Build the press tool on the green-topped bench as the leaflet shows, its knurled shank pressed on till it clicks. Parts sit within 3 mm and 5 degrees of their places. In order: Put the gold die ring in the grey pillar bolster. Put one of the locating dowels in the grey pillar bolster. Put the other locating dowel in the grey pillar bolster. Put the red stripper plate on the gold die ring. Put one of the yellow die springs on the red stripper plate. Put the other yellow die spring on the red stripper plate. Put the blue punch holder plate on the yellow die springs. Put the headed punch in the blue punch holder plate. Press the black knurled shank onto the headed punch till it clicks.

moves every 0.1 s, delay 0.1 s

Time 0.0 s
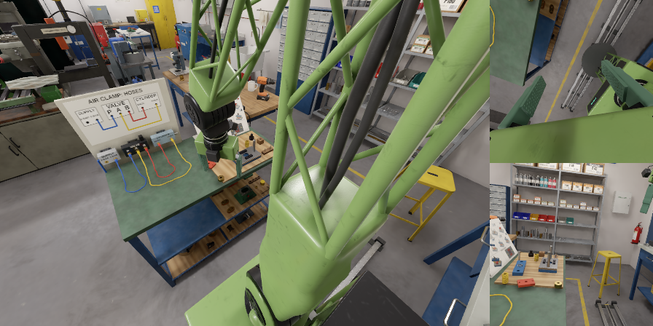C543 R485606358502599513597501474104e525458283

hold
B500499496
B500498484
B500496469
B500494454
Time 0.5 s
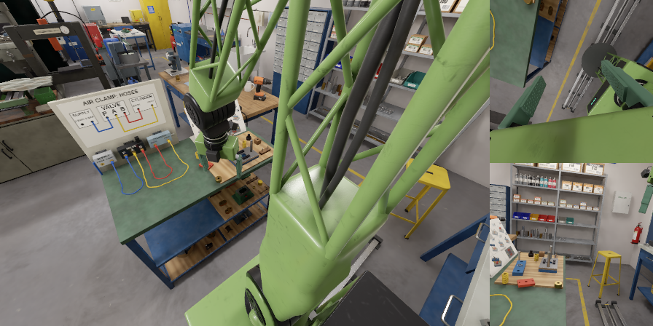C543 R485606358502599513597501474104e525458283

B500492443
B501491435
B502490430
B502490429
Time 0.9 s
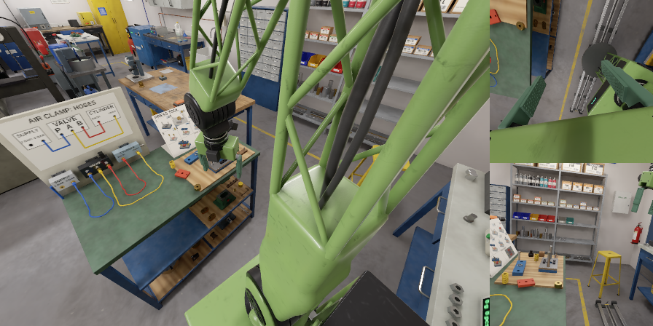C543 R485606358502599513597501474104e525458283

B502491433
B502492440
B502493449
B502495462
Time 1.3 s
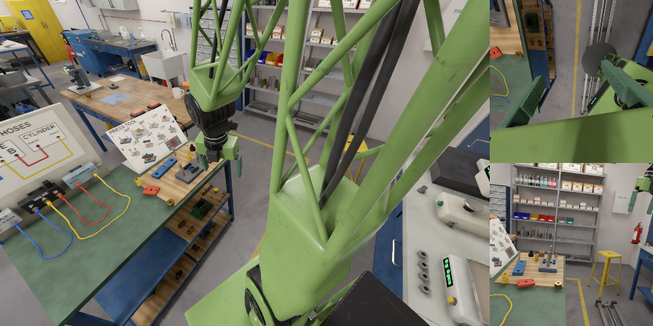C543 R485606358502599513597502474104e525458282

B502497477
hold
hold
hold
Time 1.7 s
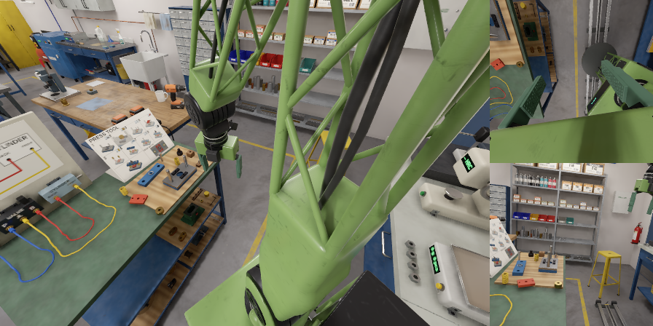C543 R485606358502599513597501474104e525458283

hold
hold
hold
hold
R493505508497511502460
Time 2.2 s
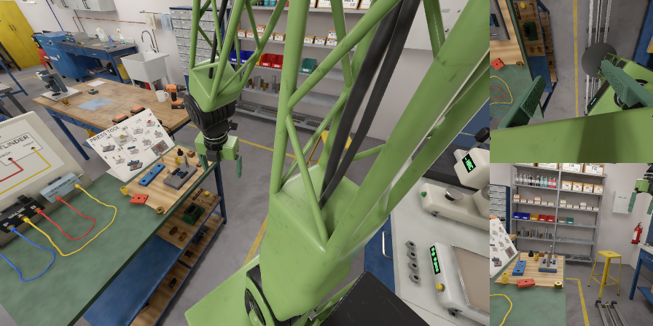C543 R485606358502599513597501474104e525458283

R486509516494523505460
R481513522492529506460
R482512520492531507460
R482512519492533507460
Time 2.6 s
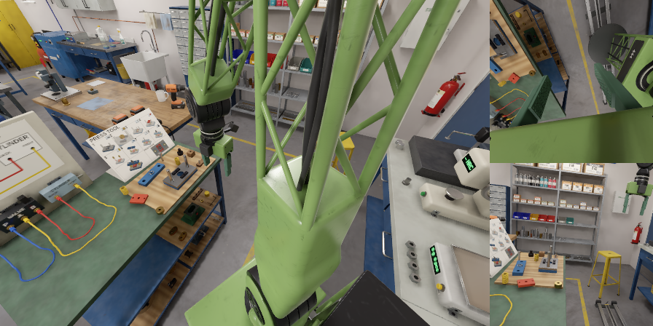C543 R478611365497600503578504438064e516459298

R481512521492533507462
R482511520492533506500
R483510520492532506500
R482511519491532506500
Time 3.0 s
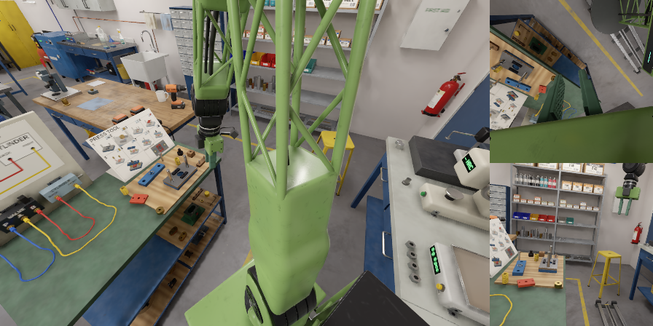C543 R470616374487599494539500408026e509462314

R482510520490533506500
R483510519490533505500
R483509518490532505500
R483509518490532505500
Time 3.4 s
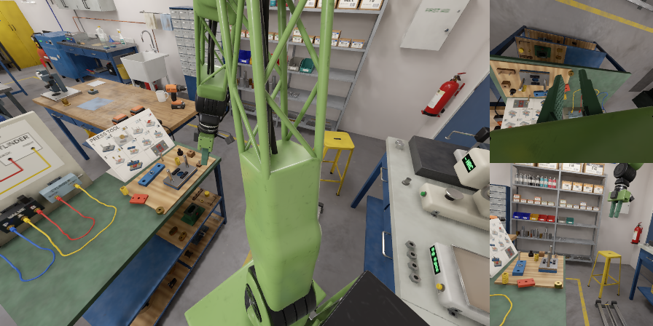C543 R462620382475596489491486401026e505466327

R483509519489532505500
R483509519489532505500
R483509520488532505500
R484509519488531505500
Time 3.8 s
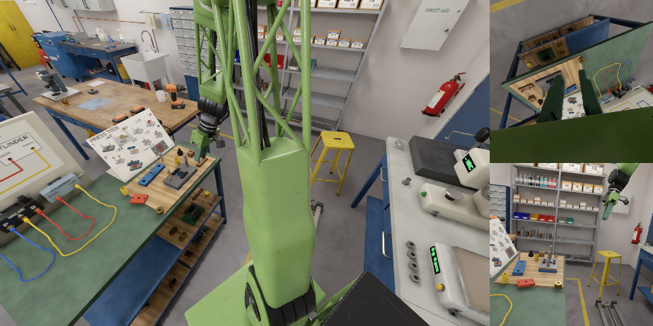C543 R455624391463592487448468421026e502470339

R484509520487531505500
R483508520487531505500
R483508520486531505500
R484508519486531505500
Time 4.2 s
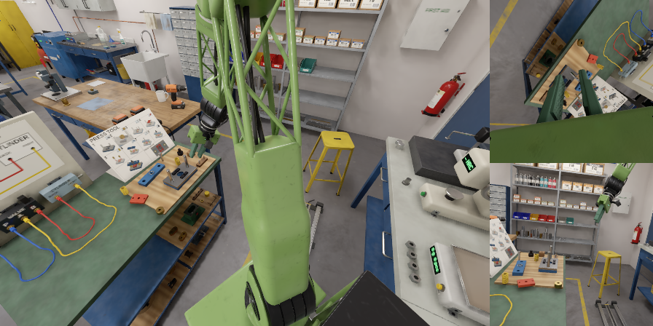C543 R447628399451587489422451461026e500474350

R484509520485531505500
R484509521485530506500
R483509522485530506500
R483509522485530506500
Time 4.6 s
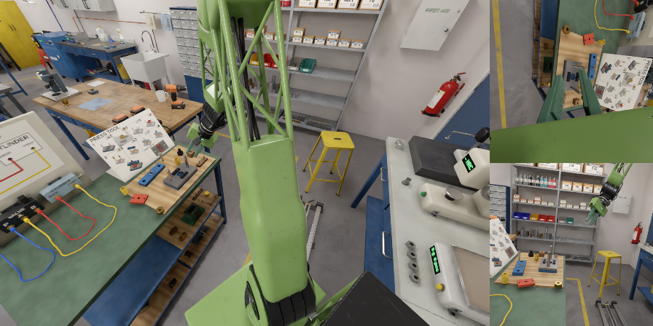C543 R440632408441581495419442512026e497479359

R483509521484530506500
R484509522484529506500
R484509523484529507500
R483509524483529507500
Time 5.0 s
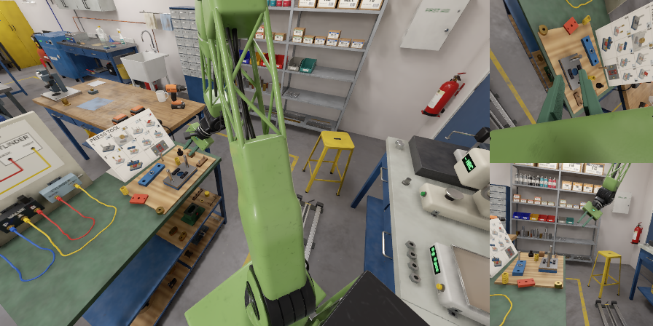C543 R433636418434575504441444558026e493485368

R482510525483529507500
R482511525483529508500
R483511525483529509500
R482511527483529509500
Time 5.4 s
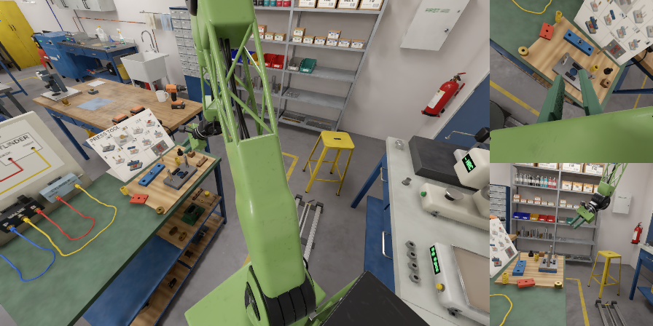C543 R425640429429569514479460589026e488491376

R481512528483528509500
R480512530483528510500
R480513531484528511500
R481513530486526511500
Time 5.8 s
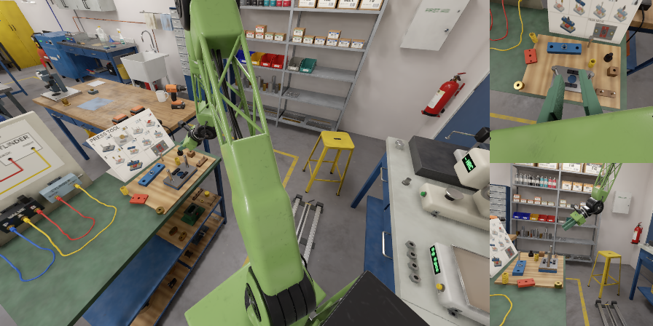C543 R417646442428564527524486596026e480499384

R482511526488522509500
R490507515493513506500
R497502505
R501499500500501500500
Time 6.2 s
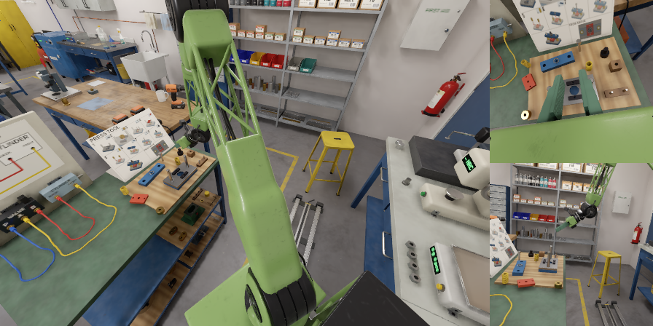C543 R412649449429561535544500590026e476504387

hold
R499500500
hold
hold
R497509484500497499500
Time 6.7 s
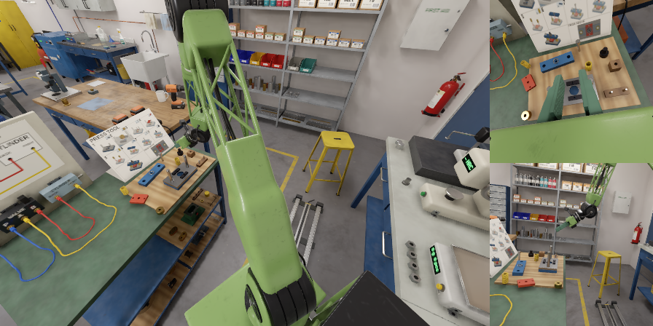C543 R412649449429562535544500590026e476503387

R494519468500495498500
R491525457499494497500
R491526452499492497500
R492525449499491497500
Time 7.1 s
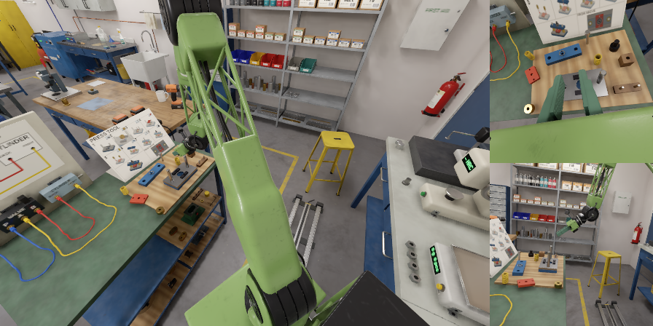C543 R409657435429564529537499593026e469506387

R493525449499491496530
R493525448498491496500
R493525448498490496500
R493526449499490496500
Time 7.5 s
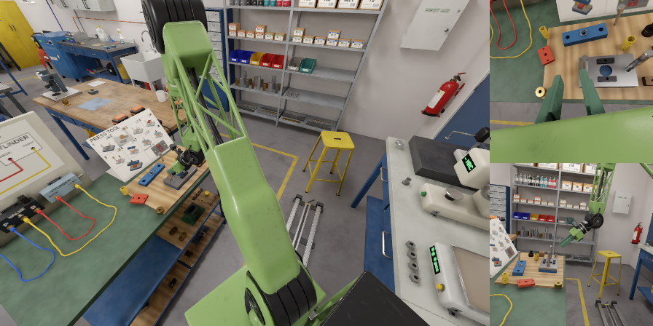C543 R406668412429568519525499597041e458511387

R492527450499491496500
R490529452498491497500
R489531456498491497500
R487532468499493497500
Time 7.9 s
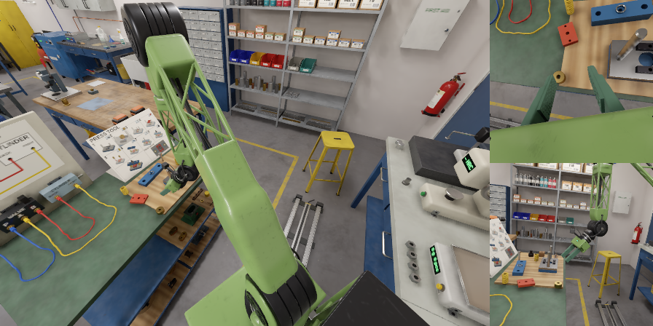C543 R403680391431572508511500599056e444520387

R486530480499495498500
R491519491
R497506497500499499500
hold
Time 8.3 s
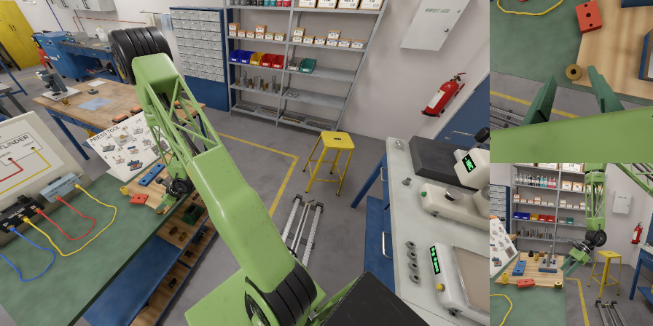C543 R398691383433574503505500600056e435528387

R500500500
hold
hold
R493512501
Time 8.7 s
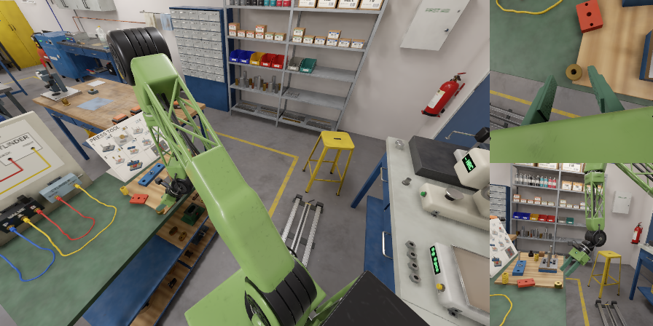C543 R398690384433574503505500600056e435528387

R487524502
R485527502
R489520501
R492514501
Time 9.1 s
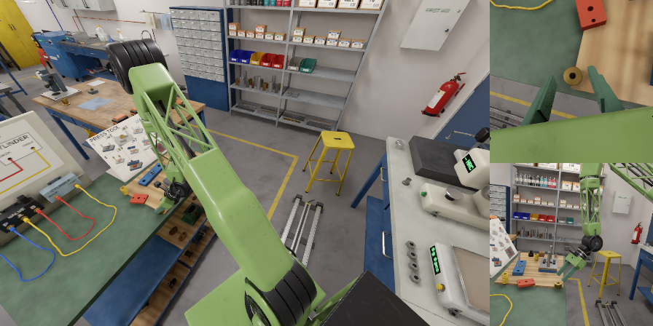C543 R393699384433574503505500600056e428538390

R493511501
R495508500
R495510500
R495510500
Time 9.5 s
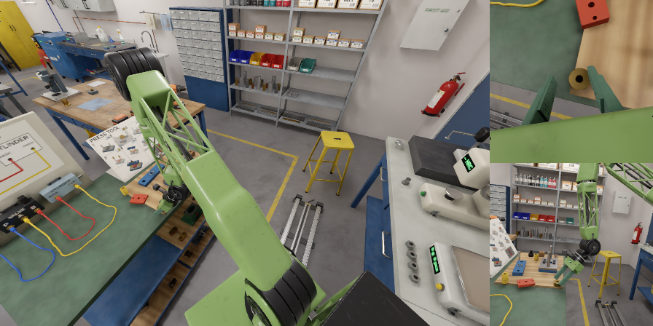C543 R391702385433574505505499600055e425541391

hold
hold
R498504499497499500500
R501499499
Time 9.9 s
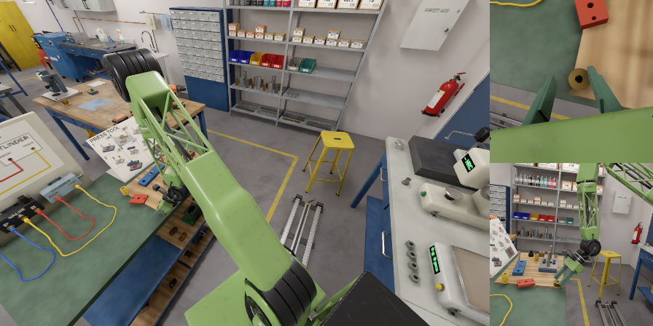C543 R391702385433574506506498600055e425540390

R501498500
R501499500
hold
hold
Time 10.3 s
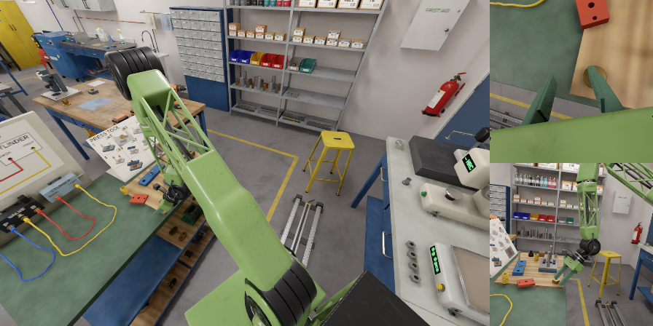C543 R392702385433574503505500600056e427540391

R505492501500501500500
R509485503500502500500
R510485512500504500500
R508492521500506501500
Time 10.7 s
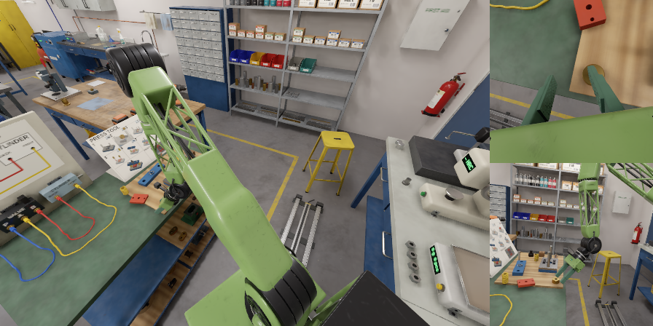C543 R394698386433574505507500600056e431535391

R504500523500506501500
R500505518500505500500
R495510511500503500500
R493513505
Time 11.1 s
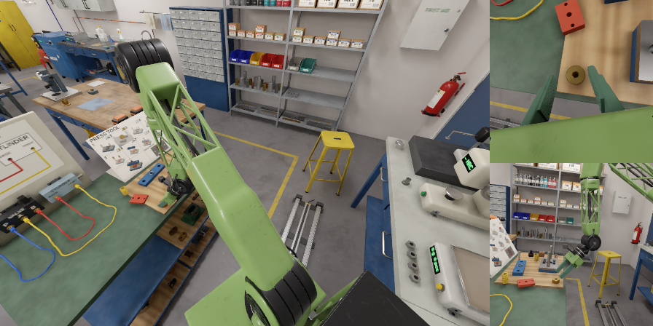C543 R395698394433574510515500599056e433537393

R494512502
R495510500
R495508500
R495507501
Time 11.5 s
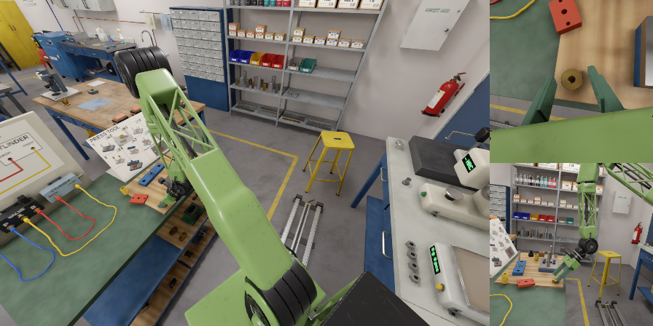C543 R393703395433574510515500599056e430541395

R497505500
hold
R500500500
hold
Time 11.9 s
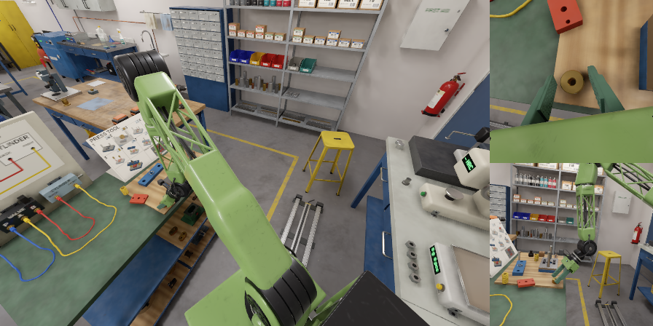C543 R392705395433574510515500599056e429543395

R500500500500500500472
R500500500
hold
hold
hold
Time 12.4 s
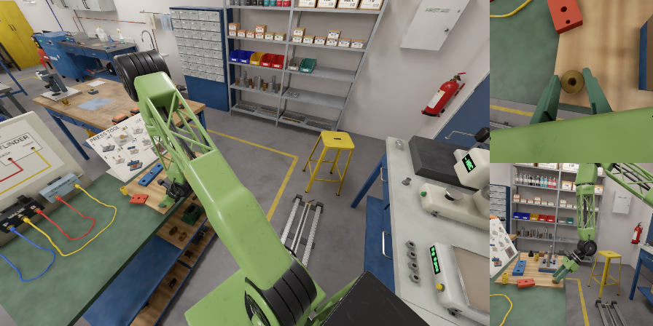C543 R392705395433574510515500599039e429543395

hold
R500498500
R501487501
R503474503500501500500
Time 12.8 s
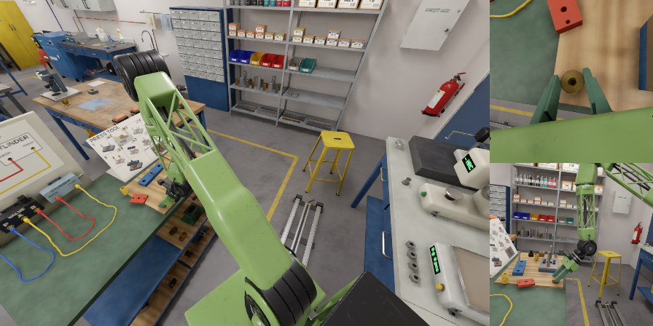C543 R392704395433574510515500599039e430540394

R509463509500502500500
R515459517500503500500
R519460524500504500500
R520463529500505500500
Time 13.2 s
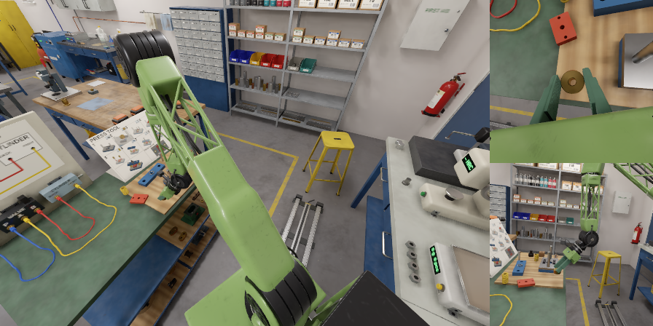C543 R396688401433574513519500598039e443524389

R518468535500505500500
R516472539500506500500
R513478544500507500500
R510485547500507500500
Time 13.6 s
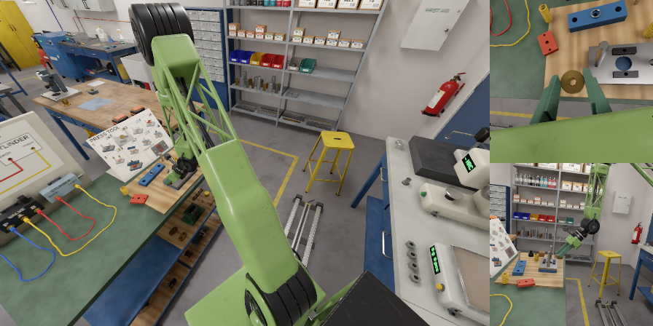C543 R404675416435574518527501596039e457514389

R505496550501507500500
R500506549501507500500
R494520543500507500500
R492531536500508500500
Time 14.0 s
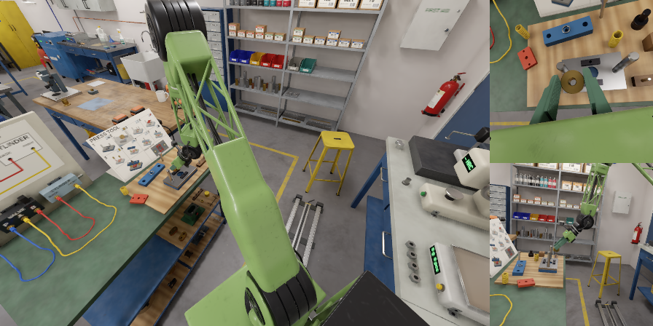C543 R405675437437574524537500593039e460518396

R493538525501507500500
R495540513501506500500
R497534505
R499526501
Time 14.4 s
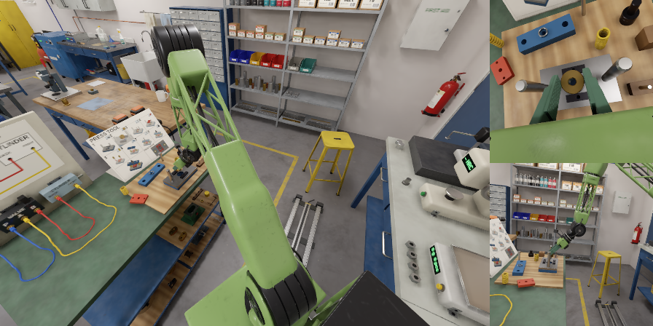C543 R402691447440574530545500589039e454533405

R501514499
hold
hold
hold
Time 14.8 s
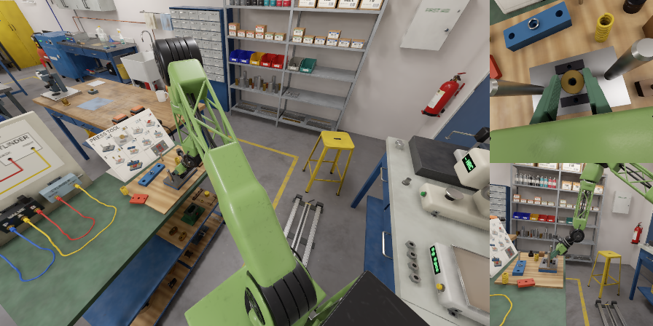C543 R402696447440574531545500589039e453536407

hold
R499500499
R499501499
R500503499
R500504499
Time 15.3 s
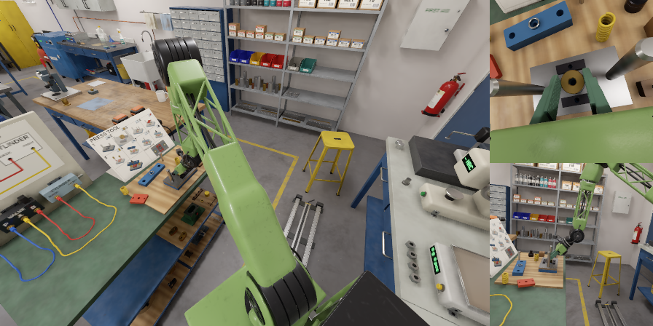C543 R402696446440574531545500589039e452537407

R500504500
R500504500
R501504500
R500505500
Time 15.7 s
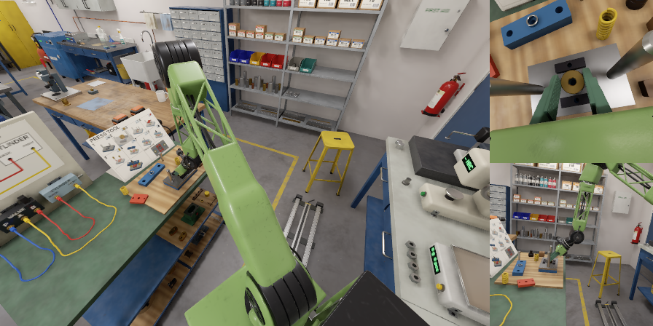C543 R402698446440574531545500589039e452538408

R500504500
R500504500
hold
hold
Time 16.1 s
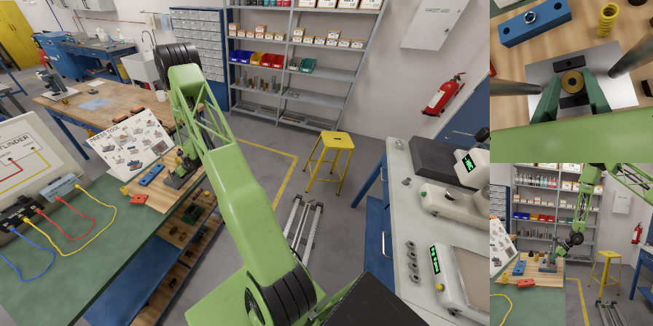C543 R402700446440574531545500589039e451540408

hold
R500501500500500500510
hold
hold
hold
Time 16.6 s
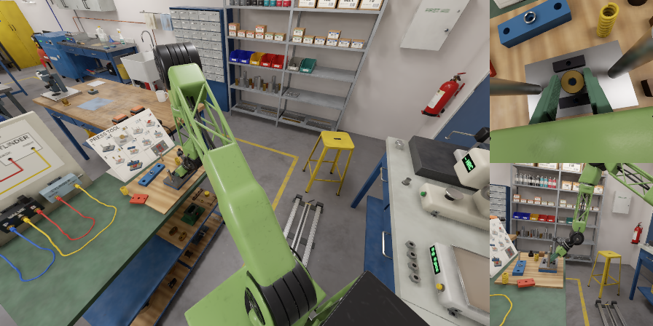C543 R402700446440573531545500589048e451540409

R500500500
R503489499500501500500
R509476499500502500475
R524468500501505501500
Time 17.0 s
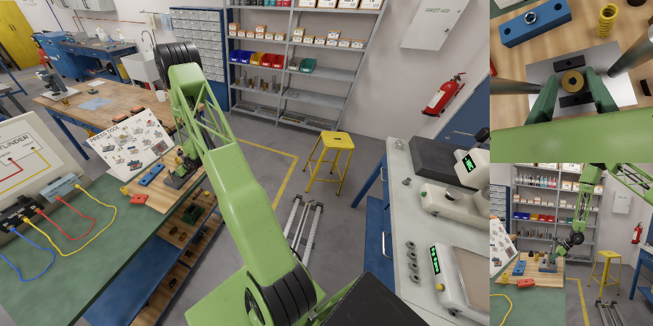C543 R403697446440573531546500589049e454535406

R538470505501508501500
R545478516501509501500
R544485528501510501500
R539495539501512502500
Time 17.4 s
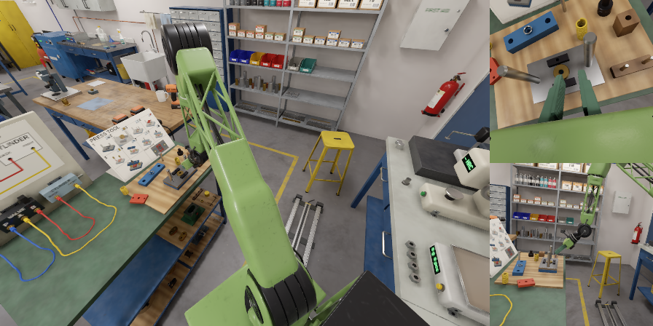C543 R419685451443572539556499583024e467526406

R535499546501513502500
R531502549502514502500
R526503548502514501500
R516507538501511501500
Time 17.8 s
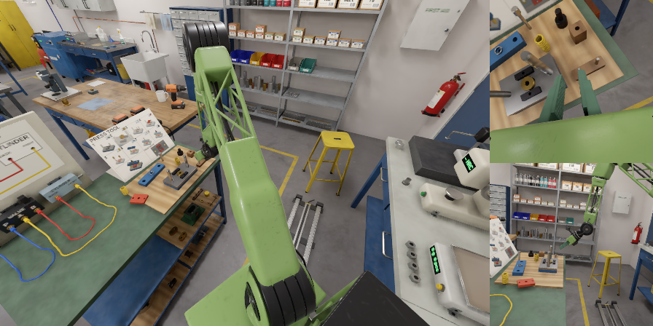C543 R434685471450569551571500570024e476529413

R508510526501508501500
R503508513
hold
hold
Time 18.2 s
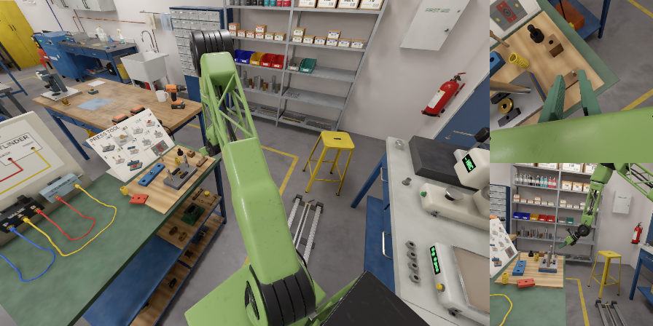C543 R437688480454569556578500563024e477533416

hold
hold
hold
R496509505
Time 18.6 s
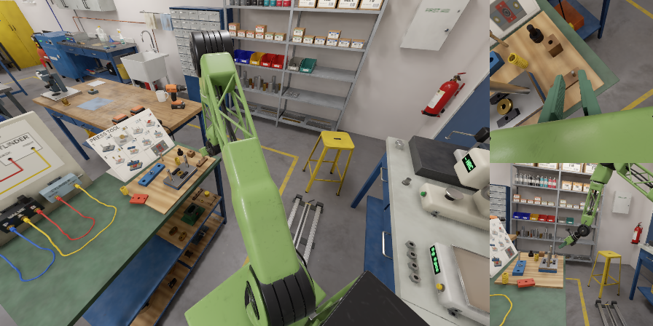C543 R437688480454568556578500563024e477533416

R492518509
R491521510
R493516508
R495512506
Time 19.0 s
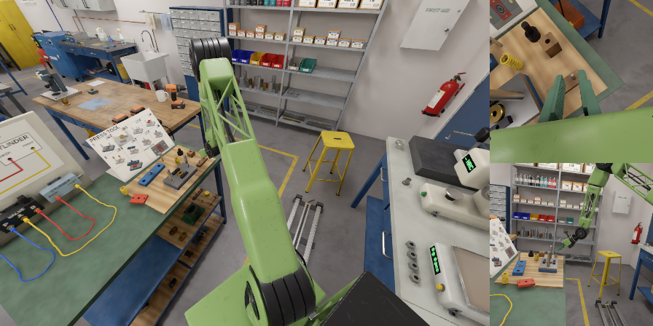C543 R435695483454569556578500563024e474540420

R495511505
R496510504
R496509504
R497508505
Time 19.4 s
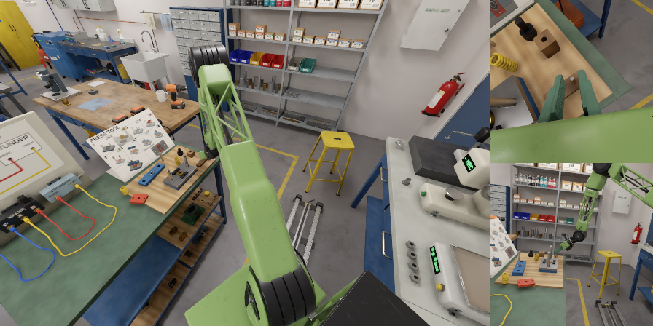C543 R433699486454569556578500563024e472545422

R497508504
R498506502
hold
hold
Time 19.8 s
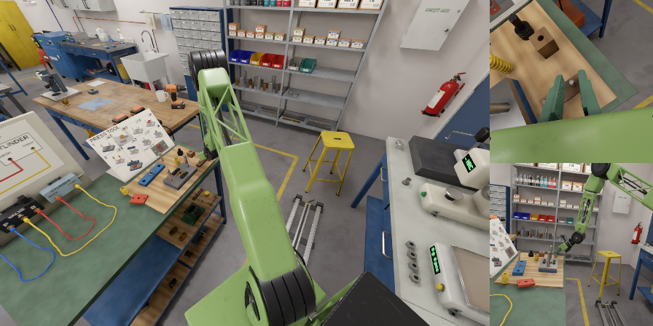C543 R431702487454569556578500563024e471547423

hold
hold
R500500500500500500476
hold
hold
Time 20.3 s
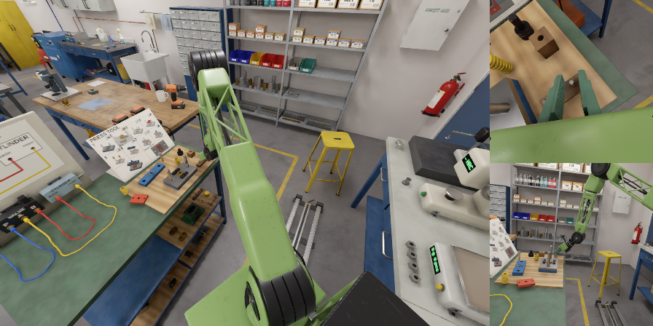C543 R431702487454568556578500563021e471547423

hold
hold
hold
R500491500
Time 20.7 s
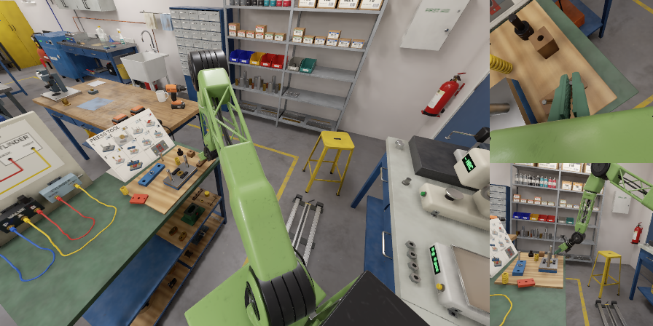C543 R431702487454568556578500563006e471547423

R500477500
R498463497500498500500
R492455493500495499500
R486454488500493500500
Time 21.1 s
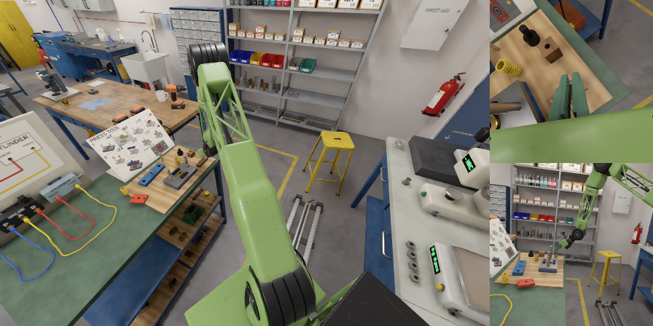C543 R431691486453568556576500565006e473535416

R480457482500492500500
R476463476500492500500
R471468471500491500500
R468474468500491500500
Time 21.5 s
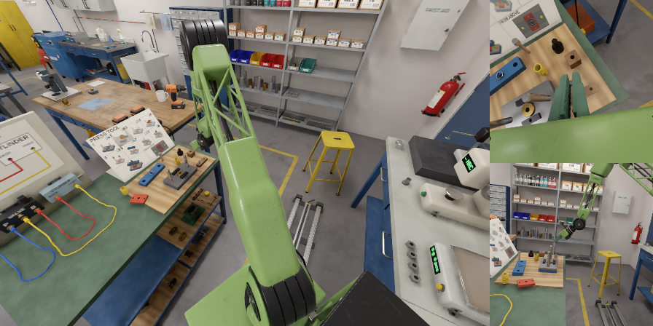C543 R422673477447568550568499573006e472521404

R466481465500491500500
R465491463500491500500
R464502464500491500500
R466516468499491500500
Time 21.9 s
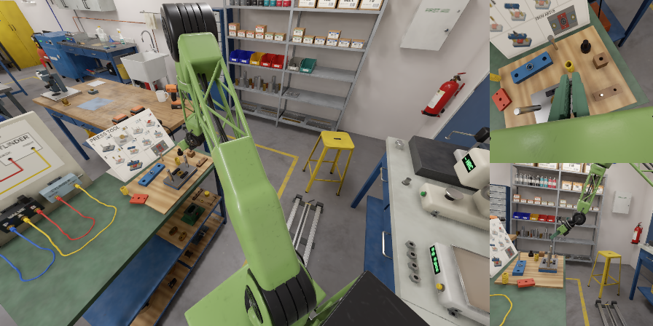C543 R407666462441568543558499581006e463516396

R470529473499492500500
R477537481500493501500
R485541488500494501500
R492538494500495500500
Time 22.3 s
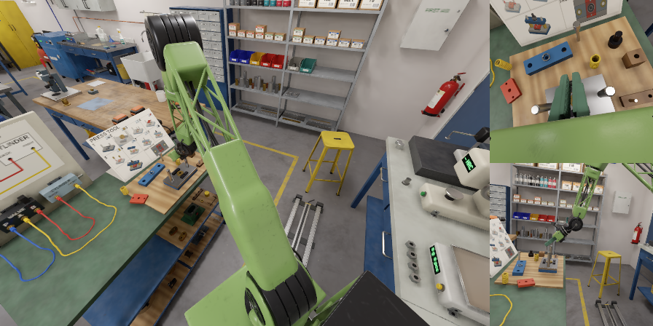C543 R395679452436568536549499587006e453528400

R497530498
R500519499
R501509500
hold
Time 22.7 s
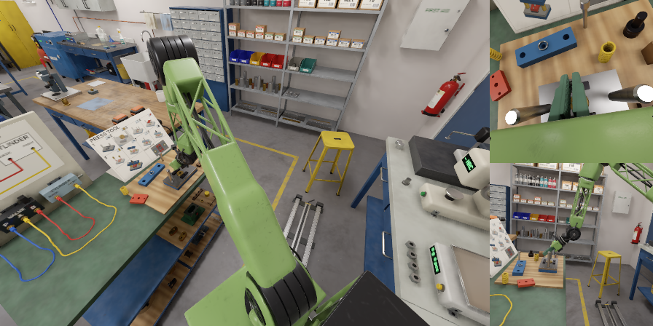C543 R394691450435569534545499589006e450536404

R500499500
hold
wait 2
R500501500
hold
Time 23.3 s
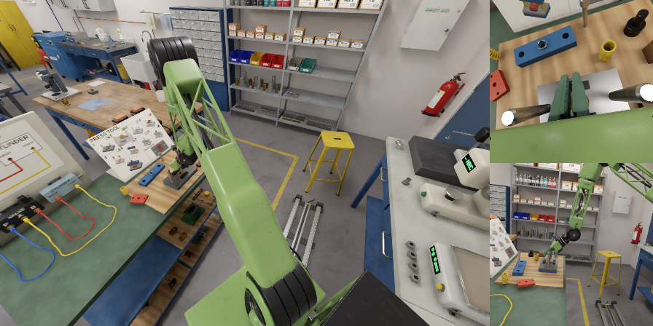C543 R394691451436569534546499589006e450535405

R500503500
R500505500
R500506500
R500505500
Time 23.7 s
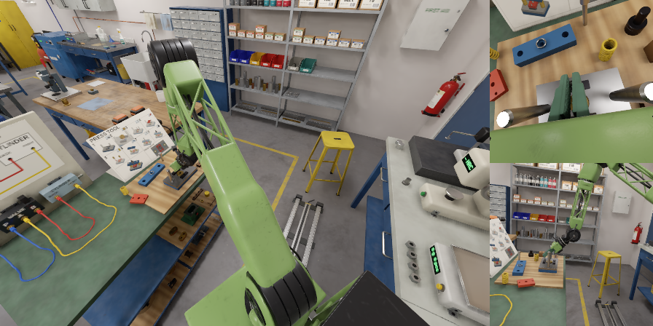C543 R394693450435569534546499589006e449537405

R500505500
R500505500
R500505500
R500505500
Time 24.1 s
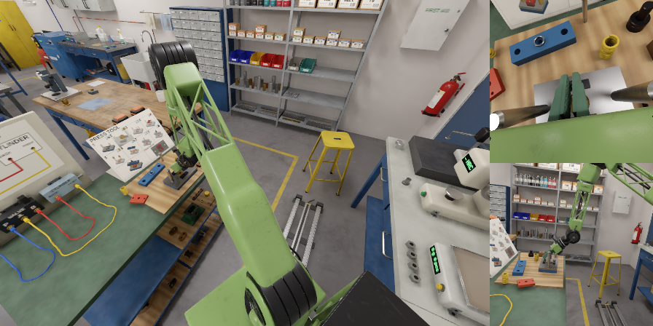C543 R394695451436569534546499589006e449539406

R500505500
R500505500
R500505500
R500505500
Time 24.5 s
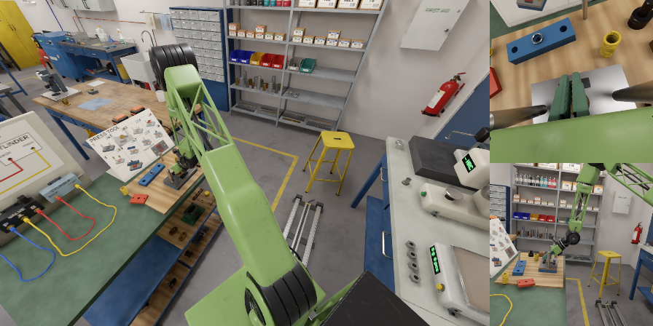C543 R394697451436569534546499589006e448541407

hold
R500501500
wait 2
R500500500500500500511
hold
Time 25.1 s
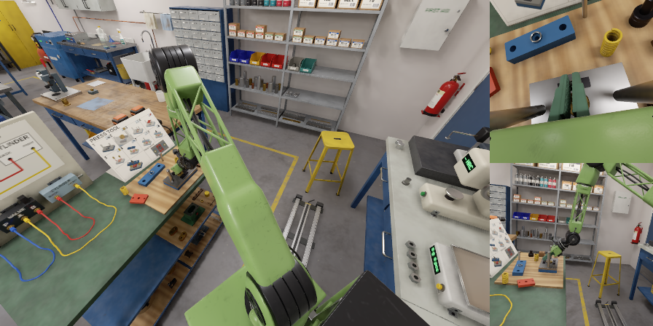C543 R394698451435569534546499589006e448541408

hold
hold
R500498500
R500485500
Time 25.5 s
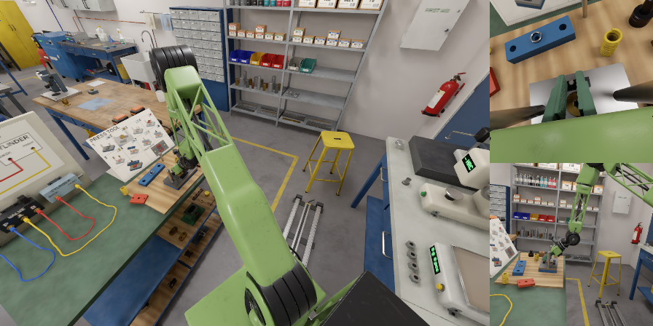C543 R394698451436569534546499589017e448541408

R502470499500501500500
R510460498500504500500
R519460497500506500500
R530468500500507500500
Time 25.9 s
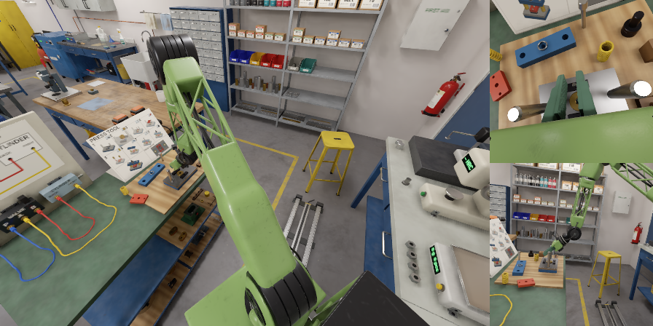C543 R397685450437568536549499587017e454528400

R539479503499507500507
R544491509499507500500
R546500515500508500500
R545507521500509500500
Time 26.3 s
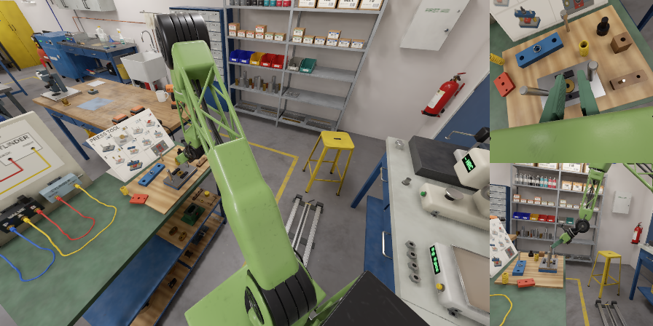C543 R414677453441569542558500581024e466521401

R543511524500508500500
R536513527500507499500
R527514528500507499500
R512518523500505500500
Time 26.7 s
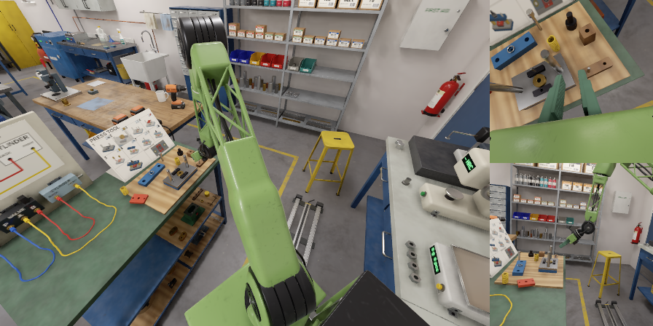C543 R431682463446569549567500574024e475526410

R500519517500504500500
R497513509
hold
R501499500500500500500
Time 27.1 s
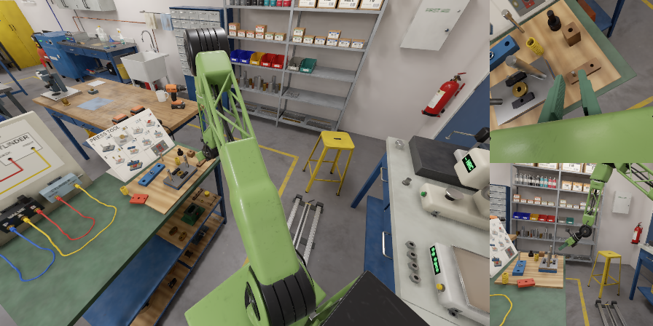C543 R432688469449569551571500571024e474531413

hold
hold
R496510504
R491519508
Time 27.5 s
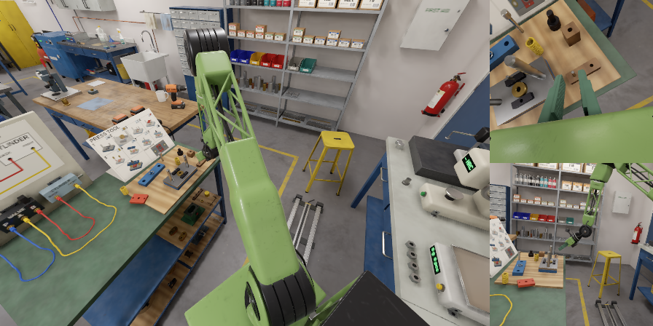C543 R432688470449569551571500571024e473533414

R490522509
R492516507
R494512505
R495511504
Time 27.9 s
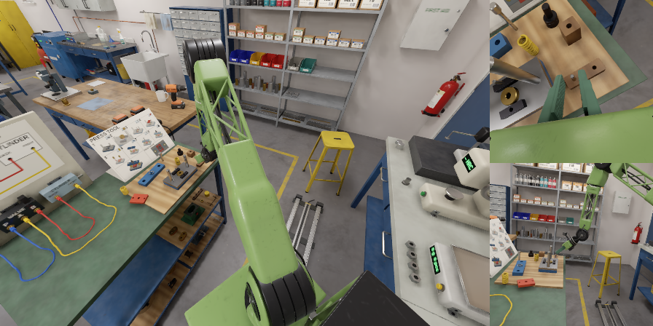C543 R428696473449569551571500571024e470540418

R496509503
R496509504
R496510505
R497508504
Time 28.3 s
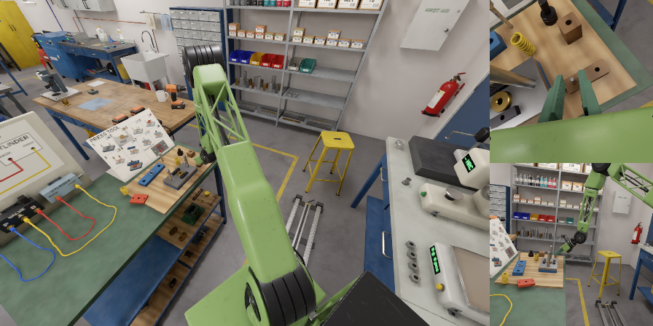C543 R426701475449569551570500571024e468544420

R498504502
hold
hold
hold
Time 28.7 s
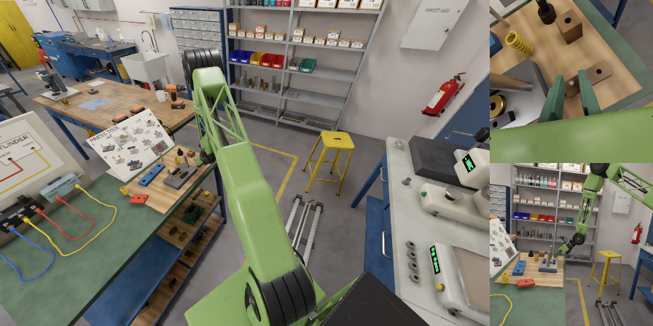C543 R425702476449569551571500571024e467546420

R500500500500500500476
hold
hold
hold
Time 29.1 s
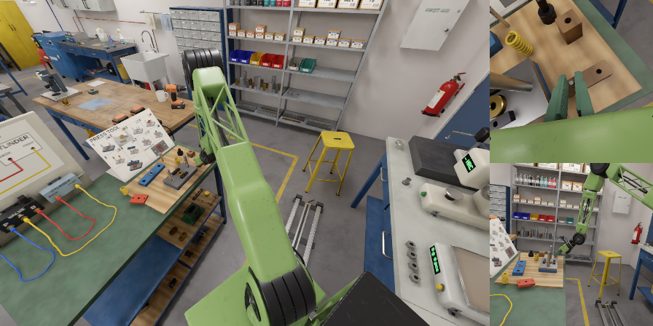C543 R425702476449569551571500571007e467545420

hold
hold
R500493500
R500479500
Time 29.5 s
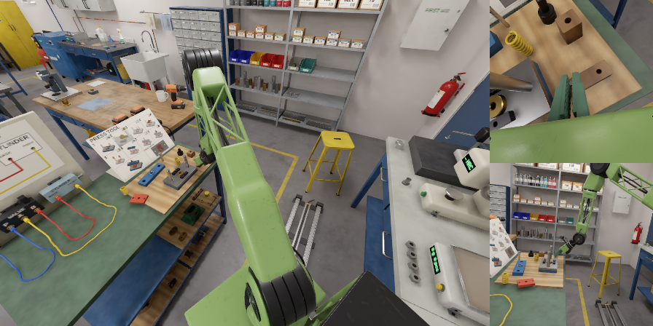C543 R425701476449569551571500571006e468545420

R498468495500498500500
R495466486500496500500
R491470476500494500500
R487473466500492500500
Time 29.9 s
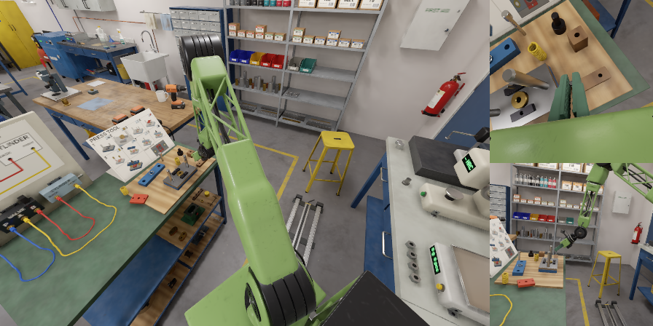C543 R423688470446569549567500574006e469532412

R483477459499491500500
R480482456499490500500
R478489459500489500500
R476497464500490500500
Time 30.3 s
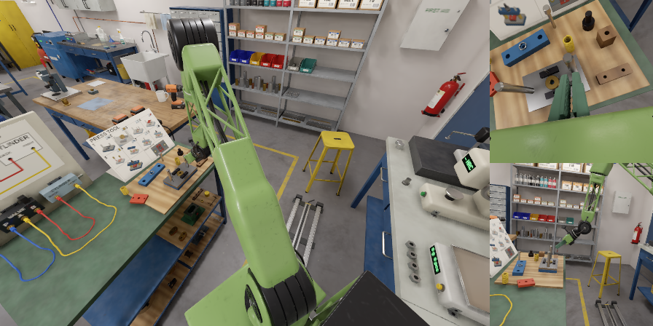C543 R415679452440569540556499583006e465523403

R478509472499491500500
R483520483499493500500
R490525492500495501500
R496524497
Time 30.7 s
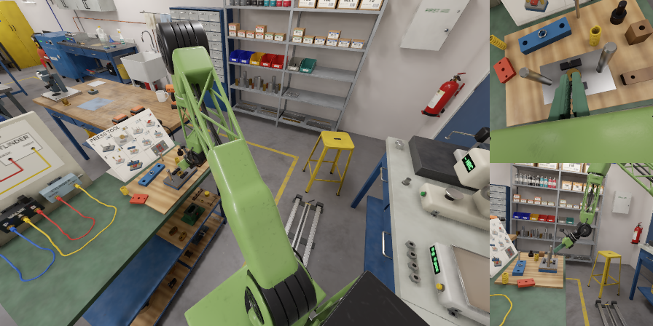C543 R408686443436569534547500589006e458529404

R500517499500499500500
R500508501
hold
R500500500
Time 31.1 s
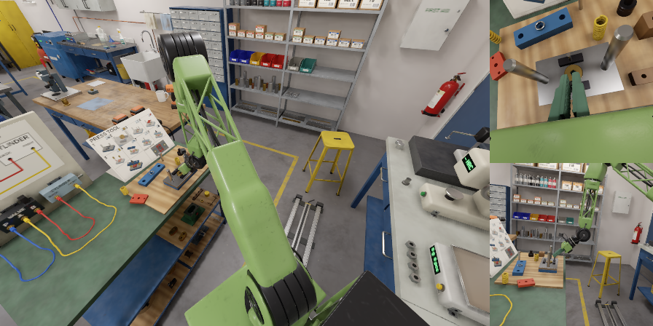C543 R408691443436569533546500589006e457533407

hold
R500500500
R500501501
R500503501
R500504500
R500505500
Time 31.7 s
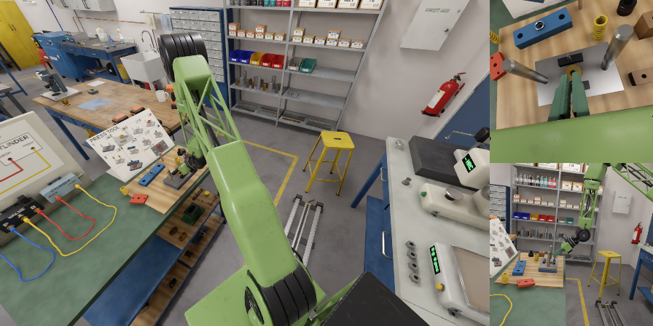C543 R408692444436569533546500589006e457534407

R500505500
R500505500
R500504500
R500504500
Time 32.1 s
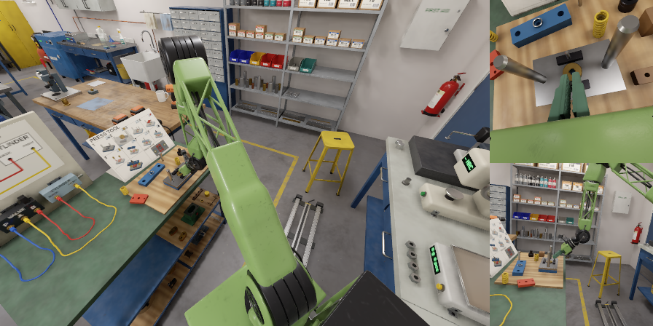C543 R408694443436569533546500589006e456536408

R500505500
R500506500
R500505500
R500505500
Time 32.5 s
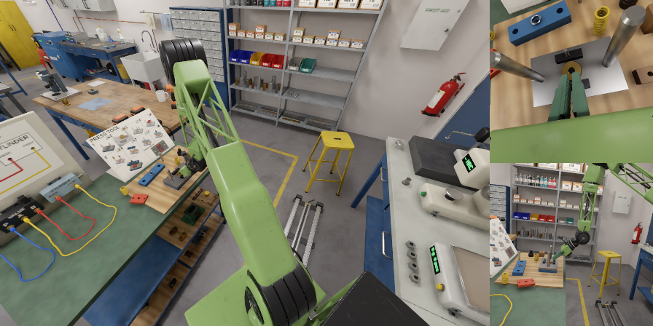C543 R408696444436569533546500589006e456538410

R500505500
R500504500
hold
hold
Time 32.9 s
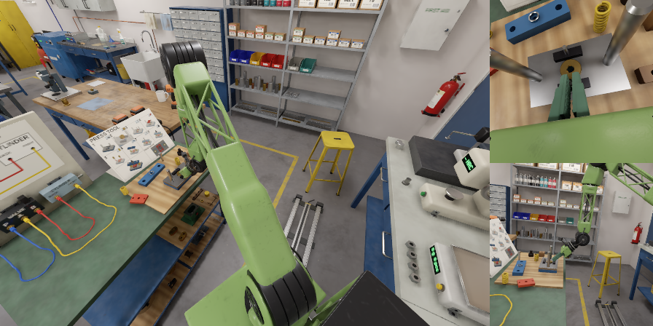C543 R408698444436569533546500589006e455539410

R500501500500500500511
hold
hold
hold
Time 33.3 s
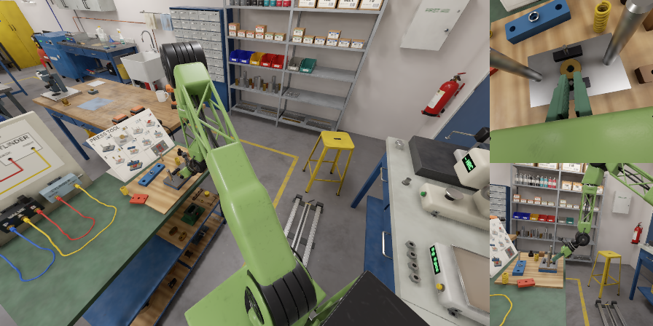C543 R408698443436569533546500589017e455539410

R500498500
R499483499500499500500
R498467497500498500500
R493457490500497500500
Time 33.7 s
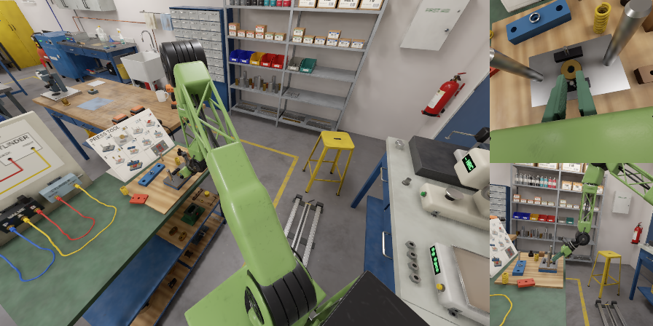C543 R408693443435569532545500589017e457533406

R486456483500495500500
R478461474500493499500
R475468466500492499540
R471477461500492500540
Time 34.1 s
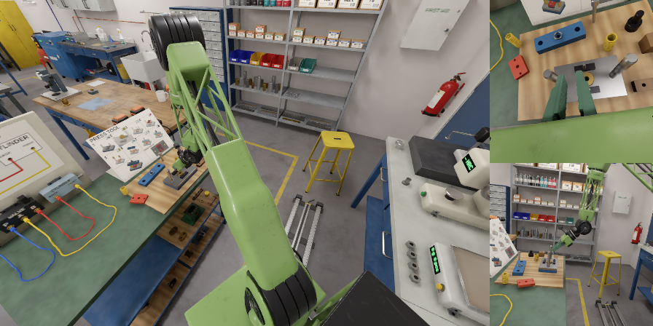C543 R401675434433569527537499593018e456518392

R469485458499491500540
R466494458499490500539
R464503460500491500500
R463514464500491500500
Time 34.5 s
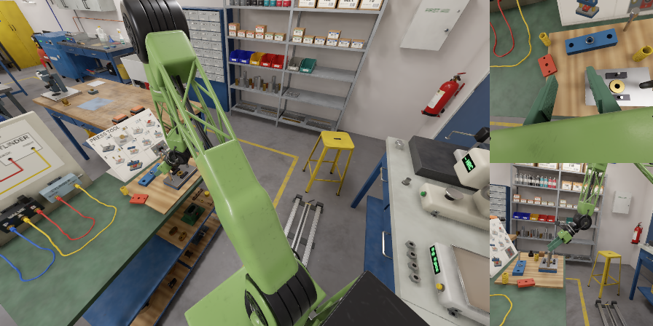C543 R387670416431570518525500597066e446514382

R463523469500491500500
R465532478499491500500
R467536485499492500500
R472535491500493500500
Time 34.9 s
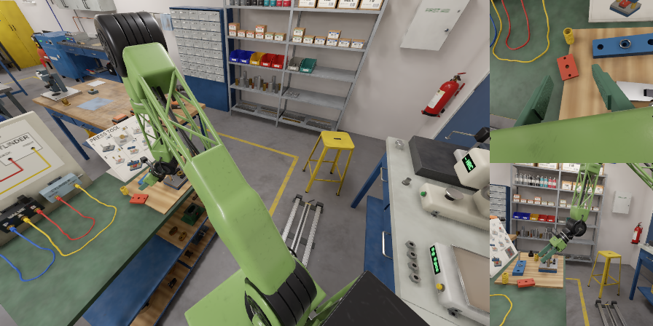C543 R371681404429570508512500599070e431526382

R478531496500495500500
R489518498
R497506500
hold
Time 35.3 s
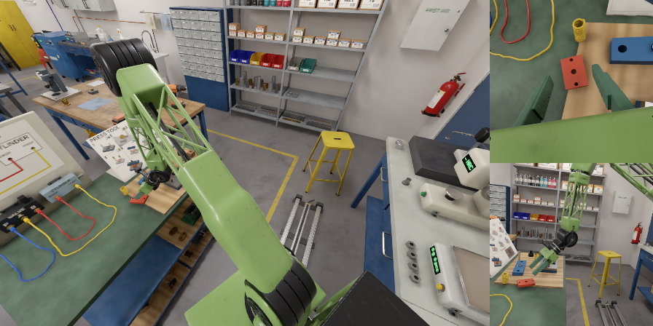C543 R364692402429570504506500600070e425534383

hold
R493512501
R486523501
R484526501
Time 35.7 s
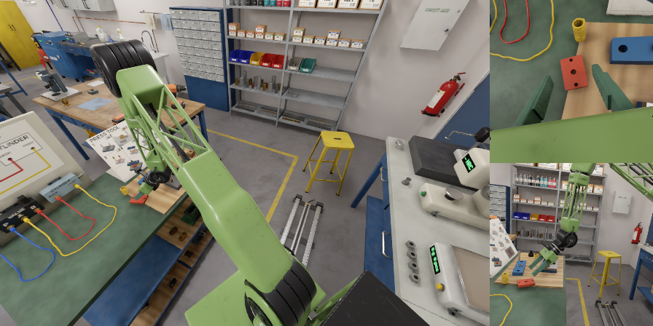C543 R361695403429570504506500600070e421539385

R487521500
R491514500501500500500
R493511501
R496508501
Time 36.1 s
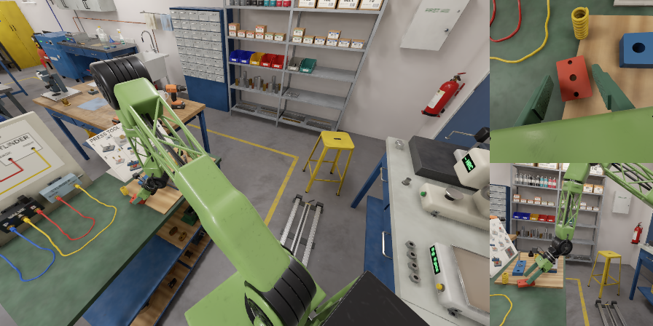C543 R357704403429570504506500600070e417546385

R497507501
R497506500
hold
R500499500
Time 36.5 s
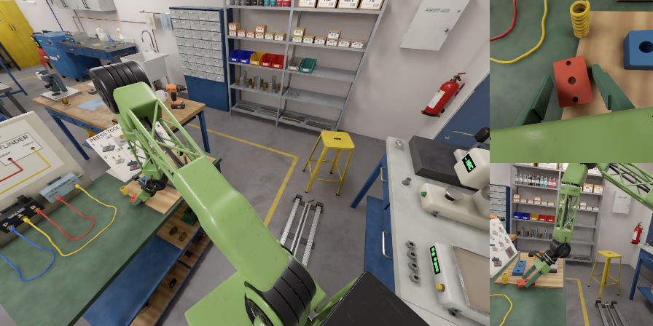C543 R355706403429570504506500600070e415548386

hold
R500500500500500500474
hold
hold
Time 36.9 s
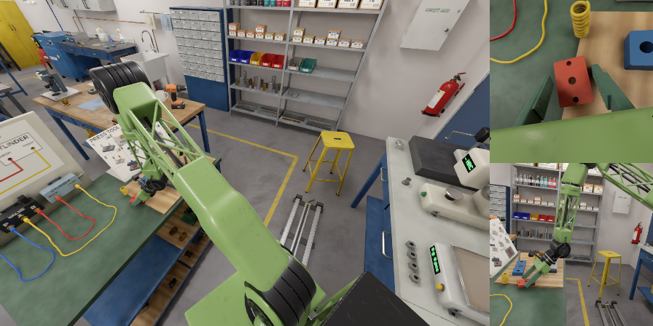C543 R355706403429570505506500600061e415548386

hold
hold
hold
R500498500
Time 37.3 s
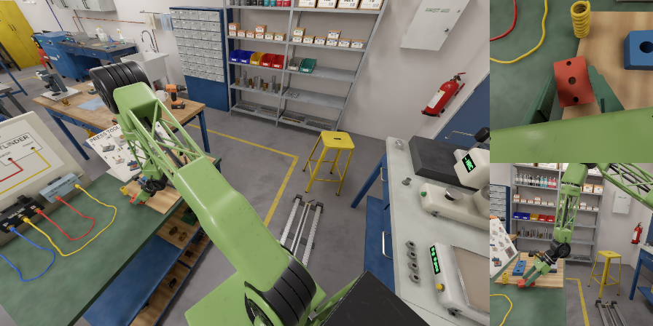C543 R355706403429570505506500600056e415548386

R501487501
R503475503500501501500
R513467509500503501500
R522464517500504500500
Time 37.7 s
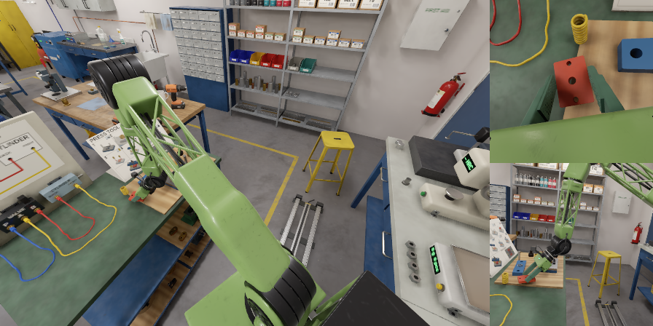C543 R357697405429570506508500600056e420540384

R527464524500505500500
R527464528500506500500
R526466531500507500500
R526467532500507500500
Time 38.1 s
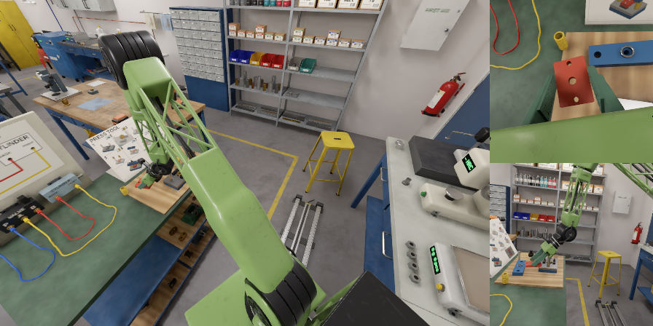C543 R369682417430570512517500599056e434526385

R527469533500507500500
R528471534500507500500
R531474535500508501500
R533479534500508501500
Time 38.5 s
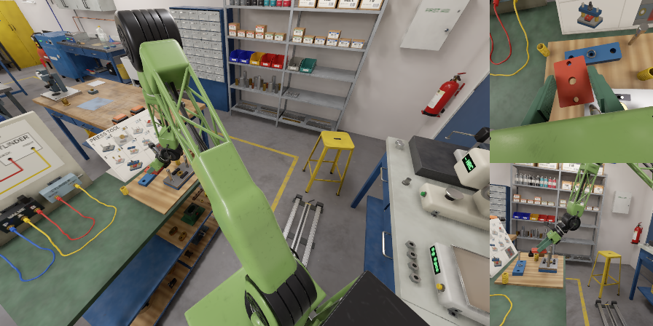C543 R381670432431570520528500596056e448517387

R535489533500508500500
R536500529500508500500
R533516522500507500500
R528529515500506500500
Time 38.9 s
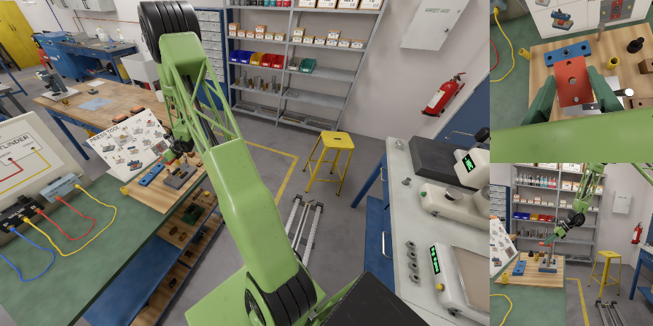C543 R396670444434570527538500592056e458517393

R520538508500506500500
R512539504501506500500
R506534501
R502526499500501500500
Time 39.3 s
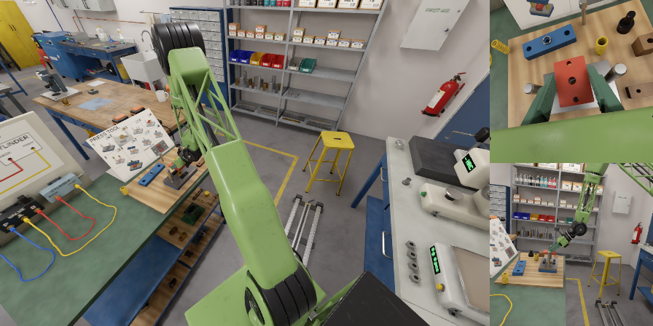C543 R402686446436570532545500589056e456529403

R501513499
hold
hold
hold
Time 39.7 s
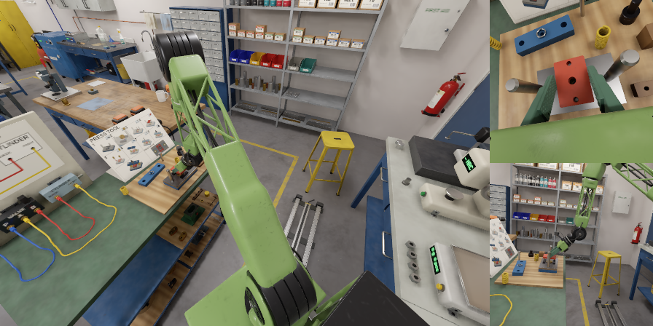C543 R402690446436570532545500589056e455532405

hold
hold
R500500500500501500500
R500502500
R500504499
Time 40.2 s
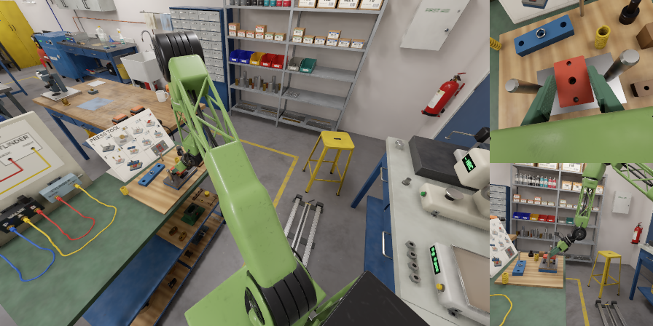C543 R402690446437570533546500589056e454533405

R501504500
R501504500
R500504500
R500504500
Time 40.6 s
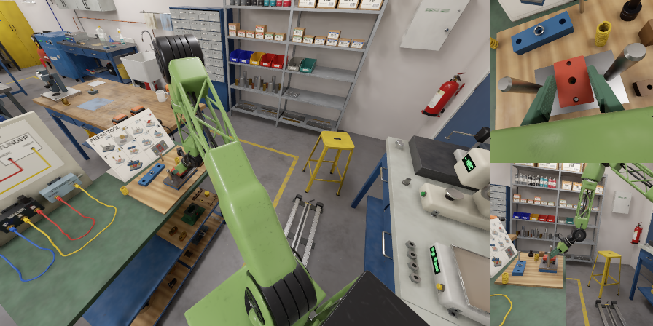C543 R402693446437570533546500589056e454535406

R500504500
R501504500
R500505500
R500505500
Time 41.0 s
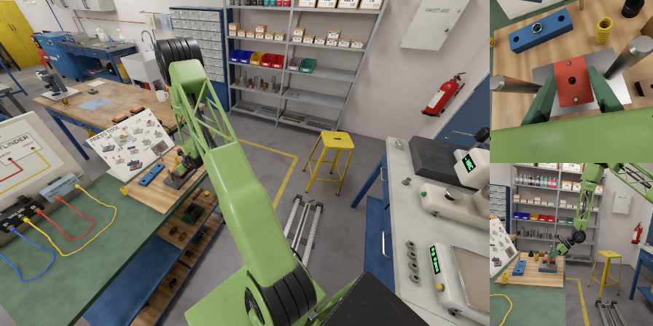C543 R402695446437570533546500589056e453537407

R500503499
R501501499
hold
hold
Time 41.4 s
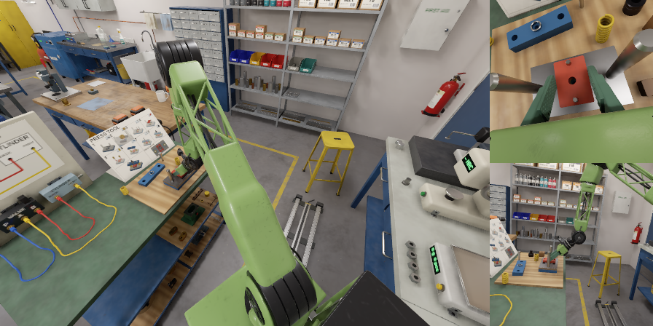C543 R402696446436570533546500589056e453538408

R500499500
hold
hold
hold
R500500500500500500510
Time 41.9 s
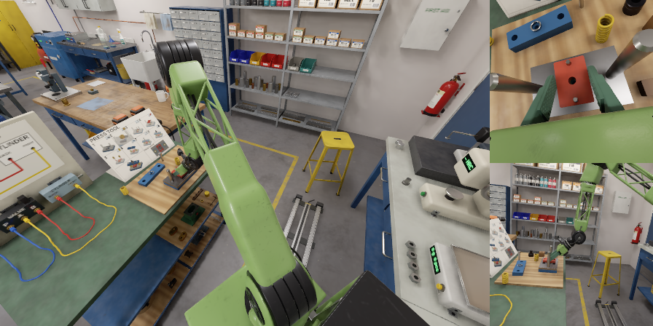C543 R402696446437570533546500589056e453538408

R500500500500500500509
hold
hold
R499495500
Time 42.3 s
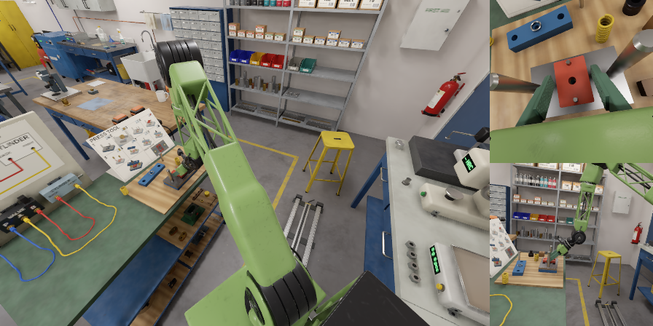C543 R402696446437570533546500589066e453538408

R497482501
R494469503500499500481
R487460507
R480458509500498500500
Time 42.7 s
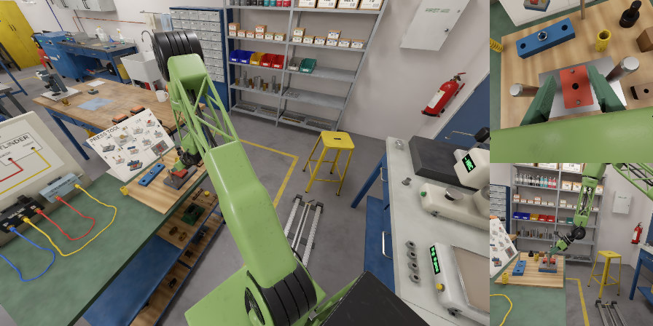C543 R399684448436570532545500589047e455528402

R473458507500497500500
R469461503
R464468497500498500500
R461478489500497500500
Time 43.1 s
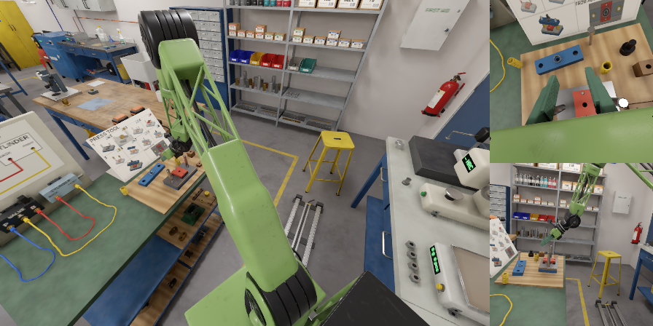C543 R386668449435570530542500591047e453518391

R460492480500496500500
R461504473500495501500
R464514469500495501500
R467520468500494501500
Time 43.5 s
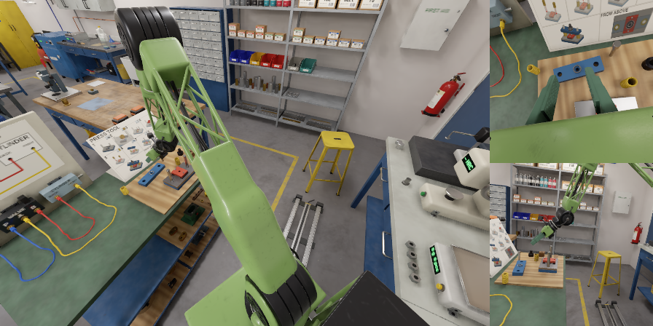C543 R369668438433570525536500593047e442519384

R470524466501494501500
R472527466501494501500
R471527466500493501500
R470526467500493501500
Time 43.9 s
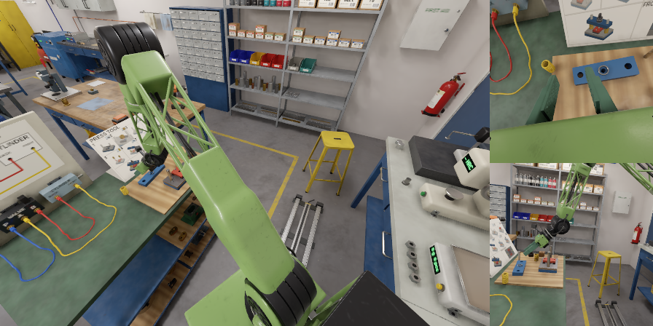C543 R357679423430569519527500596047e429528382

R467523469500493501500
R468520474500493501500
R471515485500494501500
R478509494500496501500
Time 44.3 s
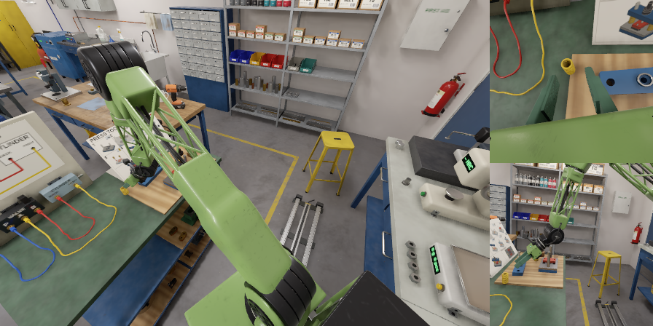C543 R343688413428568513517500599047e418536379

R490504498500498500500
hold
hold
R500500500
R497503501
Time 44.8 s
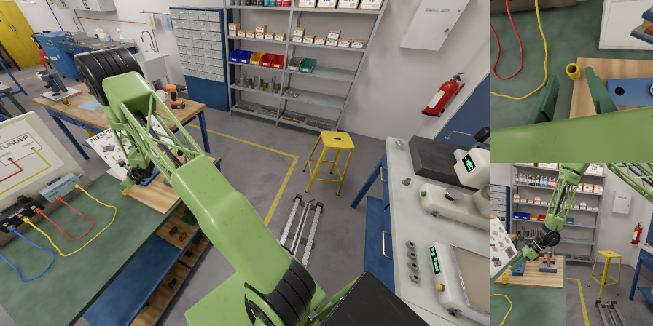C543 R340689412428568511515500599047e416538378

R492512502500500501500
R489518502
R490515501
R494509500
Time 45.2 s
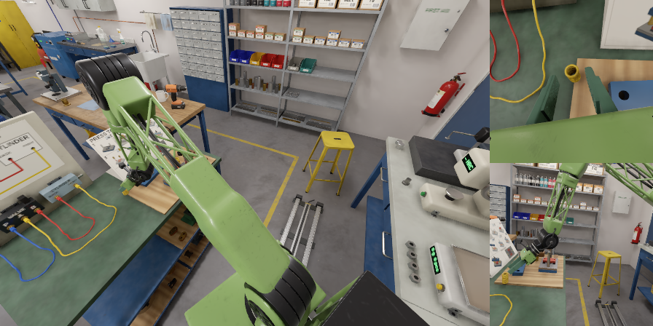C543 R337694413427567511515500599047e413544380

R495508501
R494509501
R494508501
R495508501
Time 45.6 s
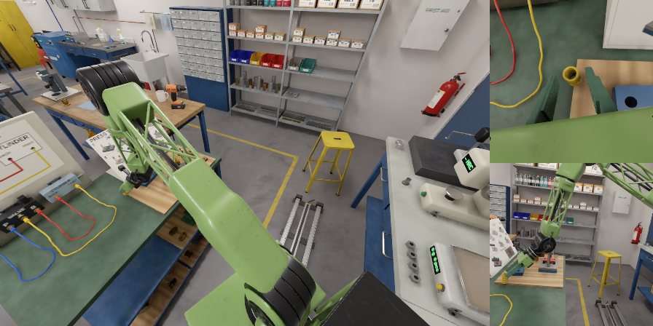C543 R334698413427567511515500599047e411547380

R495509501
R495509501
R495508501
R496507501
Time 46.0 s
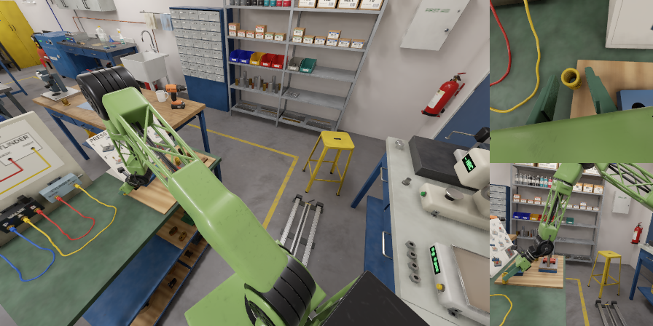C543 R332702414427567511515500599047e408551381

hold
R499501500
hold
R500500500
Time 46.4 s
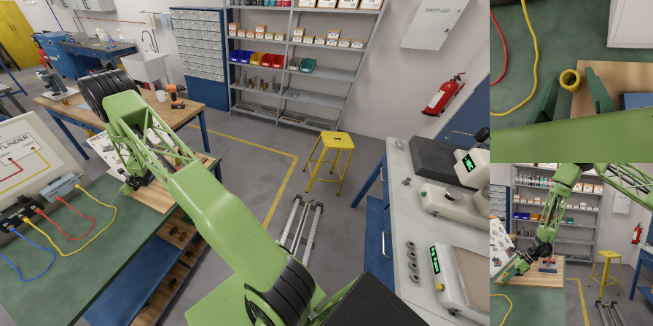C543 R331703414427567511515500599047e408552381

R500500500500500500470
hold
R500500500
hold
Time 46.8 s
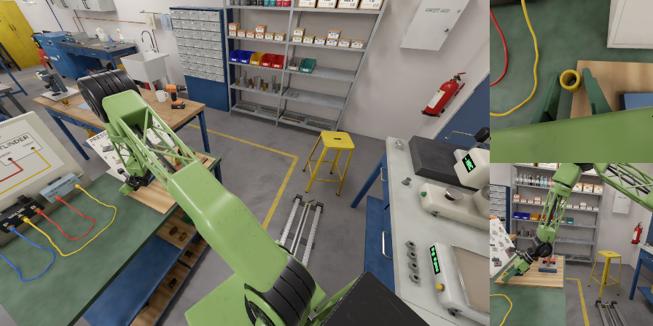C543 R331703414427567511515500599029e408552381

hold
hold
R500495500
R501482500500501500500
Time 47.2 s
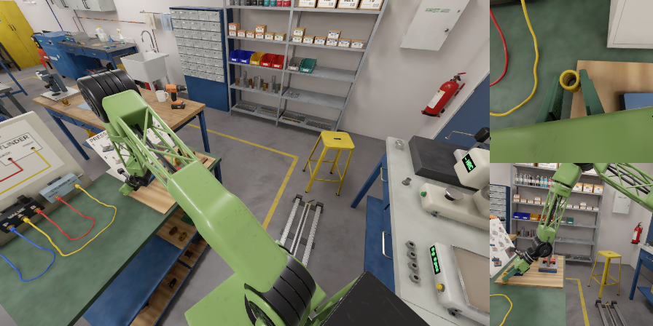C543 R331703414427567511515500599028e408551381

R506471502500502500500
R517466505500504500500
R528468508500505500500
R536470510500506500500
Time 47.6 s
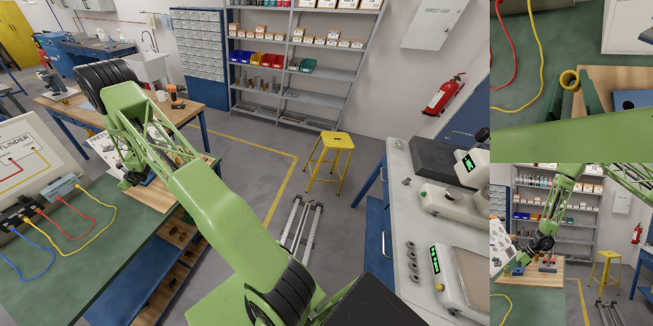C543 R336691415427567515520500598028e416539378

R540473511500507500500
R542475512500507500500
R543477512500508500500
R544478513500508500500
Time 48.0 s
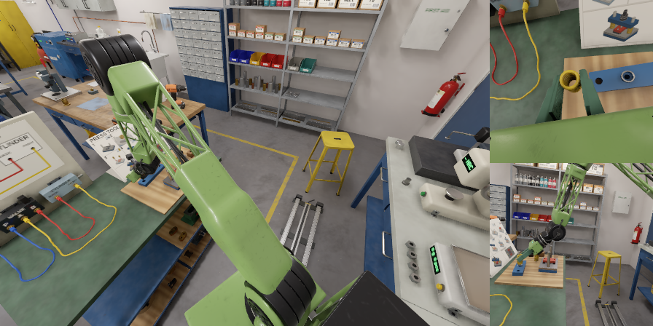C543 R354679420429567522530500595028e428527379

R545479512500508500500
R545479513500508499500
R545481513500508499500
R546483513500507500500
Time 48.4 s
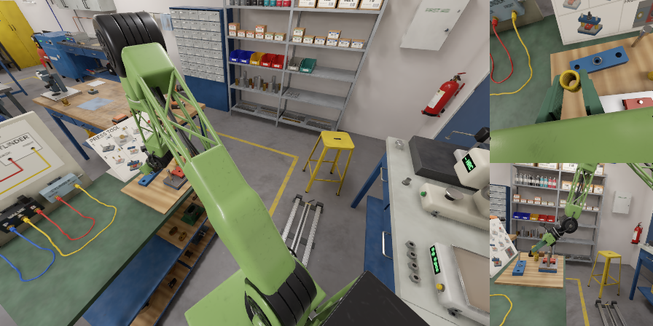C543 R373670426432567531541500591028e441516380

R544487513500507500500
R539494511500506500500
R528503508500504500500
R516512505500503500500
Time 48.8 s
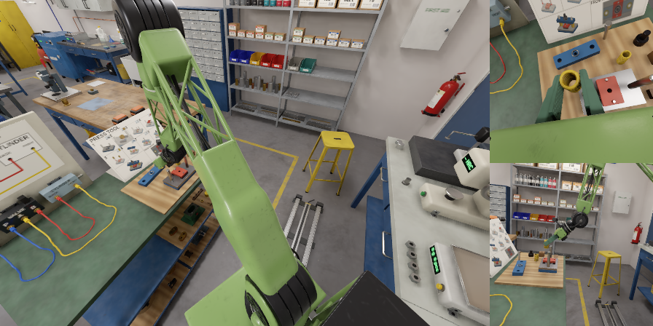C543 R391666431435567537550500587028e451512383

R505515502
R501509500
hold
hold
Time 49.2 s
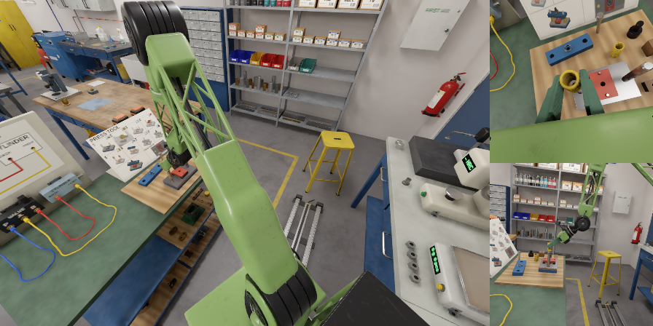C543 R394670432436567538551500586028e450515386

hold
hold
R499501500
R498502501
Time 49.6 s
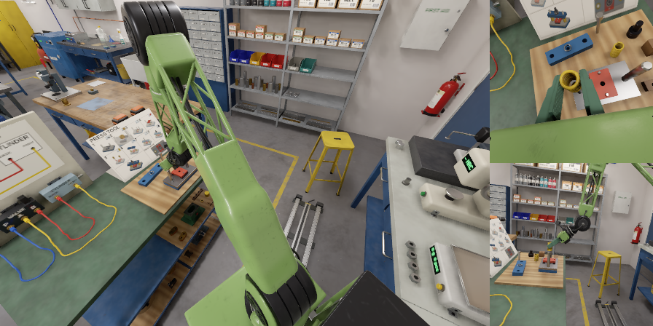C543 R394670432436567538551500586028e450516386

R499504501
R500505500
R500506500
R500508500
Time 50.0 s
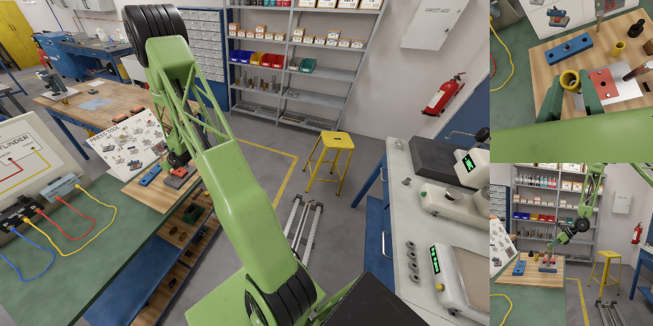C543 R394673432436567538551500586028e449517387

R500513500
R500519500
R500522500
R500521500
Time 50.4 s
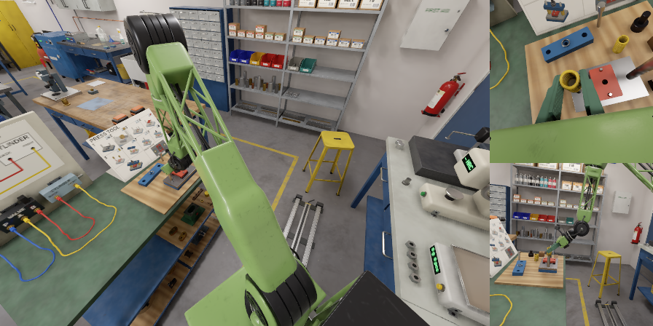C543 R394680432436567538551500586028e446524391

R500521500
R500521500
R500521500
R500521500
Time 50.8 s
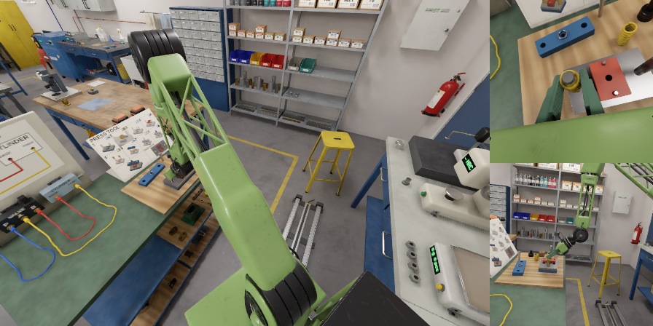C543 R394689432436567538551500586028e442532397

R500516500
R500512500
R500507500
R500505500
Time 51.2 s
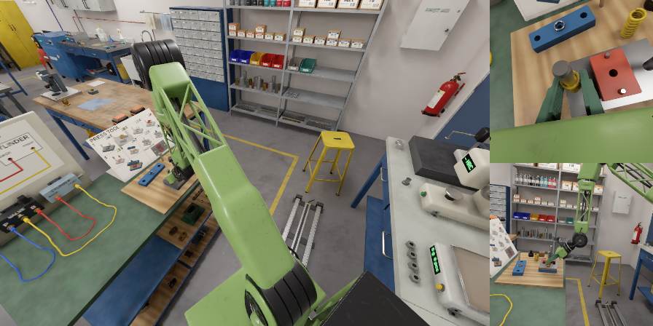C543 R394695432436567538551500586028e440537399

hold
R500501500
hold
hold
R500500500500500500510
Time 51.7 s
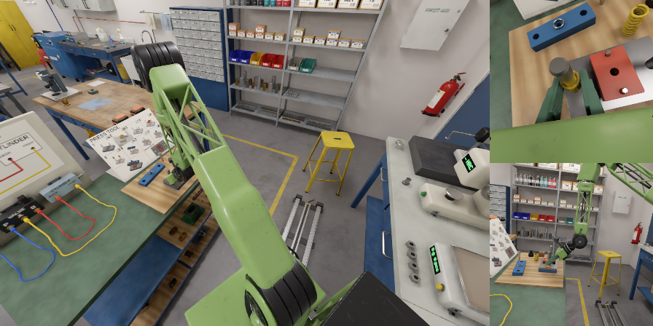C543 R394696432436567538551500586028e440538400

hold
hold
hold
R500497500
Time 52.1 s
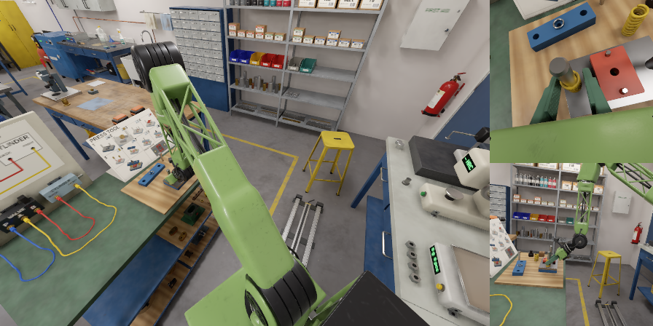C543 R394696432436567538551500586039e440538400

R500481500
R499464500500499500500
R497452502500493500500
R493450506500488500500
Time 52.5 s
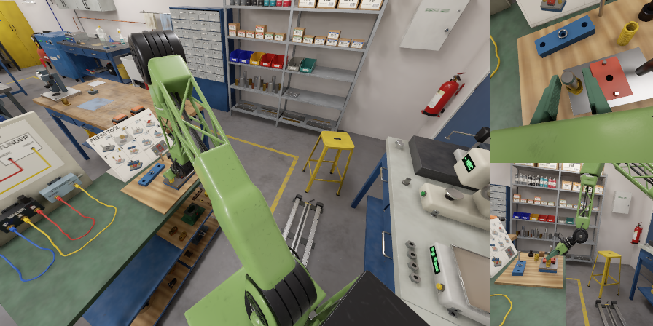C543 R393682432435567535547500588039e446526394

R491454513500486500500
R490461517500485500509
R491473525500485500500
R495484532499485500500
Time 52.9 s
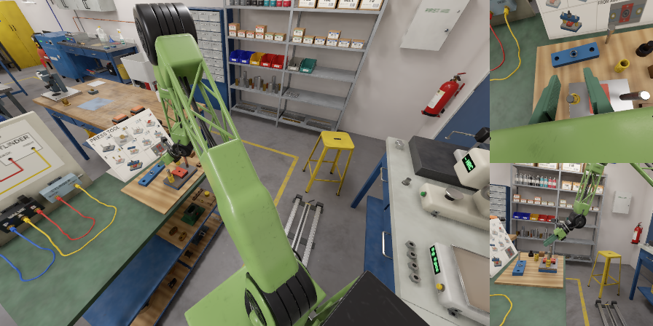C543 R389665440429567521528499596048e457516391

R498496537499485500500
R503509541500484500500
R508519542500483500500
R513527541500483500500
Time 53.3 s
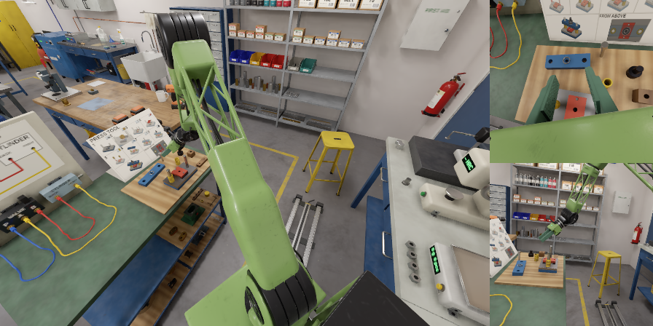C543 R390668457426567503504500600048e463525403

R516531538500483500500
R518533535500484501500
R517534531500487501500
R511531520500490500500
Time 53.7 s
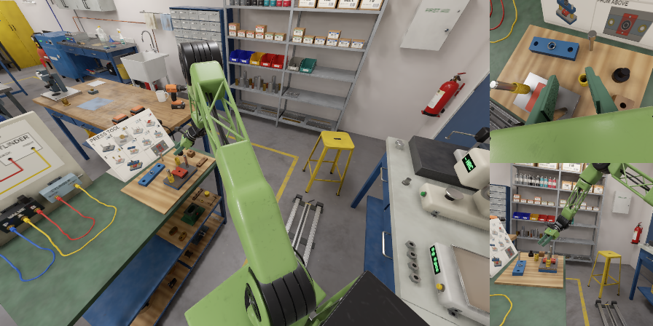C543 R397682472427567485481500598048e468545420

R504525510501493500500
R500513503
R500504501
R500499500500500500500
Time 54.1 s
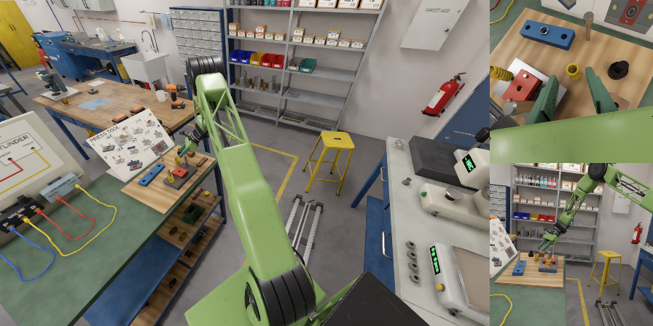C543 R398689475428567481474500597048e468552425

hold
hold
R493510499
R487520497
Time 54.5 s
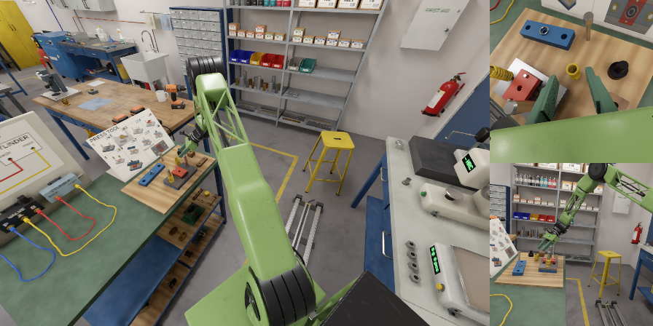C543 R397690475428567481474500597048e467553425

R487520497
R493511498
R496508499
R495509499
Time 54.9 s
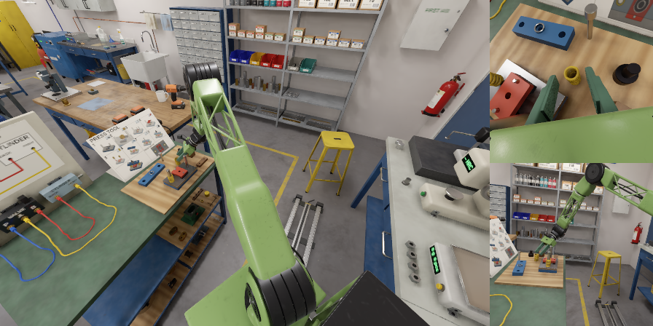C543 R393697474428567481474500597048e464559426

R495508498
R495508498
R494509499
R494509499
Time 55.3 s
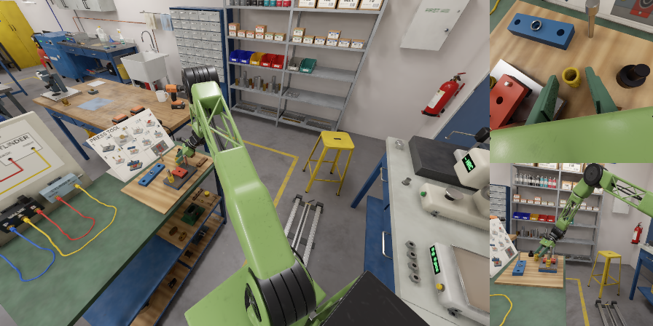C543 R391700473428567481474500597048e462562427

R495508498
R495508499
hold
R499501500
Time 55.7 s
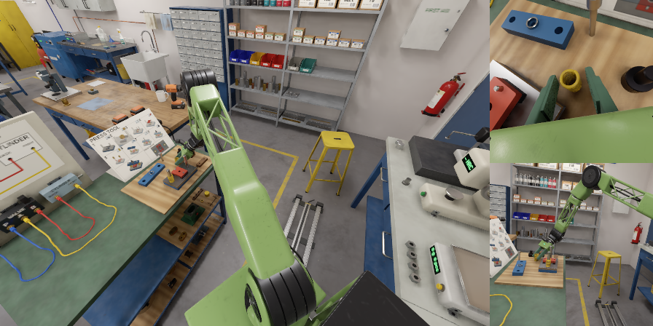C543 R389703473428567481474500597048e460564427

hold
hold
R500500500500500500469
hold
hold
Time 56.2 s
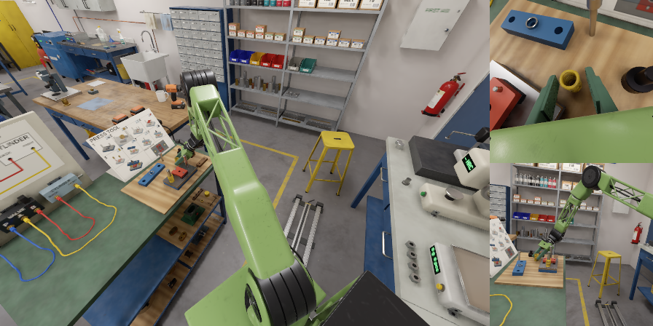C543 R389703473428567481474500597039e460564427

hold
hold
hold
R500498500
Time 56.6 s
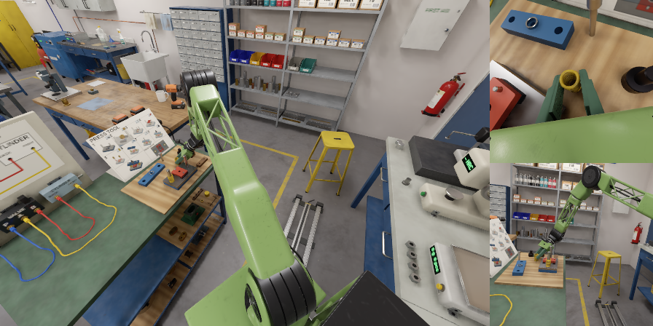C543 R389703473428567481474500597028e460564427

R501487500
R503474502
R513469507
R524472510500501500500
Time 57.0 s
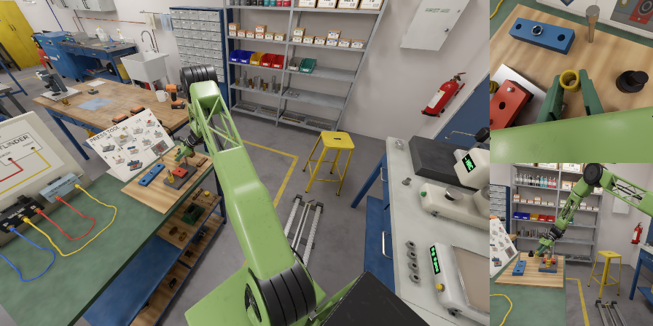C543 R391695474428567481474500597028e463557425

R531469506499503500500
R532464498499504500500
R526460489500505500500
R520460482500507500500
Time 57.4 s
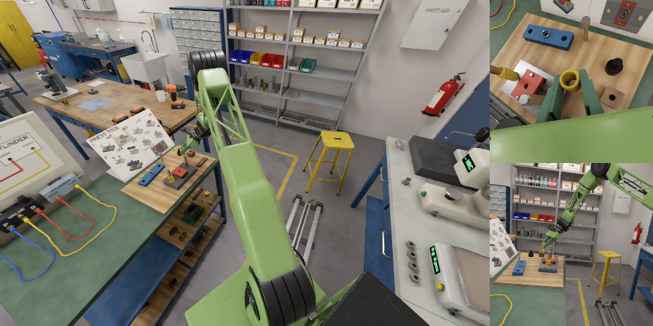C543 R404680474427567486480500598028e473543421

R514461474500508500500
R510465471500509500500
R505480474499508500500
R502495480499506499500
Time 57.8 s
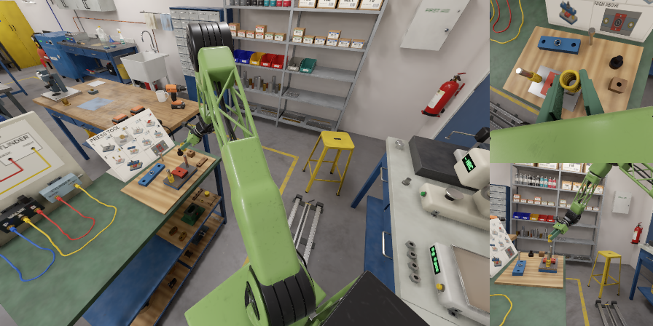C543 R408666463426567495493500600028e477525410

R500510490500504500500
R500516496500503500500
R500513499
hold
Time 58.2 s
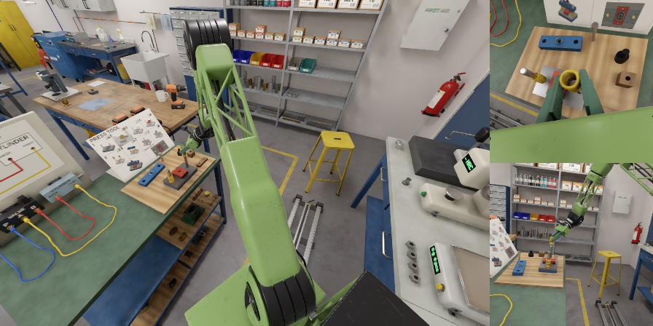C543 R409671459426567498498501600028e475526409

hold
hold
R500501501
R500502500
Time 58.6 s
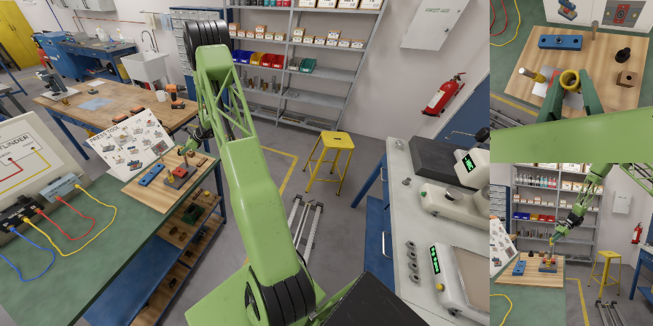C543 R408671460426567498498500600028e475526410

R500504500
R500505500
R500506500
R500508500
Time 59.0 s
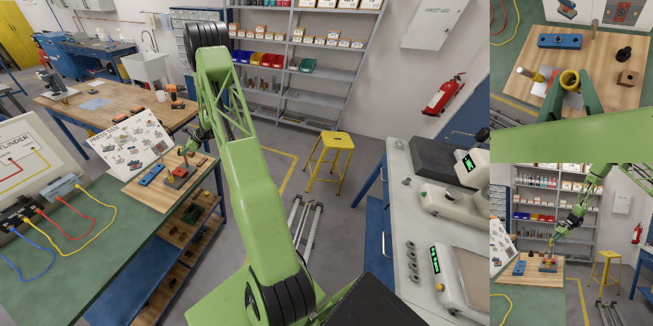C543 R408673460426567498498500600028e475528411

R500514500
R500519500
R500521500
R500520500
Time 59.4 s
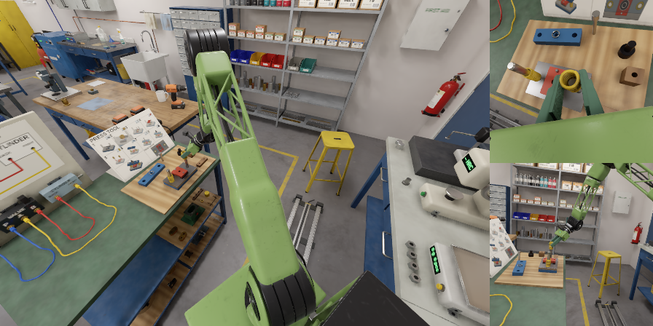C543 R408680460426567498498501600028e473533414

R500520500
R500520500
R500521500
R500521500
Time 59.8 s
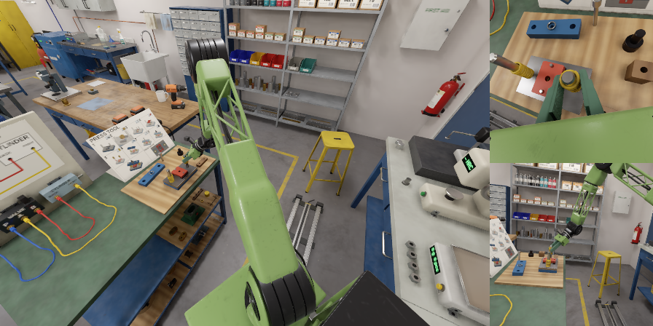C543 R408689460426567498498501600028e472540419

R500516500
R500512499
R500507499
R500505500
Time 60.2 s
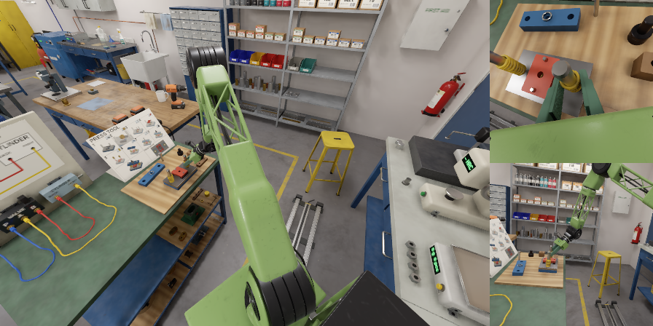C543 R408695460426567498498500600028e471545421

hold
hold
hold
R500500500500500500510
hold
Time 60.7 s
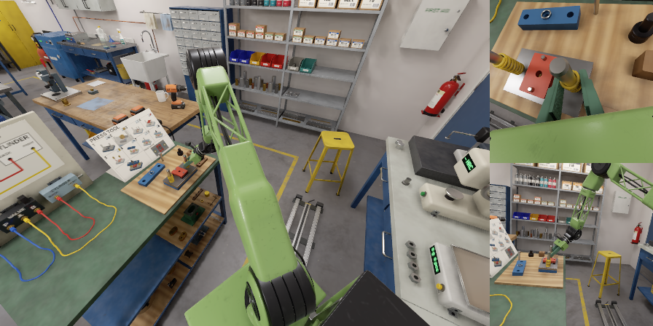C543 R408695460426567498498500600028e471545422

hold
hold
R500497500
R500483500
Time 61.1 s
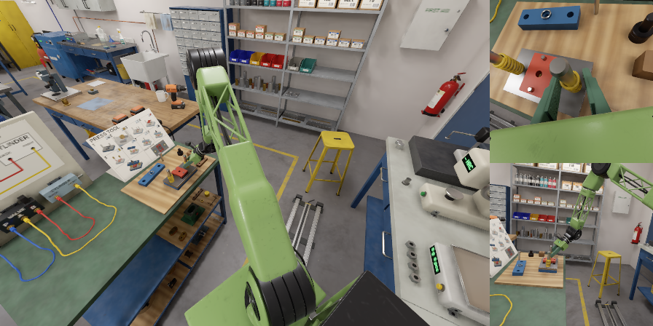C543 R408695460426567498498500600038e471545421

R499469499501499499500
R495467497503493496500
R487476496506487492500
R474485495508481488500
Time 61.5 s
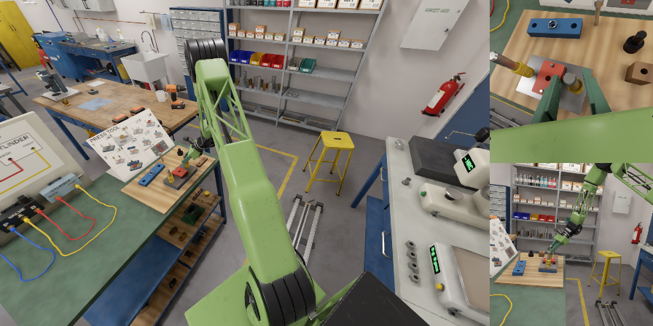C543 R407684459429570496491497600038e470535414

R465490493510478486534
R462496493511477485500
R464500494511477485500
R464501494511477485500
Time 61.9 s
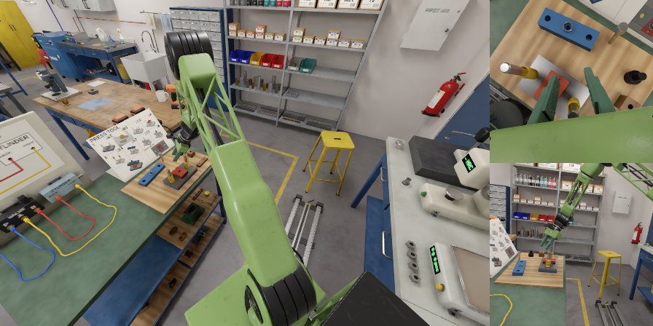C543 R392680456448584487458488590057e455532405

R464503494510477485500
R463505493510477485500
R462506492511476485500
R461509490512476485500
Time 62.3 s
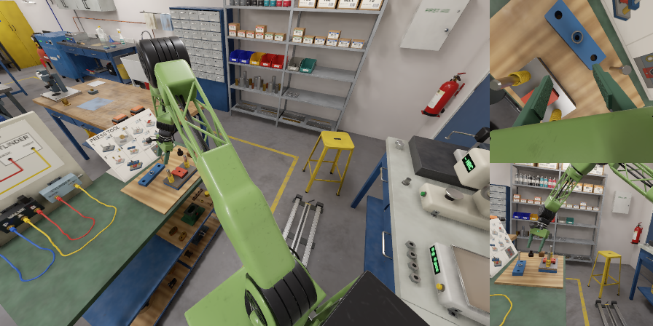C543 R377682453473595487427489568072e438537397

R461514489511477485500
R467520490510480486500
R479525493508484490500
R491523496505490494500
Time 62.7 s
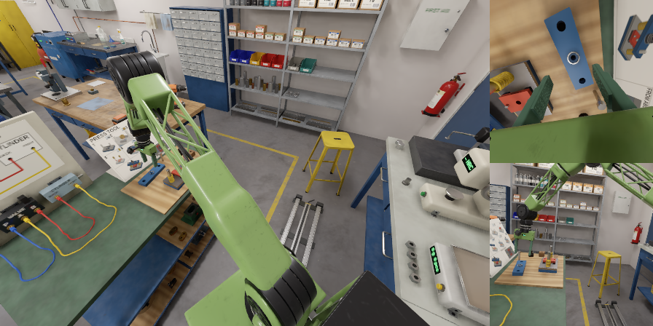C543 R361689449496600497408497539072e421547390

R498513498502496497500
hold
hold
hold
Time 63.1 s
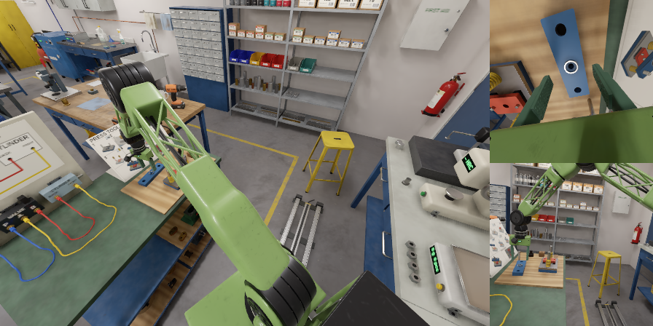C543 R360693448500600500406500533072e418549390

R500509500
R501517500
R500519500
R500515500
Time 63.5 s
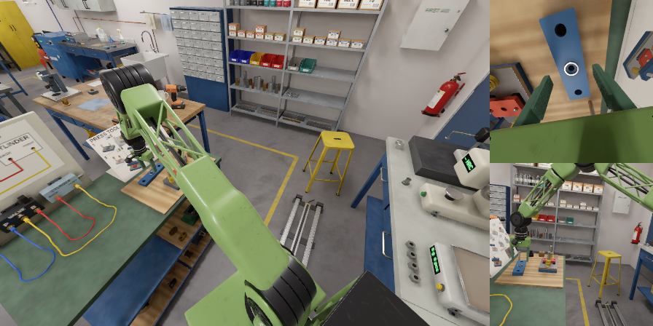C543 R360698448500600500406500534072e417553391

R500511500
R500510501
R500508500
R500508500
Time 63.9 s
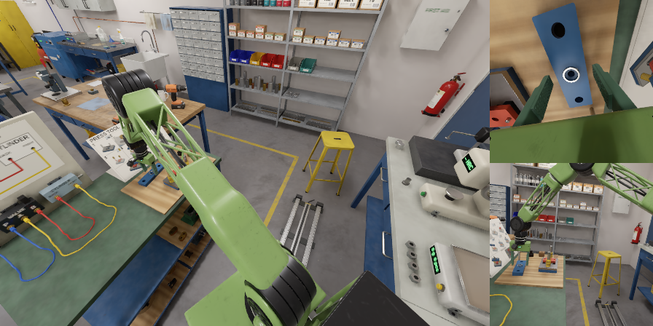C543 R360703448500600500406500534072e416556392

R500508500
R500508500
R500508500
R500507500
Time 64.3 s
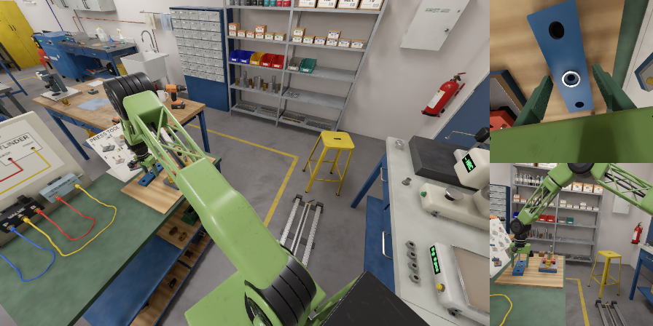C543 R360706448500600500406500534072e415558393

R500505500
hold
hold
hold
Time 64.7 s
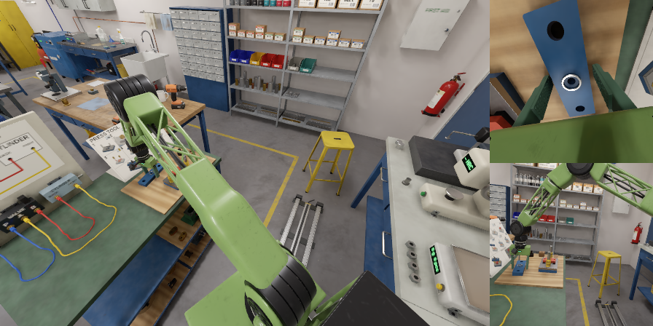C543 R360708448500600500406500534072e415559393

R500500500500499500472
hold
R500500500500500500500
hold
hold
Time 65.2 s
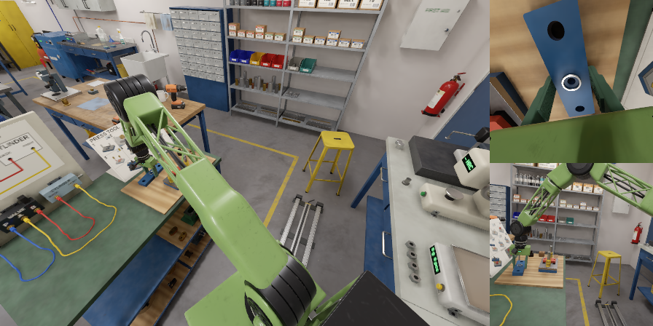C543 R360708448500600500406500533056e415559393

hold
R501491500
R502476500500501500500
R509460500
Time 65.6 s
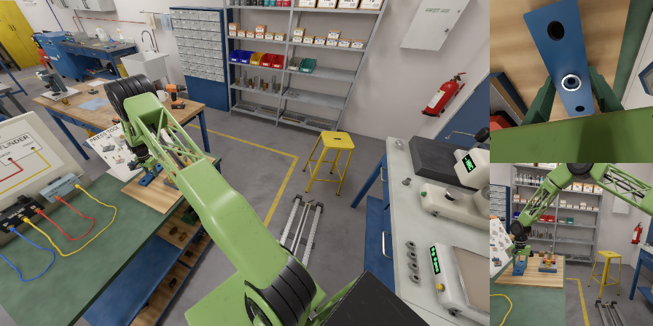C543 R361707448500600500406500533056e416556392

R521448498501502500500
R532451497500503500500
R539456497500503500500
R543461497500503500500
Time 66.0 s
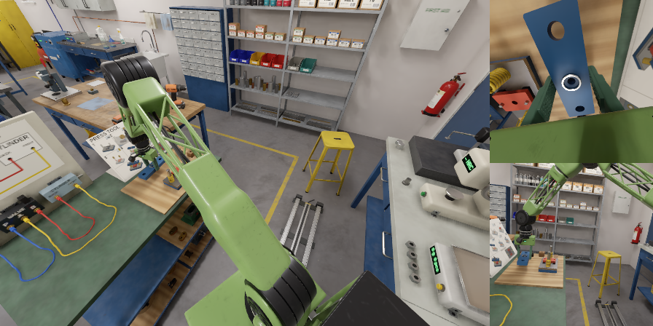C543 R371689447500600500407500536056e426539389

R545463496500504500500
R546464495500504500500
R547466496500504500500
R545473496500503500500
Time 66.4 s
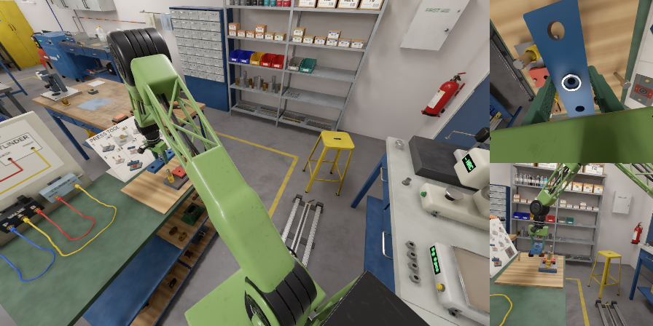C543 R390675446500600500409500541056e441523386

R540482497499502500500
R528495497499502499500
R515507499
R505510499
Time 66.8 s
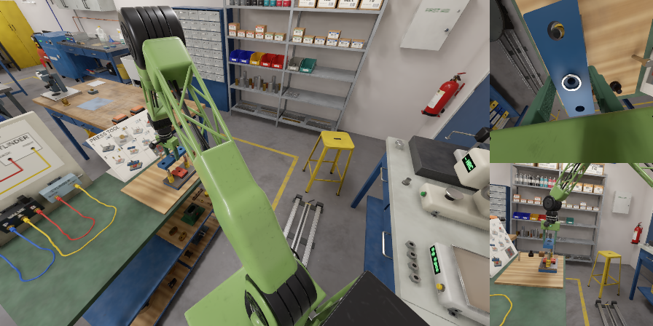C543 R405672445500600500411500545056e447518387

hold
R500497499
hold
R500496500
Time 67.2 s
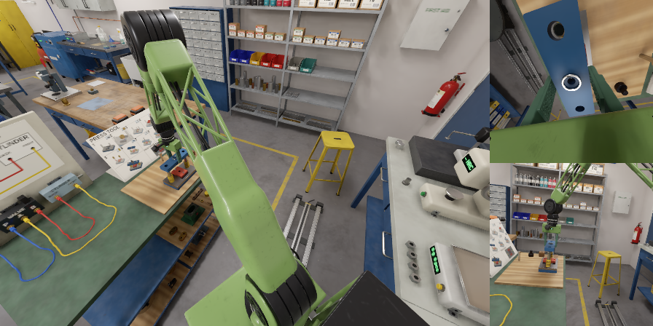C543 R405675445500600500411500545056e447519388

hold
R500496499
R500499499
R500500499
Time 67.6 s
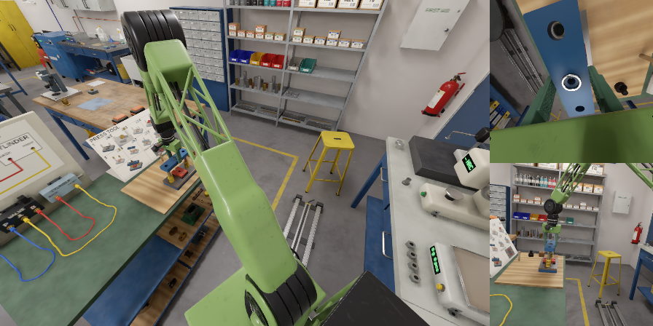C543 R405675445500600500411500545056e447520388

R500501499
R500502500
R500506500
R501509500
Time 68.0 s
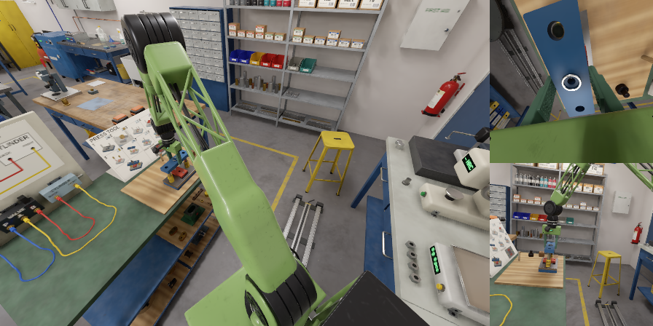C543 R406678444501600500411501545056e446522389

R500513499
R500514499
R500512500
R500508500
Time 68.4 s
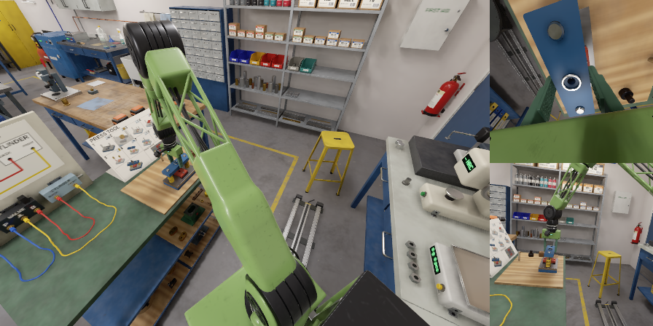C543 R405686444500600500411500545056e443527393

R500504499
R500501499
R500500499
hold
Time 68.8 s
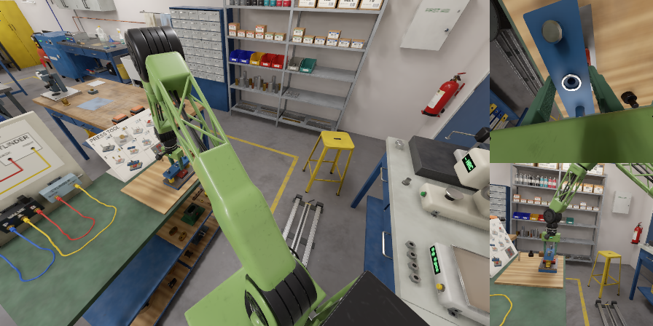C543 R405688445500600500411500545056e443528394

hold
R500496500
hold
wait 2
R500495500
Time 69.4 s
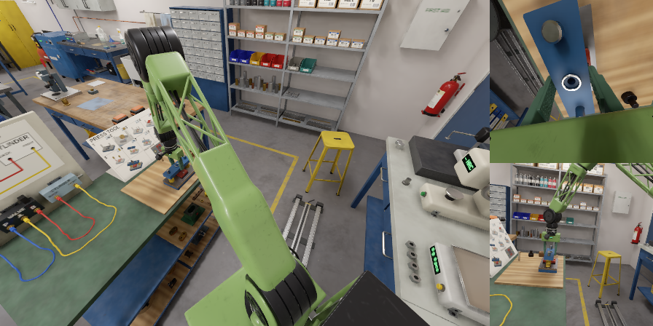C543 R405688444500600500411500545056e443528393

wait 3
R500500500500500500510
R500500500500500500509
hold
hold
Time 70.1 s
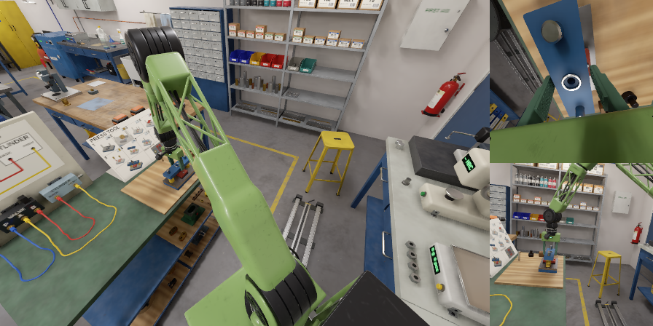C543 R405688445500600500411500545065e443528394

R501497499
R500485499
R499474500500502501500
R495471503498509506500
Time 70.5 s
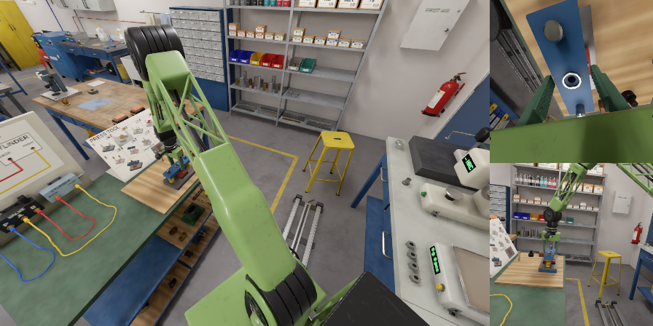C543 R405684445500600500411500545065e445524391

R490475508496516510477
R484482515494521513500
R478488521494524516500
R476493524494526517500
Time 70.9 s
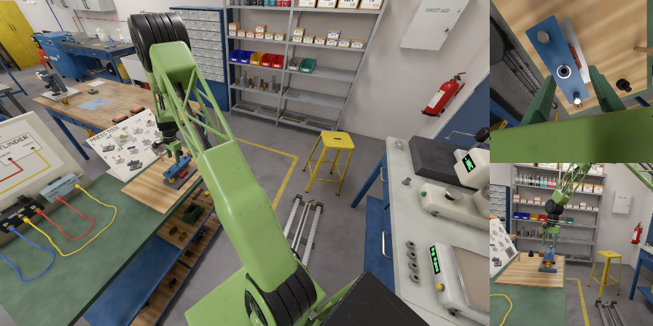C543 R400674449484599496426491567046e451522393

R476496525494526517500
R477498524494525517500
R478499524494525517500
R479500524494524516500
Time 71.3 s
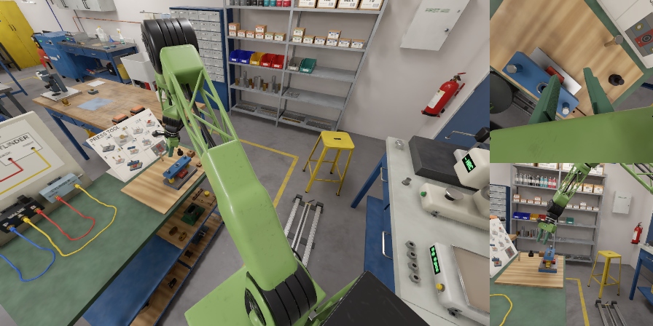C543 R390673459459591498460484590042e454526399

R480500524495524516500
R480501523495523515500
R481503523495523515500
R480505523495522515500
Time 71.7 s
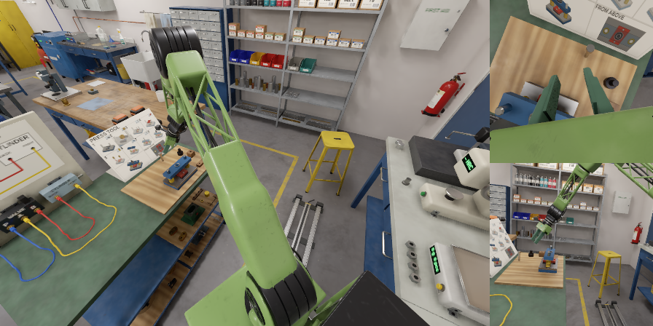C543 R381672469441580508496487599042e454531404

R480507522495522514500
R481511519495520513500
R482515515496517511500
R488513510498512508500
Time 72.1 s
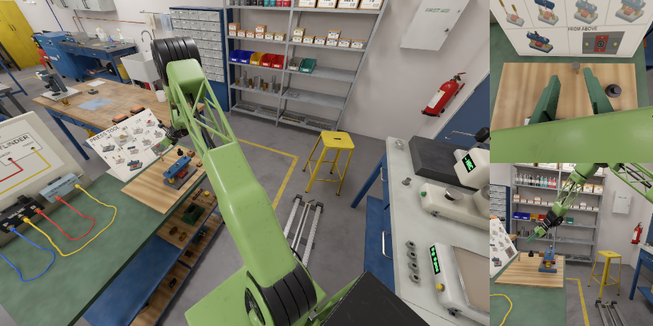C543 R372676478431569522528498596042e450539407

R494507504
R499501500
hold
hold
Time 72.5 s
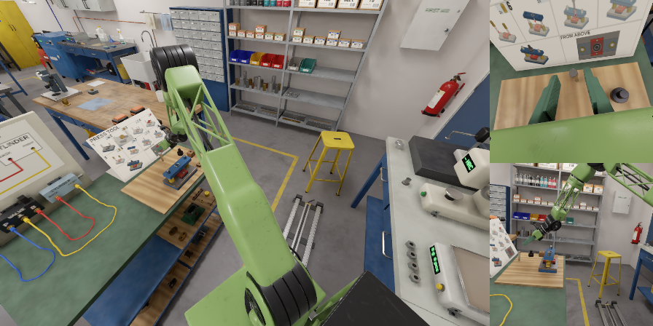C543 R370678480429565527536500593042e448541408

hold
R493512502
R485522505
R483525506
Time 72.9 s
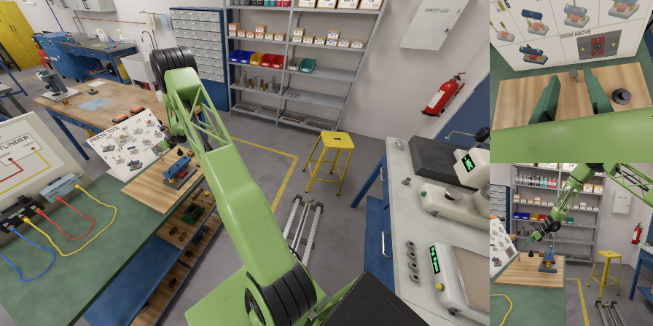C543 R367683481429566526535501594042e446546409

R487518505
R491513504
R493512503
R495509502
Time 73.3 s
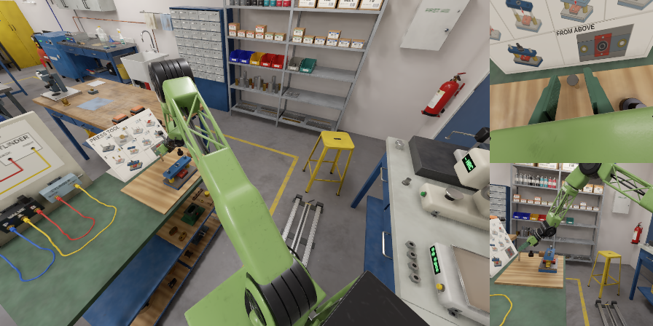C543 R362690482429566526535501594042e442553411

R495507501
R496505501
hold
hold
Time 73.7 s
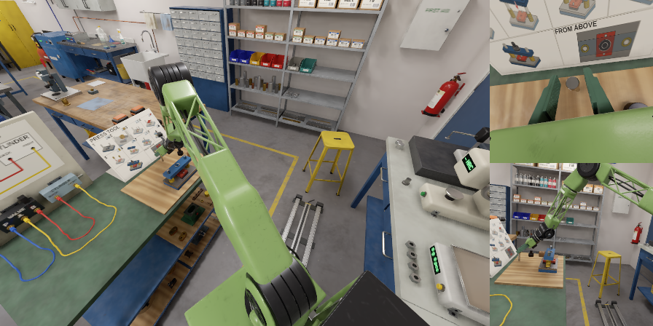C543 R361692483429566527535500594042e441555412

hold
R500500500500501500468
hold
hold
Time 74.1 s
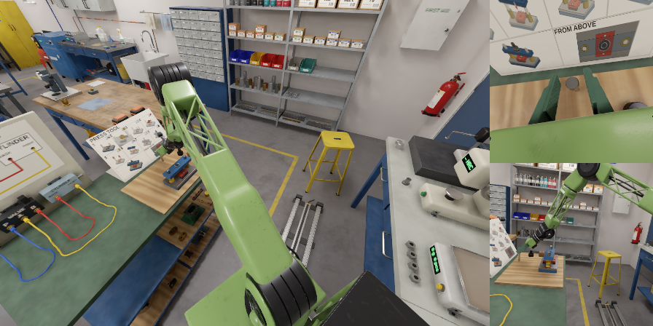C543 R361692483429565527536500593032e441555412

hold
hold
hold
R501498500
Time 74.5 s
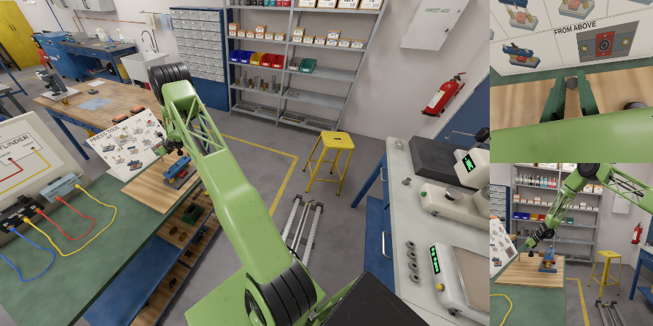C543 R361692483429565527536500593021e441555412

R501486499
R502473498
R510466491500501499500
R519467484500503499500
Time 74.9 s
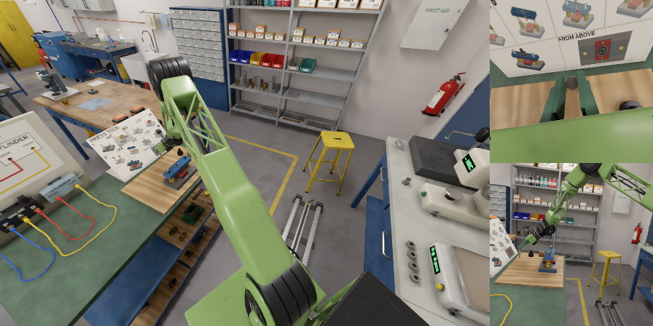C543 R363683481430566528537500593021e443546408

R526469477500504500500
R530472472500503500500
R532476471500503500500
R533478470499504500500
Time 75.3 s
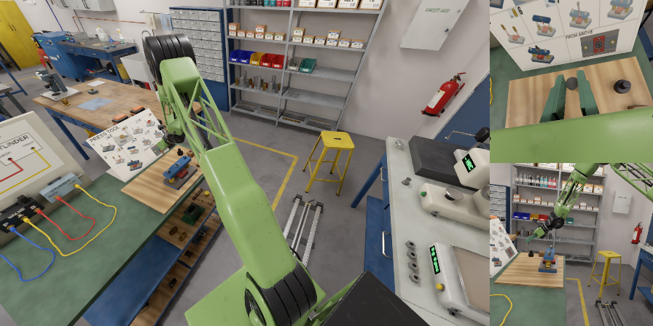C543 R375671470432566532542500591021e450530400

R534479469499504500500
R535481469500504500500
R535483469500504500500
R534486469499504500500
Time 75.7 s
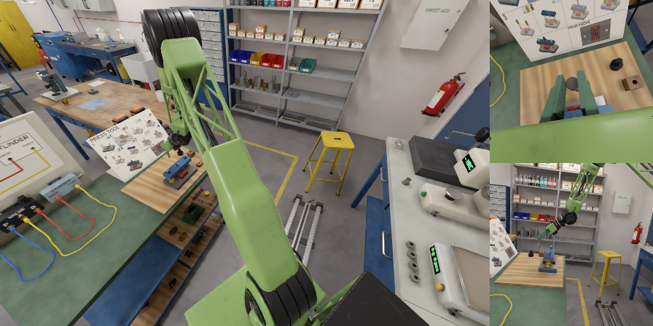C543 R390662457433565536548500588021e458516392

R530493472499503500500
R524502478500502499500
R514512487500502499500
R506516495
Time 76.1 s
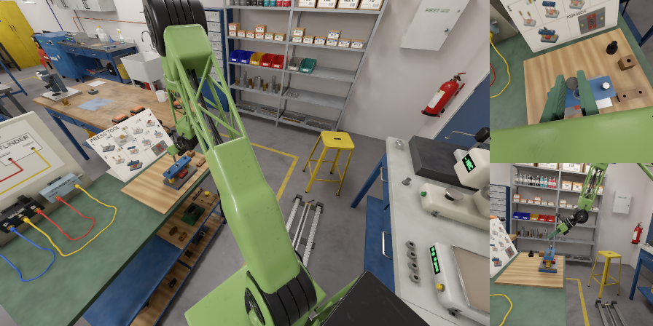C543 R401662447435566539552500586021e462512389

R502512499
hold
hold
hold
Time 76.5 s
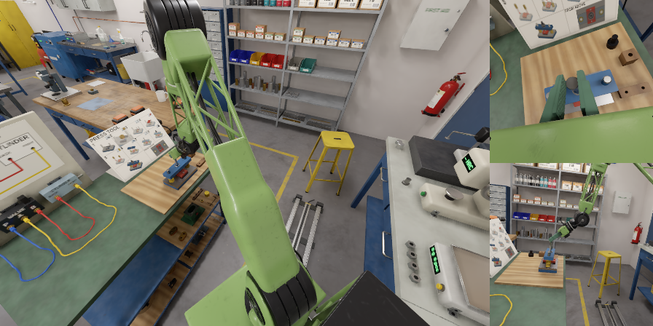C543 R401665447436566539552500586021e461514391

hold
R499500500
R499501501
R499503501
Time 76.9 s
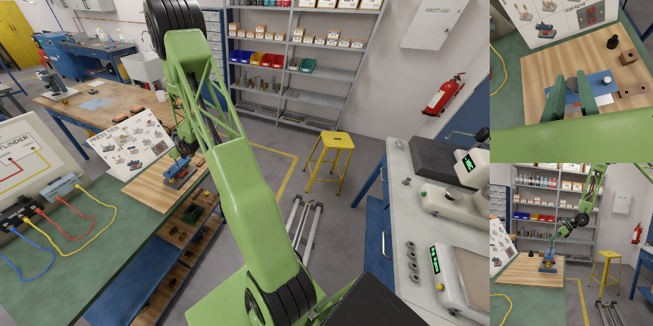C543 R401665447436566539552500586021e461514391

R500503500
R500504500
R500504500
R500504500
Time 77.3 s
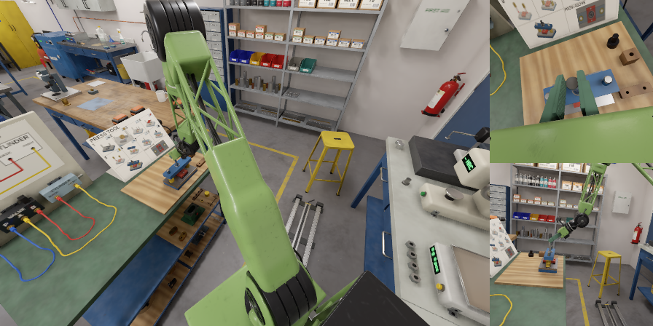C543 R401667447436566539552500586021e460515392

R500504499
R500504500
R500504500
hold
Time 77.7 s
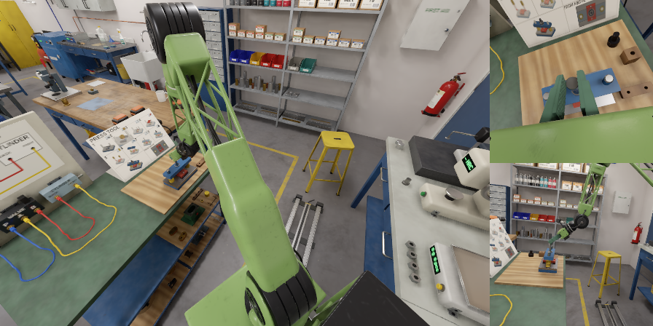C543 R401669447436566539552500586021e459517393

hold
R500500500
hold
R500501500
R500503500
R500507500
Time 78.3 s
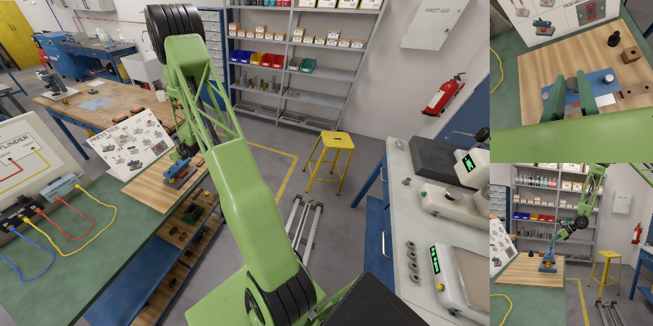C543 R401670447436566539552500586021e459517394

R500512500
R500516500
R500517500
R500517500
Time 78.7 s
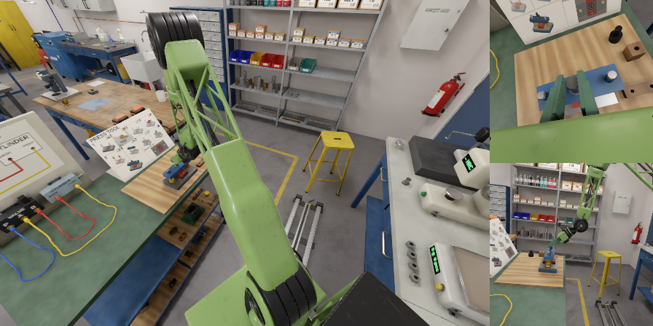C543 R401676447436566539552500586021e457522397

R500513500
R500511500
R500508500
R500505500
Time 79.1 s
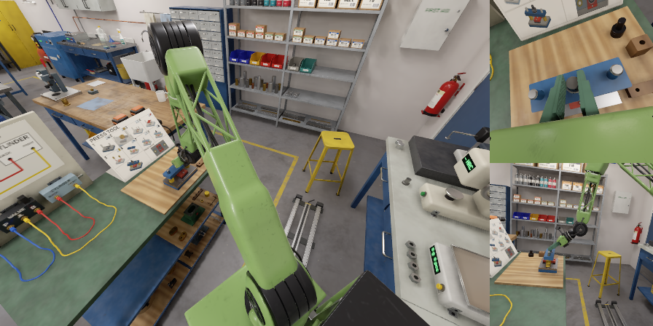C543 R401681447436566539552500586021e455527400

R500502500
hold
hold
R500500500
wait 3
R500500500500500500510
hold
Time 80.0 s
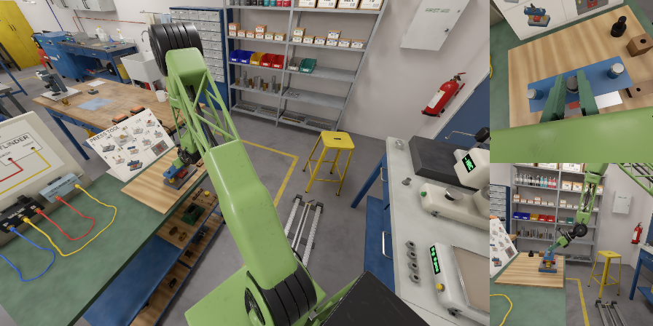C543 R401681447436566539552500586021e455527400

hold
hold
R500497502
R499485503
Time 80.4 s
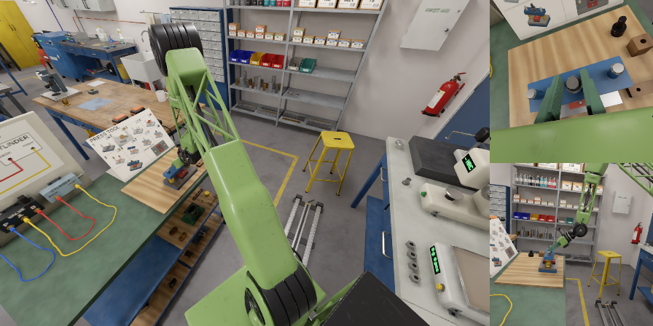C543 R401681447436566539552500586031e455526400

R498479510
R497483524500501500500
R495493539
R493500549
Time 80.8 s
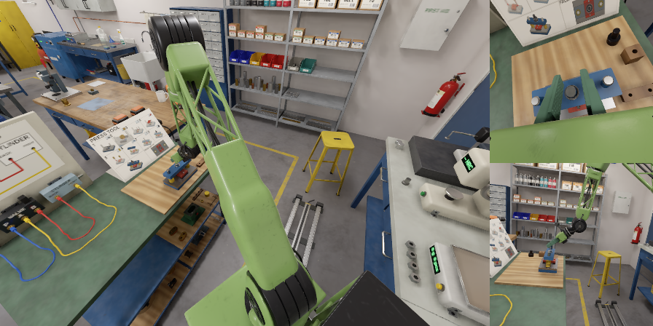C543 R400674455436566539552500585031e459523400

R493504552500501500505
R494509553
R495512552
R497515551500501501500
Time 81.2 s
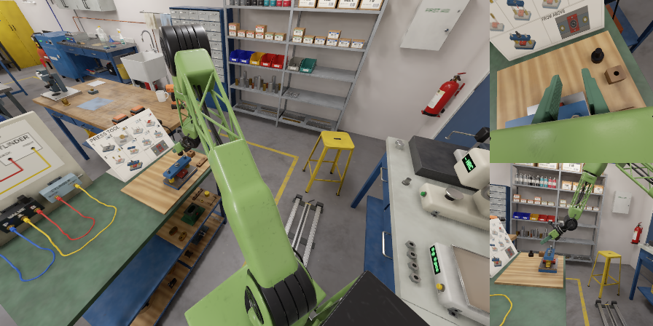C543 R397677477436566539553501585036e461533408

R497519546
R495523536501501500500
R494522523
R495513510
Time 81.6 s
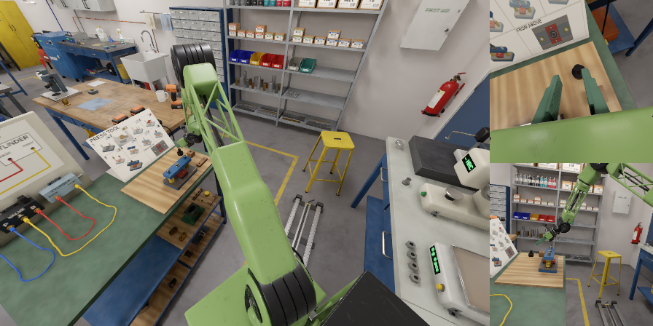C543 R395685495436566540554501584036e460545417

R499503502
hold
hold
hold
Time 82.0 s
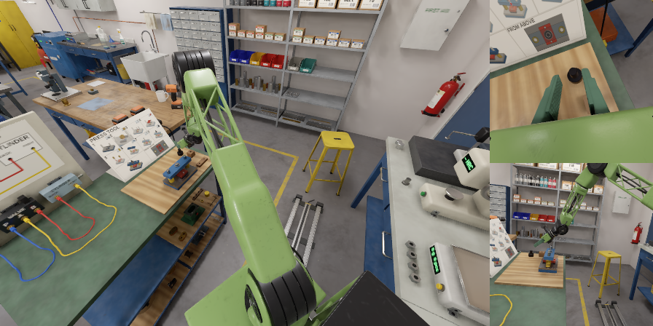C543 R394687497436566541554500584036e460546418

R495508503
R490517506
R489520507500501500500
R492514506
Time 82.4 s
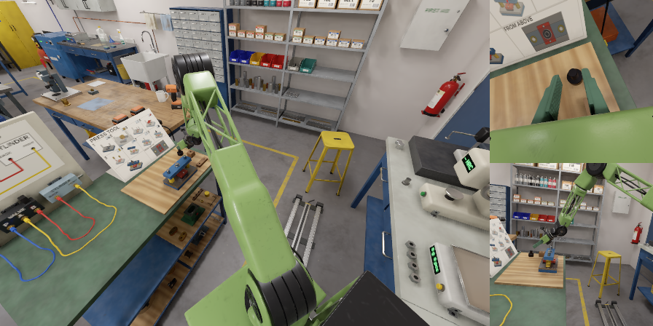C543 R392692498437566540554500584036e458552419

R494511504
R494512504
R495510504
R495509504
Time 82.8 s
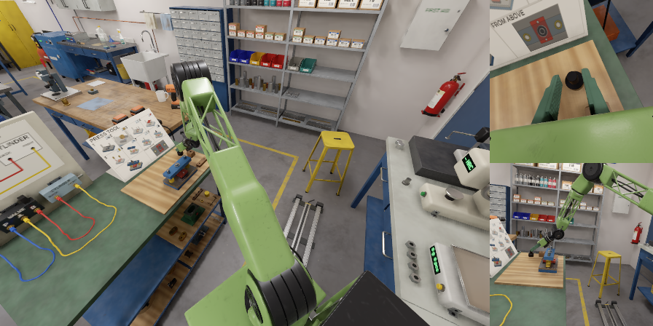C543 R389697500437566541555500584036e455557421

R495510503
R495510503
R497505502
hold
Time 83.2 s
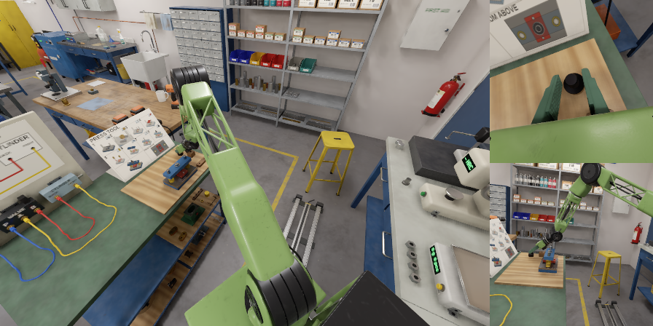C543 R387701502437566541555500584036e454561422

R500500500
hold
hold
hold
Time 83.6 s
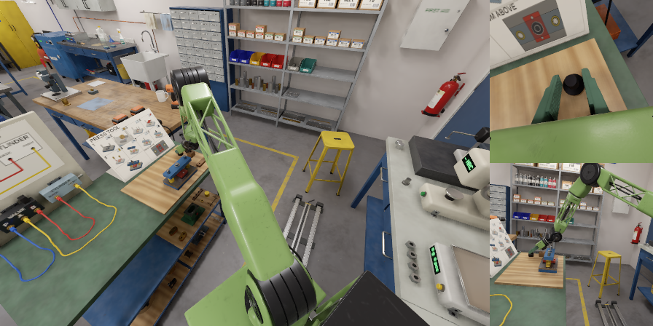C543 R387701502437566541555500584036e454561423

R500500500500500500473
R500500500
hold
hold
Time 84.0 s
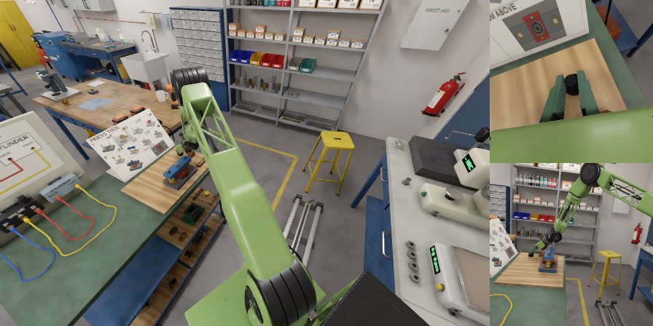C543 R387701502437566541555500584019e454561423

hold
hold
R500492500
R500478499
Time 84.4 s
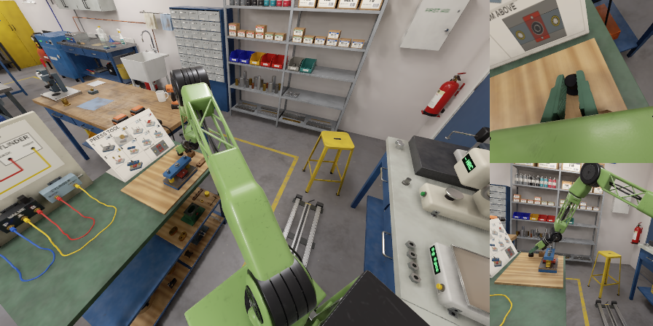C543 R387700501437566541555500584019e454560422

R502467491500499500500
R505464479500498500500
R508467469500498500500
R510469461500497500500
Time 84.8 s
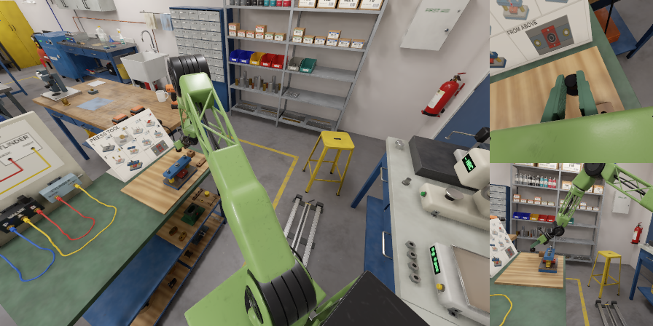C543 R389686494436565540553500585019e456546415

R511472457500497500500
R512475455500497500500
R512477454500497500500
R512477453500497500500
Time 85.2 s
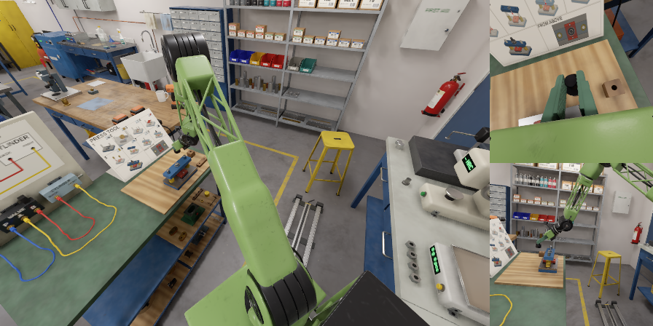C543 R394675475434565538550499587019e459530405

R512479452499497500500
R512482452499497500500
R512488455
R510495461500498500500
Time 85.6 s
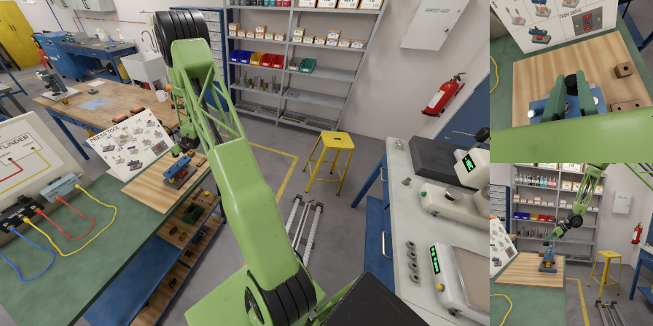C543 R399667455433565536547500588019e462518396

R507505472500498500500
R503514486
R501515495499499500500
hold
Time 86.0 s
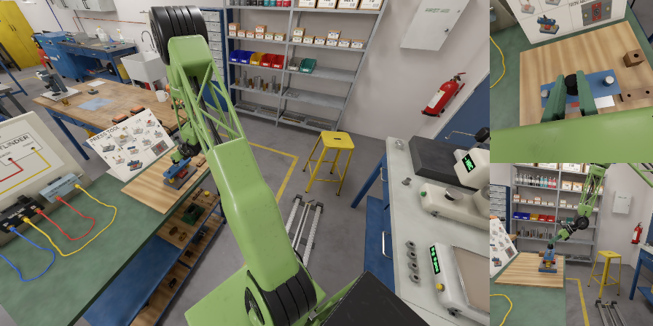C543 R401671447433565534545500589019e460519396

hold
hold
hold
hold
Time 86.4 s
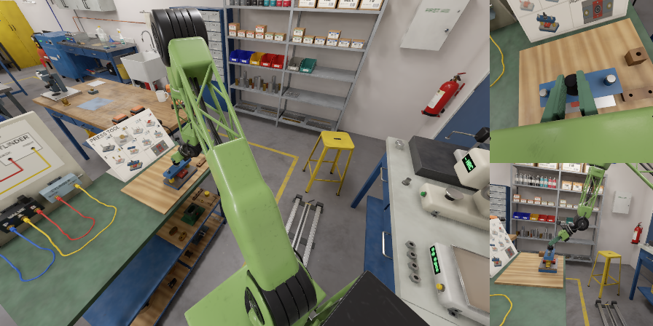C543 R401671447433566534545500589019e460519396

hold
R500501500
R499502500
R499503500
R500503500
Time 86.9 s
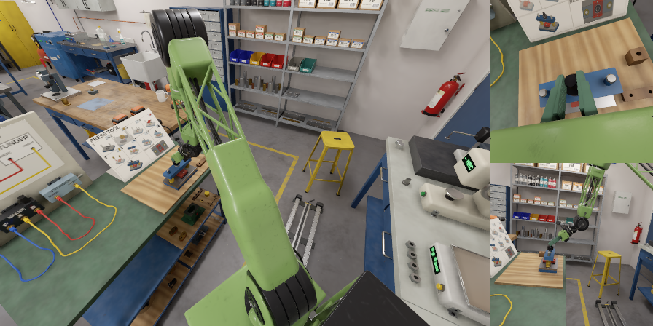C543 R401672447433566534545500589019e460520397

R501504500
R500504500
R500504500
R500504500
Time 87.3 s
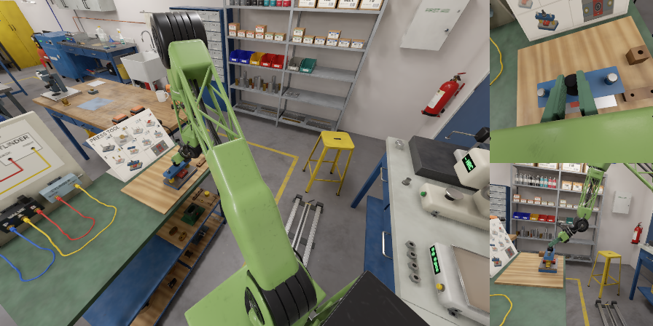C543 R401674447433566534545500589019e459521398

R500504500
R500504500
R500504500
R500504500
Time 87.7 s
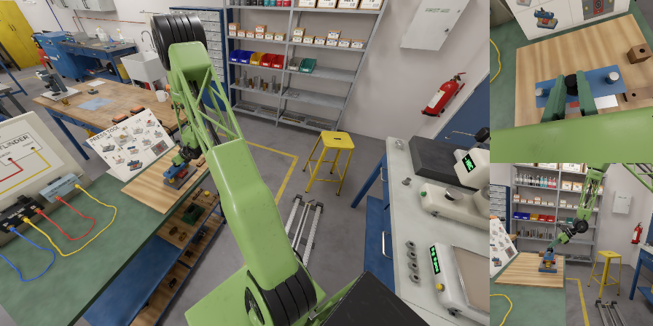C543 R401676447433566534545500589019e459523399

R500503500
hold
hold
R500505500
R500507500
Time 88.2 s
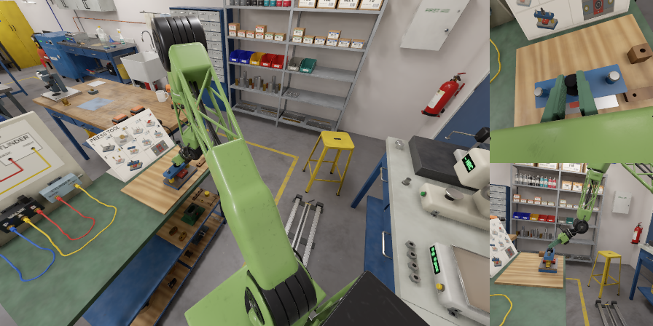C543 R401676447432565534545500589019e459523400

R500508500
R500509500
R499509500
R499510500
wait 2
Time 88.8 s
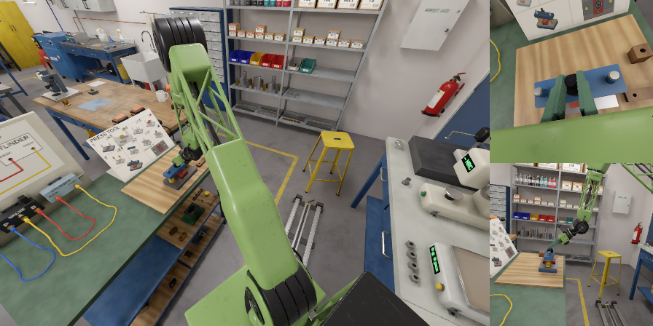C543 R401676447432565534545500589019e458524400

hold
R499507500
R499505500
R500503500
R500501500
R500500500500500499500
R500499500
R500498500
hold
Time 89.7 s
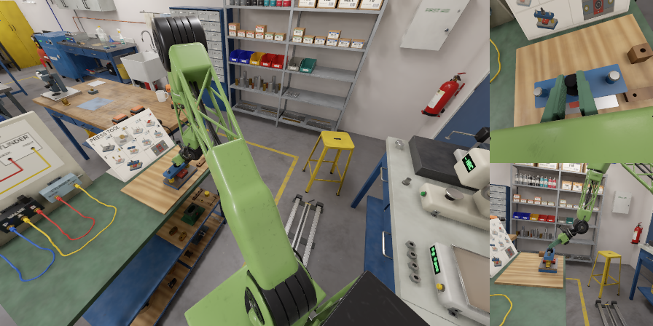C543 R401676447432565534545500589019e459523399

hold
R500499500500500500500
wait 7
R500500500500500500510
hold
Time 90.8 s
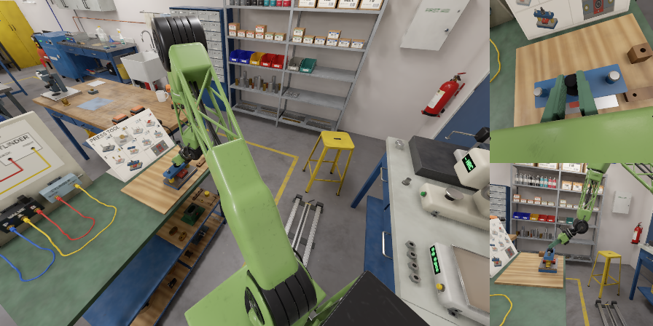C543 R401676447432565534545500589021e459523399

hold
hold
R500497500
R500484500
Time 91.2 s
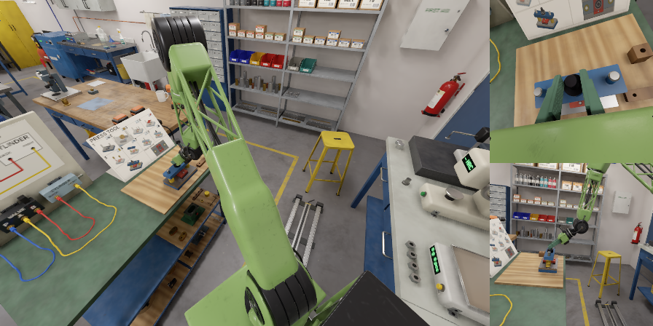C543 R401676447432565534545500589029e459523399

R502471499
R507466496
R514470492500500499540
R524476488500500500540
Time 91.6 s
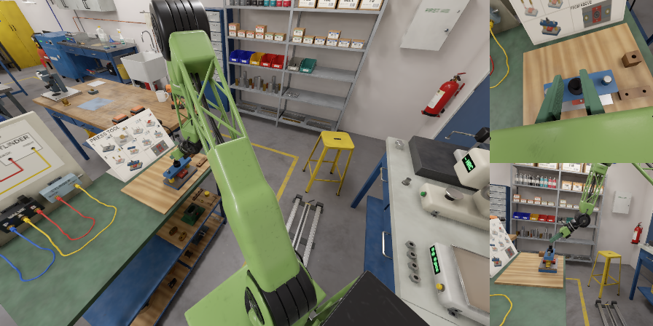C543 R404663445433566534545500589030e465512391

R531480484500500500540
R529484486
R521486489
R511492494
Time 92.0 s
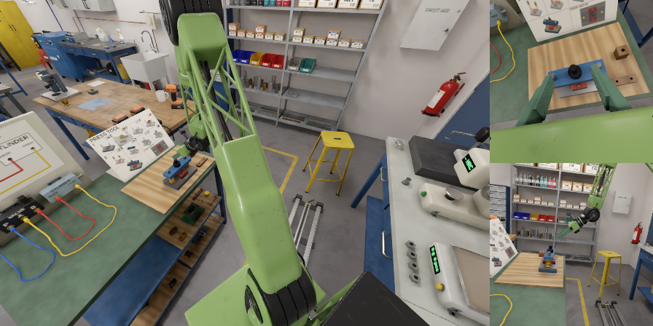C543 R416655439433565534545500589070e474503386

hold
hold
hold
hold
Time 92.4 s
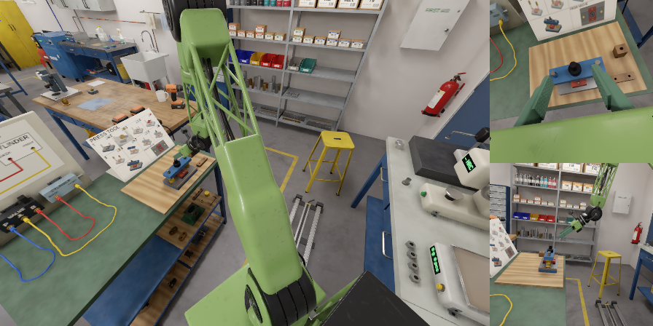C543 R417655439433565534545500589070e474503386

hold
hold
hold
hold
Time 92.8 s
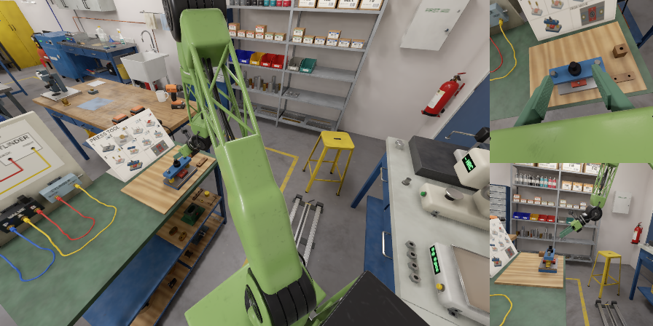C543 R417655439433566534545500589070e475503386

hold
hold
hold
hold
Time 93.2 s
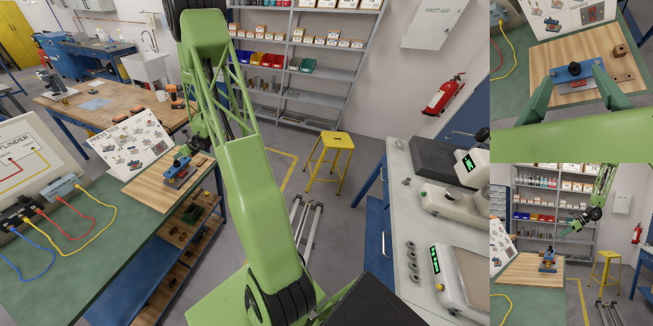C543 R417655439433566534545500589070e474503386

done
